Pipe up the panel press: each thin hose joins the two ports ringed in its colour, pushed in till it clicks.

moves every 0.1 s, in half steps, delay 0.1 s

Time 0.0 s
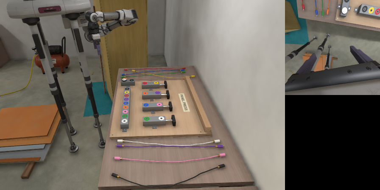C535 R411634581500600501539500408110e471591647

hold
B500500495
B501499483
B503498468
B504497453
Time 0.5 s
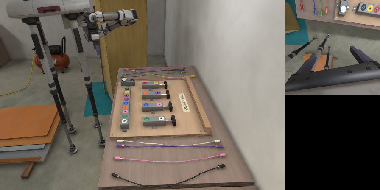C535 R410634579500600500536500407110e472591644

B505497441
B505497435
B505497433
B505497436
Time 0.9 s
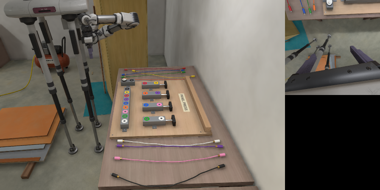C535 R403634565500600501519500402110e474591621

B505497442
B504497453
B502498468
B501499484
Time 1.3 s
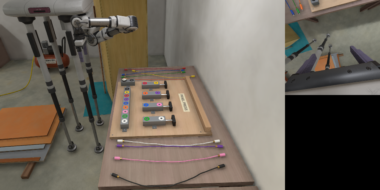C535 R394634554500600501503501400110e473591595

hold
hold
hold
hold
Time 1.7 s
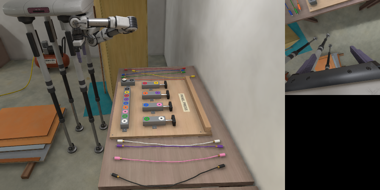C535 R393634553500600500501500400110e472591591

R511506506500500500460
R526516513500502503460
R548528523499504504460
R566540533501504506500
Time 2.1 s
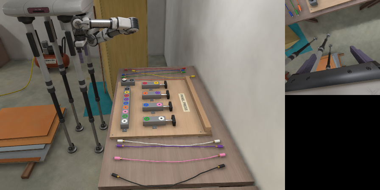C535 R396636555499600501500501400103e475593594

R575546540501504508460
R578546543500506510460e540556622
R580546544500506510460e528550634
R579548549501504508471e518562630
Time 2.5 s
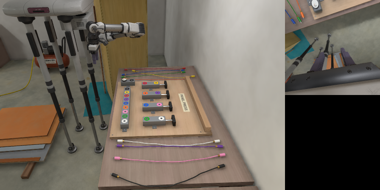C535 R413646563492600500496500400045e485606614

R578548550501504511500e501554632
R575548550501504511500e491554632
R571550552501504514500e480562623
R566554556501504518500e469548624
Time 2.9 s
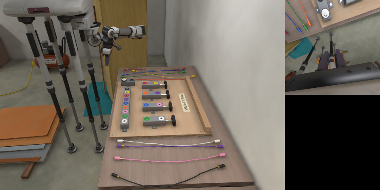C535 R429656574483599501493500400023e486619643

R562556557501500524500e456548618
R556556561501500527500e450558603
R553560561502500530500e447542591
R551562561503498531500e447536581
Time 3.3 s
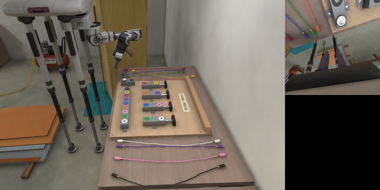C535 R441668586464593502492499400023e478632669

R545560559503498531500e455518562
R540554553501498527500e464504548
R531540541502498520500e475506531
R520528526501498514500e485514516
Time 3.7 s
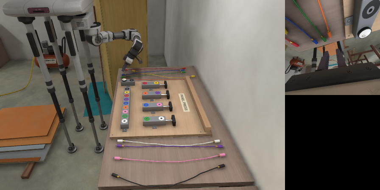C535 R451680597445583503494500400023e468636684

R508514512
hold
hold
hold
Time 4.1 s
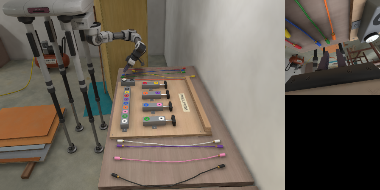C535 R453683600441581503495500400023e466638686

R500510497500500497500
R499522494501500496500
R498540490501502493500
R496556486500502490500
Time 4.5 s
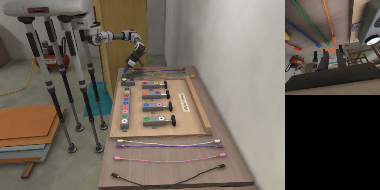C535 R453686599443582503495500400023e466639685

R496556489499502492500
R498548493
R500536497500500497500
R500524500
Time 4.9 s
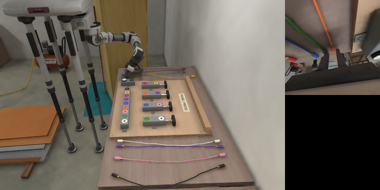C535 R452697597447584504493500400023e467643684

R500512500
R500504500
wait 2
R500500500500500500476
hold
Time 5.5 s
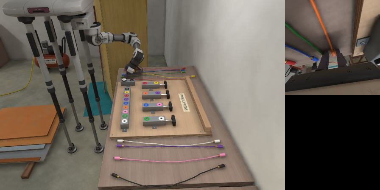C535 R452699597447585504494500400023e466645683

hold
hold
hold
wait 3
R501482498
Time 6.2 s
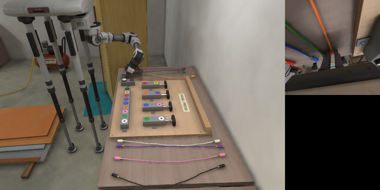C535 R452700597447585504494500400013e466645683

R503460497500502497500
R506432489499504489500
R503412477499504482500
R486406463499502476500
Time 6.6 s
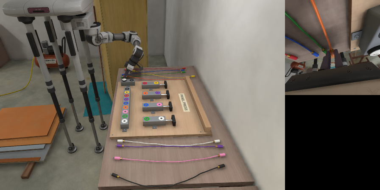C535 R452691596451587504492500400013e468640683

R467410452497502475500
R452418445497500472500
R443426441497498472500
R435434437497498472500
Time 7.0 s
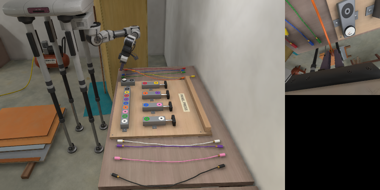C535 R446672587469595503491500400013e475626674

R432438435497498472500
R432442432497498472500
R433446430497496472500
R435450424498496470500
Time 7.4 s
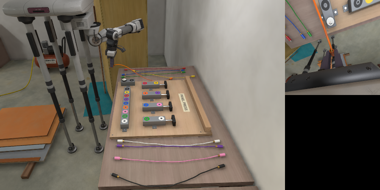C535 R432659574490600501493500400013e483606651

R440454418498498468500e488430328
R450462413498498465500e479468319
R465472407497500462500e458462335
R488484403499500460500e448466358
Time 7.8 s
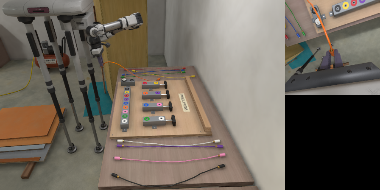C535 R420649557515599500495501400013e480591615

R509494399497502462500e452488381
R536512401497504462500e458496409
R557524404497504462500
R567532410497504462500
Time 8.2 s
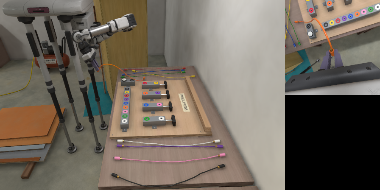C535 R421648536542591498494501400013e469586589

R572538414496504463500
R575544417496504463500
R575546420498506465500
R575546420498510465500
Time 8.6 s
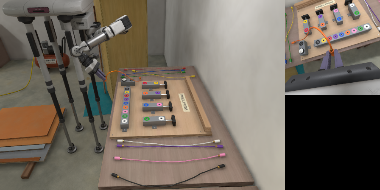C535 R435656516565576495492500400013e461587577

R577546421498514468500
R577546424497518472500
R574542431496518476500
R557534448497516482500
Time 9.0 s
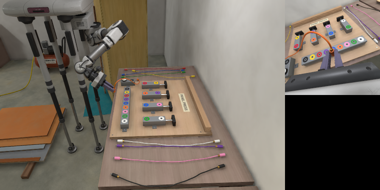C535 R450665499580559486483500401013e457592568

R539522467499512489500
R521512484
R508506496501502498500
hold
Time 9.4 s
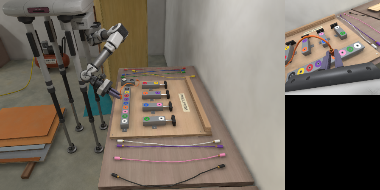C535 R458670490583551479475500403013e456596566

hold
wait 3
R502502501
hold
hold
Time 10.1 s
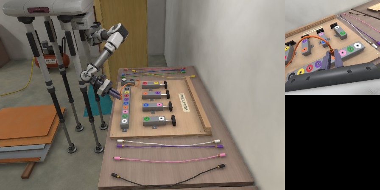C535 R458670490583551479475500403013e456596566

hold
R507510498
R514522496
R521534496
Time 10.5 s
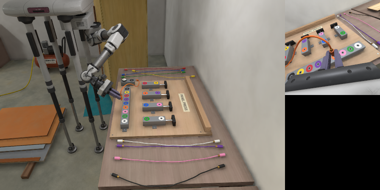C535 R459671490583551479475500403013e456597566

R524540496
R521540496
R514534499
R507526498
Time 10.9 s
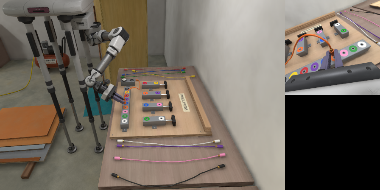C535 R463679489584551479475500403013e458602565

R503520500
R500518500
R500518500500500503500
R500526500
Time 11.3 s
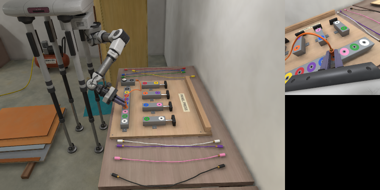C535 R464683489584550479475500403013e458605564

R500534500
R500538500
R500542500504502511500
hold
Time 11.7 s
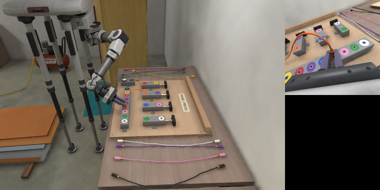C535 R464683489585548478476499403013e457606563

hold
R502532501504502511500
R502520501
R502510501
R500500500503500505500
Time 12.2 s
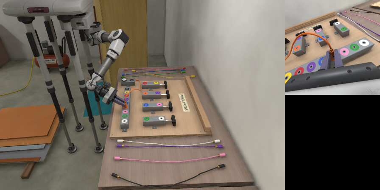C535 R464683489585549478475499403013e457605564

R500498500
R500498500500500500500
hold
hold
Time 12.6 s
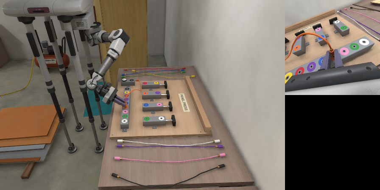C535 R464683489583551479475500403013e458604564

R500498500500500500510
R500498500500500500506
hold
hold
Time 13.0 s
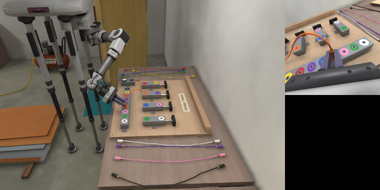C535 R464683489583551478475500403013e458604565

hold
hold
R502494501
R503484500502500504500
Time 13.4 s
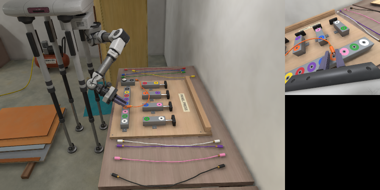C535 R464683489583551478475500403019e458604565

R504476498502500507500
R504474498501500508500
R504480498
R503490500500500503500
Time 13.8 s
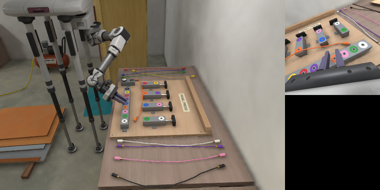C535 R465678489581555479475500403019e459601567

hold
hold
hold
R500500500500500500481
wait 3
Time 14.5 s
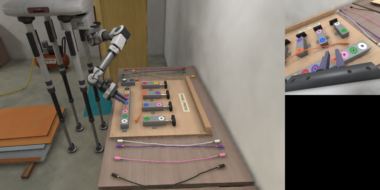C535 R465677489580556479475500403019e459600568

hold
hold
hold
hold
R504500498502494507523
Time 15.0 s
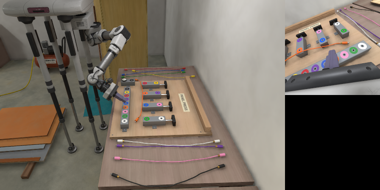C535 R465677489580556479475500403000e459600568

R505500497503488515500
R509502495504482524500
R511502493503478528500
R513502493502474530500
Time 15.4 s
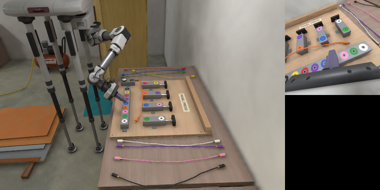C535 R466677488576564487483500401002e460601568

R512502492500474531500
R510502490500476531500
R510500490499476530500
R510500490496476530500
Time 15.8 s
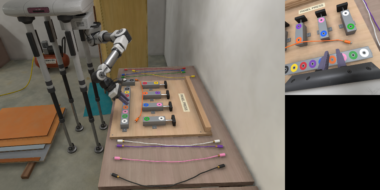C535 R469677486560580501502500400023e461605567

R510502490496476530500
R510500490495476529500
R509500489492474529500
R509500489492474529500
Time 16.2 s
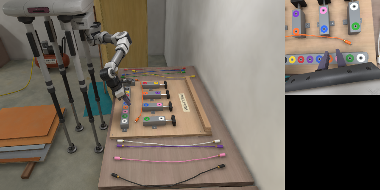C535 R471677484540591508520500402023e462609567

R509502489490476528500
R507502488489476527500
R507502488489474527500
R507502488486474527500
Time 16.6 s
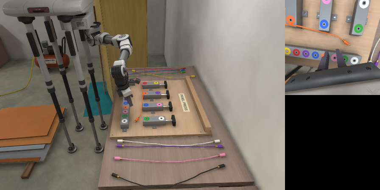C535 R472677481518598507539500408023e463614567

R507502488484476526500
R509500486483476525500
R507500485483476525500
R507502485481474523500
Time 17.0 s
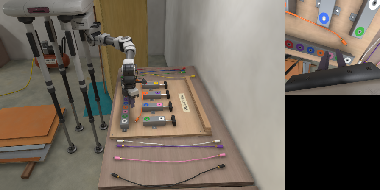C535 R474677478498600498555500417023e465618569

R509502486480474522500
R509502486480476522500
R508502483478476521500
R508502483476476520500
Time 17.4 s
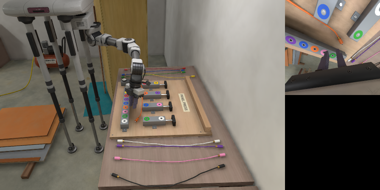C535 R476677475482597483570500429023e469622574

R508502483475476518500
R508502483475476518500
R511502483476476517500
R510502485479480514500
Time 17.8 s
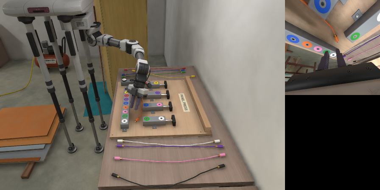C535 R477678471474589462582500443023e475628582

R506502489482484509500
R504500495489490504500
hold
hold
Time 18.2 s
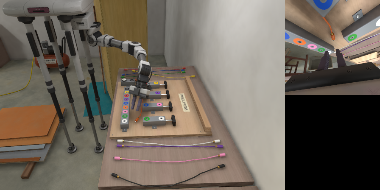C535 R479678469473581448588500453023e478633588

hold
R501512498
R504524498
R507542495502502501500
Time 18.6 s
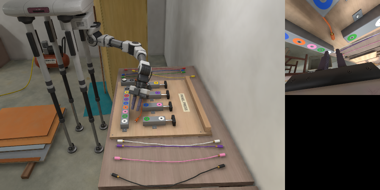C535 R479679469473581448588500453023e478633588

R509556492
R508558493
R505550497
R503538500
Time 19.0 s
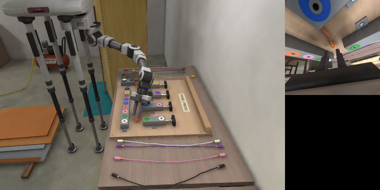C535 R480689467472581449588501453023e476638585

R500526500
R500512500
R500504500
R500500500
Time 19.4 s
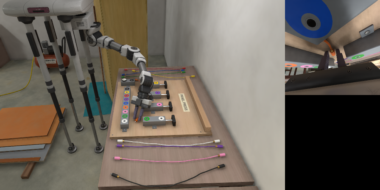C535 R481695467472581449588501453023e475641585

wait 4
R500498500
hold
hold
hold
R498500499500500500477
hold
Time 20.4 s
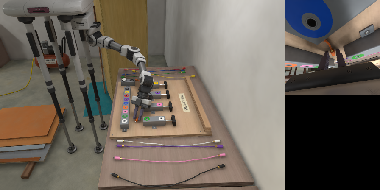C535 R481695467472581449588501453023e475641585

R500500500
hold
hold
hold
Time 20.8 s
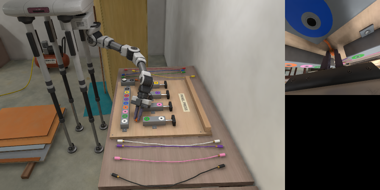C535 R480695467472581449588501453013e475641585

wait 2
R500486500
R499468502504502498500
R494448508512510494500
R487438513522516489500
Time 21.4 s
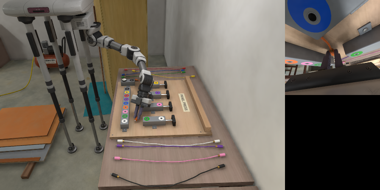C535 R481692468472582450588501452013e475639585

R483442517525518485500
R480452522527520483500
R477462525527520483500
R477472525525520482500
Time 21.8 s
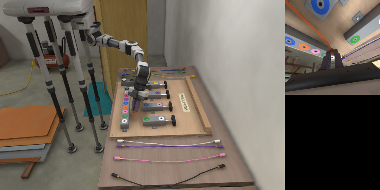C535 R477680471476592468581500441013e473627579

R477482525524520480500
R476488527525520479500
R476490524523522478500
R477492522520522478500
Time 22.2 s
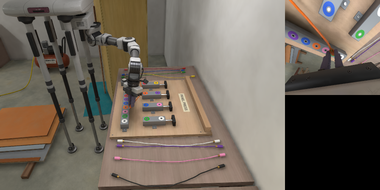C535 R472676477487598488571501430013e469619574

R478494521520520478500
R479496519522520476500
R481496518520520475500
R482496516517520475500
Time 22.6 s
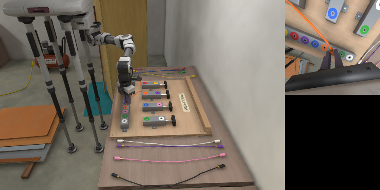C535 R468674482504600503559500419013e465614570

R485496516516520474500
R483496515516522474500
R484496513514522473500
R486498511514520473500
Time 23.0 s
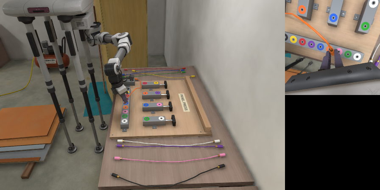C535 R464674485524596513546500411013e462609567

R488498511513520472500
R488498508511520470500
R488498508511520470500
R489498507510522472500
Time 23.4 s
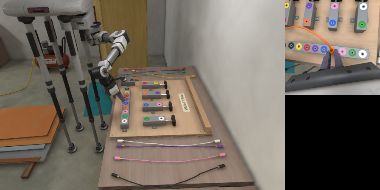C535 R462674488546587515531500405013e458606564

R490500502508522471500
R492500501505520471500
R490500500504520470500
R493500499504520470500
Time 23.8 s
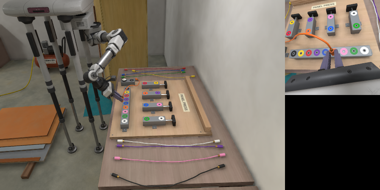C535 R460673489566574511516500401013e454603562

R494500498503518474500
R496498499502514481500
hold
R498500499
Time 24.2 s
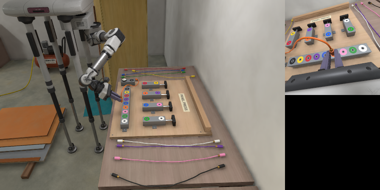C535 R458673489580560502503500400013e451601560

R500502500500500500500
hold
R502502501
R510512500
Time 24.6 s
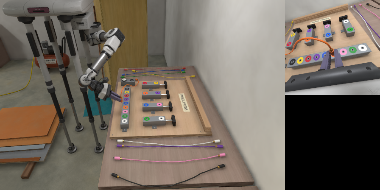C535 R458674489581559502502500400013e451601559

R517524501
R524534502500500497500
R524536502
R514532501
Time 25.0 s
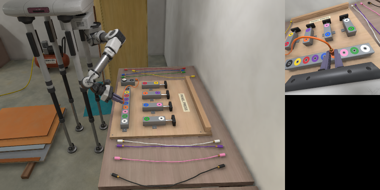C535 R461678489581559502502500400013e452604559

R504524501
R500520500
R500518500
R500518500
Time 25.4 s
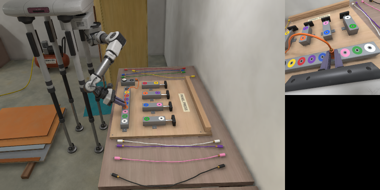C535 R463683489582558502502500400013e452607559

R500522500
hold
hold
hold
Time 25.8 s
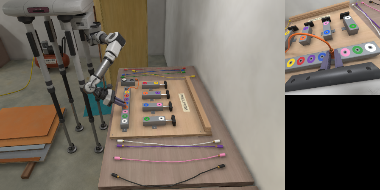C535 R463684489583556502502500400013e452608558

R500524500499500507500
R500528500
R501532498501502508500
R501538498502502510500
hold
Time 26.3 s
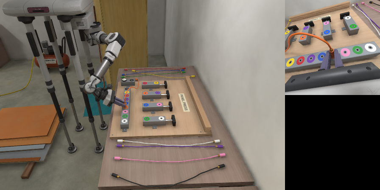C535 R463684489583556502503499400013e451608558

hold
hold
hold
R500538500501502511500
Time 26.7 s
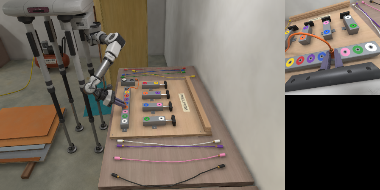C535 R463685489583556502503500400013e451609558

R500542500500502513500
hold
hold
hold
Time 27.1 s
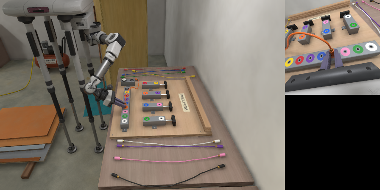C535 R463685489582557502503499400013e452609558

R500536500
R500528500501502508500
R500518500502502507500
R500508500502502504500
R500500500
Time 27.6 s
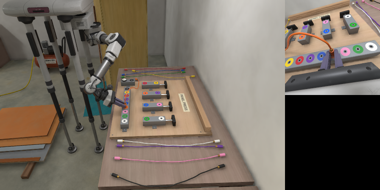C535 R463685489582557502502500400013e452609558

R500498500
hold
hold
hold
R500498500500500497511
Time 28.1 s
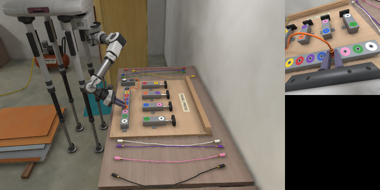C535 R463685489581559501502500400013e452608559

hold
R500498500500500500500
hold
R490498500
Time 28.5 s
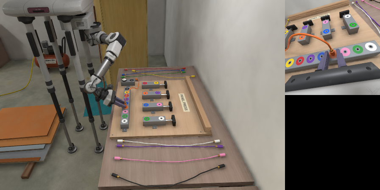C535 R463685489581558501502500400024e452608559

R476492498
R458484502500502503500
R440476508501508511500
R439474518501516521500e523470529
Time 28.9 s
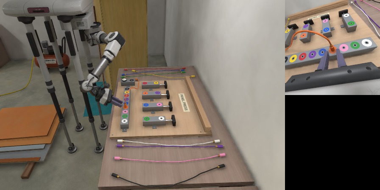C535 R457682489580560500500500400024e451606558

R455476530500520526500
R472482544502522530500
R483486550503524531500
R492492558506524531500
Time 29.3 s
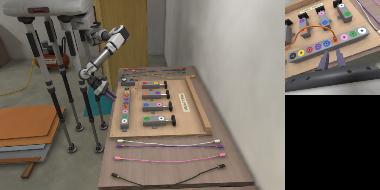C535 R448677497566574490485500401024e458599567

R499494561509522530500e569506589
R506496566509522530500e572522599
R510498570509522530500e564518606
R514498575510524529500
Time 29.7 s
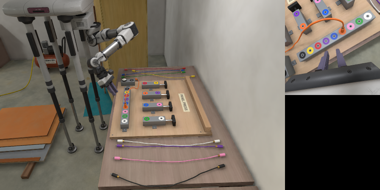C535 R448676511546588485468500405024e472599585

R517498578513524528500
R521500579515522530500
R524502581516522528500
R526504585516522528500
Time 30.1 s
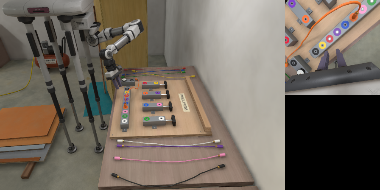C535 R452675527523596487452500412024e482600608

R529506588517522527500
R531508589518524525500
R532510590520524524500
R534514589521522525500
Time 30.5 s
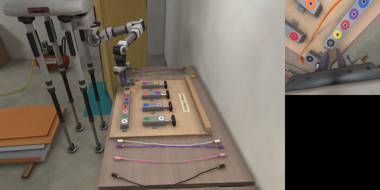C535 R458676546503600497437500422024e485604630

R535516590522522523500e495512560
R536518589524524522500e494508552
R536520589524524522500e494510539
R535524587525524520500e495510532
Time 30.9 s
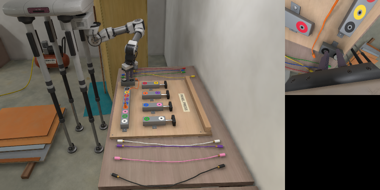C535 R466680565487598515425500434024e485608644

R535526587525524517500
R535530587526524516500
R535532587526522516500
R531530574523520513500
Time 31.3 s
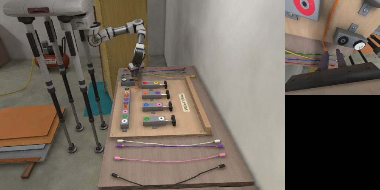C535 R474686584479591535414500448024e484610650

R521524553518516509500
R510514532512510504500
R504506514
hold
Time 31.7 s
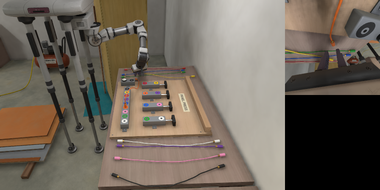C535 R478690594477585547410500457024e484612652

hold
hold
R497508495
R492520494498498499500
R492532494
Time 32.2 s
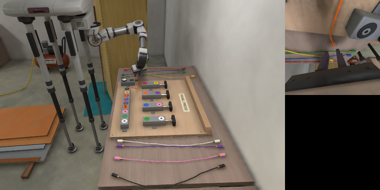C535 R478691593478585547410500457024e484613651

R494536495498498499500
R497532497498500499500
R498524499
R500514500
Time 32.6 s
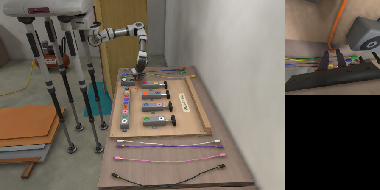C535 R476698593478586546410500456024e485617651

hold
R500500500
hold
R500500500500500500476
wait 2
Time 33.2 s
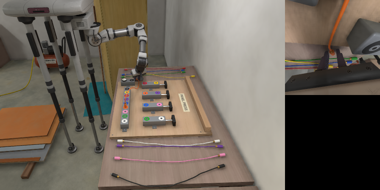C535 R476699593478586546410500456024e485618650

hold
hold
hold
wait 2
R501484498498500499500
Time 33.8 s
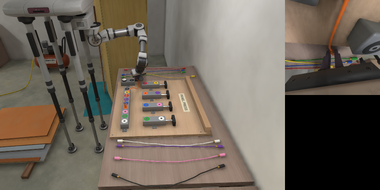C535 R476699593478586546410500456013e485618650

R501466496497500497500
R503448487485502493500
R506438477476504488500
R508440468469504485500
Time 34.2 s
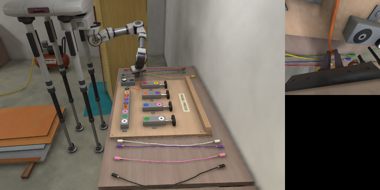C535 R477691591482590539410501457013e484614653

R510452459466504485500
R512464453466504485500
R513472449467504484500
R516476446466504485500
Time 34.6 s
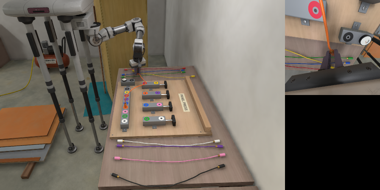C535 R479681582493598516408500460013e481609660

R517480441466504485500
R516486439466504485500
R516488436466504485500
R517492434466504485500
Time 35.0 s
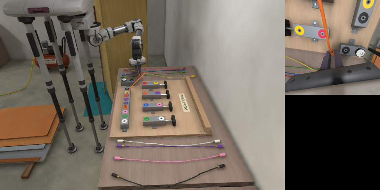C535 R482677569504600491407500462013e480612664

R518494433464504484500
R520498431463504485500
R520500431464504487500
R523502431464504487500
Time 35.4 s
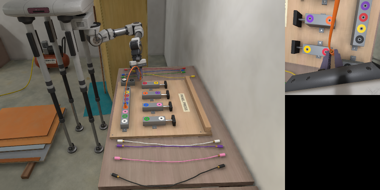C535 R486676554513593465406500465013e480618665

R523504431464506487500
R523506431464508487500
R523508434466508488500
R520506444472506490500
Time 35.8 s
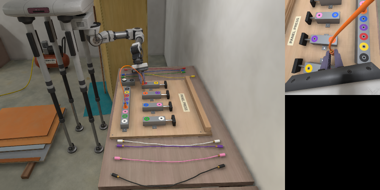C535 R490677539519579441405500470013e481629664

R514506460479504494500
R508504478488502496500
hold
hold
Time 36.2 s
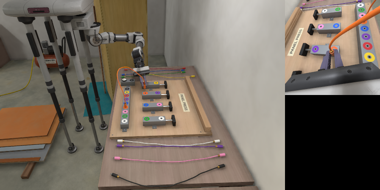C535 R493678531520570431404500472013e480638662

hold
R503504490
R505508478
R504514473
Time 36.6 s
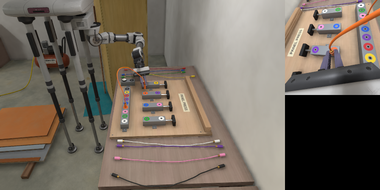C535 R493678530520570431404500472013e481638661

R503516477
R502518488
R500518497
R500518500
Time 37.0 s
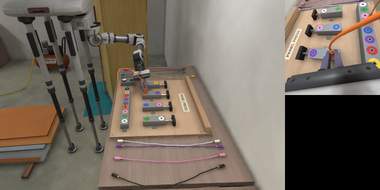C535 R494682526520570431404500472013e482640656

R500516500e497516497
R500518500
R502520501
R500520503
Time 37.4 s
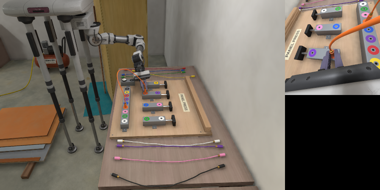C535 R494683526521568430404500472013e481642657

R499518502
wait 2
R500522500
R499524502507500503500
R499530502
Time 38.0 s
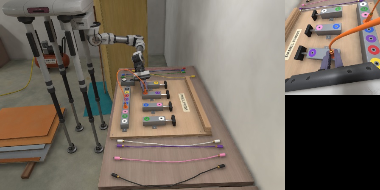C535 R494683526521568429404500472013e481643657

R499534502
R499536502509500505500
R500538500
hold
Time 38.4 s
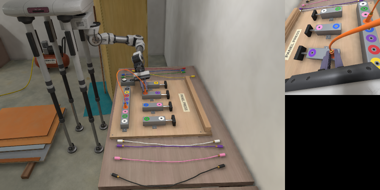C535 R494683526521568429404501472013e481643657

R499538502
hold
hold
hold
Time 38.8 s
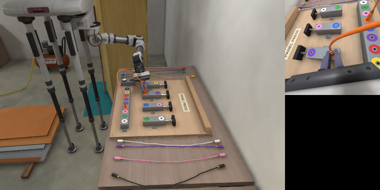C535 R494684526521568430404501472013e481643657

R499532502
R499534502509500505500
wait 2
R499526502
R499516502507500503500
R499508502505500504500
R499500502502500501500
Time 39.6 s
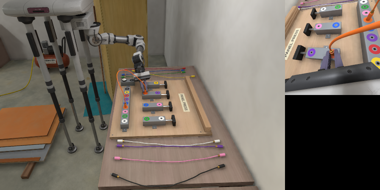C535 R494684526520569431404501472013e481643657

R499498502
hold
hold
R499498502500500500511
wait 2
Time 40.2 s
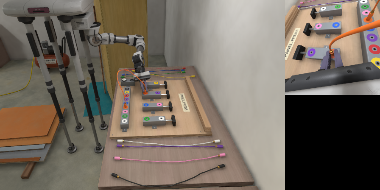C535 R494684526520569431404500472013e482642657

hold
hold
hold
R498498509
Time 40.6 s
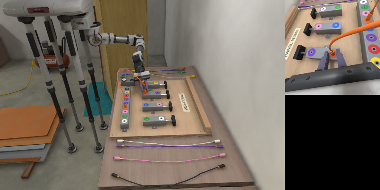C535 R494684526520569431404500472024e482642657

R494490523
R488482547504496501500
R479472573512490504500e484466551
R474470587519486508500e484454549
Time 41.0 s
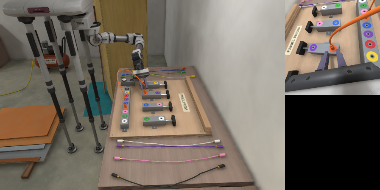C535 R492681533521571433405500470024e480640661

R472476588527482511500e488446537
R473484581528478513500
R474490577530476514500
R473494571529476515500
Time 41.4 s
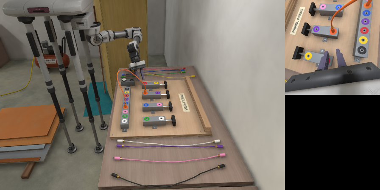C535 R486677552524584451410500457024e477629670

R474498567527476517500
R474502564526476519500
R472504560525476520500
R473506555525474520500
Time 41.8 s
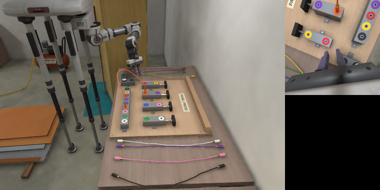C535 R481676566520594473419500442024e476620672

R474508554524474522500
R473508553522476523500
R473510550521476522500
R472510547521474522500
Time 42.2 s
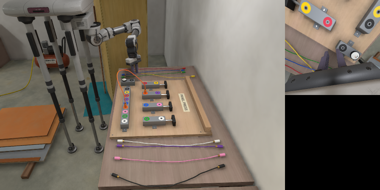C535 R476678578508599492431500428024e476615672

R471510546520474524500
R472510544517474527500
R473512543515474525500
R470514540514474527500
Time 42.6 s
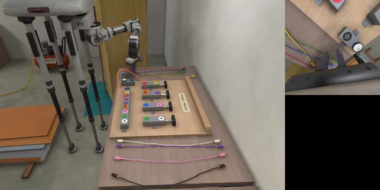C535 R470680588490599506447500415024e475614674

R470512540514474527500
R471512539511474527500
R471512539510474526500
R471512536509474528500
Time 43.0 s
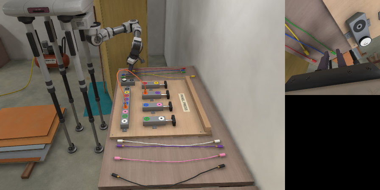C535 R464683597469594512464500407024e473616678

R471514536507474529500
R471514536507474529500
R471514536506474528500
R471512533503474528500
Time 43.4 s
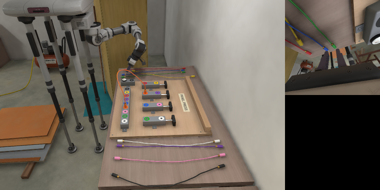C535 R457685604448585509483500401024e468621685

R471514533502474530500
R472514534500474528500
R472514534500472528500
R474514533500476526500
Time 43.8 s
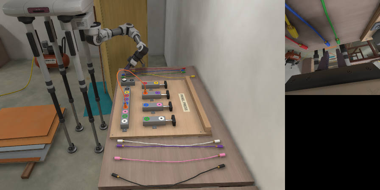C535 R451688612431572498503500400024e460628694

R479512526498480522500
R486508517497486513500
hold
R499500502
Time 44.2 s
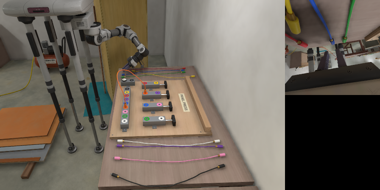C535 R448690616423562487516500401024e451633701

hold
hold
R500508497
R499520492
R499530492
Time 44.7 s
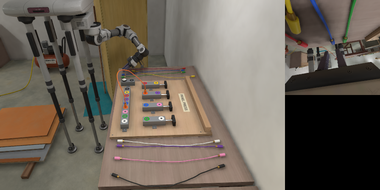C535 R447691616423562487516500401024e451633701

R499536492502502501500
R498532496
R501524498500500500500
R500512500
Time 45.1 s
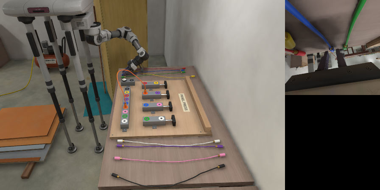C535 R447697614422561489515501401024e453637699

hold
hold
hold
R502500501500500500476
hold
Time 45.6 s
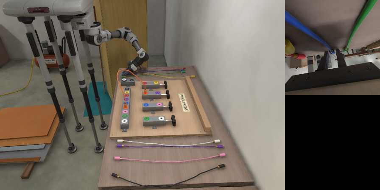C535 R447699614422562488516500401024e453638699

R500500500
hold
hold
hold
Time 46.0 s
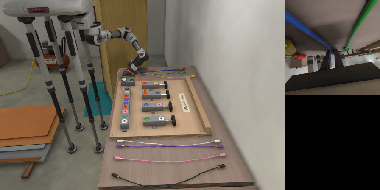C535 R447699615422562488516500401013e453638699

hold
hold
hold
R500486500
R503468500500500497500
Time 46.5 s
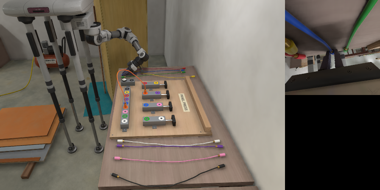C535 R447699615422562488516500401013e453638699

R513442500503498490500
R523420498504494483500
R535410495506490477500
R546410491506488474500
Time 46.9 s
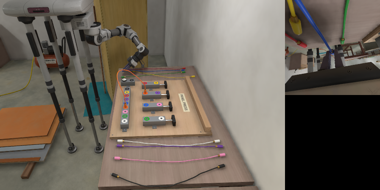C535 R450687614427567488517501402013e452630700

R557414487506484474500e497422497
R564418485506482474500e499428494
R572422481509482473500e508430483
R579428479510480472500
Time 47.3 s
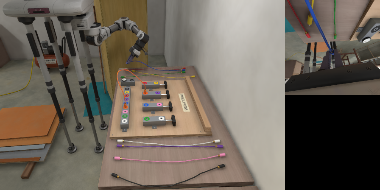C535 R461669612444581484528501404013e451614700

R583436477510480475500
R586440477510480475500
R589446476512478476500
R590448475512476476500
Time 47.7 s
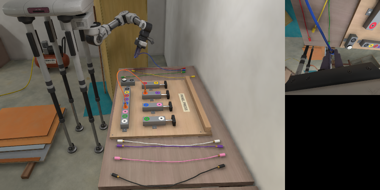C535 R479655607463591484542501409013e455601694

R589452472513478477500e534472455
R584460475514480480500e535482454
R564472482510484485500e525484463
R540482489506490489500e518496478
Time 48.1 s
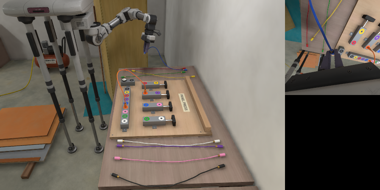C535 R498645601480597488557501418013e461593684

R519492495e510504490
R507500498501498498500e504504498
hold
hold
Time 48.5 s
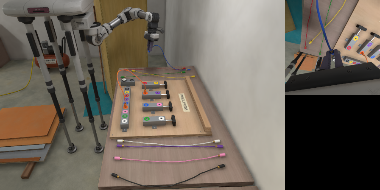C535 R503642599486598490561501421013e464593681

hold
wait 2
R499500502
hold
hold
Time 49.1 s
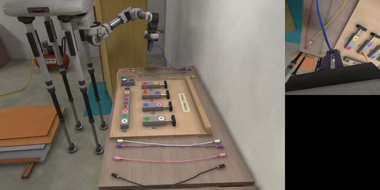C535 R503642599486599490561501421013e464593681

hold
B500499500
B502495500
B505488500
B507482500
B509476500
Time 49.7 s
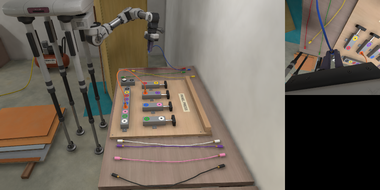C535 R504642598486598490561501421013e465593679

B510471500
B512467500
B513463500
B515461500
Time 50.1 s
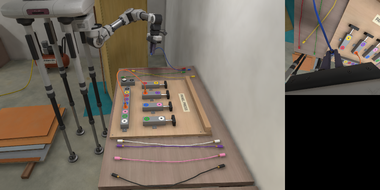C535 R509642585486598490561501421013e469593667

B515459500
B515459500
B515459500
R500500500 B515460500
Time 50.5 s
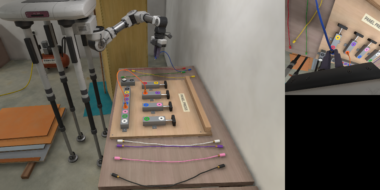C535 R515642568486598490561501421013e476593650

B514461500
B513464499
B512468499
B510473500
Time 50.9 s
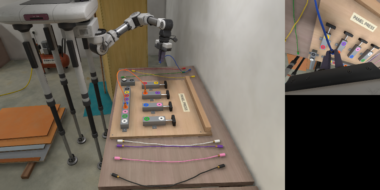C535 R522643551486599490561501421013e482593633

B508479500
B506484500
B504490500
hold
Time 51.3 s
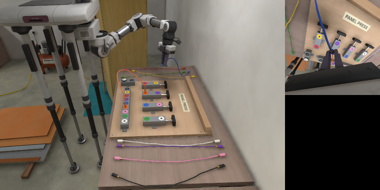C535 R526643541486599490561501421013e486593623

hold
hold
R506494487501500498500
R511486468504502495500
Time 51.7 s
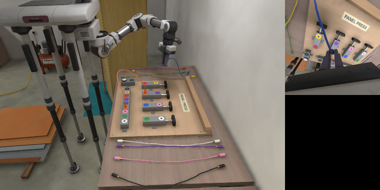C535 R526642541486598490561501421013e487593622

R520474444508502491500e533488447
R525464425510502488500e546496427
R526462410513502484500
R526462405512500482500
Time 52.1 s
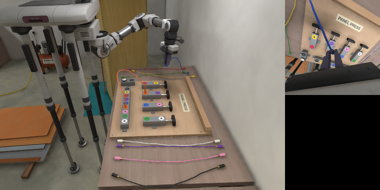C535 R530637530491600495560501420013e493591611

R520462403512498482500e529474397
R515466402514494480500e530488393
R506474400516490480500
R492480401518488478500
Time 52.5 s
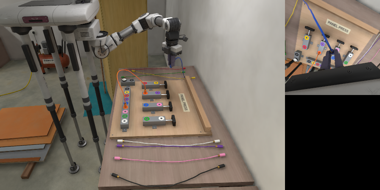C535 R534630509505600505561501421013e500586589

R474492412518482478500
R459508426516476480500
R443524446515472484500
R432538463514470486500
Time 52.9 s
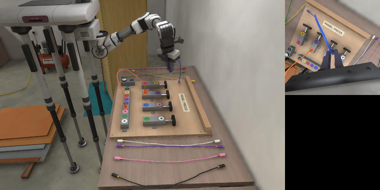C535 R529628490518596520572501430013e499581566

R423548481513468490500
R415556493513466493500
R412560504512466494500
R413564509509468495500
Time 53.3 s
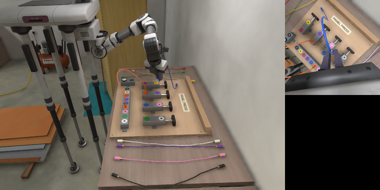C535 R513638485520592534586500449013e498580555

R413564515508470496500
R414566518510470498500
R415568519511470499500
R415568519511472499500
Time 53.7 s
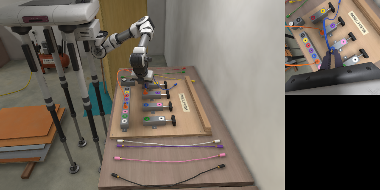C535 R494652489515588545595500470013e498583550

R417568517511474499500
R418568516511474499500e500526462
R419568511513476500500e498530455
R425564506513478500500
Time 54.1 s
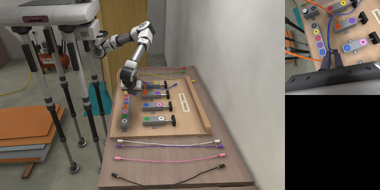C535 R476667493506583555599500489013e499589542

R445550502513484500500
R466532498510490500500
R483516499
hold
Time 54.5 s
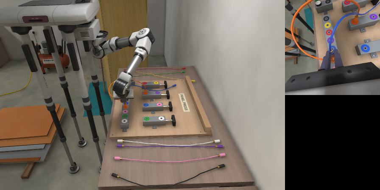C535 R464677494499578563600500501013e498596533

hold
hold
R499504507
R502510517
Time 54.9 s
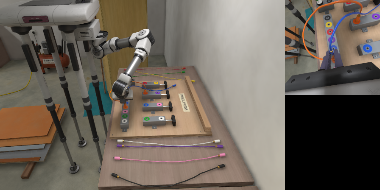C535 R463678494499577563600500502013e498596533

R501514527
R502518532
R502518523
R501516508
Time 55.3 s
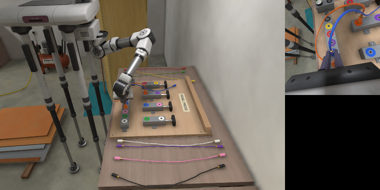C535 R463680499499578563600500502013e499597536

R500508503
hold
hold
hold
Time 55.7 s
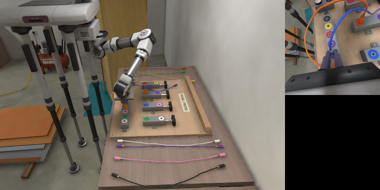C535 R463682501499578563600500502013e500597536

hold
hold
R501500498
hold
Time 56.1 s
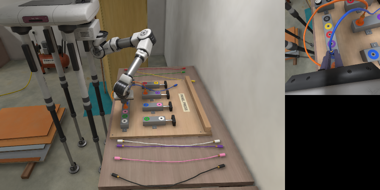C535 R463682501499578563600500502013e500597536

R500502497
hold
hold
hold
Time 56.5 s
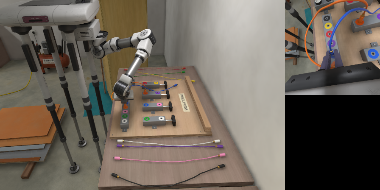C535 R463682500499578563600500502013e500598536

R502500501
hold
hold
R500500497
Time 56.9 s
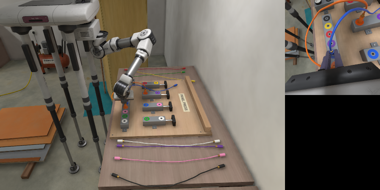C535 R463682500499578563600500502013e500598536

R501498496502500501500
R499498494503500500500
R501498493503500500500
R501502493
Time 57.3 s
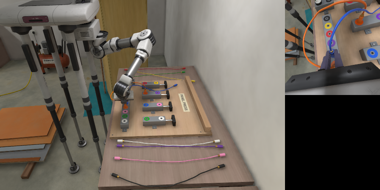C535 R463682499499577564600500502013e499598535

R499506494
R500512497
R500514500
R502518501
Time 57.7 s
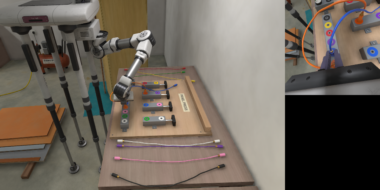C535 R463682498499576565600500502013e499599534

R502522501
hold
hold
R502512501
R501500498
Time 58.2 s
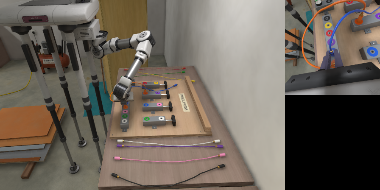C535 R463682498499575566600500502013e499599533

R501482493
R500466484
R499472479
R499488476
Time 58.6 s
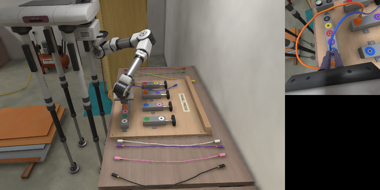C535 R463679497499577564600500502013e499597534

R498498483
hold
hold
hold
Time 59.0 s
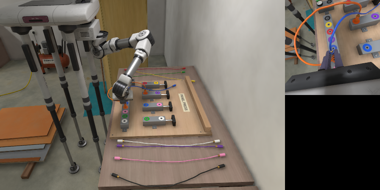C535 R463678494499577564600500502013e497597532

R501500498
hold
R502504510
R501508521
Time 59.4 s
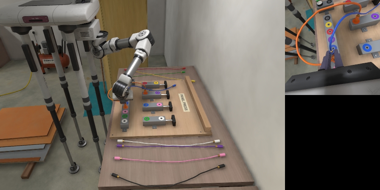C535 R463677494499577564600500502013e497597532

R501514527
R503520525
R500522516
R501520506
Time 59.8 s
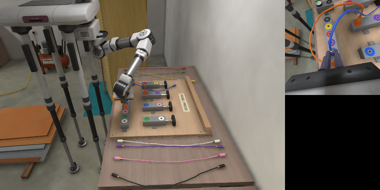C535 R464680498499577564600500502013e499597535

R500518500
R500516500498500499500
R501518498
R501520498
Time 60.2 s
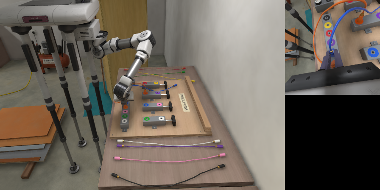C535 R463683499499577564600500501013e499599534

R501518498
hold
hold
R501520498
R501524498494500501500
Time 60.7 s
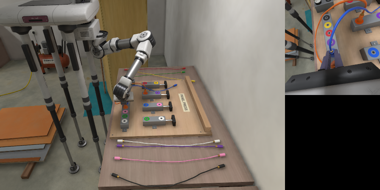C535 R463684499500576565600499501013e499600534

R501528498
R501532498492498501500
R501536498
R501538498
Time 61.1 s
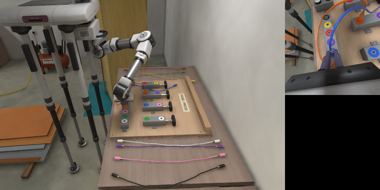C535 R463684499500576565600499501013e499600534

R501534498493500502500
hold
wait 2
R501522498
R501514498496498502500
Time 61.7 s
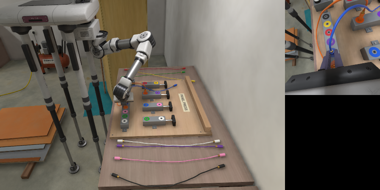C535 R463685499500577564600499501013e500600534

R501506498
R501500498500500500500
R501498498500500500500
hold
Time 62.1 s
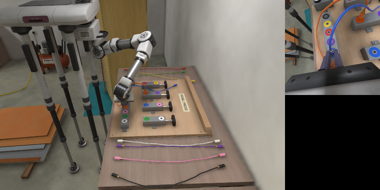C535 R463685499499577564600500501013e500600534

hold
R501498498500500500511
hold
hold
hold
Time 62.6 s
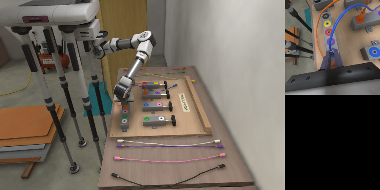C535 R463685499499577563600500501013e500600535

hold
hold
R499498492
R500492477
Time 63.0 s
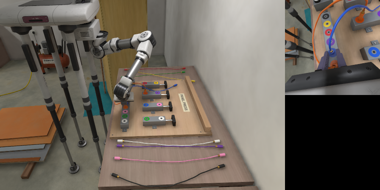C535 R464685499499577564600500501024e500600535

R510482456500504500500
R523474434500510500500
R545468431501518498500
R578468448501528498500
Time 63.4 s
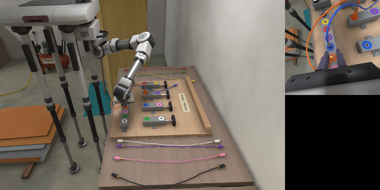C535 R465681491501577564600501498024e497600529

R603474481503532497500e495480503
R622476511502532494500
R503502500500500500500 B500500500
hold
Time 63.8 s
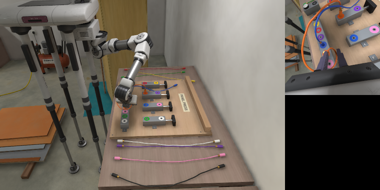C535 R471679486507576564599504484027e496600527

hold
hold
hold
R522496495
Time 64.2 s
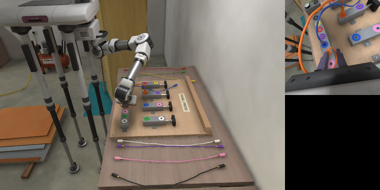C535 R470679486505576564599507485026e496601527

hold
R519496495
R518496497
R517496498
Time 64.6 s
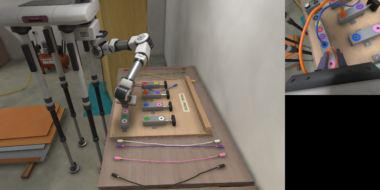C535 R470679486505576565599507485025e496601527

R515496497
R515496497
R515496497
R513496497
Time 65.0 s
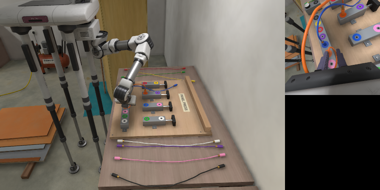C535 R469679487505576564599506485025e496601527

R511496499
R511492493
R509484486499504494500
R506468479498506493500
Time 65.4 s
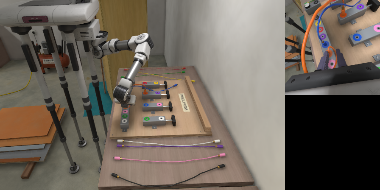C535 R469679487506576564599506484025e496601527

R504446473495508493500
R504424467494508495500
R497422472494508498500
R497454487497506497500
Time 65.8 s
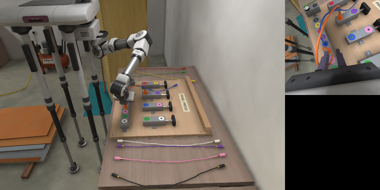C535 R469670482511578562598502480024e493595526

R500484497
hold
R500500500
R507494498
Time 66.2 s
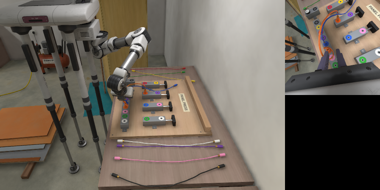C535 R469664480513579560597501477024e492592526

R518484491
R542476498500508500500
R571472514501520498500
R586480536501528498500
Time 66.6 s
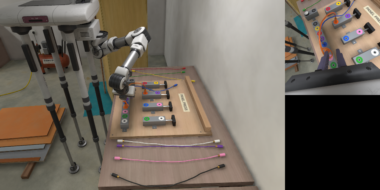C535 R473661479515579560597501475024e492591527

R588494556504530498500
R586508569504528498500
R580516575504526498500
R577520580503524497500
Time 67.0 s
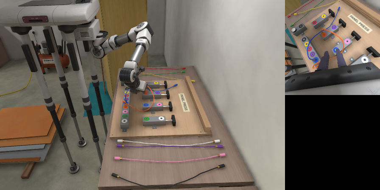C535 R492659489528578557590500456024e497587540

R574522580501522498500
R571524581503518500500
R568528581503516500500
R567530583501516498500e514520591
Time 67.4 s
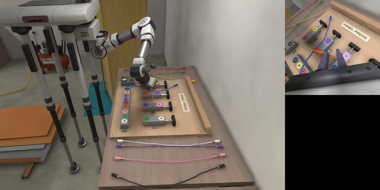C535 R508664506537576553581501442024e501585558

R566530584501516498500e511524594
R564532583501516498500e501514588
R564532583501514498500e500524590
R561534583501514498500e497534593
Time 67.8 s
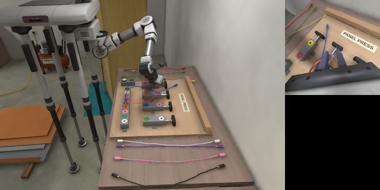C535 R523671524544576548574500432024e502588577

R563534584501514498500e489524586
R561534583501514498500e485532586
R560534585501514498500e481536587
R559536583501514498500e476526578
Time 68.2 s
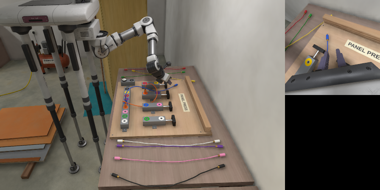C535 R537678541549575544566500425024e501595597

R557532582501512498500e473512565
R546526568501510498500
R532516546501508498500
R517510524
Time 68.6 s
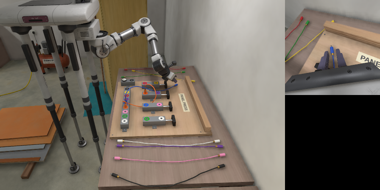C535 R549685558554575540559500419024e496599611

hold
R502500501
hold
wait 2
R500510500
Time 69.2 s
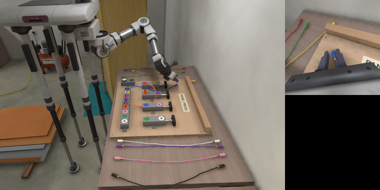C535 R551686561555574539558500418024e495599614

R500522500
R501534498500498500500
R503540500
R502536501
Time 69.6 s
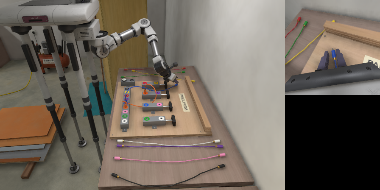C535 R551690561554574539558500419024e496602613

R499526502
R500512500
R500504500
hold
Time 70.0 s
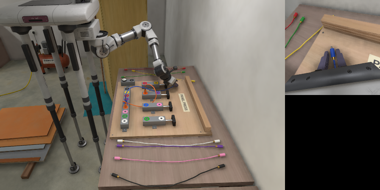C535 R551696561554574539559500419024e498605612

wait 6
R499500502500500500476
hold
hold
hold
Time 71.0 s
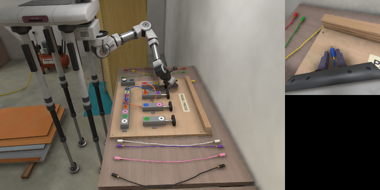C535 R551696561554574539559500419024e498605612

hold
hold
hold
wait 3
R498484499
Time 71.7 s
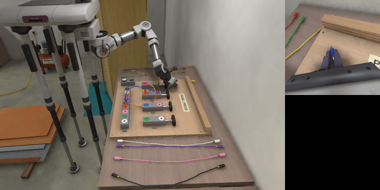C535 R551696561554574539559500419012e498605612

R493468499497504503500
R477452497494514508500
R459444493490522515500e453470555
R451444491488526521500e447488565
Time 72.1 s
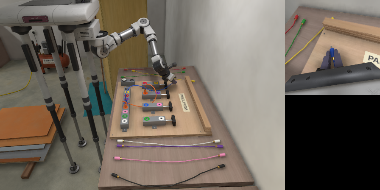C535 R548688561554577533553500415012e494600615

R449452487488528524500e448492561
R448458481488526524500e457504550
R448462478490526525500e464510541
R446466477491524527500e473504530
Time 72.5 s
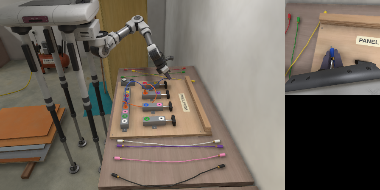C535 R536678557544588517535500406012e484598628

R447472473491524527500
R447480467492522529500
R448486463493522531500
R449490458495520532500
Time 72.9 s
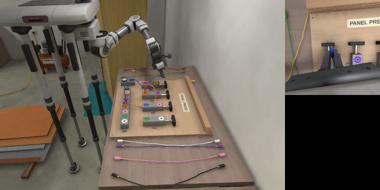C535 R525672552527596505518500402012e480599632

R450492454495520532500
R452496451496518533500
R455498448498518534500
R461500443498516534500
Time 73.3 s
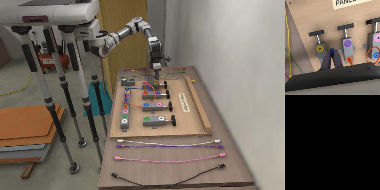C535 R514671542504600500503500400012e484601628

R465500438499516533500
R469502434501516534500
R471502430502516535500
R477506427504514534500e551516415
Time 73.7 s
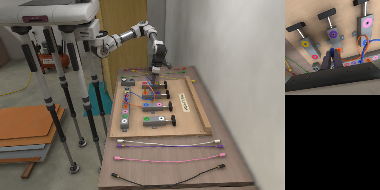C535 R506671529478598502491500400012e495605617

R482508426503514531500e546518411
R485512426505516532500e544530404
R491516426505516532500e540540396
R496518425505516532500e533542393
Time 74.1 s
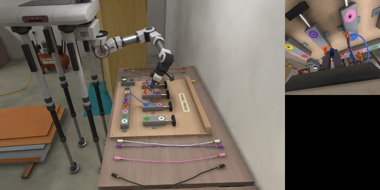C535 R502672513455589510479500402012e505611597

R501520426508516532500
R505518427509518530500e517540377
R508516429509516530500e506518371
R510512444507512523500e498504391
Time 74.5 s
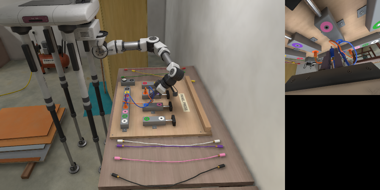C535 R502676497437575522466500406012e510620572

R509506461504508514500e494506428
R505502481502504507500e495504465
Re499500486
hold
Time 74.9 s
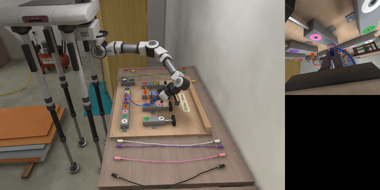C535 R504678490431567528462500408012e509621555

R500500500
R497500500
R489502504
R478504508
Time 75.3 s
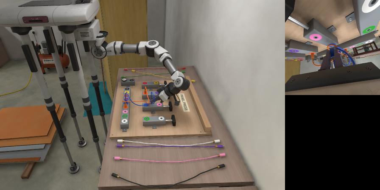C535 R503678490432567528462500408012e509621555

R466506514
R461506517
R471512510
R488516506
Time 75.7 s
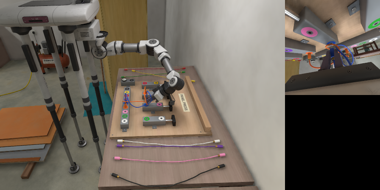C535 R496679493432567528462500408012e510621560

R496520502
R499520502
R500518500498500499500
R501518498
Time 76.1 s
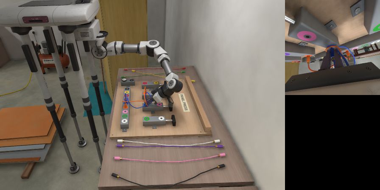C535 R495683494431567528462499408012e510623561

R501524498498500496500
R503528500
R503530500
R503532500
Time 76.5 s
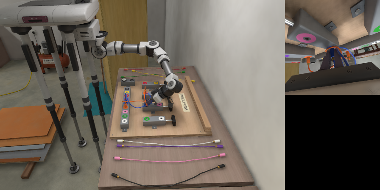C535 R495684494431567528461499408012e510624561

R503532500
hold
hold
hold
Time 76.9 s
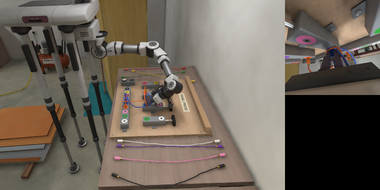C535 R495684493431567528461499408012e510625561

R503528500499500492500
R503530500
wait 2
R503522500499498494500
R503514500
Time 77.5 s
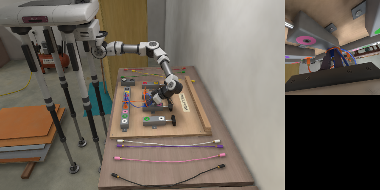C535 R495685493431567528461499408012e510625560

R503506500500498497500
R503498500
R503496500501500498500
hold
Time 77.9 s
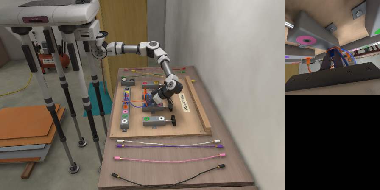C535 R495685494431567528462499408012e510625561

hold
R503496500500500500511
hold
hold
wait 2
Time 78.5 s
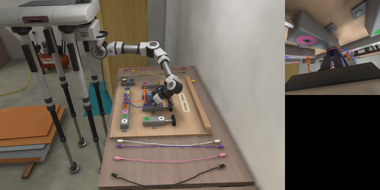C535 R495685494431567528461499408012e510624561

hold
R501500498
R509490495
R520478491
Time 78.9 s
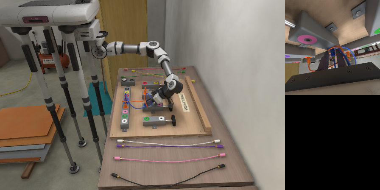C535 R496684493431567528461499408023e510624561

R537466483500498500500
R552460477500494497500
R564458469500486497500e492476465
R567462464499478494500
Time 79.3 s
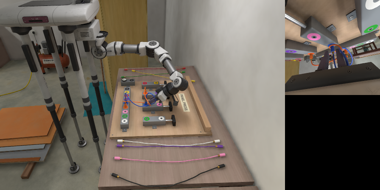C535 R503677490431567527463499407023e509622556

R555472470499480494500
R538482479500486497500
R519492489500492500500
R505498497
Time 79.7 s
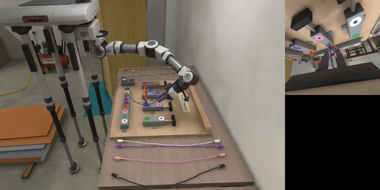C535 R515671483430569517476500403023e508619549

hold
R500500500
R500500497
R493502487
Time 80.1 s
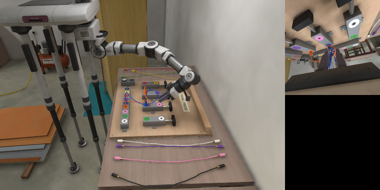C535 R515671483430569516477500403023e508619548

R483506473500498500500
R468512451500496500500
R456516431500496503500
R445520422500496503500
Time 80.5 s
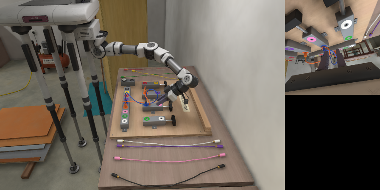C535 R510672475429569515479500402023e507620545

R438520421500494503500
R431520423500494503500
R430522425500494503500
R430522425500492503500e480514458
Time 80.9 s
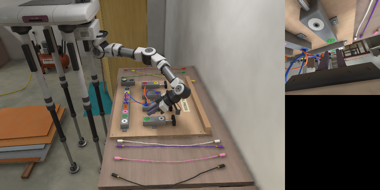C535 R496677459427567513483500402023e503625534

R430524428499492504500e478514457
R429524429499494504500e474518456
R427524428499492504500e472520455
R426526430499492504500e471524453
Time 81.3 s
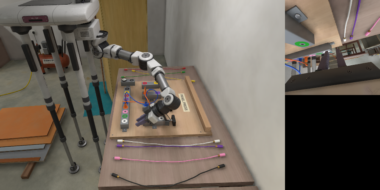C535 R480682443425565509488500401023e498628524

R426526432500494503500e466522450
R429526435500494503500e462520454
R434526442499494504500e464520455
R450522457
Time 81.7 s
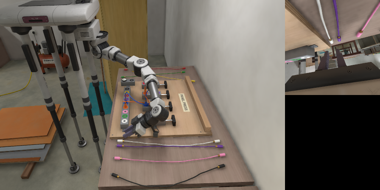C535 R465687429422563506492500400023e490633513

R469516472499496502500
R487506487
hold
R500500500500500500500
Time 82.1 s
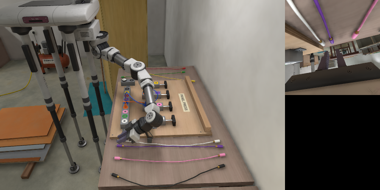C535 R458690424422562504495500400023e486636508

hold
R500502500
R501510498
R502520494
R502530491
R501536493
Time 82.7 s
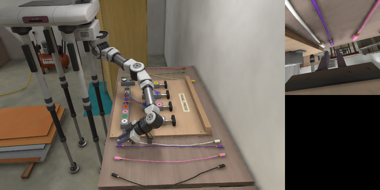C535 R459692424422562504495500400023e484637507

R501534496
R500526500
R500514500
hold
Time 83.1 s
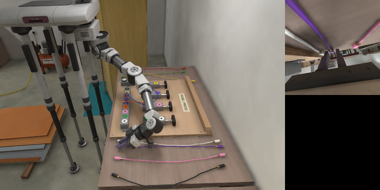C535 R459699423421562504494500400023e481641505

R500500500
hold
R500500500502500501477
hold
R500500500500500500500
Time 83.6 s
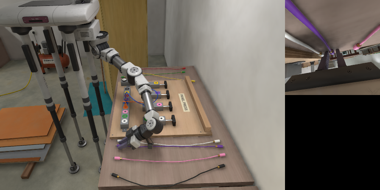C535 R459699423421562504495500400023e480641504

hold
hold
hold
hold
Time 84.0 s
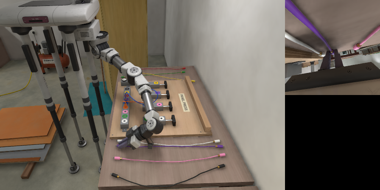C535 R459699423421562504495500400013e480641504

hold
R500484500
R500464500501500496500
R501438498500502484500
R503420497499502473500
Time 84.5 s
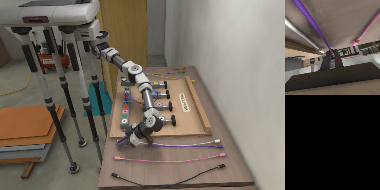C535 R459694423423564505494501400013e482639505

R503416497498504468500
R501422498498504465500
R500426500499504463500e502408510
R503430500499504463500e494408508
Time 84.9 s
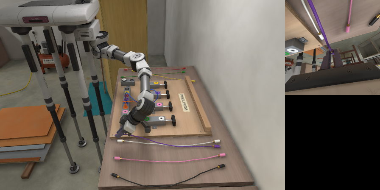C535 R459677422441581505492500400013e487622509

R502432501496504463500
R502436501496504463500
R503436503497504462500
R502438501497504462500
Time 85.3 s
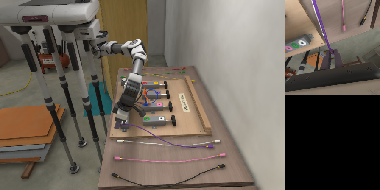C535 R460663423466594504489500401013e485603510

R502448501497502469500
R502462501498502477500e489476501
R500480500499500489500e497498500
R500494500501500496500
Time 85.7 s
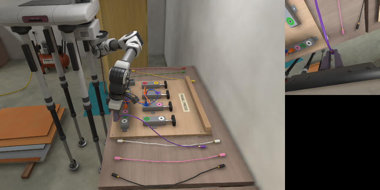C535 R460653423486599502487500401013e481592511

R500500500
hold
hold
hold
B500501500
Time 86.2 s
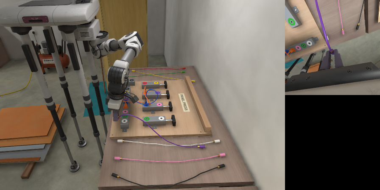C535 R460653423487599502487501401013e481592511

B500506500
B500513500
B500521500
B500527500
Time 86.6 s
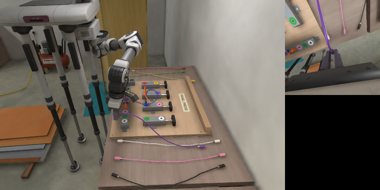C535 R460653427487599503487501401013e481593513

B500531500
B500535500
B500538500
B500540500
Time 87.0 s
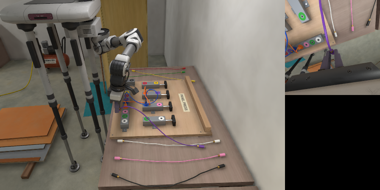C535 R460653441487599503487501401013e481593526

B500541499
B500540499
B501537500
B501533500
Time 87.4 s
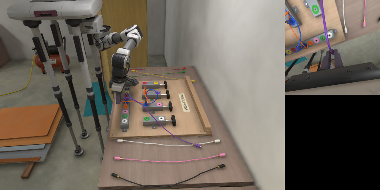C535 R459653458487599502487501401013e480593544

B500529500
B500524500
B500518500
B500512500
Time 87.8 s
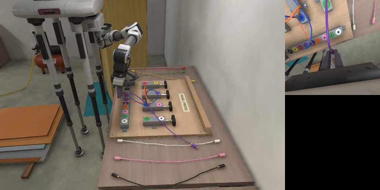C535 R460653470487599502487501401013e480593557

hold
hold
hold
hold
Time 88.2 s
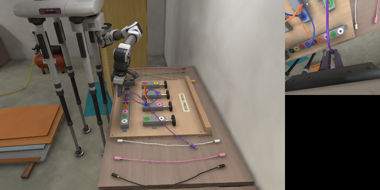C535 R460653472487599502487501401013e480593560

hold
R499506514499500494500e511502512
R495514532499502489500e524504524
R492524558498504477500e539508541
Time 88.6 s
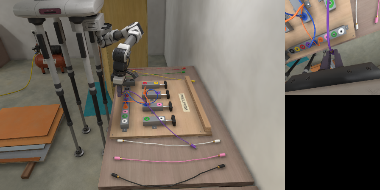C535 R459654474490599502487501401013e481593561

R491534578497504469500e547516551
R492538586496504466500e545520552
R494538587495502465500e533508545
R497540583496502463500e525508536
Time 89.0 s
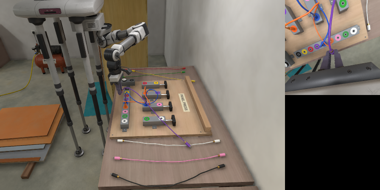C535 R458661490512599498484500401013e490595570

R501540575496500463500e514500524
R504542562496500463500e501490508
R503540547495500462500e488484490
R498538532495500462500
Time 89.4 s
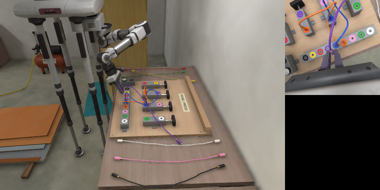C535 R459670506539592494484500401013e494595576

R494534523495498465500
R492528517495500471500
R491520511498500477500
R495510506500500487500
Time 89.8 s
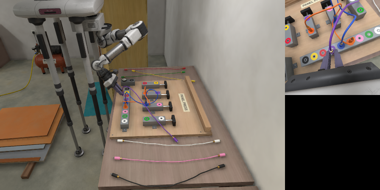C535 R458677510560580490484500401013e488594569

hold
R500500500
hold
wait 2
R511506499
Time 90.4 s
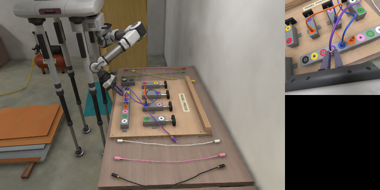C535 R457678511563577490484500401013e486594566

R524514499
R528520500
R524522502498500499500
R513520500
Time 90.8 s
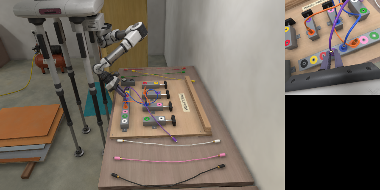C535 R462681511563577490484500401013e488595567

R503520500500500500500
R500518500500500503500
R500520500
R500526500
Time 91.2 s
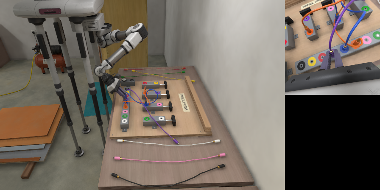C535 R463684510563577489484499401013e488597567

R502530501502500504500
R502534501
R502536501
hold
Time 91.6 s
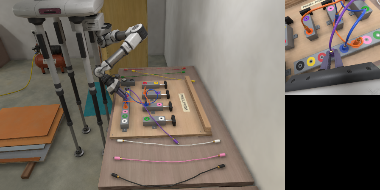C535 R463685510564576489484499401013e488598566

hold
hold
hold
R502530501502500510500
R502532501
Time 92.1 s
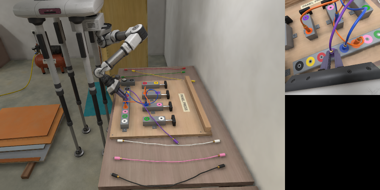C535 R463686510564576489484499401013e488598566

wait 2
R502524501
R502516501502502507500
R502506501502502504500
R502498501502500501500
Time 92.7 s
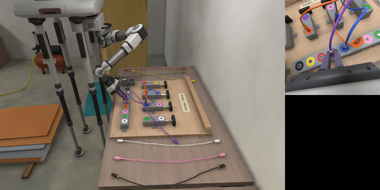C535 R463686510563577489484499401013e488598566

hold
hold
R500496503500500500511
hold
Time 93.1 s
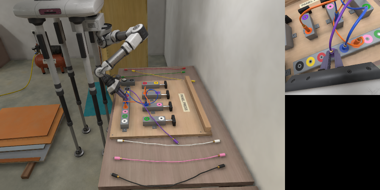C535 R463686510562578490484500401013e488598567

hold
hold
hold
R498502499
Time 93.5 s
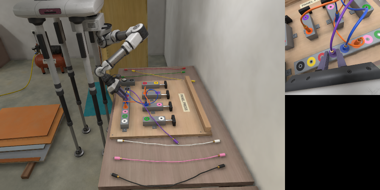C535 R463685511562578489484500401024e489597567

R497502497
R484498500
R470494502
R460492489500498497500
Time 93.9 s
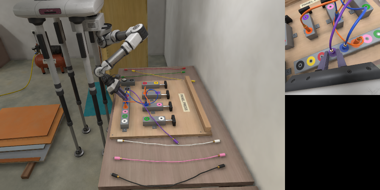C535 R462685511562578490484500401024e488598566

R460492470500496497500
R476496444500492497500
R496498425500490497500
R509500422499490494500
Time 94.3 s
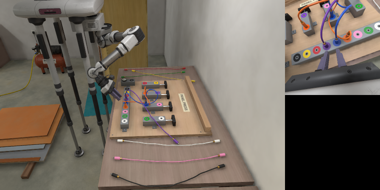C535 R454683504564576491487500401024e482599558

R515502430499492494500
R527504457
R534506484
R537508496
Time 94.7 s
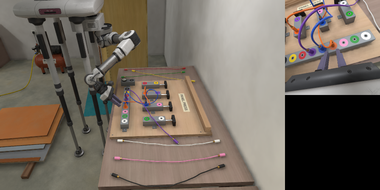C535 R457684490567574495493500400024e476603551

R530508498
R518506499
hold
hold
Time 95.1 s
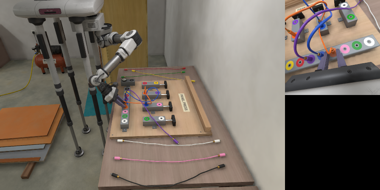C535 R463685490567574495493500400024e479603554

hold
hold
hold
R501498498500498500476
hold
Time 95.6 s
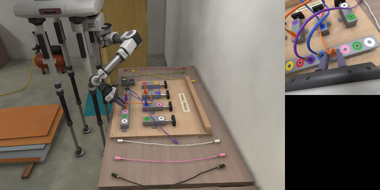C535 R463685490567574495493500400024e479603554

R500500497500500500500
hold
hold
hold
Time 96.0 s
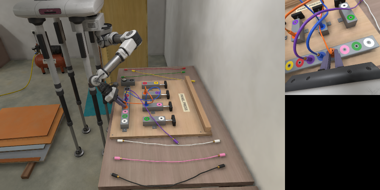C535 R463685489567574495493500400013e478603553

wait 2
R502504501
R502510501
R502518501500500503500
R502526501501500506500
R503530500
R503534500502500507500
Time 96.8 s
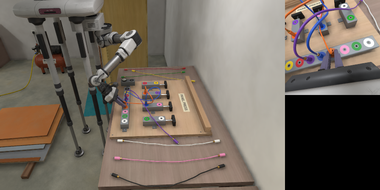C535 R463685489567574495493499400013e478604553

hold
hold
R502534501
R503528500
R503520500502502507500
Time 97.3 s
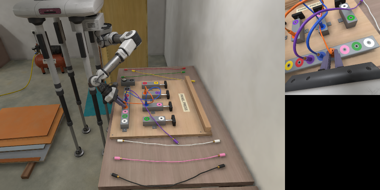C535 R463685489568574495494499400013e478604553

R503512500502502504500
R502502501
R502498501500500503500
hold
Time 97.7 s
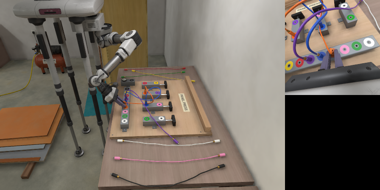C535 R463685489567574495493500400013e478603553

R503498500500500500500
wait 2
R502502501
R502508501500500503500
R502518501
R502526501502500504500
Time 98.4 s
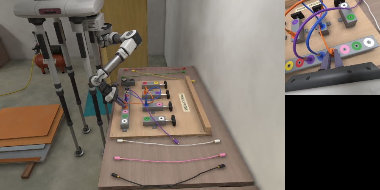C535 R463685489566575495493499400013e479603553

R502534501501500506500
R502538501501500508500
hold
hold
R502538501502500507500
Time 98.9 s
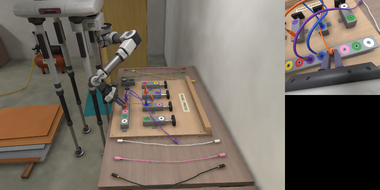C535 R463685489567574495493499400013e478604553

R502536501502500504500
R500534500503502503500
R500532500503502503500
hold
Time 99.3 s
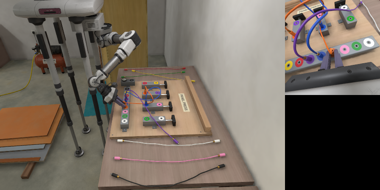C535 R463685489570571495493499400013e477604552

hold
R502524501
R502516501501500506500
R502508501502500504500
R500500500502500501500
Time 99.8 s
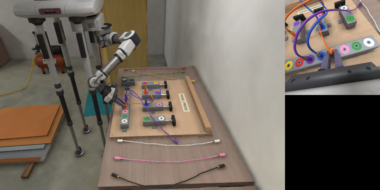C535 R463685489570571495493499400013e477604552

R500498500
hold
hold
R500498500500500500511
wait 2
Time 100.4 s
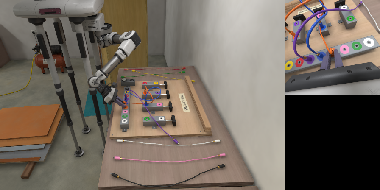C535 R463685489570571495493500400013e477603552

hold
hold
hold
R494498501
R482494501
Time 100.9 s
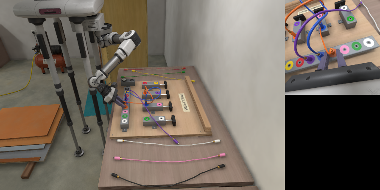C535 R463685489570571495493500400024e477603552

R463482504500502500500
R444468509502508501500
R446462510500510503500
R466466511499510502500
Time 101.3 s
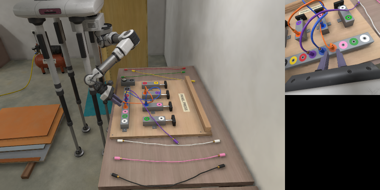C535 R456681490570571494491500400024e474601551

R485478509500506500500
hold
R497500500502502501500
hold
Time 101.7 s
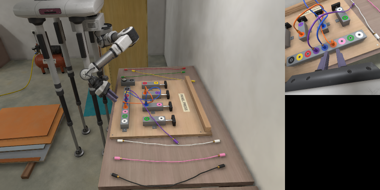C535 R451676492569572490486500401024e474597551

R500500500500500500500
B500498500
B500495500
B500490500
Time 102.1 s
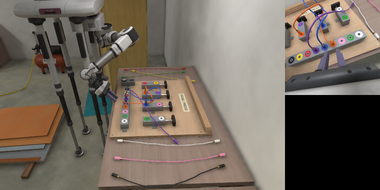C535 R451676492569572490485500401024e474597551

B500484500
B500479500
B500474500
B500470501
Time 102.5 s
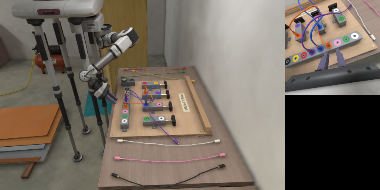C535 R451676486569572490485500401024e474597545

B500466501
B501463501
B501460500
B500459500
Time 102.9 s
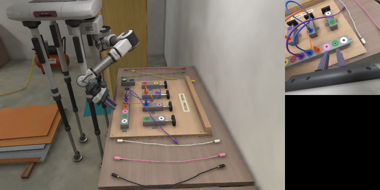C535 R452676472569572490486500401024e474597531

B500458500
B500458501
B500458501
B500459501
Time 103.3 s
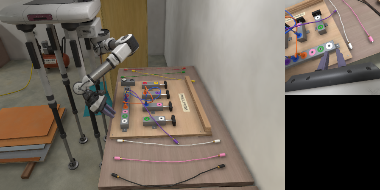C535 R452676454569572490486500401024e475597513

B500460500
B500463500
B501466500
B501470501
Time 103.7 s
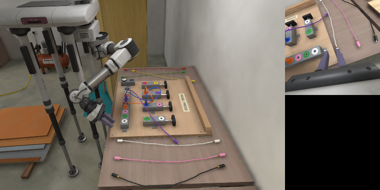C535 R453676436569572490486500401024e475597496

B500474501
B500478500
B500483500
B500489500
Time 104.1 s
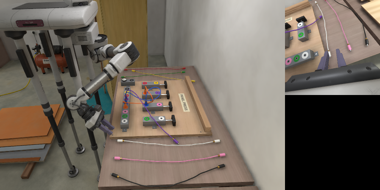C535 R453676425569572490486500401024e475597484

B500495500
hold
hold
hold
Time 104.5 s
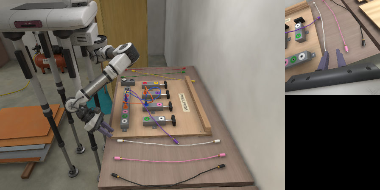C535 R453676422569572490486500401024e476597481

hold
R514500501502504501500
R533502504500508503500
R560504505501514506500
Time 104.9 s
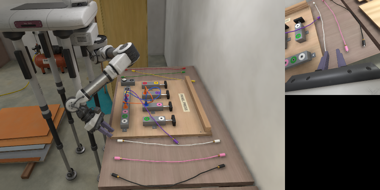C535 R454676422568572490485500401024e476597482

R583504505501520508500
R598506510502522510500e577514586
R602508511502524510500e578522594
R602510511504524511500e562512592
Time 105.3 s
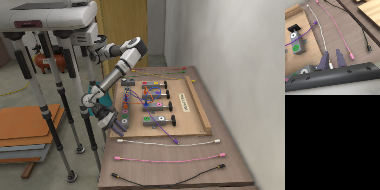C535 R470677423562576482472500404024e489597496

R601510509505524509500
R601512509504524508500
R602514511504524508500
R601516512505524509500
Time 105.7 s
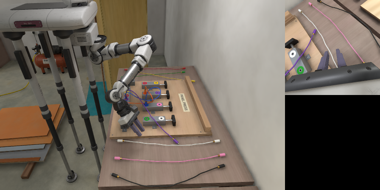C535 R492679425552581474455500411024e500598514

R599520511505524509500
R599524511505524509500
R598526512507524508500
R594528511507524508500
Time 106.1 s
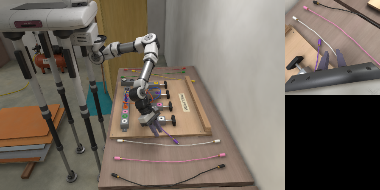C535 R513684426541586469440500420024e506602527

R585530510508522506500
R563524508505516504500
R539516506503510503500
R519508502
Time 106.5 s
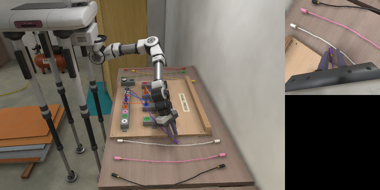C535 R531690428532589467429500430024e508608532

hold
hold
hold
hold
R499510502498500499500
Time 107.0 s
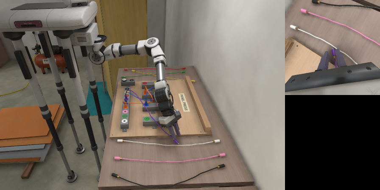C535 R533691428531589467427500431024e509609533

R499520502497500497500
R499532502497498497500
R500536500497498497500
R498534499
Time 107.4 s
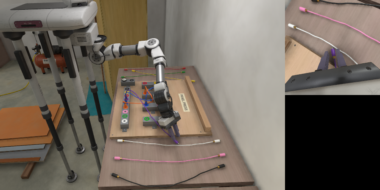C535 R533694428532588466428500431024e509611533

R500526500
R500512500
hold
hold
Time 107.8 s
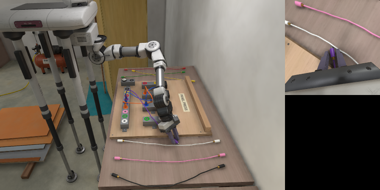C535 R533700428533588465428500431024e509614532

R500500500500500500476
hold
hold
hold
hold
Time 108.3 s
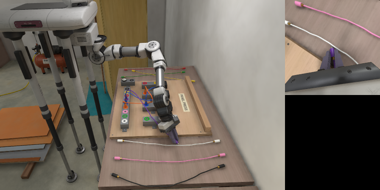C535 R533700428533588465428500431013e509614532

hold
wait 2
R499484502
R498466506503498503500
R495444525510492510500
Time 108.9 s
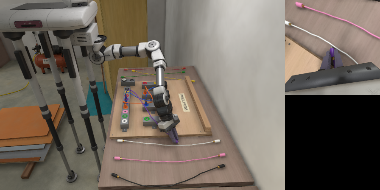C535 R533698428533588465428500431013e509613532

R492432542516484518500
R492428555518480522500
R489432561520480526500
R490440566520478526500
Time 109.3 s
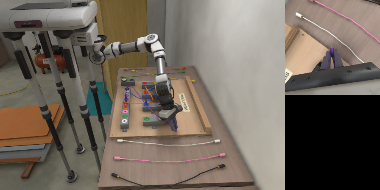C535 R532684438525595479437499423013e508604536

R492446568517478527500
R495454573517478527500
R494462577516478528500
R494472580514476527500
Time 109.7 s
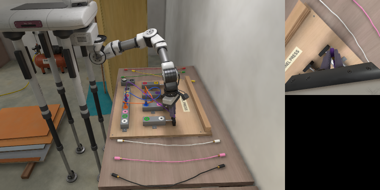C535 R530672453508600495450499414013e507598542

R496478582513476528500
R497486580511476527500
R497492577511476527500
R495496573509476528500
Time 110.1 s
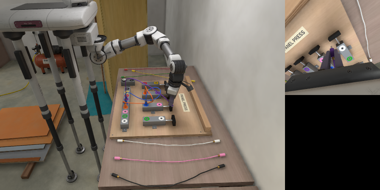C535 R530668470488599504466499406013e507598551

R493500572507474529500
R493506572506474528500
R492510573506476528500e495516550
R492514576503476528500e493516553
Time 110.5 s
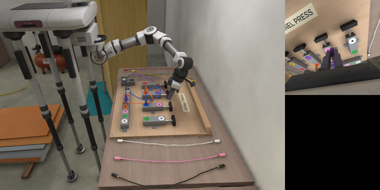C535 R529668486467594505485499401013e507601561

R491516581501474527500
R490518585501474527500
R490518585500474528500
R491520588497474529500
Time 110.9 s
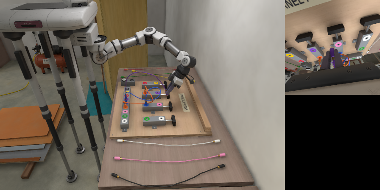C535 R527672503448586498504500400013e505605574

R490520589496474527500e475526570
R490520589494476526500
R490518582495476525500
R492514563496482520500
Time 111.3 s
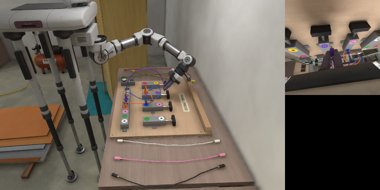C535 R525676522434573484523499403013e500612589

R494510542497488513500
R496504520498494506500
hold
hold
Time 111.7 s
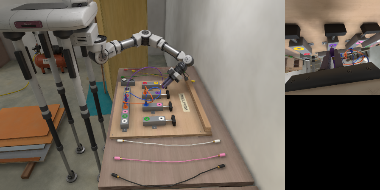C535 R524678530430567477531500405013e497616597

hold
R489502494
R475504490
R463506485
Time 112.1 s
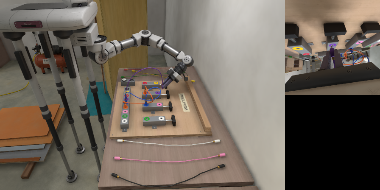C535 R523678529430567477531500405013e496616597

R460508483e489492514
R470512486
R485516493
R494520498
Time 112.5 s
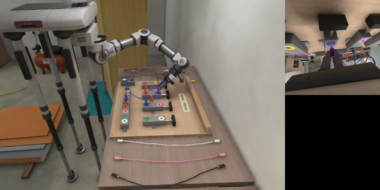C535 R516680526430567477531500405013e495615600

R497520500
R500518500
R500520500501500498500
R502526501
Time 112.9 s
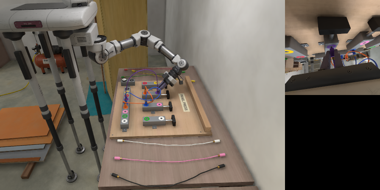C535 R515683526429567477531500405013e495617600

R503530500501500496500
R502534501
R502534501
R503534500
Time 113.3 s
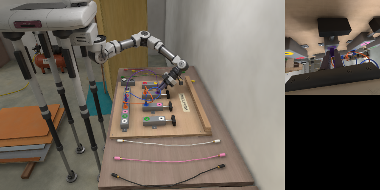C535 R515684526429566477530499405013e495619599

R503530500505498494500
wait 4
R502530501
hold
hold
R503522500502500494500
R503514500501500496500
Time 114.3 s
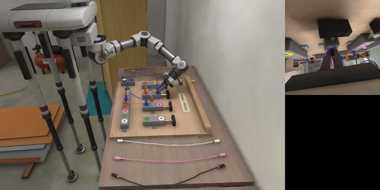C535 R515685526429566477531500405013e495619599

R502506501
R502500501500500497500
R502498501
hold
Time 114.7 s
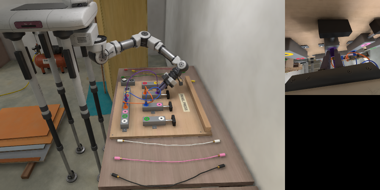C535 R515684526429566477531500405013e495619600

hold
R503498500501500498511
hold
hold
hold
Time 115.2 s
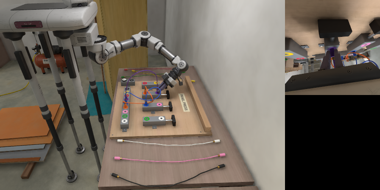C535 R515684526429567477531500405020e495619600

hold
hold
R506498502
R519492508e508496491
R535474508500504500500e515488479
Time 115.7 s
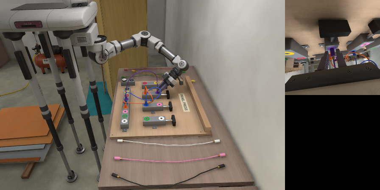C535 R516684526429567477531500405024e495619600

R546450504500514500500e523480462
R540430489501524498500e527466447
R521418468500532497500e528458440
R496418448500534500500
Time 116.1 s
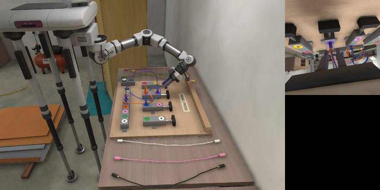C535 R525672525428568486518500402024e499614592

R477426433500532503500
R465438423500528503500
R456448418499524504500e518476440
R450456416499520507500e516482439
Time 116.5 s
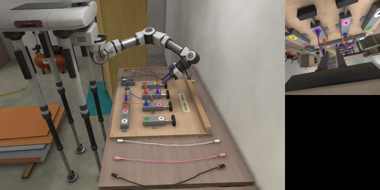C535 R519657511426567503496500400024e504607579

R447462413501516508500e515488437
R445468412501514508500e514494434
R445472412501512511500e513498430
R444476411501510511500e513504423
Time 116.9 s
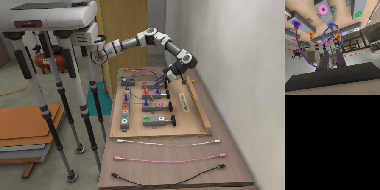C535 R507649492423562513483500401024e507604565

R443482408503508513500e509510425
R445490406501504514500e509514419
R446496405501502514500e504518418
R446504405501500511500e501522419
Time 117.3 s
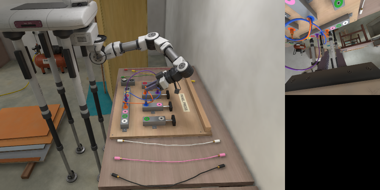C535 R495645473418554519478500402024e509605548

R449512404501498508500e497524421
R450520406e492520424
R447526406500496500500e488516426
R446532408498494496500
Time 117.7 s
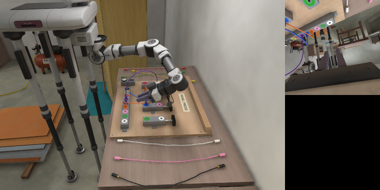C535 R483648453415550519478500402024e508610530

R449536410498494493500
R451542411498494490500
R451548411497494487500
R453554415497494487500e472512433
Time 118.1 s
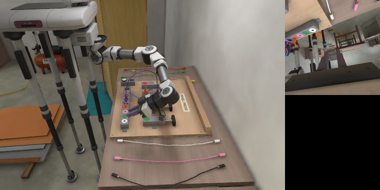C535 R472657433418555515482500402024e504614515

R457560419499494489500e468516435
R462568423498494490500e466526434
R465576428498494493500
R472584439499496494500
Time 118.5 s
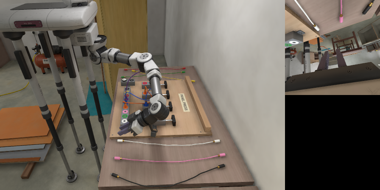C535 R462670416421561511486500401024e497619500

R479588450500496497500
R487578462
R493556477
R497532487
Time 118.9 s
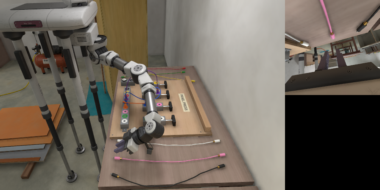C535 R458687406422562510488500401024e488630488

R501514496
hold
hold
hold
R500508497
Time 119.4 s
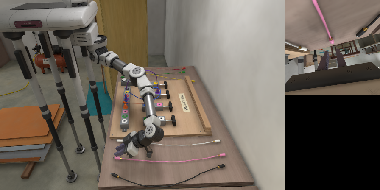C535 R458690405422562509488500401024e486633486

R501520496499500502500
R501532496
R502538494
R500534497
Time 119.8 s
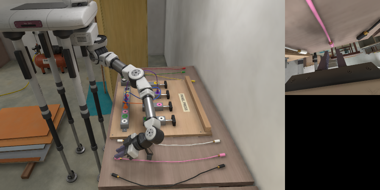C535 R458694405422561509488500401024e484636485

R500524500
R502512501
hold
hold
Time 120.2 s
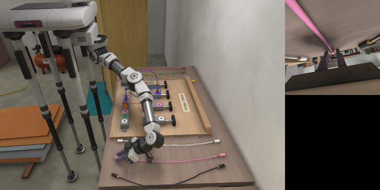C535 R458699404422562509488500401024e482639483

hold
R500500500500500500476
hold
hold
hold
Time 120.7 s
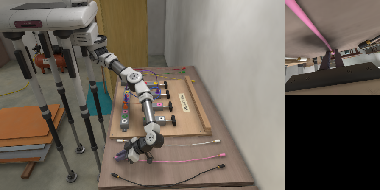C535 R458699404422562509488500401013e482639483

hold
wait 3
R500484500
R500466500500504497500
R497444503499512489500
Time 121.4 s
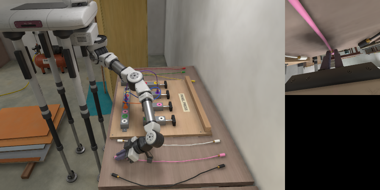C535 R458697404422562509488500401013e483638484

R495426506496520479500e509428502
R490418515495522475500e514408511
R484420526493524474500
R477422538493524474500
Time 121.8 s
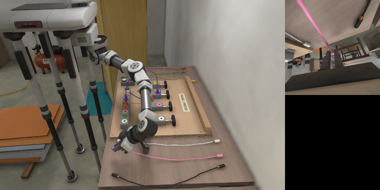C535 R457682407434573517474499403013e485624484

R468426549491522472500
R464430561491520472500
R462438569490518474500
R461450579489516476500e522434564
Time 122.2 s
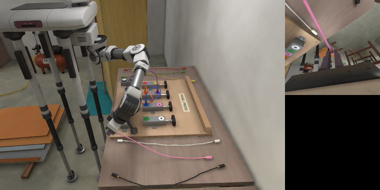C535 R450667419454586520459499409013e490604493

R464460586489516476500e531466569
R473470594489514476500e539494573
R486480597487514474500e541506577
R509498597484512472500e540514581
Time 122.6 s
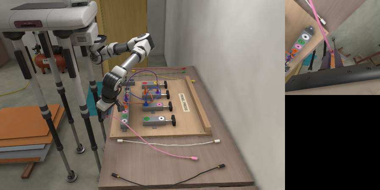C535 R444659438473595515449499414013e496594508

R530516594483510471500e536512589
R547534582483506471500e527500591
R554546570483498471500e516492585
R546550555484488472500e515512564
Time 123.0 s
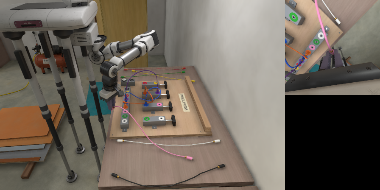C535 R451664457495600502444499417013e504596527

R531548541487482474500e513520538
R517542527489476476500e504504511
R506536521489472478500
R497528516491472480500e496498476
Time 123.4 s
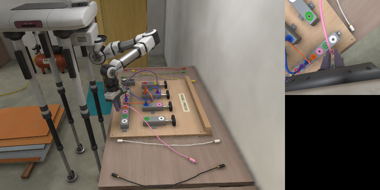C535 R458673465515599493457500410013e506597536

R495522516494470479500e499516463
R495516516495470478500e494508454
R495512516495470478500
R495508516495470478500
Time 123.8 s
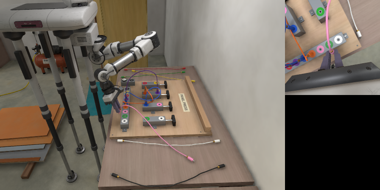C535 R457678468532595492477500403013e505598529

R497506516498470477500
R501502518500470477500
R501500521500470477500
R502498523500470477500
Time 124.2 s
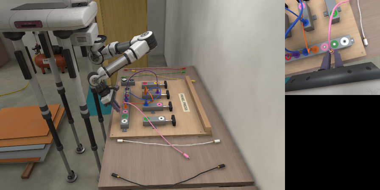C535 R457679472548588500500500400013e501595518

R505496522503472477500
R505494519504478480500
R503496515503482484500
R502498510
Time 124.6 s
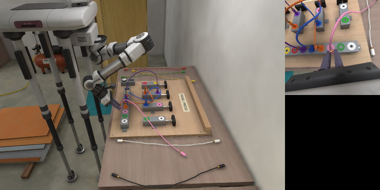C535 R458678476561579511518500402013e495593508

hold
hold
hold
R512504504
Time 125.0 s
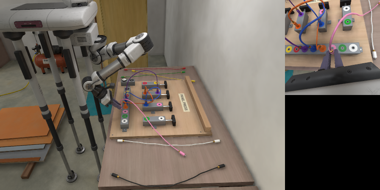C535 R458678477562577513521500402013e494593506

R522510508501500498500
R527516509
R525520507
R515520504
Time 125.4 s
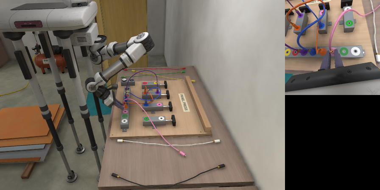C535 R462680479562577513521500402013e496594509

R504518501
R500518500499500502500
R500520500
R500524500499500504500
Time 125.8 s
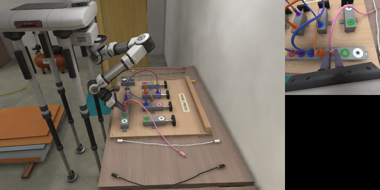C535 R464684479563577513521500402013e497595509

R500528500
R500532500
R502534501
hold
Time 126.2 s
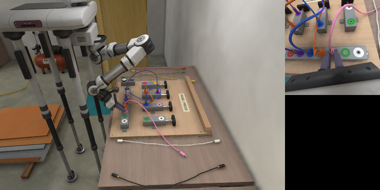C535 R463685479564576513521499402013e497597507

R502526501500500510500
hold
hold
R500528500
R500530500
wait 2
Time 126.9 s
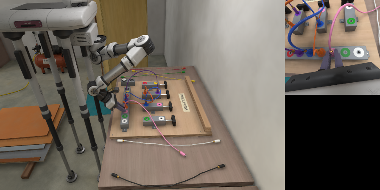C535 R464685479564576513521500402013e497597507

R502522501
R500514500499500507500
R500506500
R500498500500500503500
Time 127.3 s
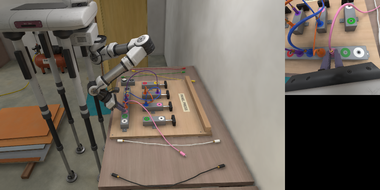C535 R464685479563576514521500402013e497597508

hold
hold
hold
hold
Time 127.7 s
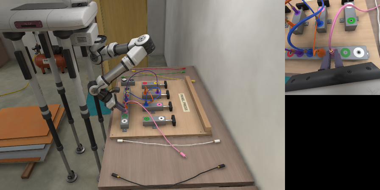C535 R464685479562577514521500402013e497597508

hold
R500496500500500500511
hold
hold
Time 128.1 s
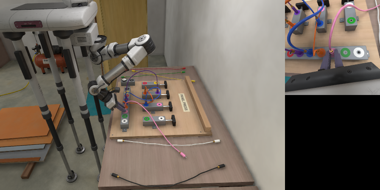C535 R464685479562578514521500402013e497597509

hold
hold
hold
R497502500
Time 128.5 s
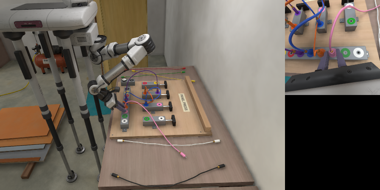C535 R464685479562577514521500402024e497596509

R485496496
R472488490500502500500
R461478471500508500500
R463470450500516500500
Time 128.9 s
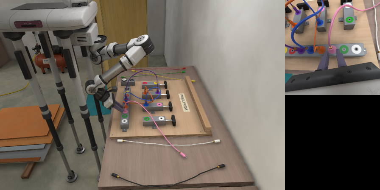C535 R460683478562577513520500402024e496596506

R499474428501526498500
R541482415501530498500
R569490414500532497500
R578496419498532499500
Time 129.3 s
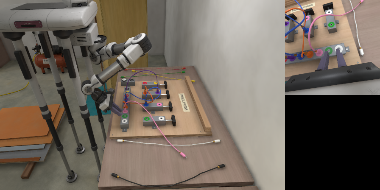C535 R462678461564577501501501400024e492593503

R583502426500530500500e532516544
R588506430500530500500e538536546
R591510435498530499500e530528545
R592512438498530499500
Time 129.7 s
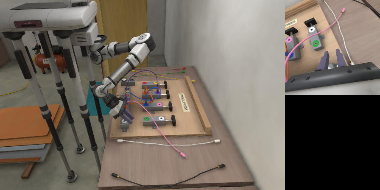C535 R479679445563577487479501402024e498595511

R592512441498530499500
R592512441500530500500
R593514442500530500500
R594514445498530499500
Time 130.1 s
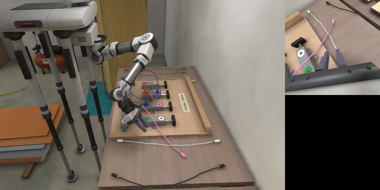C535 R498681431559577474458501409024e502598518

R594516445498530499500
R594516445498530499500
R594518447498530499500
R593520452498530499500
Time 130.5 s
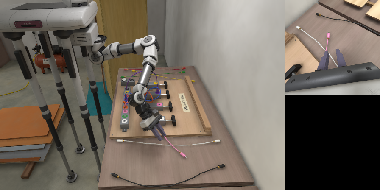C535 R518684419552576461440501420024e504602522

R591524455498528499500
R585524458497526497500
R564520469497520497500
R541514481498512499500
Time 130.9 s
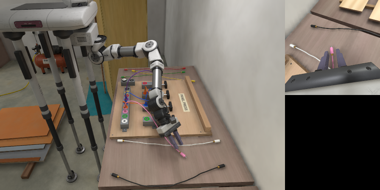C535 R536689409544575450425501434024e506609521

R519508492
hold
R500502500
hold
hold
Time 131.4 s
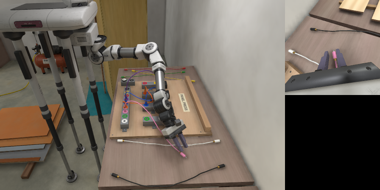C535 R539690407543574449423501436024e506612520

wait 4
R499512502500502500500
R497524503
R497534503
R497538500
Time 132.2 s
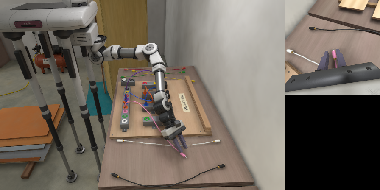C535 R539693407542574448422500437024e506613520

R497536500
R499526502
R500512500
R500504500
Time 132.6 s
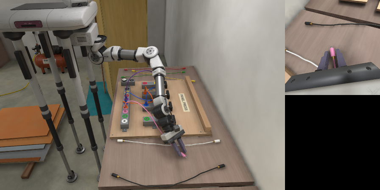C535 R539700408542574448422500437024e506618519

hold
hold
R500500500499500502476
hold
R500500500500500500500
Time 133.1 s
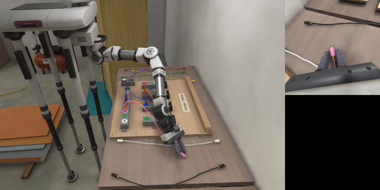C535 R539700408542574448422500437024e506618519

hold
hold
hold
hold
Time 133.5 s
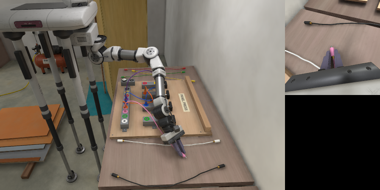C535 R539700408542574448422500437012e506618519

hold
R499484502
R501466506503498503500
R502444517510490510500
R500432531517482517500
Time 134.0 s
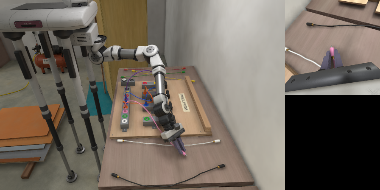C535 R539696409542576450423500436012e506616520

R498436544521480522500
R496448556522480523500
R496458566523480526500
R493468572521480528500
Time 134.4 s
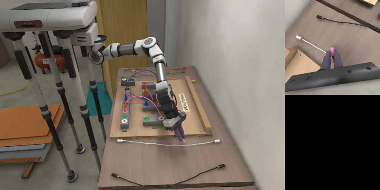C535 R538683419535588468433500425012e505605522

R494476575521480528500
R492482576519480528500
R493486579519480528500
R493490579517480529500
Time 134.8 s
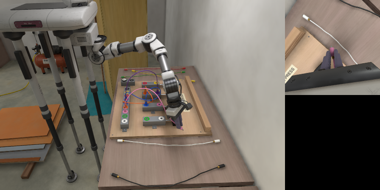C535 R537678435520597486445499416012e506601528

R492494576516480531500
R491496575516480531500
R488498572516480531500
R487500570513482531500
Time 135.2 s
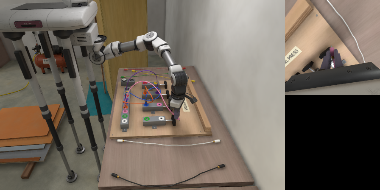C535 R536676451499600500458499409012e507601535

R487502570512482533500
R486502568510482532500e506512531
R487502567510482532500e505512529
R487502567509480533500e506518531
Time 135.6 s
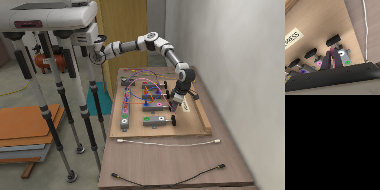C535 R533676466475597507471499404012e509604541

R485504563508480535500
R485504563506482533500
R485504560505482532500
R482504557504482534500
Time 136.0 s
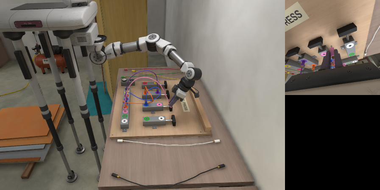C535 R530676480451587507485500401012e510608549

R483504556504482534500
R483506553502482532500
R485506544500486528500
R488504531500490523500
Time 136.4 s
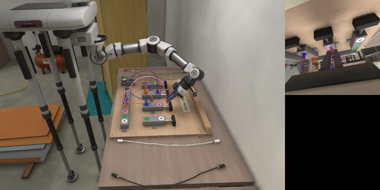C535 R527677491431573501499500400012e510615558

R493502515500494513500e498508512
Re500496500
hold
hold
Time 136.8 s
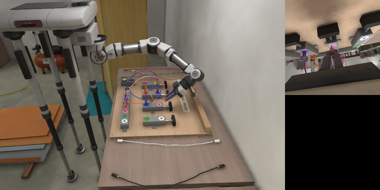C535 R526678494426567498502500400012e510618561

hold
hold
R487500500
R473502499
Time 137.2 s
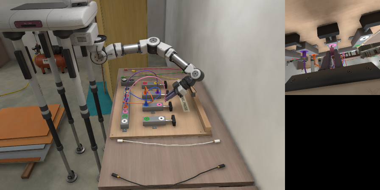C535 R525678494426567498502500400012e510618560

R463502498
R457504496
R468512498
R486518499
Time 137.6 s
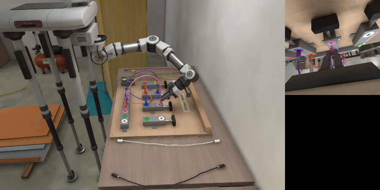C535 R517679494426567498502500400012e509617565

R496520499
R498518499
R500518500500500497500
R502520501
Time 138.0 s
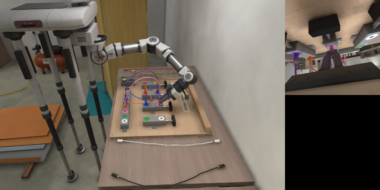C535 R516682494426567498502500400012e509619566

R502526501501500496500
R502530501
R502534501
R502536501
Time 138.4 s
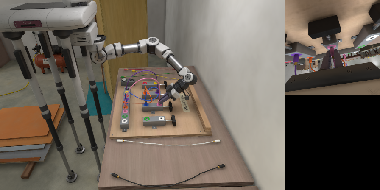C535 R516683494426567498502499400012e510620565

hold
hold
hold
R502528501501500493500
R502530501
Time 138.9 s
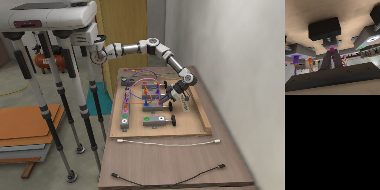C535 R516684494425567498502500400012e510621565

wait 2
R500522500e498492506
R500514500501500496500
R500506500
R500500500500500497500
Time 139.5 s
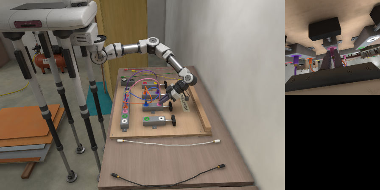C535 R516684494426567498502500400012e510620565

R500498500
R500498500500500500500
hold
hold
R500498500500500500511
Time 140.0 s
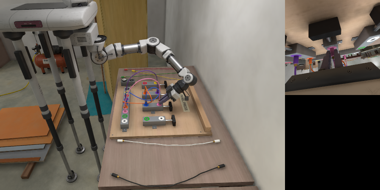C535 R516684494426567499502500400012e510619565

hold
hold
hold
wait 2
R504500501
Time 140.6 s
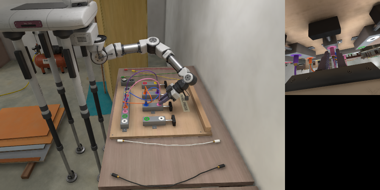C535 R516684494426567499502500400023e510619565

R514494501
R528488500500498500500
R548482498501492496500
R562478496500486490500
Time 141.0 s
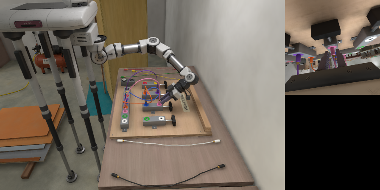C535 R519682494426567498502500400023e510619564

R559480491503478484500
R547488487502472481500e495472509
R538494482504470480500
R532496480505468478500
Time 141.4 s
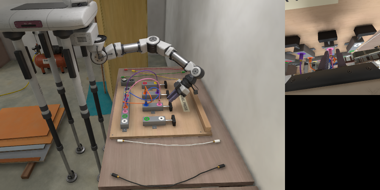C535 R531679492434574488518500402023e510615563

R528498479506468479500
R525498479508468481500
R522500476508470481500
R519502474507470482500
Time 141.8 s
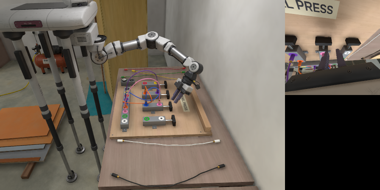C535 R537678487450584479540500408023e508609566

R515504479507474485500
R511502486506480489500
R505502491504490495500
hold
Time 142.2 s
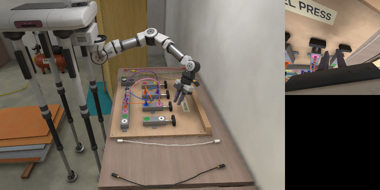C535 R540679482464590475557500418023e507604566

R500500500
hold
hold
hold
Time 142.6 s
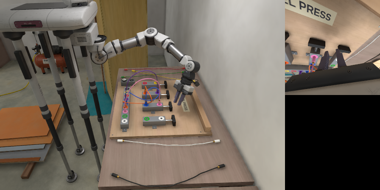C535 R540679482465590475558500418023e507604566

B500498500
B500492500
B500483500
B500475500
B500469500
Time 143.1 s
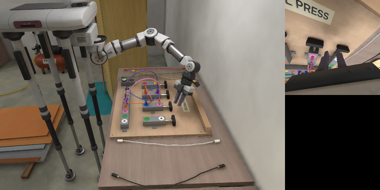C535 R541678479465590475558500418023e507604563

B500465500
B500463501
B500465501
B500469500
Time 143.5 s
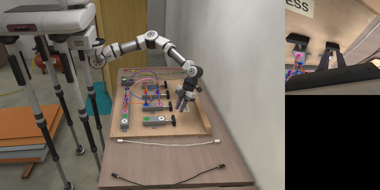C535 R541679464465590475558500418023e507604548

B500474500
B500482500
B500491500
hold
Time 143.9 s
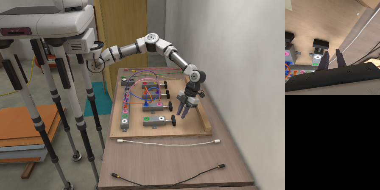C535 R541679453465590475558500418023e508604537

hold
hold
hold
R500500497
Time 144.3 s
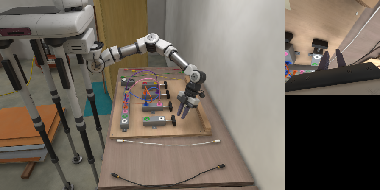C535 R541679453465590475558500418023e508604536

R498502490503492497500
R494506479506484492500
R488510467509476489500
R483510461511470486500
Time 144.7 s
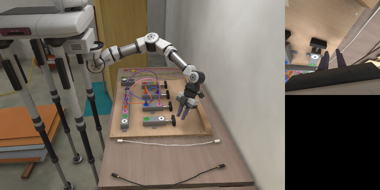C535 R541679450469592475562500422023e507602535

R483510458514468486500
R480510458514466489500e498478468
R478510457514466489500e503496471
R476510457516466490500e507508469
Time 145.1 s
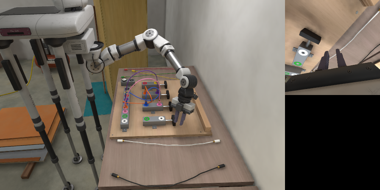C535 R536682442484596479579500439023e506596529

R474510456515468491500e506504458
R473510457516468493500e503502451
R471508459516466493500e503502446
R469508459518466494500e501500439
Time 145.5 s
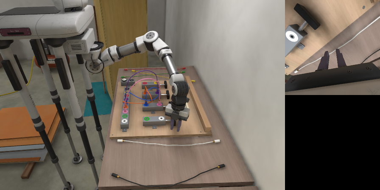C535 R531684433495599488591500459023e507596521

R466508460518466497500e501508439
R464506458518466497500e499512435
R463508460518466497500
R461506459517466498500
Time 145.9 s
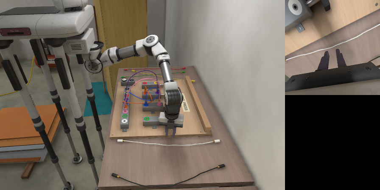C535 R524685424500600501599500483023e507598507

R460506460518466499500
R457506460517468501500
R456506462519468502500
R455504461517466504500
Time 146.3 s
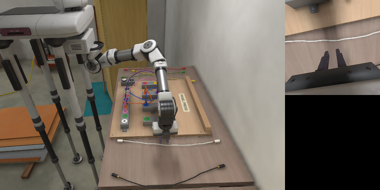C535 R515687416499599515600500508023e504599492

R452504461517466504500
R451504463516466505500
R449504461515468507500
R447504460517468508500
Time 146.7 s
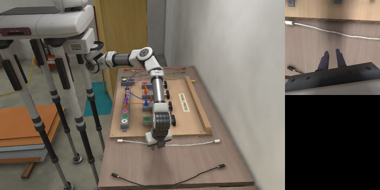C535 R505688408491596527594500533023e499604477

R445504460517466508500
R443504462514466509500
R441504462512468510500
R438504462513468513500
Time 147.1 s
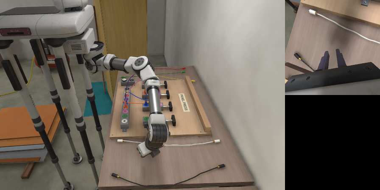C535 R493688399478591534583500556023e493610465

R438502462513466513500
R435502463513466513500
R432504463511466514500
R431504462509466515500
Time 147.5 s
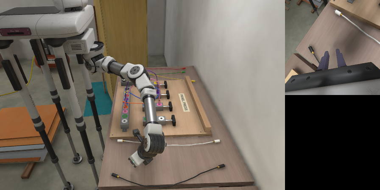C535 R479689391461585535567500574023e488617457

R429504461509466515500
R428504462509468515500
R441504471506474512500
R458504479502482510500e495506496
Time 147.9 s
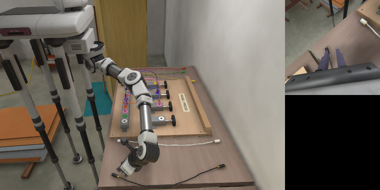C535 R463690384444577530546499589023e484623453

R478502490
hold
hold
hold
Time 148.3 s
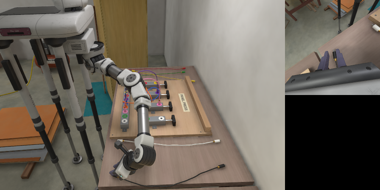C535 R458690381439575526539500592023e483624452

hold
R502510501
R502522501
R500536503
R500540503
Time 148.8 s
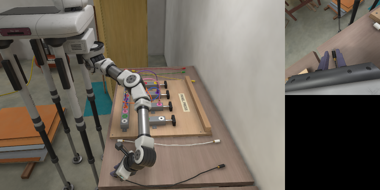C535 R458693381439575526539500592023e483625452

R502536501
R500526500500502500500
R500514500
hold
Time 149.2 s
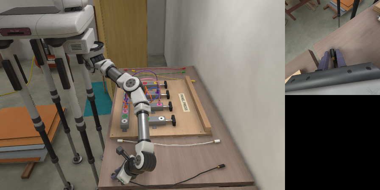C535 R458700381439574527540500592023e482629451

hold
R500500500500500500477
hold
hold
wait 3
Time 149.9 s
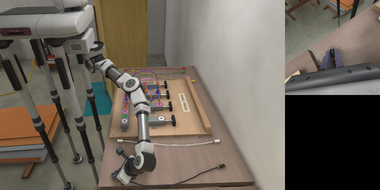C535 R458700381439574527540500592013e482630451

hold
hold
R502486501
R503466505500502500500
R511444524498512499500
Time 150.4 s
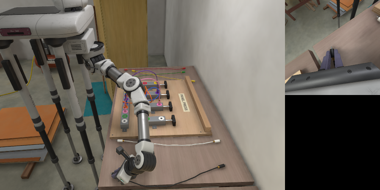C535 R458698382439574527540500592013e482629451

R522426543500522497500
R533418555498526496500
R542420557497528495500
R550424559497526495500
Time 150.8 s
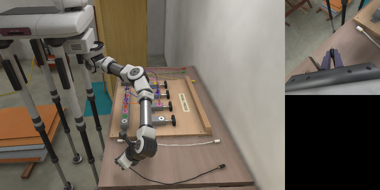C535 R464683391446577534554501584013e488618457

R559428558496526492500
R564432557496524492500e517440542
R568436555495522493500e514444543
R572440553493520492500
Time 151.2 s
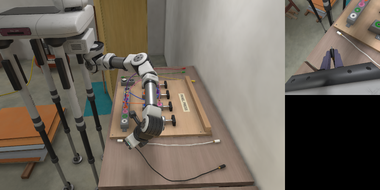C535 R477668403457581540569500573013e493605466

R577444552493518492500
R579446551493518492500
R581450550492516494500
R583452549491516492500
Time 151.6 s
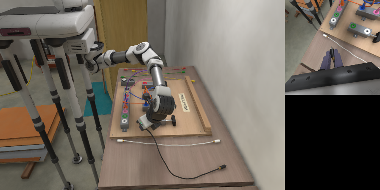C535 R494656414467585541578500563013e496596477

R586454549491514492500
R586456546491514492500
R587458545491514492500
R590460545491512492500
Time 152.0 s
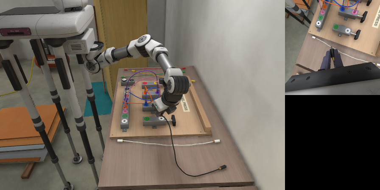C535 R512646424476590537584501554013e498590487

R590462545491512492500
R587466542491510492500e500484526
R582468538489510494500
R563476528491508495500
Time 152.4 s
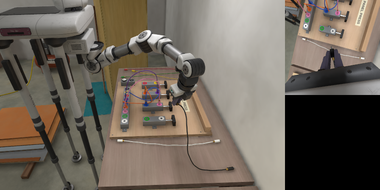C535 R532638432483593532588500547013e499587493

R540486520495504496500
R519494508
R506498502
hold
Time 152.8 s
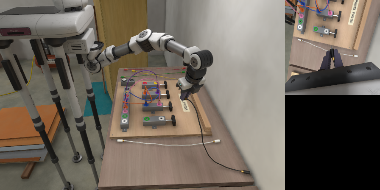C535 R539635436485595529590500544013e500586495

hold
B500501500
B499505500
B497510500
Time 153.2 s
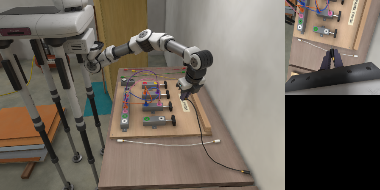C535 R539635436485595529590500544013e500586495

B495516500
B493521500
B492526500
B491530500
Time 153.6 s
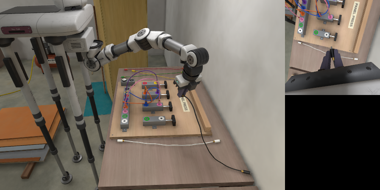C535 R537635443485594529590500544013e498586501

B490533500
B488536500
B487539500
B487541500
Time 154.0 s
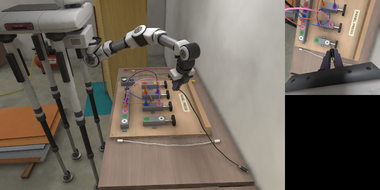C535 R532635458485594529590500544013e493586515

B487543500
B487543501
B487542501
B487541500
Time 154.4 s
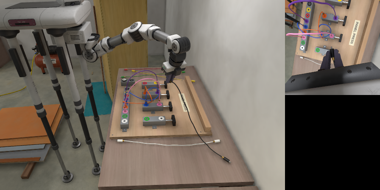C535 R526635477485595529590500544013e487586533

B488539500
B489537500
B489534500
B490530500
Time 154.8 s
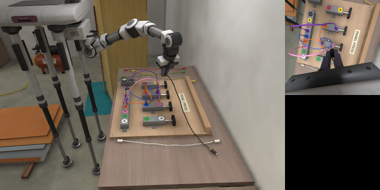C535 R520635493485595529590500544013e481586550

B492526500
B494521500
B495516500
B497510500
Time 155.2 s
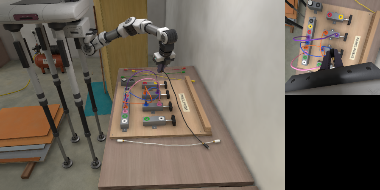C535 R517635504485595529590500544013e478586562

B498505500
hold
hold
hold
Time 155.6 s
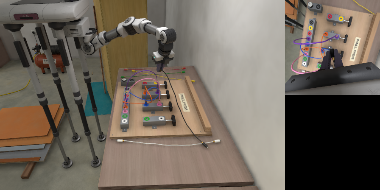C535 R516635506485595529590500544013e476586565

hold
R510498513498500499500
R522498530494500498500
R539496557491502495500
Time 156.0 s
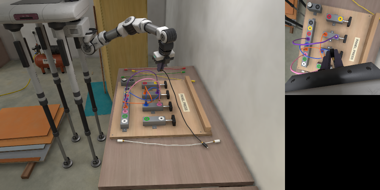C535 R518635507486595528590500544013e477586565

R552496578488502493500
R558494591485504493500
R557496595485504493500
R554496595483504492500e503506595
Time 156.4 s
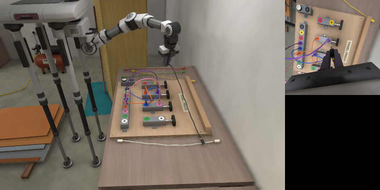C535 R529634524491598519591500542013e478583581

R553498597483504492500e500512595
R550500600483506492500e499522597
R545500601483508492500e493526597
R538502603481508492500
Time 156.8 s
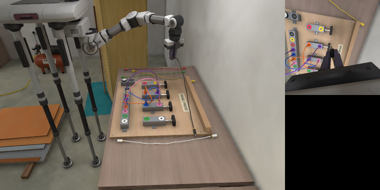C535 R540634545497600507592500539013e479586601

R532504603479508491500
R524506604478510492500
R514510604476512491500
R498516604475516493500
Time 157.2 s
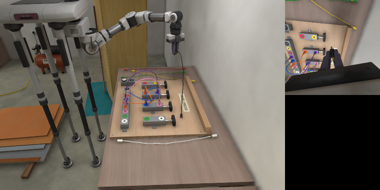C535 R547635567503599490595500532013e474590623

R481522600473520491500
R458528590472522493500
R438532576471524495500
R421538557471524497500
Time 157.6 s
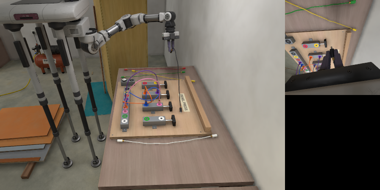C535 R541640587506595470598500517013e463599646

R409542539474526500500
R403546522477526500500
R397546507479526501500
R396550495479526504500
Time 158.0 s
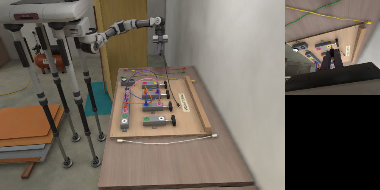C535 R522649595500588452600499499013e446614664

R396550488481526505500
R398554479481524505500
R399556472482524506500
R402558465482524506500
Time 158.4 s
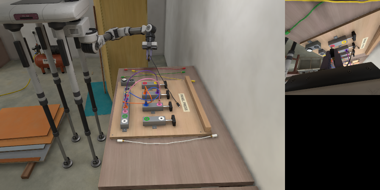C535 R499659592489579440598499481013e432630672

R408560461482526506500e458560504
R414562456482526506500e470562496
R424558454484524507500
R445546463487518507500
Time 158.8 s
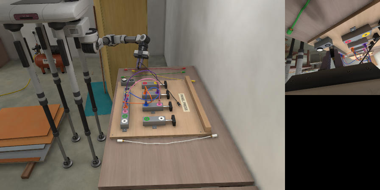C535 R480672584474570434593499463013e422644673

R466532475491512505500
R484516487
hold
hold
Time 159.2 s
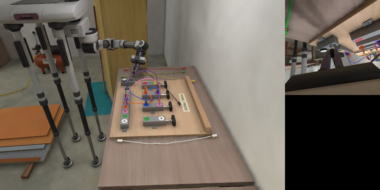C535 R473677580467565432590500456013e420652672

hold
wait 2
R501500498
hold
hold
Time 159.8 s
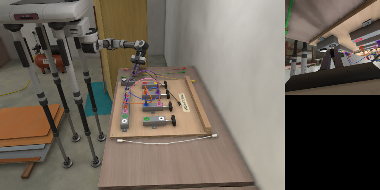C535 R473677580467566432590500457013e420652672

hold
R494500488
R489502476
R483504463
R481506456
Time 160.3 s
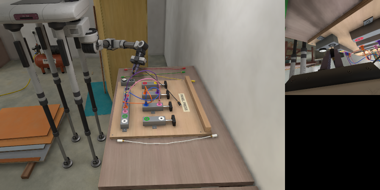C535 R472678577467566432590500457013e421652671

R485512465
R489516478
R495516491
R500518497
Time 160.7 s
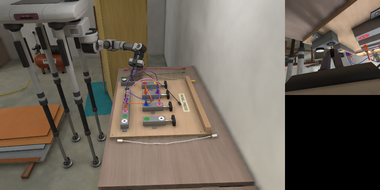C535 R469680570467566432590500457013e422654670

R502520501501500498500
R500520500
R500522500503500500500
R502526501504500498500
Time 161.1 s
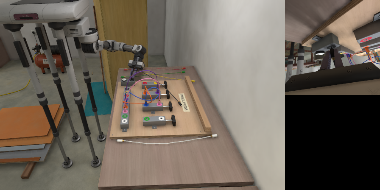C535 R469683569468565432590499457013e422656670

R502528501
R502530501
R502530501508500499500
hold
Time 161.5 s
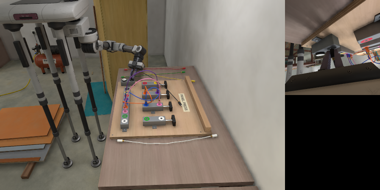C535 R469684569468564431590498457013e421657670

hold
hold
R502516501506500499500
R502510501
R502504501503500500500
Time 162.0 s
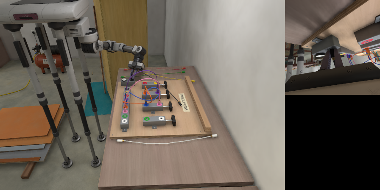C535 R469684569468565431590499457013e421657670

R502498501
hold
R502496501500500500500
hold
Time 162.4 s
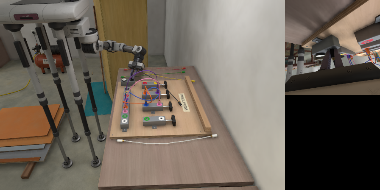C535 R469684569467565432590500456013e422656670

hold
R502496501500500500511
hold
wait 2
R502498507
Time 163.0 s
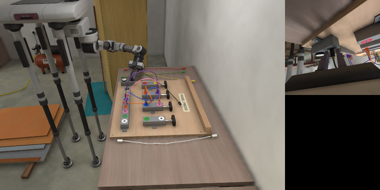C535 R469684570467565432590500456024e422656670

R508494519
R525482533503496500500
R547468543507490498500
R570460531512484494500
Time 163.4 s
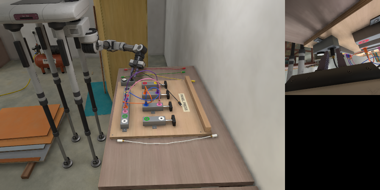C535 R471682573468566432590500457024e421654671

R588462502516480493500
R598468474517476495500
R598474456514476496500
R594478445511476496500
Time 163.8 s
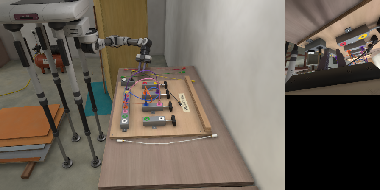C535 R489674575480574436596500471024e433644670

R589484438511476496500
R587492431508476496500
R582498425504476498500
R575506420500476500500
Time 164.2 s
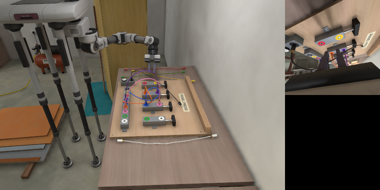C535 R508670562492579440599500487024e451635661

R571514416500476500500
R566520415498478499500
R565522414497478497500
R562526411496478499500
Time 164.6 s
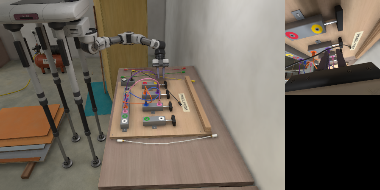C535 R524673544502579439600500504024e465633649

R559528411496478499500
R559530411497478497500
R558532413497478497500
R555534413498476499500
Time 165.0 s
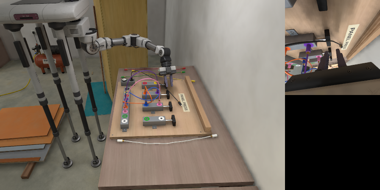C535 R536678524512578438598500520024e476633633

R552534416498476499500
R544530430498480499500
R529522451498486499500
R516514474498492499500
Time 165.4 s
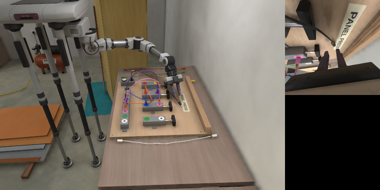C535 R547684507522577440594500535024e484634617

R506506489
hold
R500502500
hold
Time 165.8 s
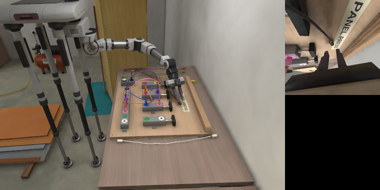C535 R549686503524577440592500538024e485634613

hold
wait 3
R501510498506498502500
R501520498510498503500
R503530497509498505500
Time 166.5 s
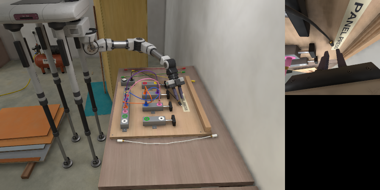C535 R549687503524578442592500539024e485634612

R503538500507498503500
R501534498
R500524500
hold
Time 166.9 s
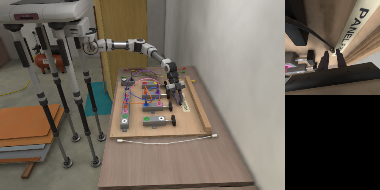C535 R550694503523581446592500540024e486635608

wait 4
R500500500500500500476
hold
hold
hold
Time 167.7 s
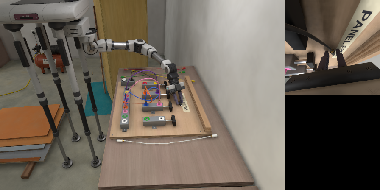C535 R550695503523581446592500540024e486636608

hold
hold
hold
hold
R500484500
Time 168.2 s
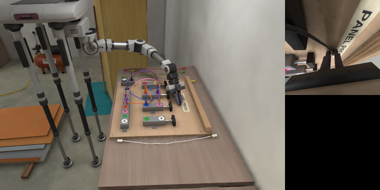C535 R550695503523581446592500540013e486636608

R496464502503502503500
R487436510512510504500
R475416518519518508500
R466408529525522510500
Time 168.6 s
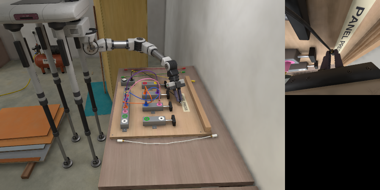C535 R549688504521583449593500537013e486631608

R460410537530524511500
R454418545531524510500
R447426552532524508500
R439438559531524507500
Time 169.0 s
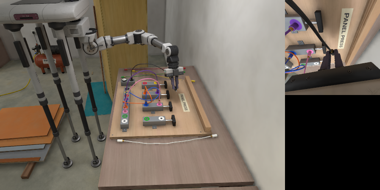C535 R541669512508593465598499521013e486616608

R435446561529524505500
R431458560530524504500
R426468556532526502500
R423480548530526501500
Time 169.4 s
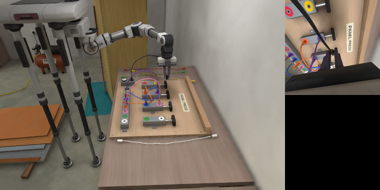C535 R527657525501599485600499503013e483604612

R419488543530524501500
R415498535531524500500
R415506529531524497500
R414514523531524494500
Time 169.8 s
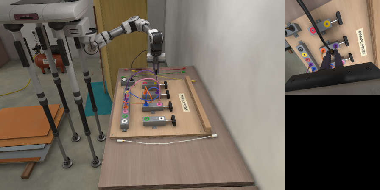C535 R510654534502600507599500484013e479595615

R414520518531524494500
R413528512531522494500e507494469
R415532506530522491500e517512463
R416536502529522490500e517508447
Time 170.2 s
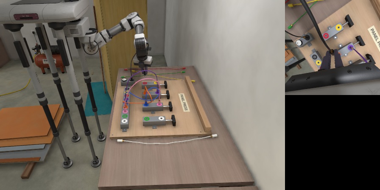C535 R492658539510595528594500467013e478590611

R417536497529522490500e514496429
R420540494528520487500e514496413
R424546490527520486500
R428550488525522485500
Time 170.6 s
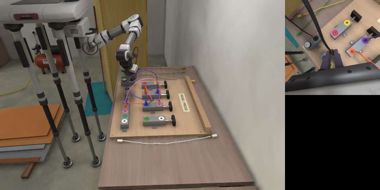C535 R474666539525586545587500452013e481590597

R434548486525520485500e498506378
R449538487520516488500e492510393
R468526489512510492500e494512431
R485516496505504497500
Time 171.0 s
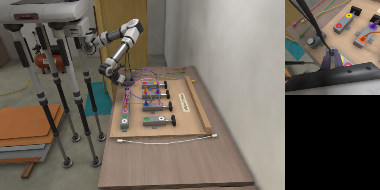C535 R461676537542573555579500439013e481592572

R496506499
hold
hold
hold
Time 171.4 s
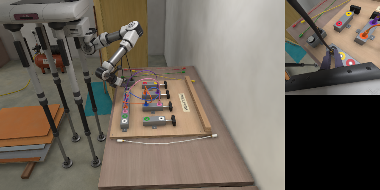C535 R459678537544571556578500438013e481594568

R502500501
R508504509501500498500
R515508520
R515514523501500498500
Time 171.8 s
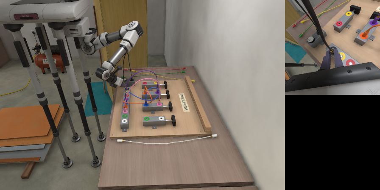C535 R459678537544570556578500438013e481594568

R515518520
R508520512
R502518504
R500518500
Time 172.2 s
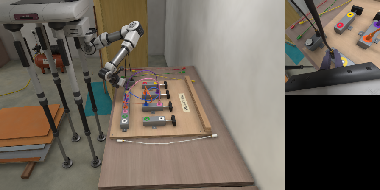C535 R462682541545570556578500438013e482595571

R500520500499500502500
R500524500
R500528500497500503500
R500530500
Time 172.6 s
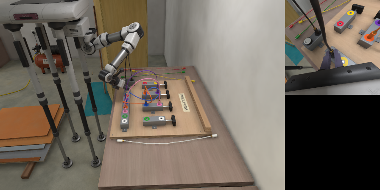C535 R462684541546569557578499438013e482597570

R500532500494500508500
hold
hold
R500528500
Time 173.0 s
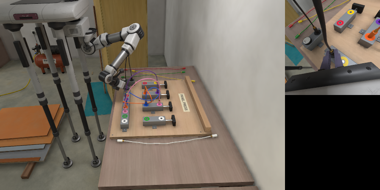C535 R462685541546569557578499438013e482598569

hold
R500530500
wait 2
R500522500495500506500
R500514500
R500506500496500505500
R500500500499500502500
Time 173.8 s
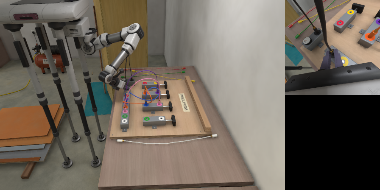C535 R462685541545569557578500438013e482598569

R500498500
hold
hold
hold
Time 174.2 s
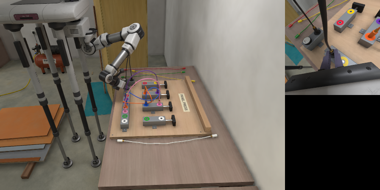C535 R462685541545569556578500438013e482597570

hold
hold
R500498500500500500511
hold
hold
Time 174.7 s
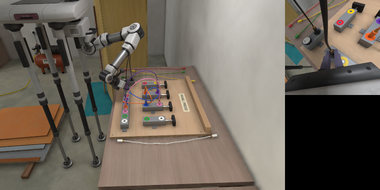C535 R462685541545570556578500438013e482597570

hold
R493498492
R485492480
R481478469497504503500
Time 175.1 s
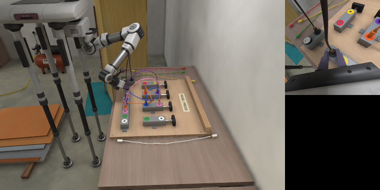C535 R462684540545570556578500438024e482597570

R482460462491510508500
R498448465484518513500
R519448477482522516500
R540456486481526518500
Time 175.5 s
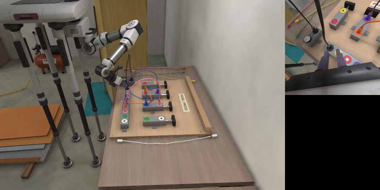C535 R460675533544577546572500430024e481592570

R556466491481526521500
R568474496482528522500
R574482501484528523500e501524614
R579490510485528521500e506560613
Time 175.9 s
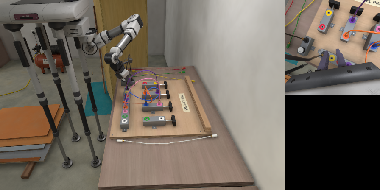C535 R472668531538588527557500418024e481588592

R583498518487528523500e502568609
R583506528488528524500e489556599
R579510536488528524500e481546590
R570514547490528525500e476538581
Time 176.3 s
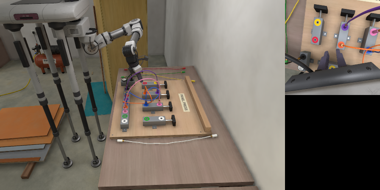C535 R489668535525596511539500408024e481600615

R562518557493528525500e472526573
R550520569493528525500
R537520579493526528500
R525522587495526529500
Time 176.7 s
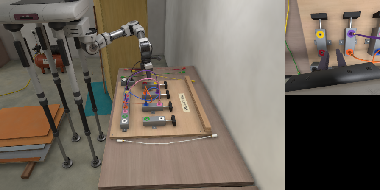C535 R502672547507600501519500402024e475608632

R514524594497526529500
R503526598499524530500
R494526603500524531500
R483524607500524531500
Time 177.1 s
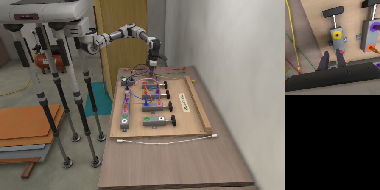C535 R505677568485599500501500400024e469616644

R474524608502522532500
R466524609505522532500e465496534
R457522607505522532500e470468525
R447520604506522531500e468460523
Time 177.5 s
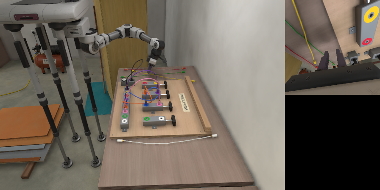C535 R499682591462592506484500401024e461619653

R436518598508520532500e475458515
R429518591509518533500e475472515
R422516586509518533500e478472511
R419516584512518533500e481470508
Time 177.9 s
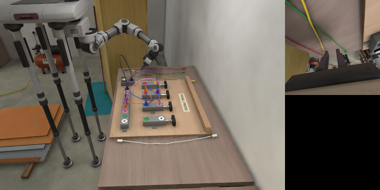C535 R485686612443580517470500405024e455611657

R422514584513516531500e484480507
R439514572511514527500
R462512554508508519500
R482508532506504512500
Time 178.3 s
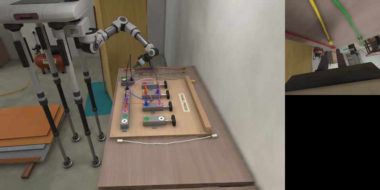C535 R471689629430565530460500408024e451607660

R494504513
hold
hold
hold
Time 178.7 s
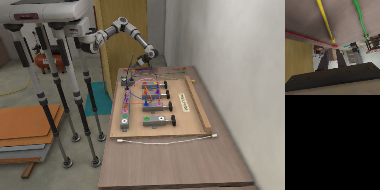C535 R469690631428561532459500409024e450608660

hold
hold
R501500498
hold
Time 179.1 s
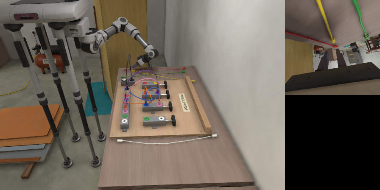C535 R469690631428562532459500409024e450608660

hold
hold
R498508496
R496520492
R498532490
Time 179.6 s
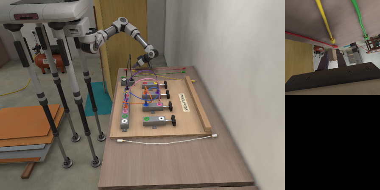C535 R469691631428562532459500409024e451608660

R496538492
R498534496
R498524499
R500514500
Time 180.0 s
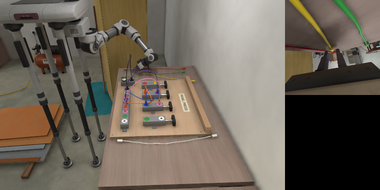C535 R469698629428561532459500409024e453613660

hold
hold
hold
R500500500500502500476
hold
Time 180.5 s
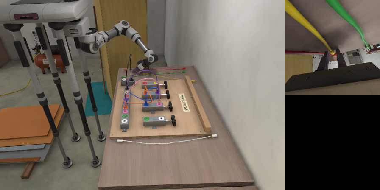C535 R469699629428562532459500409024e453615659

hold
hold
hold
hold
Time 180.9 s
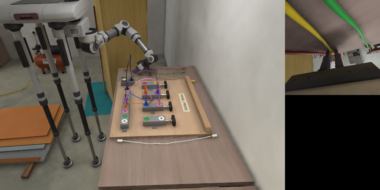C535 R469699629428562533458500409013e453615659

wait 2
R500482497
R503464493498500496500
R511442473494502485500
R518426453489502476500
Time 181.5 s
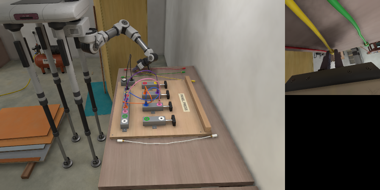C535 R469696629429563533458500409013e452612660

R528422437485500470500
R534426427485496467500
R540434419485494467500e492456491
R545444413485490467500e503464484
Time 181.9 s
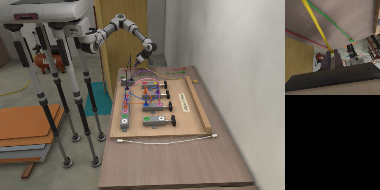C535 R474680616444579526458501409013e448601660

R550452407487486469500e514476480
R551460402488484470500e524502483
R548466400490482471500e531516484
R546470398490480471500e534508476
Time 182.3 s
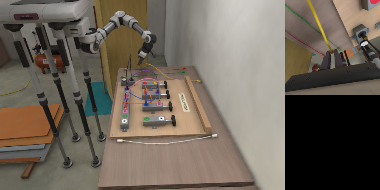C535 R484669596463592514467501406013e450596656

R543470396491480470500e535488466
R539472395494480469500e540496463
R533474393494478469500e546506460
R528476392494478469500e545498451
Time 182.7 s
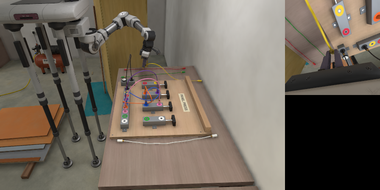C535 R493663574483598504481501402013e458596649

R521478391497480469500e550502445
R511480391498480468500e547492435
R496486394499478466500e547492430
R478492397501478467500e547494420
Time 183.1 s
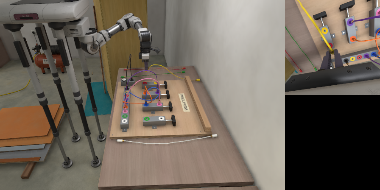C535 R497658550505600500497500400013e469595637

R456504408501482470500e547504417
R436514423503484471500e542506413
R421524441503486474500e531492414
R413534458503486474500e523484408
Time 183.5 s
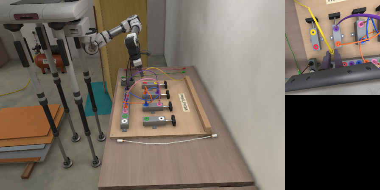C535 R488658531528596504511500401013e478595618

R409542475503484474500e522496402
R411550490506484474500e520502390
R419556501507482472500
R430558510507480472500
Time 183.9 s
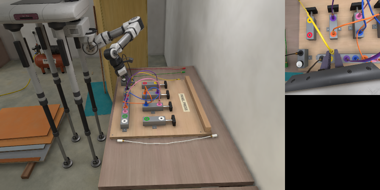C535 R469667525546588510522500402013e483594597

R450546514506484477500
R469532513505488484500
R485516509503492493500
hold
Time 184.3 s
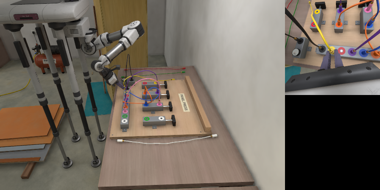C535 R458677528559578520533500406013e483595574

R500500500
hold
hold
R507504503
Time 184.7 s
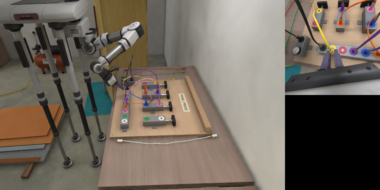C535 R457678529559578521534500406013e483596573

R518510509
R524516512
R521520509
R513520506
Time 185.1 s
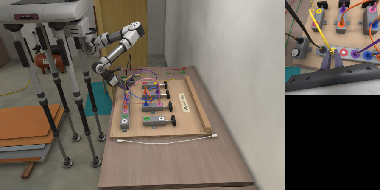C535 R460680530559578522534500406013e483596576

R506518502
R500518500
R500518500
R500524500499500504500
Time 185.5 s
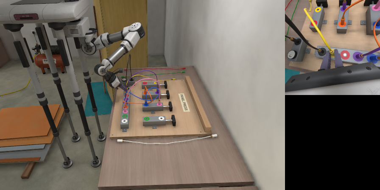C535 R462683531560577522534500406013e484598576

R502528501
R502532501
R502534501
hold
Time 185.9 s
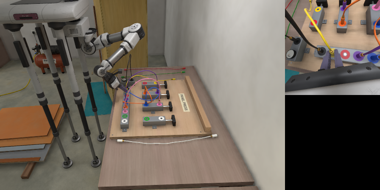C535 R462684531561576522534499406013e484599575

R502528501498500509500
hold
hold
R502528501
R502530501
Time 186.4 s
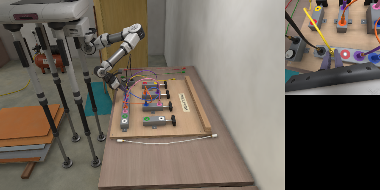C535 R462685531561576522534499406013e484600574

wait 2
R502522501
R502514501499500507500
R502506501499500504500
R502498501500500503500
hold
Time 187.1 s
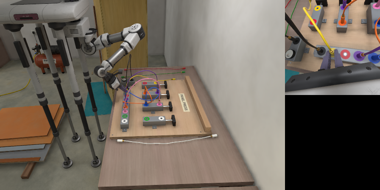C535 R462685531560577522534500406013e484599575

hold
R500498500501500498511
hold
hold
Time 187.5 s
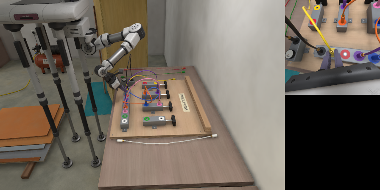C535 R462685531559578522534500406013e484599576

hold
R500498500
hold
R498500499
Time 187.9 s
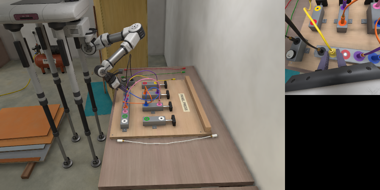C535 R462685531560577522534500406024e484599575

R487496494
R473486489499500502500
R462464477498496506500
R464442468496490512500
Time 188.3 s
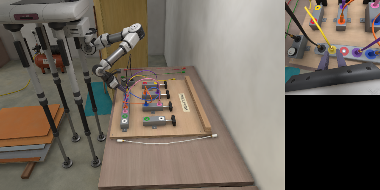C535 R458682529559578522534500406024e483599573

R494426467494488513500e496478520
R531418471494486513500e498474547
R556420478494488511500e496472559
R568424486497490507500e495476557
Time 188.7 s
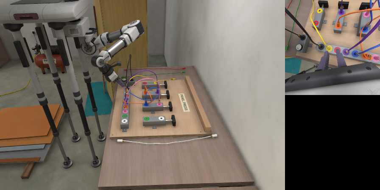C535 R459666522549584524543500410024e482594577

R579430492498492506500
R585438500496494505500
R592446510497496503500
R595456520499496502500
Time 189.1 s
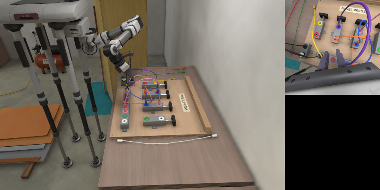C535 R476652521543587524548500412024e481589589

R594472533499496502500
R594486545
R590500557
R585512564
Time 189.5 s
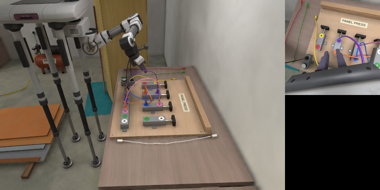C535 R497646528542588524550500413024e480589602

R578524569
R573532572
R569540574e490532564
R566544574500502500500
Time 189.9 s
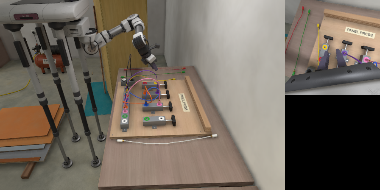C535 R514652542542588524550500413024e478593616

R560550572
R557554572500502500500
R555558572499504502500
R553560571
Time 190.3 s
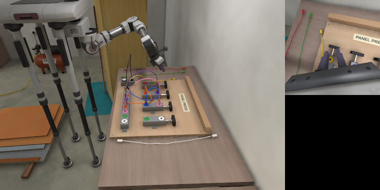C535 R527663558541588523548500412024e476600628

R551562570499502502500
R549562570499502502500
R550562571
R550560571500504500500e487540528
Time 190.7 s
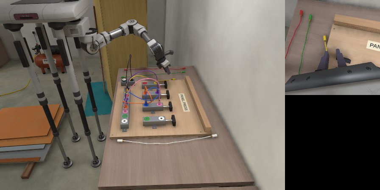C535 R538676573540589521547500411024e472607637

R551558570501504498500e488538524
R548552567e491532518
R537536550503502497500e493526515
R525522533e495516509
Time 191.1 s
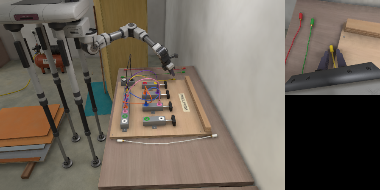C535 R549688587541589521545500411024e470615642

R511510514
hold
hold
hold
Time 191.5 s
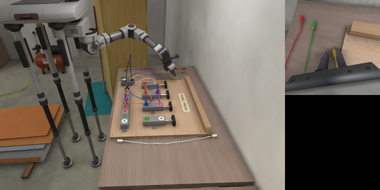C535 R552690590542588521544500410024e469617643

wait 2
R506508502
R513518506
R516530505
R510536503498500499500
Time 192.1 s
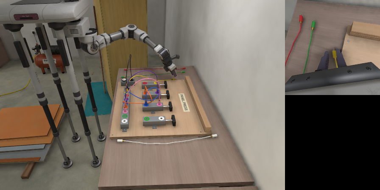C535 R553692590542588521544501410024e470618643

R496532505
R482520509
R477510510
R478504508
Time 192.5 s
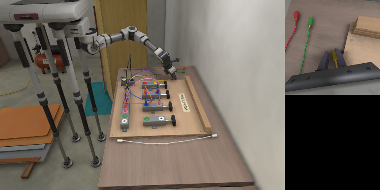C535 R553698591543588521544500410024e470621644

R486500504
hold
hold
hold
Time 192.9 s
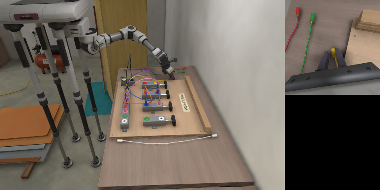C535 R550699592543588521544500410024e468621646

R501500498500500500476
hold
hold
hold
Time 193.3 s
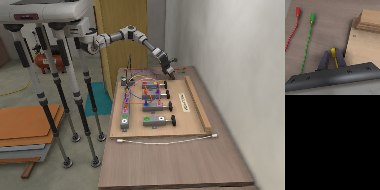C535 R550699592543588521544500410024e468621645

hold
hold
hold
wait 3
R493492505
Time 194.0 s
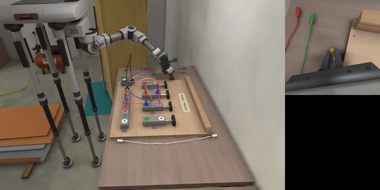C535 R550699592543588521544500410013e468621645

R488486508
R486496511
R487508510
R492510507
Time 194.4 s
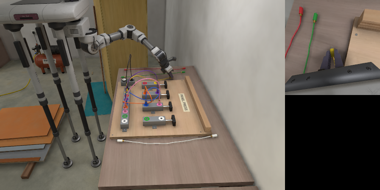C535 R547698594543588521544500410013e466620647

hold
hold
hold
R500500500500500500511
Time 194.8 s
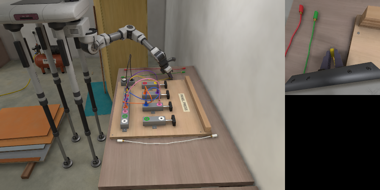C535 R547698595543588521544500410013e466620648

hold
hold
hold
hold
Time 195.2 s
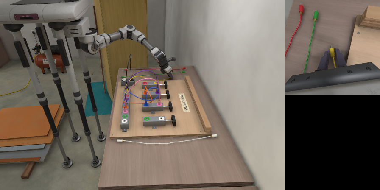C535 R547698595543588521544500410024e466620648

hold
R500496500
R500488500
R500476500
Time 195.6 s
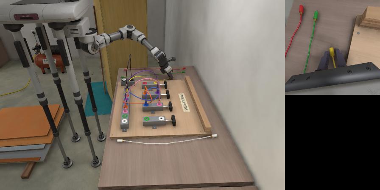C535 R547698595543588521544500410024e466620648

R500462500
R500460500
R500468500
R500482500
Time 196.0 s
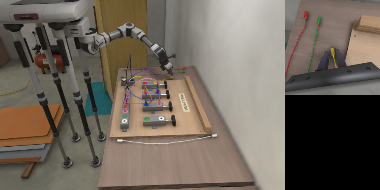C535 R547690595543588521544500410024e465616649

hold
hold
hold
R502506501504500495500
R503512503507500488500
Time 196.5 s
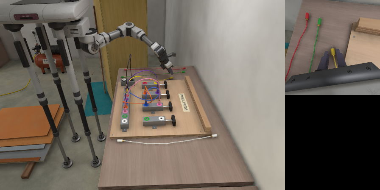C535 R547689595543588521544500410024e465615649

R502520501511502480500
R500526503512502476500
R500532503510502478500
R502536501508500483500
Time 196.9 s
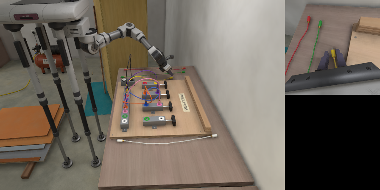C535 R547693595554580526544500410024e465616649

R502532501505500491500
R500524500503500497500
R500514500
hold
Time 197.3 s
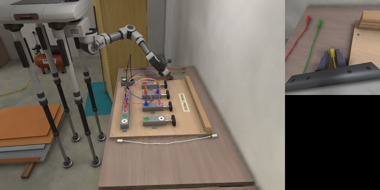C535 R547699595560574529543500410024e466621648

hold
hold
R500500500500500500476
hold
R500500500
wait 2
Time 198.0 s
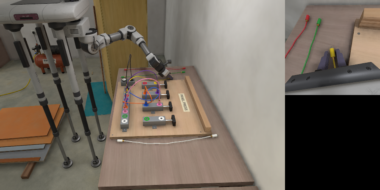C535 R547700595560574529543500410021e466621648

hold
hold
hold
R501484498e496498505
R499468494499500504500
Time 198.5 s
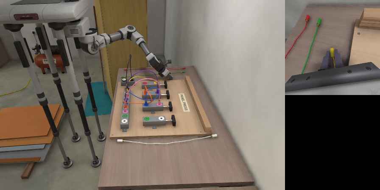C535 R547700595560574529543500410013e466621648

R496450476493498515500
R495440455488498524500
R490440436485498529500
R484448425482496532500
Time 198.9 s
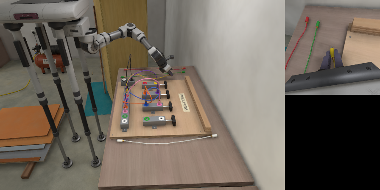C535 R546689589550583525544501410013e467616646

R480456417482496532500
R479460411482498532500
R476466409482500532500
R475472413483498530500e532512451
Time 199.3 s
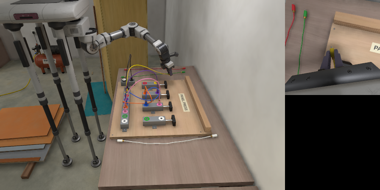C535 R542679571528595515546500411013e473612637

R482480434487498523500
R488488457491500514500
R494494479497500507500
hold
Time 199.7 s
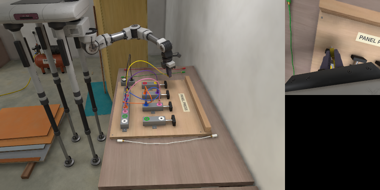C535 R538675558514599507546500411013e478614629

hold
R502500501
B501500500
B510500500
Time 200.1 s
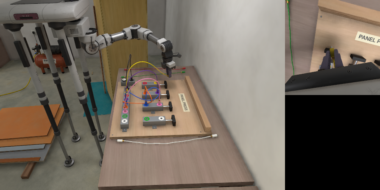C535 R538675558513599507547500412013e479614628

B525500500
B540499500
B546499500
B542500500
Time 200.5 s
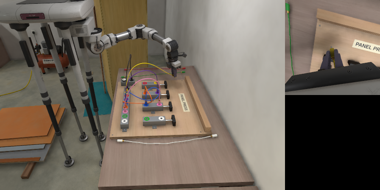C535 R550675558513599507547500412013e488614628

B529500500
hold
hold
hold
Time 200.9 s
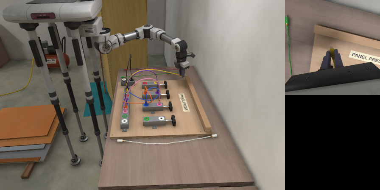C535 R561676558513599507547501412013e501614628

hold
hold
hold
hold
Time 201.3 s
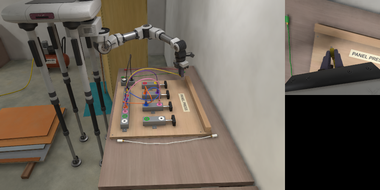C535 R560675558513599507547500412013e500614628

R489500501497502507500
R477502502493504515500
R465504502487506523500
R456502500485506529500
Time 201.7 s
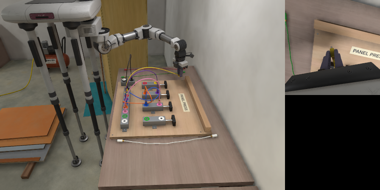C535 R556675559506600504545501411013e500615629

R455504502484506533500
R456504503484508533500
R456504503484508533500
R458504502486506533500
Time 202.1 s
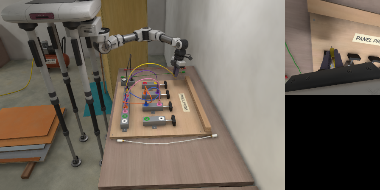C535 R547676559482598492540500408013e499620632

R459502503486504533500
R459502503486504533500
R459504503486504533500
R458504504486506533500e500518500
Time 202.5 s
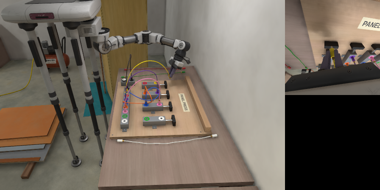C535 R538676560459590484536500407013e499626633

R451504504486506533500e495506506
R445502504488506531500e495498509
R449504505491506527500e494490511
R461504504493506518500
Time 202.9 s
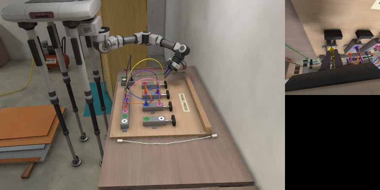C535 R527678561438576479532500405013e498628635

R479498501
R492500501
R500500500502500501500
hold
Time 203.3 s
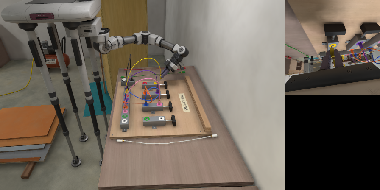C535 R523677562434572479530500405013e497629636

hold
hold
hold
R499500502
hold
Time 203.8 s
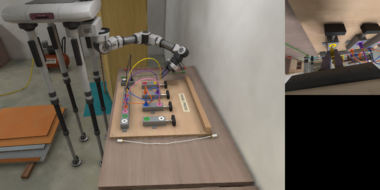C535 R523677562433571479530500405013e497629636

hold
hold
R488502496
R476504491
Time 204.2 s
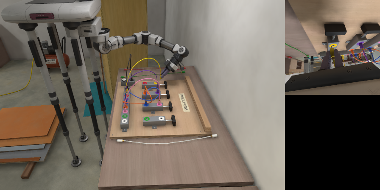C535 R523677562433572479530500405013e497629636

R464506487499500502500
R460508483
R472514487
R487518494
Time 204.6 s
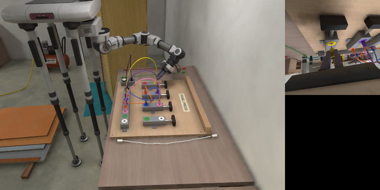C535 R515679559433571479530500405013e495630638

R497520497
R500518500498500499500
R500518500500500497500
R500520500
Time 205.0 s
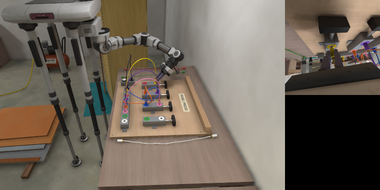C535 R514682559433571478530499405013e495632639

R502526501503500497500
R500530503
R500532503
R500534500504500495500
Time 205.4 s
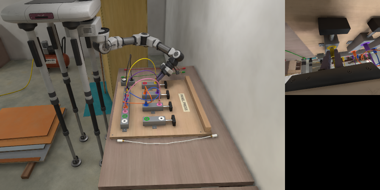C535 R514683558433571478530499405013e495633639

R500534500
hold
hold
hold
R500530503
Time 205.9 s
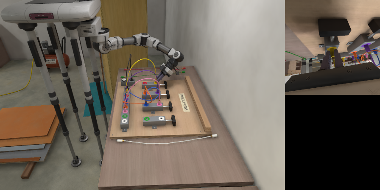C535 R514684558433571478530499405013e495634638

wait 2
R500522500
R500514500503500497500
R499506502e500488503
R499498502501500498500e500486503
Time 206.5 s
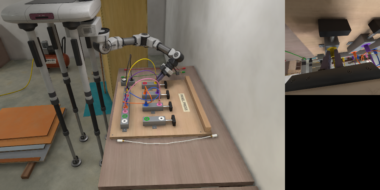C535 R514684558433571478530499405013e495634639

Re499496502
hold
hold
hold
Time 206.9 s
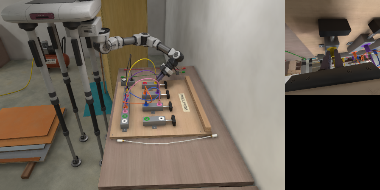C535 R514684558433571478530499405013e495633639

R500498503502500501511
hold
hold
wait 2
R500498500
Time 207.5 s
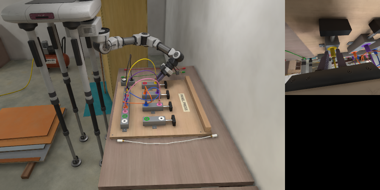C535 R514684559433571478530500405024e495633639

R503498500
R515494504
R530488514498502499500
R537476540497508503500e504484495
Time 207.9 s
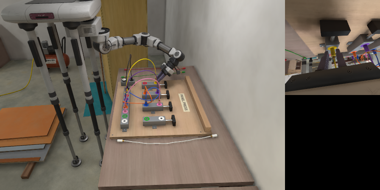C535 R516683559433571479530500405024e495632638

R534470566498512506500e503452500
R499474584498516506500
R460484594498516506500
R436496595501512506500
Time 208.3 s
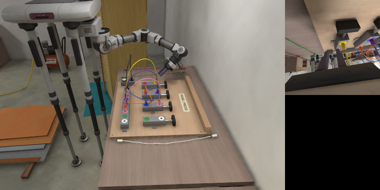C535 R519678574429568484521499402024e495625640

R427504590501508506500
R419508584499506504500
R417510580500504503500e436412551
R417512577500504503500e437388539
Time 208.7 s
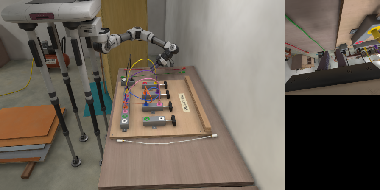C535 R504679593426566487516499401024e481625655

R416512579e431424537
R414518574500502503500e425468542
R414518574e420482541
R412518570500500503500e413488540
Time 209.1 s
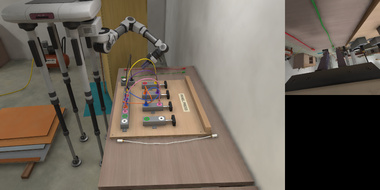C535 R486682610424564489514499401024e466608664

R412518570500502503500
R414518572500502503500
R412520570500502503500
R413520569502504504500
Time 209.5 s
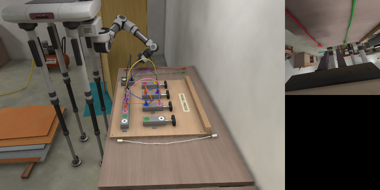C535 R467686625423563489514499401024e447606673

R420520564
R440516549500502503500e448488504
R461510533e466490501
R483504517
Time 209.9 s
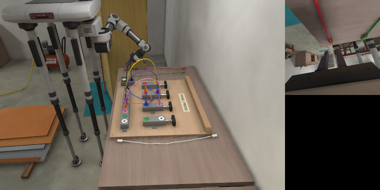C535 R452689637422562490512500401024e431605676

R495502506
hold
hold
R501510493
R502520488
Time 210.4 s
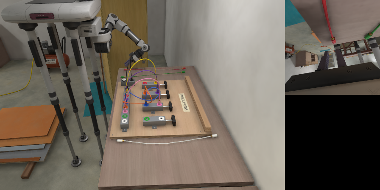C535 R451690639422562491512500401024e428604676

R502530488
R503538490
R501534493
R500524497
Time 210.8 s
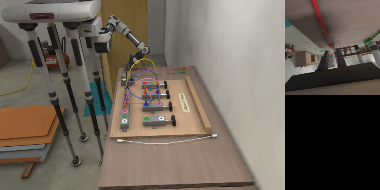C535 R451696636422562491512500401024e431609677

R500514500
hold
hold
hold
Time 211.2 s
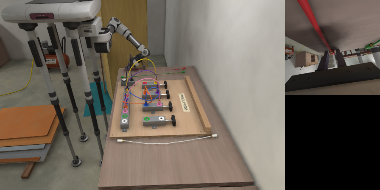C535 R451699636422562491512500401024e432612677

R500500500500500500476
hold
hold
hold
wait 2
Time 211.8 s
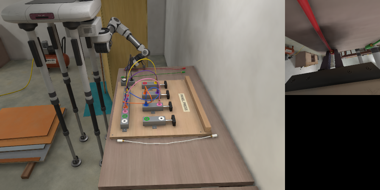C535 R451699636422562491512500401013e432612677

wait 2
R501482498
R504462495501502496500
R517440485501508486500
R533422475502514476500
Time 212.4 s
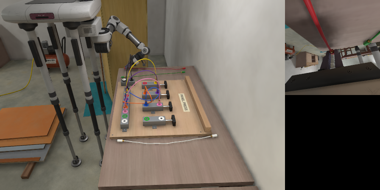C535 R452694635424564492510500401013e431608677

R550416466502514468500
R564420459501512467500
R572426455499512466500e502484494
R579432453499512466500e511498499
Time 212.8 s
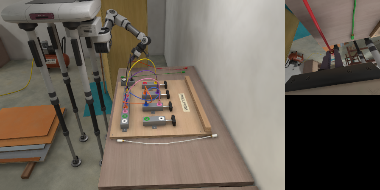C535 R463677628440580500500500400013e429595673

R583438451499510466500e526490493
R588442448498508468500e537480489
R591446445496506466500e546502494
R591448445496506466500e551518497
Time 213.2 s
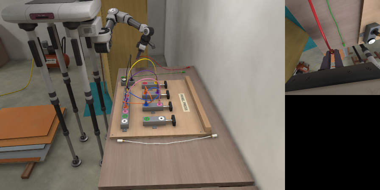C535 R481663617462592503493500400013e434593672

R591452445497506469500
R592454443497506469500
R592456441497506469500
R593458439497504469500e564502478
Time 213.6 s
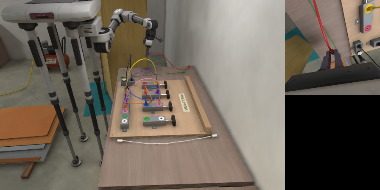C535 R501653604484599502488500401013e446594669

R592460438495504471500e570516477
R590460434495504471500e567506472
R587460431497504472500
R583458429497504472500
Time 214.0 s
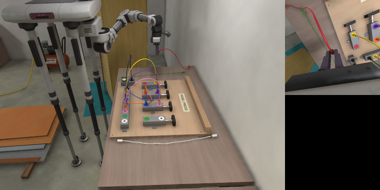C535 R520644590506600499485500401013e461594663

R582460425496504473500e570510459
R579460422495504475500e571516454
R573460420496504476500
R568458416498504477500
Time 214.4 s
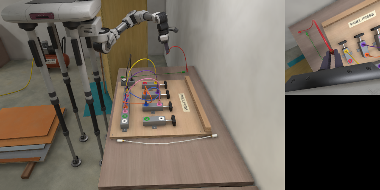C535 R537636573524597495482499402013e475594653

R560458410496504479500e563504438
R553458406496504479500e563510435
R542462403497502482500
R531460399498502483500e549494424
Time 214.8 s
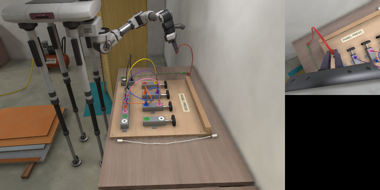C535 R549626554538592492479500402013e488593639

R515464396499502486500e548500418
R497472395498500490500e539492421
R471480399498496493500e524478426
R445488409498494496500e514474434
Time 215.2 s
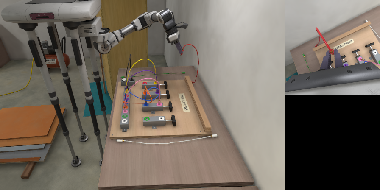C535 R551619531545589490479500402013e497592622

R421504429500494500500
R406518447500492503500
R398528467501490506500
R395532480499488507500
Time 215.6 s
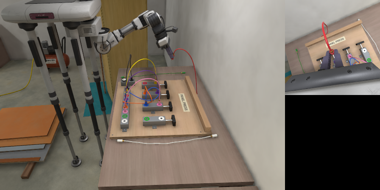C535 R533621517546589493485500401013e499586611

R394538488499488507500
R394542497501488506500
R396546501501486506500
R398550502501486506500e507504475
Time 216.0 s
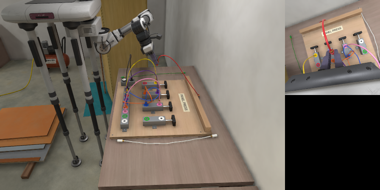C535 R510630516543590497494500400013e499584607

R398552505500486503500e522530464
R401554508500486503500e522530456
R405558506500484500500e513510452
R407562507501484498500
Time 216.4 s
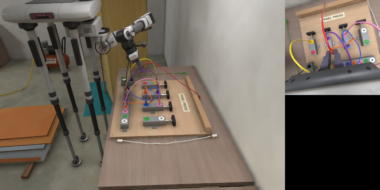C535 R489641518542591502505500400013e502587600

R411566505501482496500
R415570503501482493500
R421578503500480490500
R429582499503480487500
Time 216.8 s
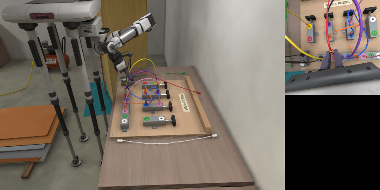C535 R470656520546589508518500402013e501586584

R441586493505480481500
R454584491508478478500
R472566490505482481500
R486544491504490485500
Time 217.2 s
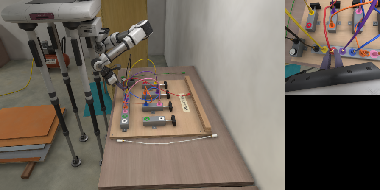C535 R458674519556580520533501406013e496588555

R495522496
hold
hold
hold
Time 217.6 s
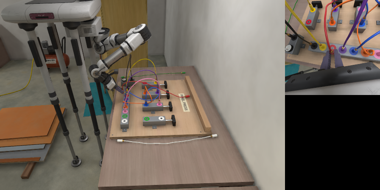C535 R457678518559578522536500407013e493592546

R500500500500498500500
R502500501
R512504504
R522510510
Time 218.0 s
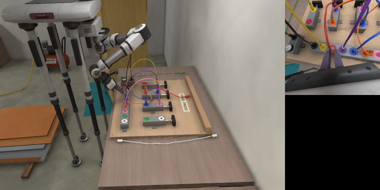C535 R458678518559578523536500407013e493592546

R526516513500502500500
R522520510
R513520506
R505518504
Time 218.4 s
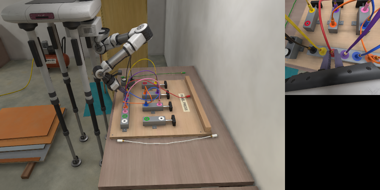C535 R463682521559578522536500407013e495593550

R500518500
R498520499
R500526500499500504500
R502530501
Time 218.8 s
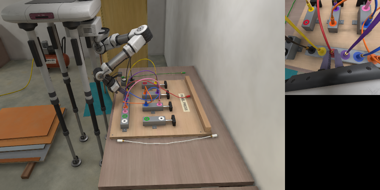C535 R463684521560577522536499407013e495595548

R502532501
R502534501
hold
R502528501498500509500
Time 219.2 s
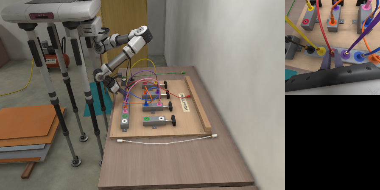C535 R463685521561576522536499407013e495596547

hold
hold
R502530501
hold
R502532501
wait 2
R502522501
R502514501499500507500
R502506501
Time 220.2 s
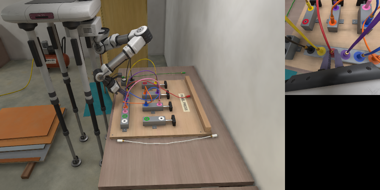C535 R463685521560576522535499406013e495596547

R500500500500500503500
R500498500
hold
hold
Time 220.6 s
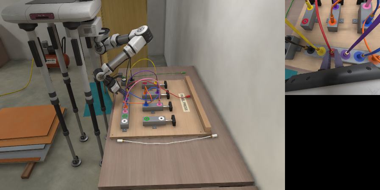C535 R463685521559577522535500406013e496596548

R500498500500498500511
hold
hold
hold
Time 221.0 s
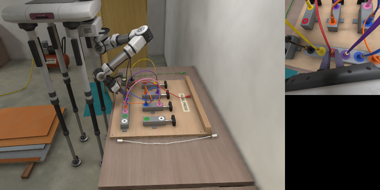C535 R463685521559578523536500407022e496596548

hold
hold
R491498498
R478492492
R467474484499506502500
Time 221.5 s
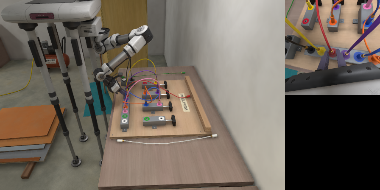C535 R462685521559578523536500407024e495595548

R462448477498514506500
R479424481497518510500e499460533
R516412493497518510500e517452578
R550412505498516509500e523452611
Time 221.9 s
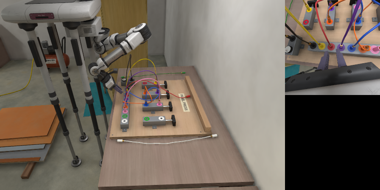C535 R456674517557580517528500404024e493590548

R571418514501512506500e531482620
R582426520500510503500e536512621
R589434523e525510618
R595444528501504498500e511500614
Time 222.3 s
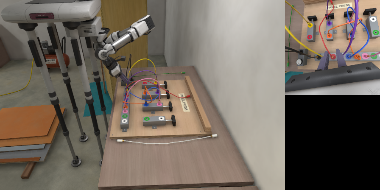C535 R469657518555583510518500402024e500586573

R600452529501504498500
R601464531500502497500
R606474532501502496500
R609484531501502496500
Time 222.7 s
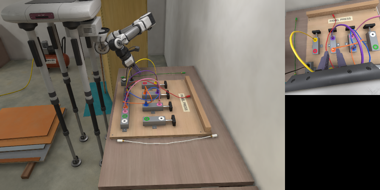C535 R490646524555583509516500401024e502586596

R609494531501502496500
R608506528501500496500e494524555
R608514523501500496500e497526542
R608522516501500496500e502526530
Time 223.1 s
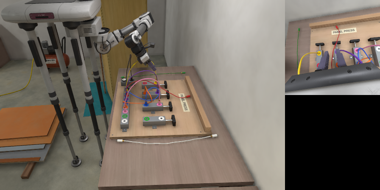C535 R513644530557582509515500401024e500590612

R608526510499502494500e503526518
R604534505501500496500e509528505
R601542496
R597552488501496496500
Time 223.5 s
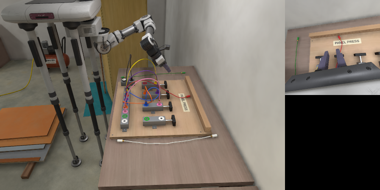C535 R536650532559580509514501401024e501596616

R589564485499492494500
R579574482499488494500
R568584480499484494500
R556590478501482493500
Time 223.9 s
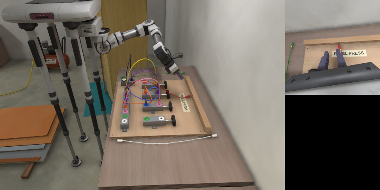C535 R556663529560579513520501402024e505603609

R545594480502478491500e522560435
R532582482502480491500e517558441
R519560487501484496500
R509534492500490497500
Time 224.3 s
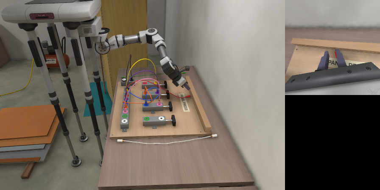C535 R566681525562575523534501406024e510615597

hold
hold
hold
hold
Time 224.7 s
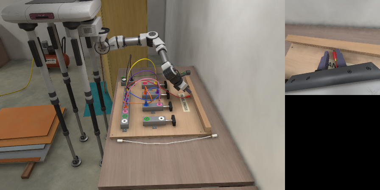C535 R567686524562574526538500408024e510618594

R500512497
R498524496
R498536496
R500540497
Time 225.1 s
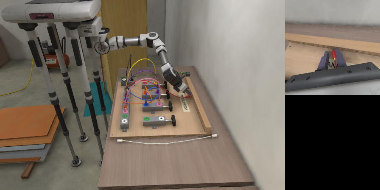C535 R567689524562574526538500408024e510619593

R498534499
R498526499
R500514500
hold
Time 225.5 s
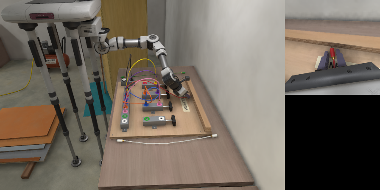C535 R567696523562575526538500408024e510623592

hold
R500500500500498500476
hold
hold
hold
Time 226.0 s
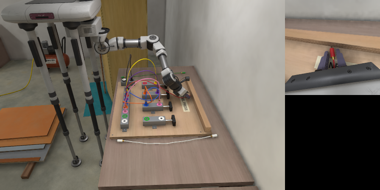C535 R567696523561574526539500408024e510624591

hold
hold
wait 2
R499484502
R495468503499498504500
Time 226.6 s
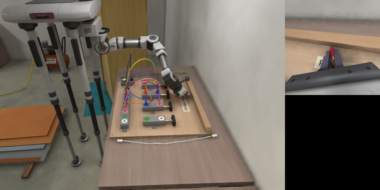C535 R567696523561574526539500408013e510624591

R483450515493496515500
R471440526487492526500
R465436536485490529500
R460440540485488531500e489482558
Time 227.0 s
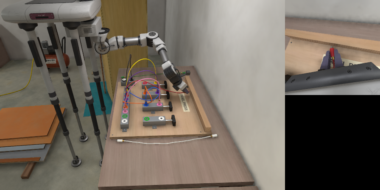C535 R564686527553581524542500409013e510618597

R458446543483486530500
R455452543483484530500
R454456548483484530500
R453460549482484529500
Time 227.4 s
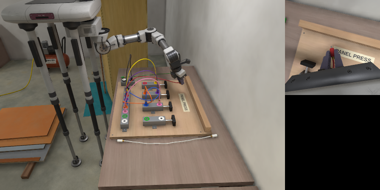C535 R555674536532593518551500414013e507615610

R451466551480482528500
R450470549480482528500
R451474551479480526500
R454478550480480525500
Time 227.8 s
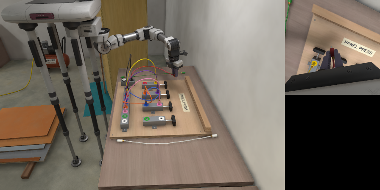C535 R545666546510599507561500421013e503615624

R457484547478482524500
R459492541477484525500
R458504533476482524500
R455512528477482522500
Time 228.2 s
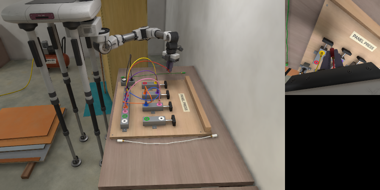C535 R536662556492599492571500430013e496620638

R450516527476482520500
R444520524475482518500
R440524521474482520500e439572553
R435526520474482520500
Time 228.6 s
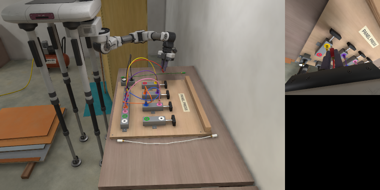C535 R525666562480594472580499441013e486631650

R433530516473482517500
R429532512472484516500
R426534509472486516500
R428534506473486514500
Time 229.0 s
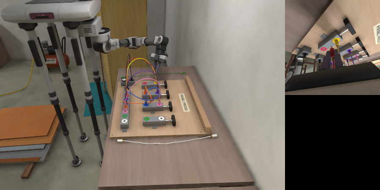C535 R510672566473583451588500452013e470648660

R442526502478490511500
R462518500484494507500
R482510501
hold
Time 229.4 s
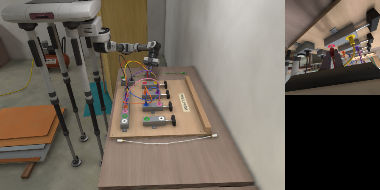C535 R498677567471571436591500459013e453662664

hold
R494502488
R489502476
R485504462
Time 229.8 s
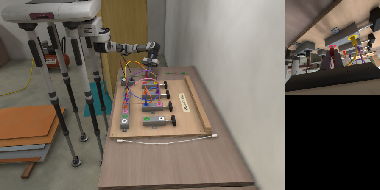C535 R497678566471570435591500459013e452663664

R484506459
R487510469
R493514484
R497518495
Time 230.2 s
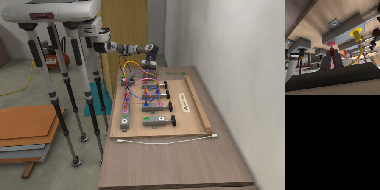C535 R494679558471571435591500459013e455664662

R500520500
R502520501
R500520500503500500500
R500526500
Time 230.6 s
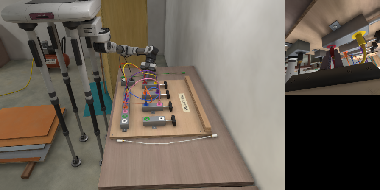C535 R493682558471570434591499459013e453666661

R500530500506500499500
R500532500
R500534500
R500532500
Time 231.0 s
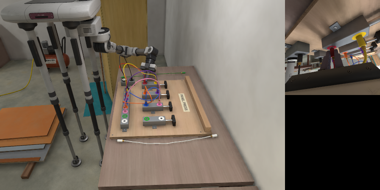C535 R493683558472569433591499460013e452667661

hold
hold
R500530500
R500532500511500499500
hold
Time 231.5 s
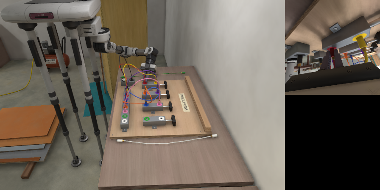C535 R493684558472569433591499460013e452667661

hold
R500524500507502501500
R500516500
R500506500504502501500
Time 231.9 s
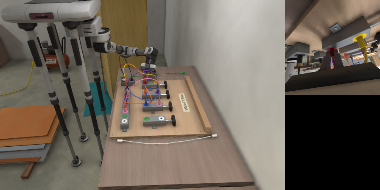C535 R493684558471569434591499460013e452667661

R499500502503500500500
R499498502
hold
hold
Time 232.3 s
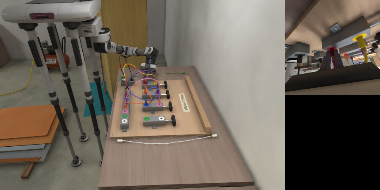C535 R493684558471570435591500460013e453666662

R499498502500500500511
hold
hold
hold
hold
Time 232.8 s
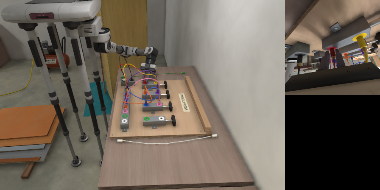C535 R493684558471570435591499460024e453666662

hold
R504498508
R511490522
R514482543500506500500
R514472565503516500500e498480512
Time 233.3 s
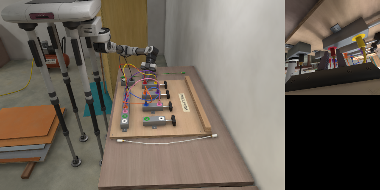C535 R494683560471570435591500460024e452665662

R504470578503526500500e501474514
R490472576501534498500
R474480574501538498500e498456519
R459484573503540500500e486436530
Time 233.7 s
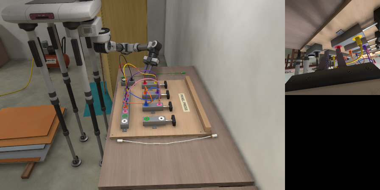C535 R495677575461571441583499444024e452660665

R448490571502540501500e475418537
R436496569499540502500e464406538
R426504563497540503500e461402533
R415510557499540504500e459404526
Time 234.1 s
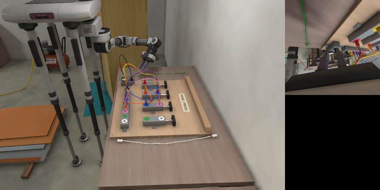C535 R485675591446572455563499423024e447644673

R408522547498540506500e463418517
R403536534498538509500e471432510
R403546524497538510500e482460506
R407550520497538510500e493488502
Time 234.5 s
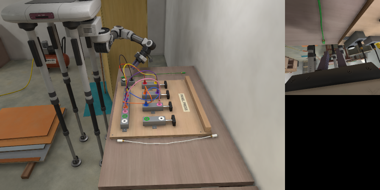C535 R465679601432568472538500408024e439626677

R422546517497532510500e503484500
R446536510499522507500e513482497
R469522506501514506500e515492497
hold
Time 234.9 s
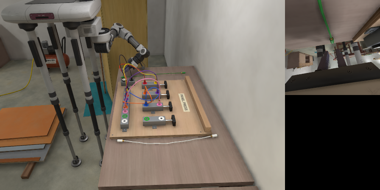C535 R449689605423562487516500401024e438622677

hold
hold
hold
R499508494
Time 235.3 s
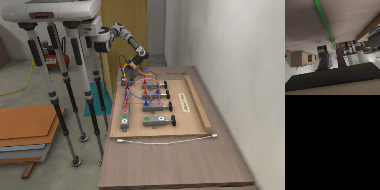C535 R447690605422561489514500401024e439623677

R499520492
R500532490
R501536493
R501532496
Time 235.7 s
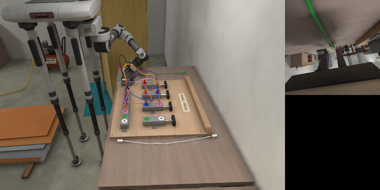C535 R447695603422561489514500401024e441625676

R500524497
R500514500
R500504500
hold
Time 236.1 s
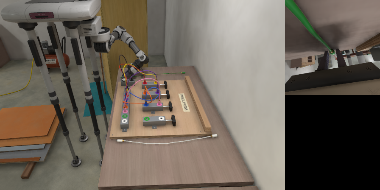C535 R447699603422561489514500401024e443629676

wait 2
R500500500501502498476
hold
R500500500500500500500
hold
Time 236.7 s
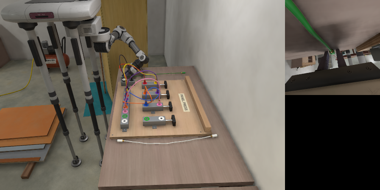C535 R447699603422562490513500401024e443629676

hold
hold
hold
hold
R500486500
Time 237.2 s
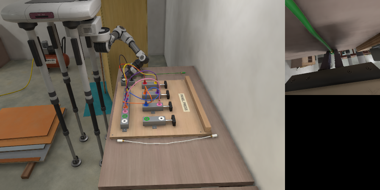C535 R447699603422562490513500401013e443629676

R504466498500500497500
R518440494502502491500
R532420490503506487500
R543412486502508481500
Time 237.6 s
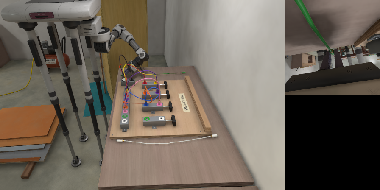C535 R449692602424564490513500401013e442624676

R551412485502508478500
R559414481502508476500
R566418479501508473500
R573422479500508472500
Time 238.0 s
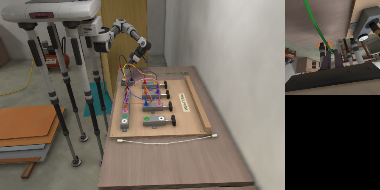C535 R459673599435576496507501400013e447612674

R579426479501508470500e533450475
R583430477501508470500e534450474
R587434475501508467500e533454472
R590438475499508466500e533462472
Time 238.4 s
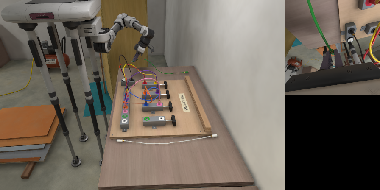C535 R476658594453588500501501400013e453601669

R593442475499508466500e534468474
R597446476499508466500e534472474
R597450476499508466500e531474474
R595454474499508466500e529478474
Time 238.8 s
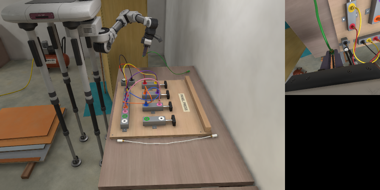C535 R496645589476597502495500400013e461594663

R591458476498506468500e524480476
R571468483497506475500e518488484
R544480490498504483500
R521492496500502490500
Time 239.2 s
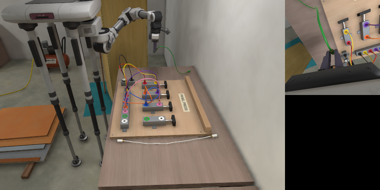C535 R514636583498600500490500401013e466590658

hold
hold
hold
R500500500 B500499500
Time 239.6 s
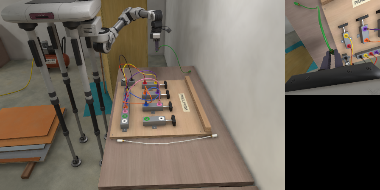C535 R517635583502600501489501401013e467589657

B500495500
B500490500
B500484500
B500479500
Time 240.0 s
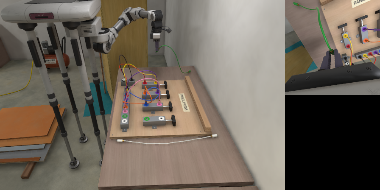C535 R517635581502600500489501401013e467589655

B500474500
B499470500
B499466500
B500463500
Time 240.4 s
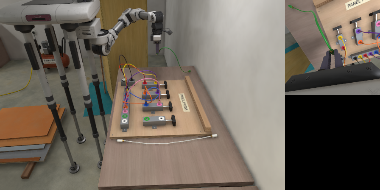C535 R517635570502600500489501401013e467589645

B500461500
B500459500
B500457500
B500457500
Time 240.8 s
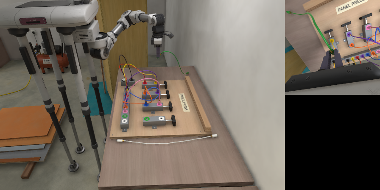C535 R517635554502600501489501401013e467589628

B500458500
B500459500
B500460500
B500462500
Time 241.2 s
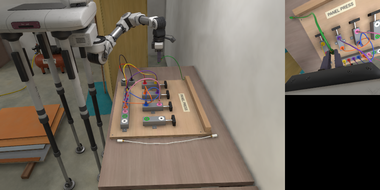C535 R517635535502600501489501401013e468589609

B500465500
B500469500
B500473500
B500478500
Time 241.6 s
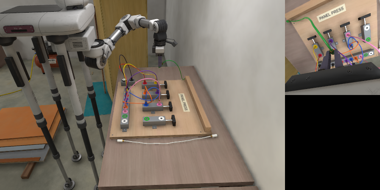C535 R518635520502600501489501401013e468589594

B500483500
B500488500
B500493500
hold
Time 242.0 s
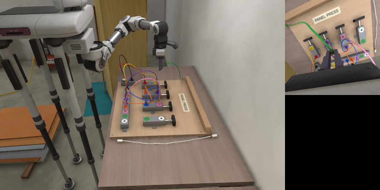C535 R518635512502600501489501401013e468589586

hold
hold
hold
hold
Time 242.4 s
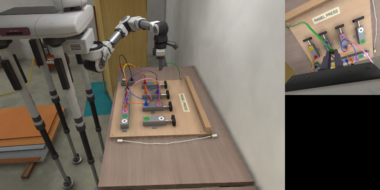C535 R518635511502600500489501401013e468589586

R510490490500500497500
R524480480
R540464463499502494500
R556450450499504489500e552492455
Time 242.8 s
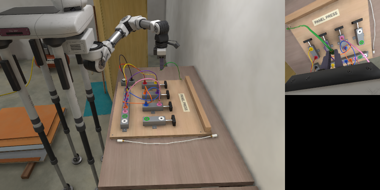C535 R520633509503600500489501401013e470588584

R565440439499504486500e561500447
R566440435499502486500e557488438
R564440434499500486500
R561442431498500483500
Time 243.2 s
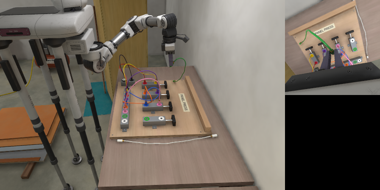C535 R533621497511599499487501401013e482586572

R558444426498498480500e548492428
R554446420498494480500e546496424
R542456413498488480500e533484424
R520470411499482476500e530490431
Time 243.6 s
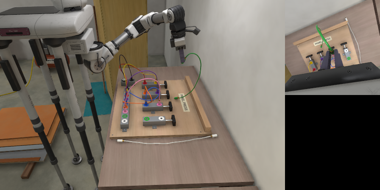C535 R545609481523597498489501401013e491582556

R487494420499476476500e520494450
R459522436501470480500e518504465
R436542458501468483500e516514480
R423554471500470487500
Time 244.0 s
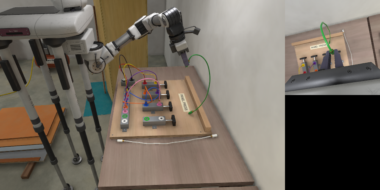C535 R544608464538592503507501400013e496581544

R416562483502470491500
R415564490502472494500
R414566495502472494500
R416566499501474496500
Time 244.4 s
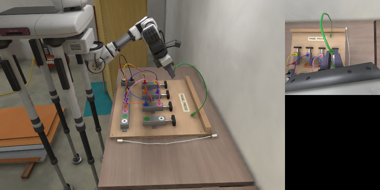C535 R526620460545588513528500404013e497581541

R416568499501474496500
R416568502501474496500
R415568503503474497500
R417568505503476497500
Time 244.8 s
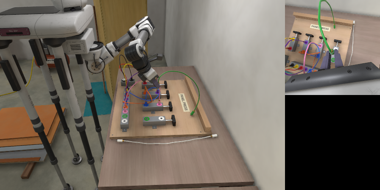C535 R508635461545586523546500411013e497579536

R417570505503476497500
R417572505503476497500
R418572503503476497500
R418572503503476497500
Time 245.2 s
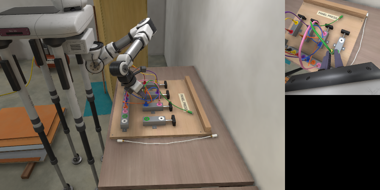C535 R490650462543584533561500421013e499579523

R419572504504474495500
R421574503505474497500
R423574500507476495500
R428568496507476495500
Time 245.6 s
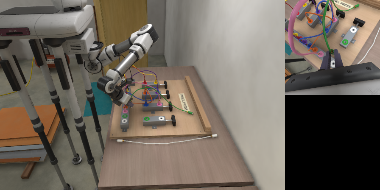C535 R473666464539581544575500434013e501584504

R447552496505482497500
R468534495504488498500
R484516497
R496506499500498500500
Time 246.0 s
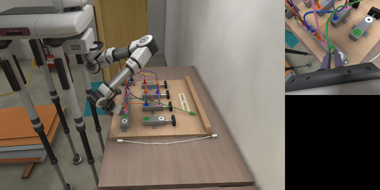C535 R461677463535578552583500444013e500592487

hold
hold
hold
hold
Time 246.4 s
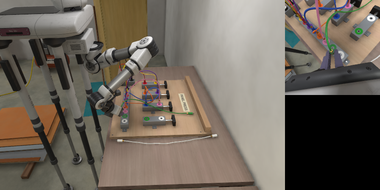C535 R461678463535578553583500445013e500592487

R507504511501500498500
R514508521
R515514525501500498500
R514518521
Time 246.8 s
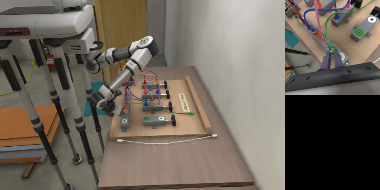C535 R462679465535577553583500445013e501592488

R507520511
R502520504
R500518500
R500518500499500502500
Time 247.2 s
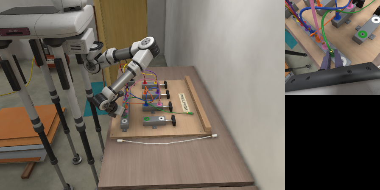C535 R464683468535577553583500445013e502594490

R500524500496500502500
R500528497
R500530497
R501532498
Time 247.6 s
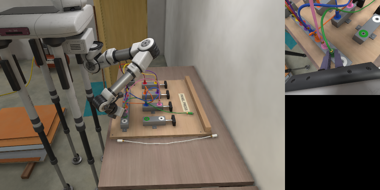C535 R464684468537576554583499445013e502595488

R501528498492500507500
hold
hold
hold
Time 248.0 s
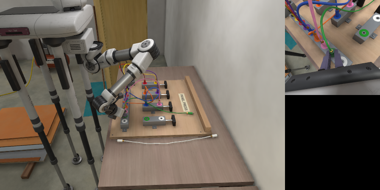C535 R464685468537576554583499445013e502596488

R501528498
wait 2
R501520498
R500512497495500503500
R500504497497500503500
R500498497
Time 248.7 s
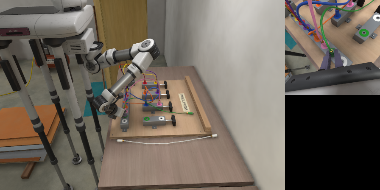C535 R464685468537576554583499445013e502596488

R500496497
hold
hold
R500496497500500500511
hold
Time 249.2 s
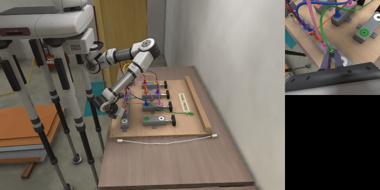C535 R464685468535577553583500445013e502596489

hold
hold
hold
hold
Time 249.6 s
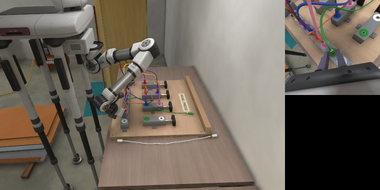C535 R464684468535577553583500445024e502595489

R495498493
R488492483
R487480462500504500500
R494466441501514498500
R524458442501522498500
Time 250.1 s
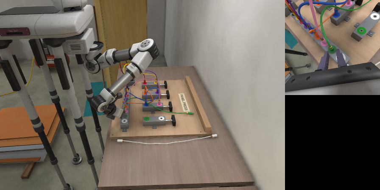C535 R462682464536577553583500444024e501595486

R568460460500528500500
R599468482499530502500
R609476498499528502500
R610482507499524502500
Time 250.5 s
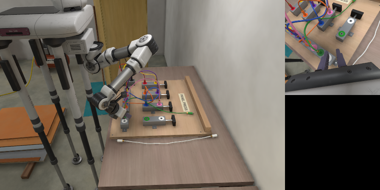C535 R474674455545577545570500429024e500589490

R611486512499524502500e514492594
R610490520499524502500e521518602
R609494524499524502500e515520599
R608498526499524502500e506512595
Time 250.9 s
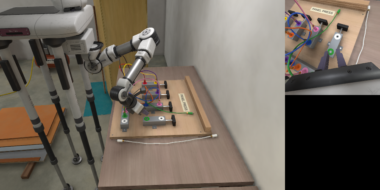C535 R498671456551579535557501418024e504588510

R607498527499526502500e503526598
R606502532497526503500e497526596
R605506536497528503500e494538596
R601510538499532502500e490544598
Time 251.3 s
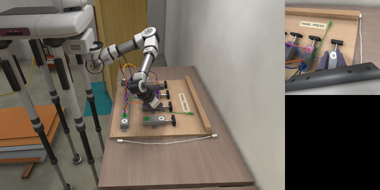C535 R521671462554580525541500409024e505593531

R598514541499534502500e482534589
R596520544499536502500e475520582
R593528547500536500500
R587538545501536498500
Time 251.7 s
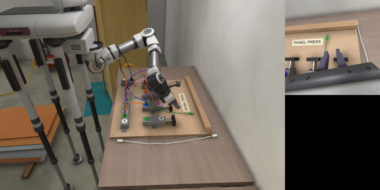C535 R542674470557582510517500401024e502600550

R580548544501536496500
R562548538499530494500
R540538524499520494500
R520524511501510496500
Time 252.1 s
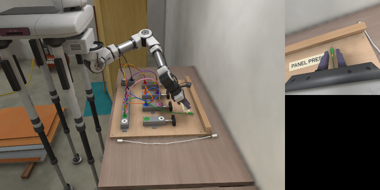C535 R560683479560580495492500400024e497605562

R507510503500504497500
hold
hold
hold
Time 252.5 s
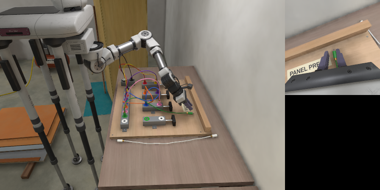C535 R562686480561579492488500401024e497607564

R497512497
R495524496
R498536496
R500540497
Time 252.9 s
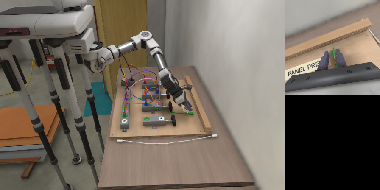C535 R562688480561579492488500401024e497609563

R498536499
R498526499500502500500
R498514499
hold
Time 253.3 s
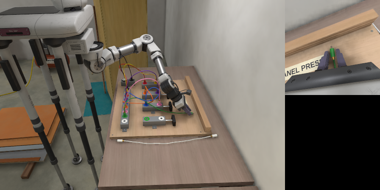C535 R562695479561579492487500401024e499614562

hold
hold
R500500500500500500476
hold
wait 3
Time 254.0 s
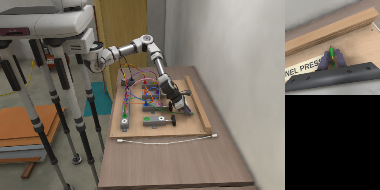C535 R562696479561579492487500401018e499614562

hold
hold
hold
R498482499500500503500
R497464497501500506500
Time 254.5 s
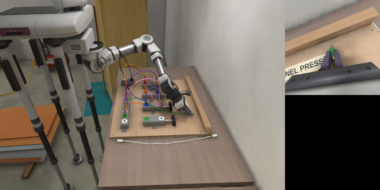C535 R561696479561579492487500401012e499614562

R491450495503500518500
R482444491503500531500e497452487
R475448483503502538500
R470460483504502539500
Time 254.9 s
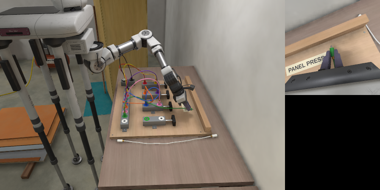C535 R559685478548588493487500401012e498606561

R465470482504502539500
R461476481504502539500
R457482480504502539500
R455488482506502541500
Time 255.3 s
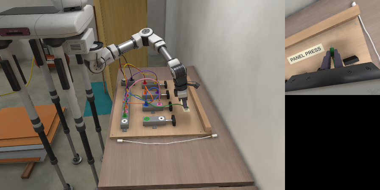C535 R551678474521598497485500401012e500602556

R455490482507502539500
R454492481507502539500
R451494481505502538500
R450496483504502539500
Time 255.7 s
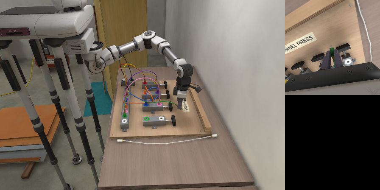C535 R541676470492600502483500401012e503603549

R448498481506502541500
R445500479507502539500
R442502479507502539500
R442502479507502539500
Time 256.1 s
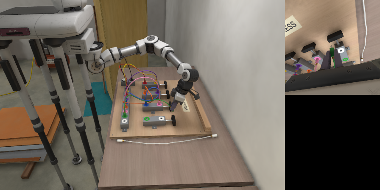C535 R530676466464593507481500402012e507608541

R442504479507502539500
R441506478507502539500
R438506478508500538500
R438506478507500536500
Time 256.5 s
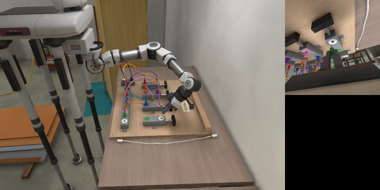C535 R517676462439578513480500402012e510616534

R447504483505502532500
R460504486504502524500
R478502492503500513500e503510487
Re501498496
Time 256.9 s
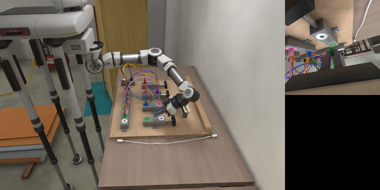C535 R506677459424563516479500402012e511623529

R500500500
R502500501500500500500
R499502502
R487502503
R473504504
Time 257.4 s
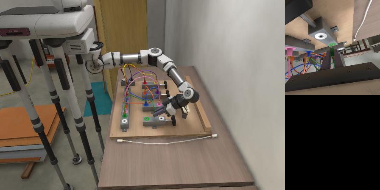C535 R506677459424562516479500402012e511623528

R462504505
R457506509499500502500
R465512508
R478516505
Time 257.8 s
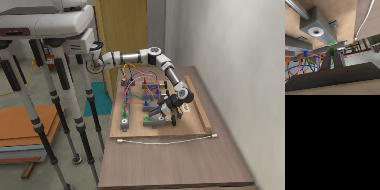C535 R499678460424562516479500402012e510624533

R490518500
R497518500e501500498
R500518500501500498500
R502520501
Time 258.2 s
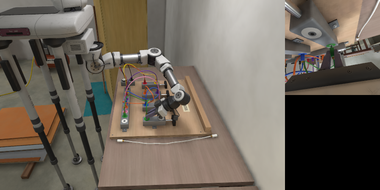C535 R496682461423562516479499402012e510625534

R502524501500500497500
R503528500
R501532498499500494500
R500534500
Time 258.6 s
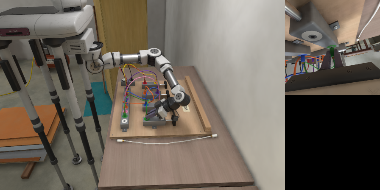C535 R496683461422561516479499402012e510626533

R500534500
hold
hold
hold
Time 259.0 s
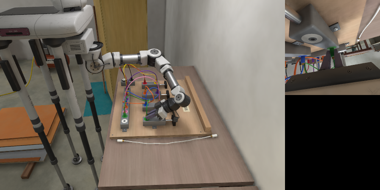C535 R496684461422561517479500402012e510627533

R501528498
R501530498499498492500
hold
hold
R503522500499498494500
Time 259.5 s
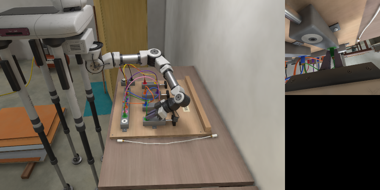C535 R496684461423561517479500402012e510627533

R500514500498498496500
R500506500500500497500
R501498498
R501498498498500499500
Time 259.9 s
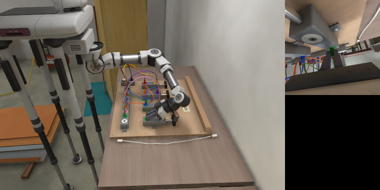C535 R496684461423562517479500402012e510627533

hold
hold
R501498498500500500511
hold
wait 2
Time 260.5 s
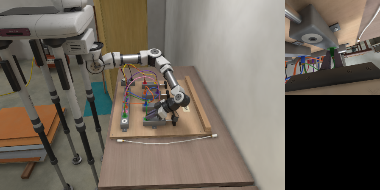C535 R496684461423562517479500402012e510626533

R502498501
hold
R508498499
R519492495
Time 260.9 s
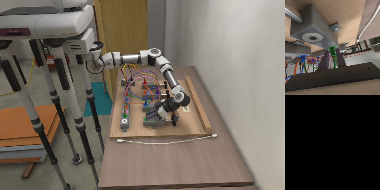C535 R496683461423562517479500402023e510626533

R535480492500504500500
R547466489502514501500
R534446489502522501500e506428435
R500426490500526503500e498396445
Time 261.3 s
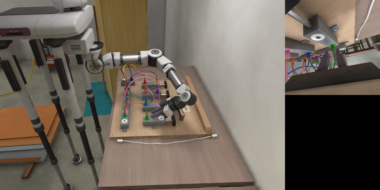C535 R504678459424561522472500404023e511625528

R464414487501522506500e491404460
R441418478504512514500e491438470
R426430464508500522500e495470475
R417444451510490526500e500496474
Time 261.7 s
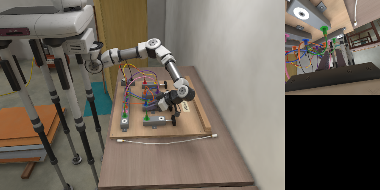C535 R495661455423555532461500408023e510606518

R410466445508482525500e501506486
R408494446506474521500e503512497
R408528451502470510500e506528515
R415556459498468499500
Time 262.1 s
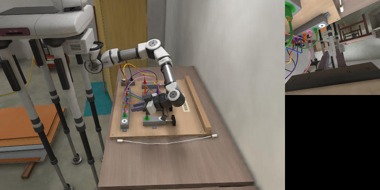C535 R476656444412541524474500403023e510606515

R430576466496472489500
R446592469498476480500e502516504
R463602470498482477500e502512488
R476604473497490475500e502510476
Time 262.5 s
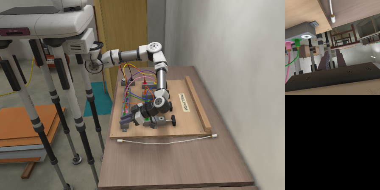C535 R461672437413549507492500400023e511611518

R488588477498496477500
R495562483500498484500
R499536492500500490500
R500516497499500494500
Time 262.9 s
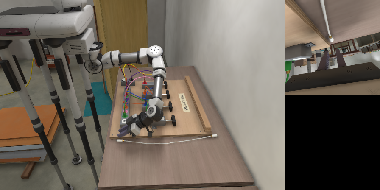C535 R458689433420560504495500400023e511614513

hold
hold
R515502497500500497500
R533504494499500494500
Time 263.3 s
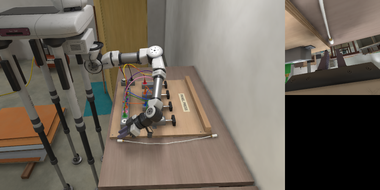C535 R459690433421562503495500400023e511614512

R556508488500500490500e499492489
R571512485500500487500e498492483
R567518487500500490500e499502482
R552526490499500492500e500508484
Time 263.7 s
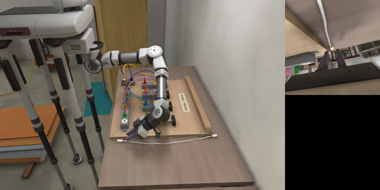C535 R471692430426567503496500400023e511613510

R526534493
R501534493500500497500
R479522488
R467508481
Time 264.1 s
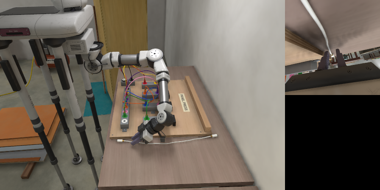C535 R475699428428569503495500400023e511616507

R459500477
R457494480
R460474496501504506500
R462454513501508511500e499484504
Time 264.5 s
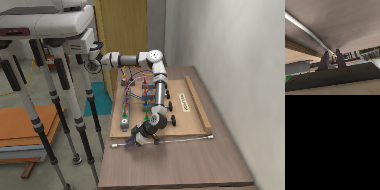C535 R466698424428569504495500400023e510617503

R465460518501508514500e501494506
R467478515501508514500e502508504
R480494509500506510500e502512501
Re500504500
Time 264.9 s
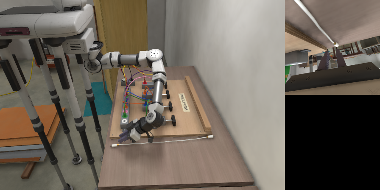C535 R459691428422562509489500401023e510616504

hold
hold
R494502495500492500500
R486506491500482500500
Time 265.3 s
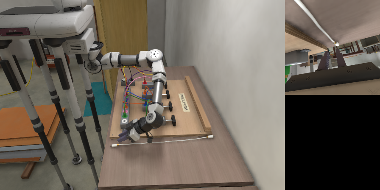C535 R459691428422562509489500401023e510616504

R480508489500474500500
R476512485500468500500
R476520485500468500500
R480526489500474500500
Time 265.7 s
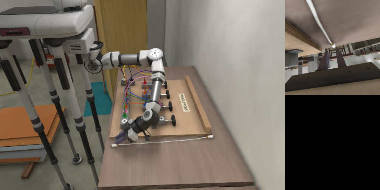C535 R454693425421562493509500400023e511617509

R489528494500484500500e501506506
R497526497
R500518500
hold
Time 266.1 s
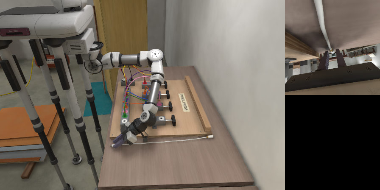C535 R452699424422561485519500402023e511618511

hold
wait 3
R501498498
hold
hold
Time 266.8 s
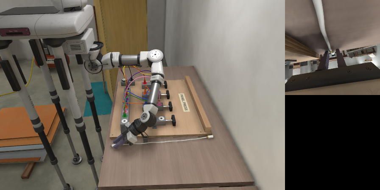C535 R452699424423562485519500402023e511619510

hold
R502500501500500500477
hold
R500500500
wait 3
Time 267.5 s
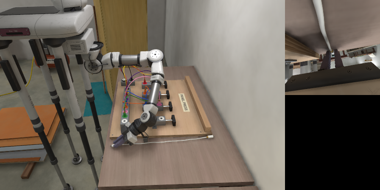C535 R452699424423562485519500402012e511619510

hold
hold
R501484498
R504468495501504496500
R511454483503512487500
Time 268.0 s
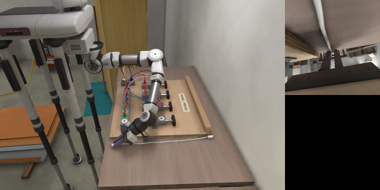C535 R453697424423562486518500402012e511618511

R515450471504520480500
R519452461503524474500
R517458460501526473500
R516464459500526472500e471442430
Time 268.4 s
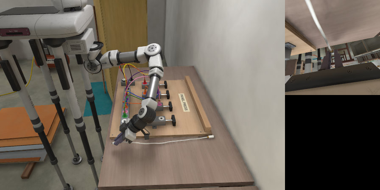C535 R456687418432574498504500400012e509607502

R512468456500524472500
R511474452498524470500
R511478452497524469500e476484444
R509482451495524471500e481498451
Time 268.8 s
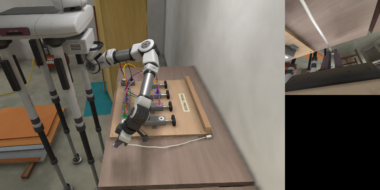C535 R459681408450586508485500401012e502596487

R506488451494522472500e481504451
R503492448493522471500e475496451
R503496448491522470500e475498454
R504498447490520468500e477502456
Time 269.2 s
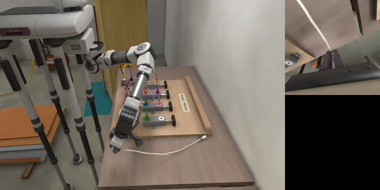C535 R460678397472595510468500405012e497596477

R504502447487518469500e474496459
R503504448487518469500e472492462
R502506450485518470500e479506465
R502508450484516469500e480506468
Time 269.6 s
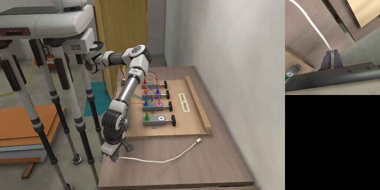C535 R460679386495600503455501411012e491596467

R505512453482514468500e475496470
R507512457482514468500e482504475
R507512459481512469500e488510480
R509512464478508470500
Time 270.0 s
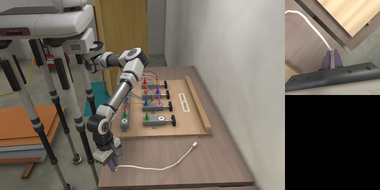C535 R461681376518598489446501416012e487597461

R512512469478506470500
R512512476480504468500e490508484
R515514481480500468500e493518484
R514514489480496468500e488512483
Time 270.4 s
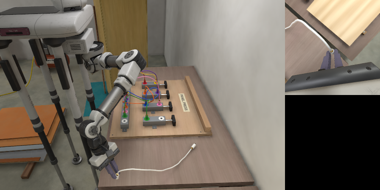C535 R464684370538588473443500418012e484597457

R516510500480492468500e484504482
R513508513481488469500e493516487
R513508528483484471500e497526487
R509508546486478473500e494518488
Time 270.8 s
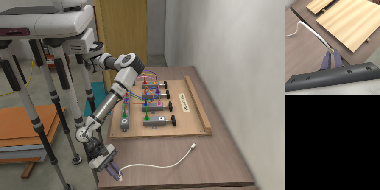C535 R467687371559573465448500414012e482600454

R502504564489472478500
R495500583494468485500
R490496598498464490500
R484492608500462497500e500492503
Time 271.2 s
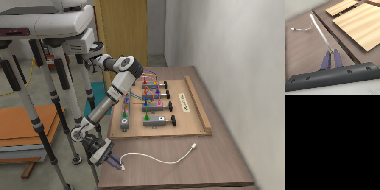C535 R467687386575561474467500406012e480603452

R481490613500462503500e505486509
R478488616502462507500e510486516
R478488616502462510500e520494524
R477488615503462513500e519480528
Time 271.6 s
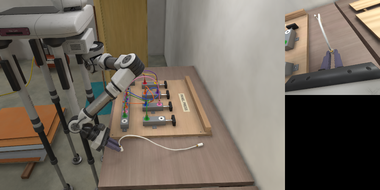C535 R464685410578562494494499400012e482600454

R477486615501462514500e513462531
R477484615500464516500
R479484615499464517500
R488484611496464517500
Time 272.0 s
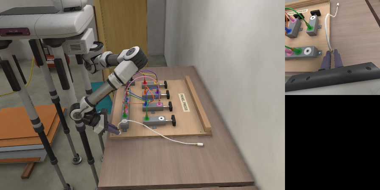C535 R459681434571569513519499402012e486595461

R492484602496466517500
R497486580497474513500
R503490551498484509500
R501494524
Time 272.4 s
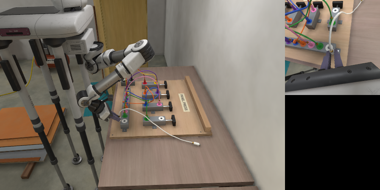C535 R459678453559577525540499408012e494592475

R499498507
R500500500502498501500
hold
R500500500
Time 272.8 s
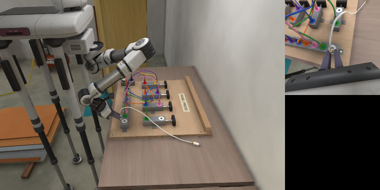C535 R459677455558577527542500409012e496591478

R502500501
R511504506
R521510512
R524514515
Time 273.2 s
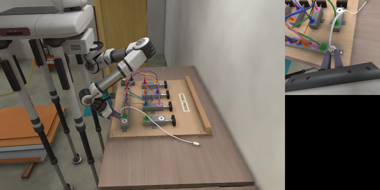C535 R461678456557577527542500409012e496591479

R520518514
R511520509
R505518504
R500518500
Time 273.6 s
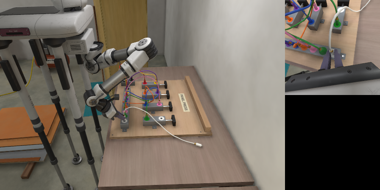C535 R464682458557578527542500409012e499592483

R500518500499500502500
R500524500
R503528500
R503532500498500506500
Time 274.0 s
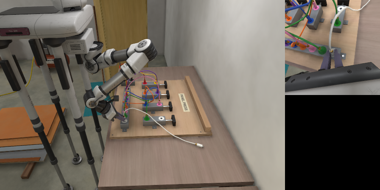C535 R464684458559577527542500409012e498594481

R503534500
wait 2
R503528500
R503530500
hold
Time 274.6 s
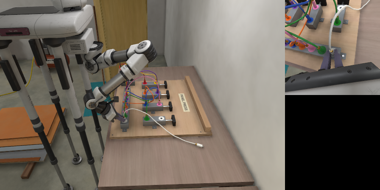C535 R464685458559576527542500409012e498595480

hold
R503522500
R503512500497500507500
R503504500499500504500
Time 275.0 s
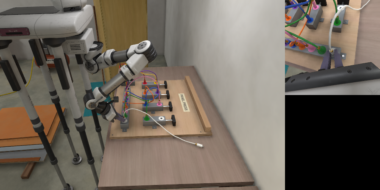C535 R464685458559576527542500409012e498595480

R502498501499500502500
R502496501
hold
hold
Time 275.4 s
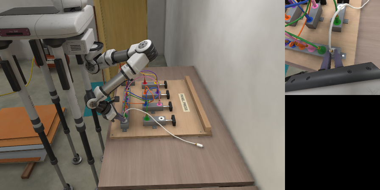C535 R464685458557578526542500409012e499595481

hold
R500496500501500498511
hold
hold
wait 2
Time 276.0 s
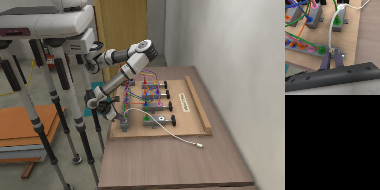C535 R464684458557577526542500409021e499594481

hold
R493498497
R480492489
R473480473500506500500
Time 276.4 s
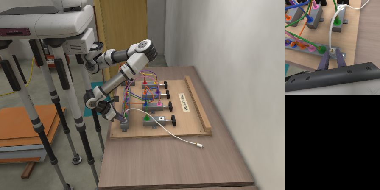C535 R463684458558577527542500409023e498594480

R474468453500514500500
R502464440500522497500
R552470439500526497500
R590480446500526497500
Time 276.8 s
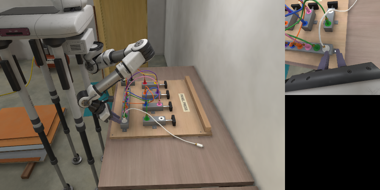C535 R461677447561577519530500405023e495591475

R605488456500524497500e522488564
R609496464503522497500e536516570
R610502468501520498500e533522570
R613506475500518497500e531528574
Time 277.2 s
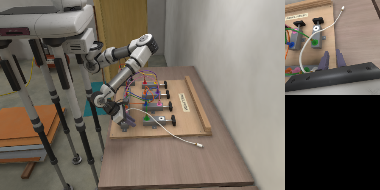C535 R483675438565576510514501401023e500590488

R613506478500518497500e529532572
R612508480500518497500e521526563
R612512480500520497500e520528565
R612514483498520499500e518538564
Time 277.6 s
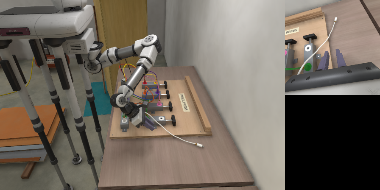C535 R506677432566575501501500400023e506595503

R612516485500520500500e513530554
R609518486501522498500e507518542
R608520484500522497500
R609522486498522499500
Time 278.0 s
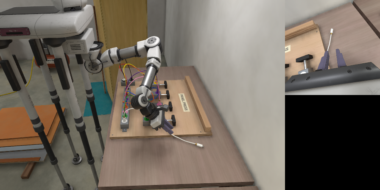C535 R530680428566575491485501401023e509601513

R609526486500524500500
R605530485500526500500
R599534485498526499500
R584530488498524499500
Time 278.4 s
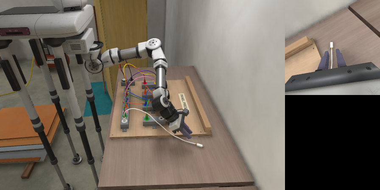C535 R552686423564574479468501405023e510605518

R559524494500518500500
R532516495499510502500
hold
R503502500
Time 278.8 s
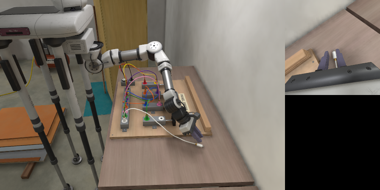C535 R563690421561574472458500409023e511610519

hold
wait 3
R499502502
hold
hold
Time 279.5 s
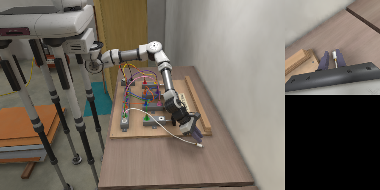C535 R563690422561574472458500409023e511610519

hold
R498510499
R496522499
R496534499500502500500
R496540499
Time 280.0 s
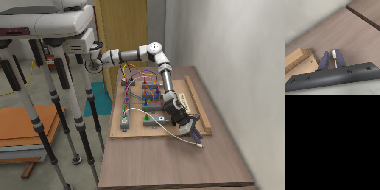C535 R563693422561574472458500409023e511612519

R497534500
R497526500
R500512500
hold
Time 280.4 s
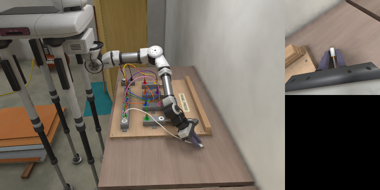C535 R562700422560574471458500409023e511616518

hold
hold
R500500500500500500477
hold
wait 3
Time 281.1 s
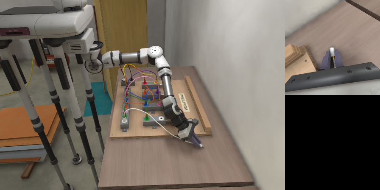C535 R562700422560574471458500409013e511617518

hold
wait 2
R499484502
R497466503502498504500
R495448509506494515500
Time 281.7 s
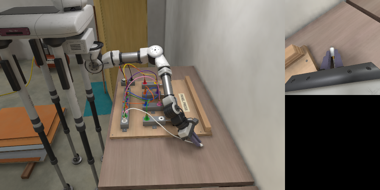C535 R562698422560575472458500409013e511616518

R489438517510488526500
R483440525512486530500
R478452531512486533500
R477464535511486534500
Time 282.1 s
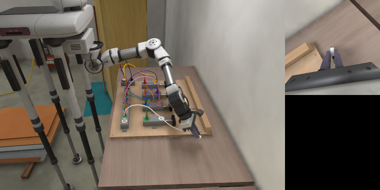C535 R559686426548586482465500406013e510606518

R471472536509488536500
R470478537509490536500
R469484539509490536500
R469488539509488536500
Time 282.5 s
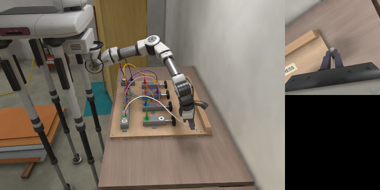C535 R554680434525597492474499404013e509602521

R470490537508488535500
R470494537507488536500
R470496535507488536500
R470496535507488536500
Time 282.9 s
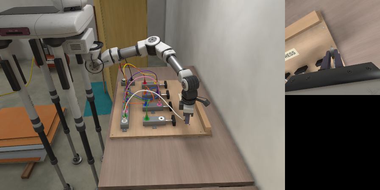C535 R547678442499600499482499402013e509604523

R468498533504488537500
R468498533504490537500
R468500533504490537500
R468500530502488535500
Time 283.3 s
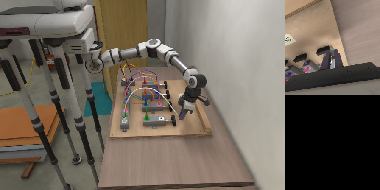C535 R540677450472596502490500400013e510608524

R468502530501488537500
R468502530501490537500
R466502529501490537500
R466502526498488537500
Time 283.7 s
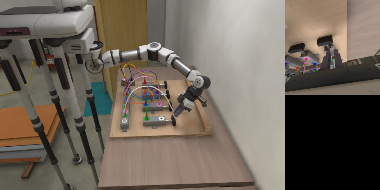C535 R534677456447585500499500400013e511614527

R467502525497488536500
R473502524499490530500
R479502516500494523500
R488502508
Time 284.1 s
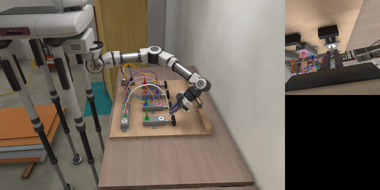C535 R527677462429570495507500400013e510622532

R497500503499500504500
hold
hold
R487502497
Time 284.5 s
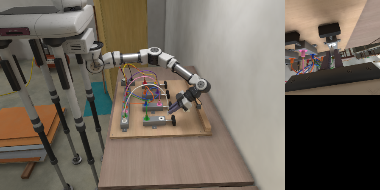C535 R526677462426567494507500400013e510624532

R473504496
R463506495
R458506494
R471512495
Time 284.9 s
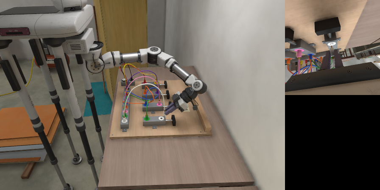C535 R520678462426567494507500400013e510624535

R487516497e500502503
R496520499e501502498
R500518500
R500518500501500498500
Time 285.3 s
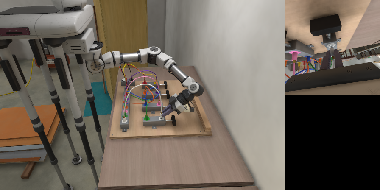C535 R517682461426567494507500400013e509624537

R502520501
R502526501501500496500
R503530500
R501534498
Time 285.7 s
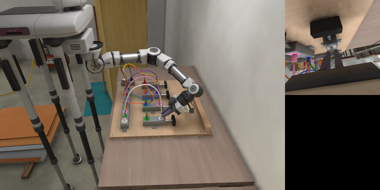C535 R517683461426567494507499400013e510625536

R501536498
hold
R500534500502498491500
hold
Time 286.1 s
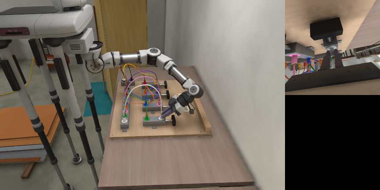C535 R517684461425566495507500400013e510627536

hold
R503528500
R501530498
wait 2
R501522498
R501514498501500496500
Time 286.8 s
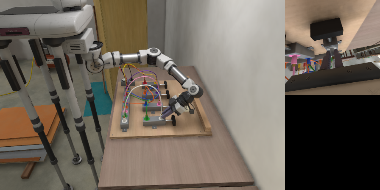C535 R517684461426567494507500400013e510626536

R501506498500500497500
R501500498
R501498498501498498500
R501498498500498500500
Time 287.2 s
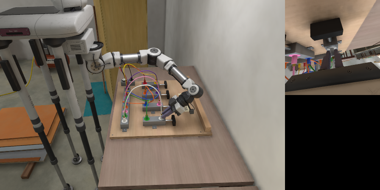C535 R517684461426567495507500400013e510626536

hold
hold
hold
R500498500500500500511
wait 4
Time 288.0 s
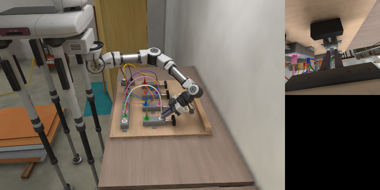C535 R517684461426567494508500400018e510626537

hold
R507498501
R520492501
R536478503
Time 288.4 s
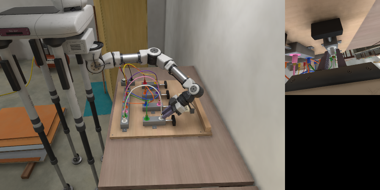C535 R518683461426567494508500400024e510626536

R555460506
R561442508
R557430505e505466463
R543434504e504466467
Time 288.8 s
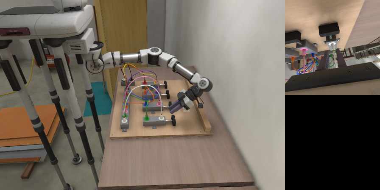C535 R530673462426567494508500400024e511623531

R529452503
R516474503
R507490501
hold
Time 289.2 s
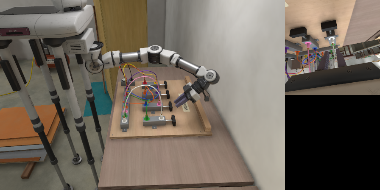C535 R536664463426567494508500400024e511618525

hold
hold
hold
hold
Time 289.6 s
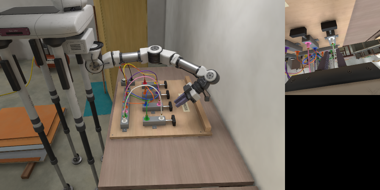C535 R536664463426567495508500400024e511618525

hold
hold
hold
hold
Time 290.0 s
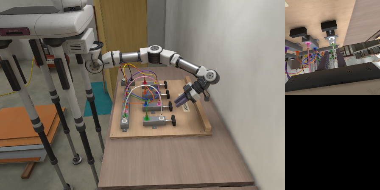C535 R536664463426567495508500400024e511618525

done
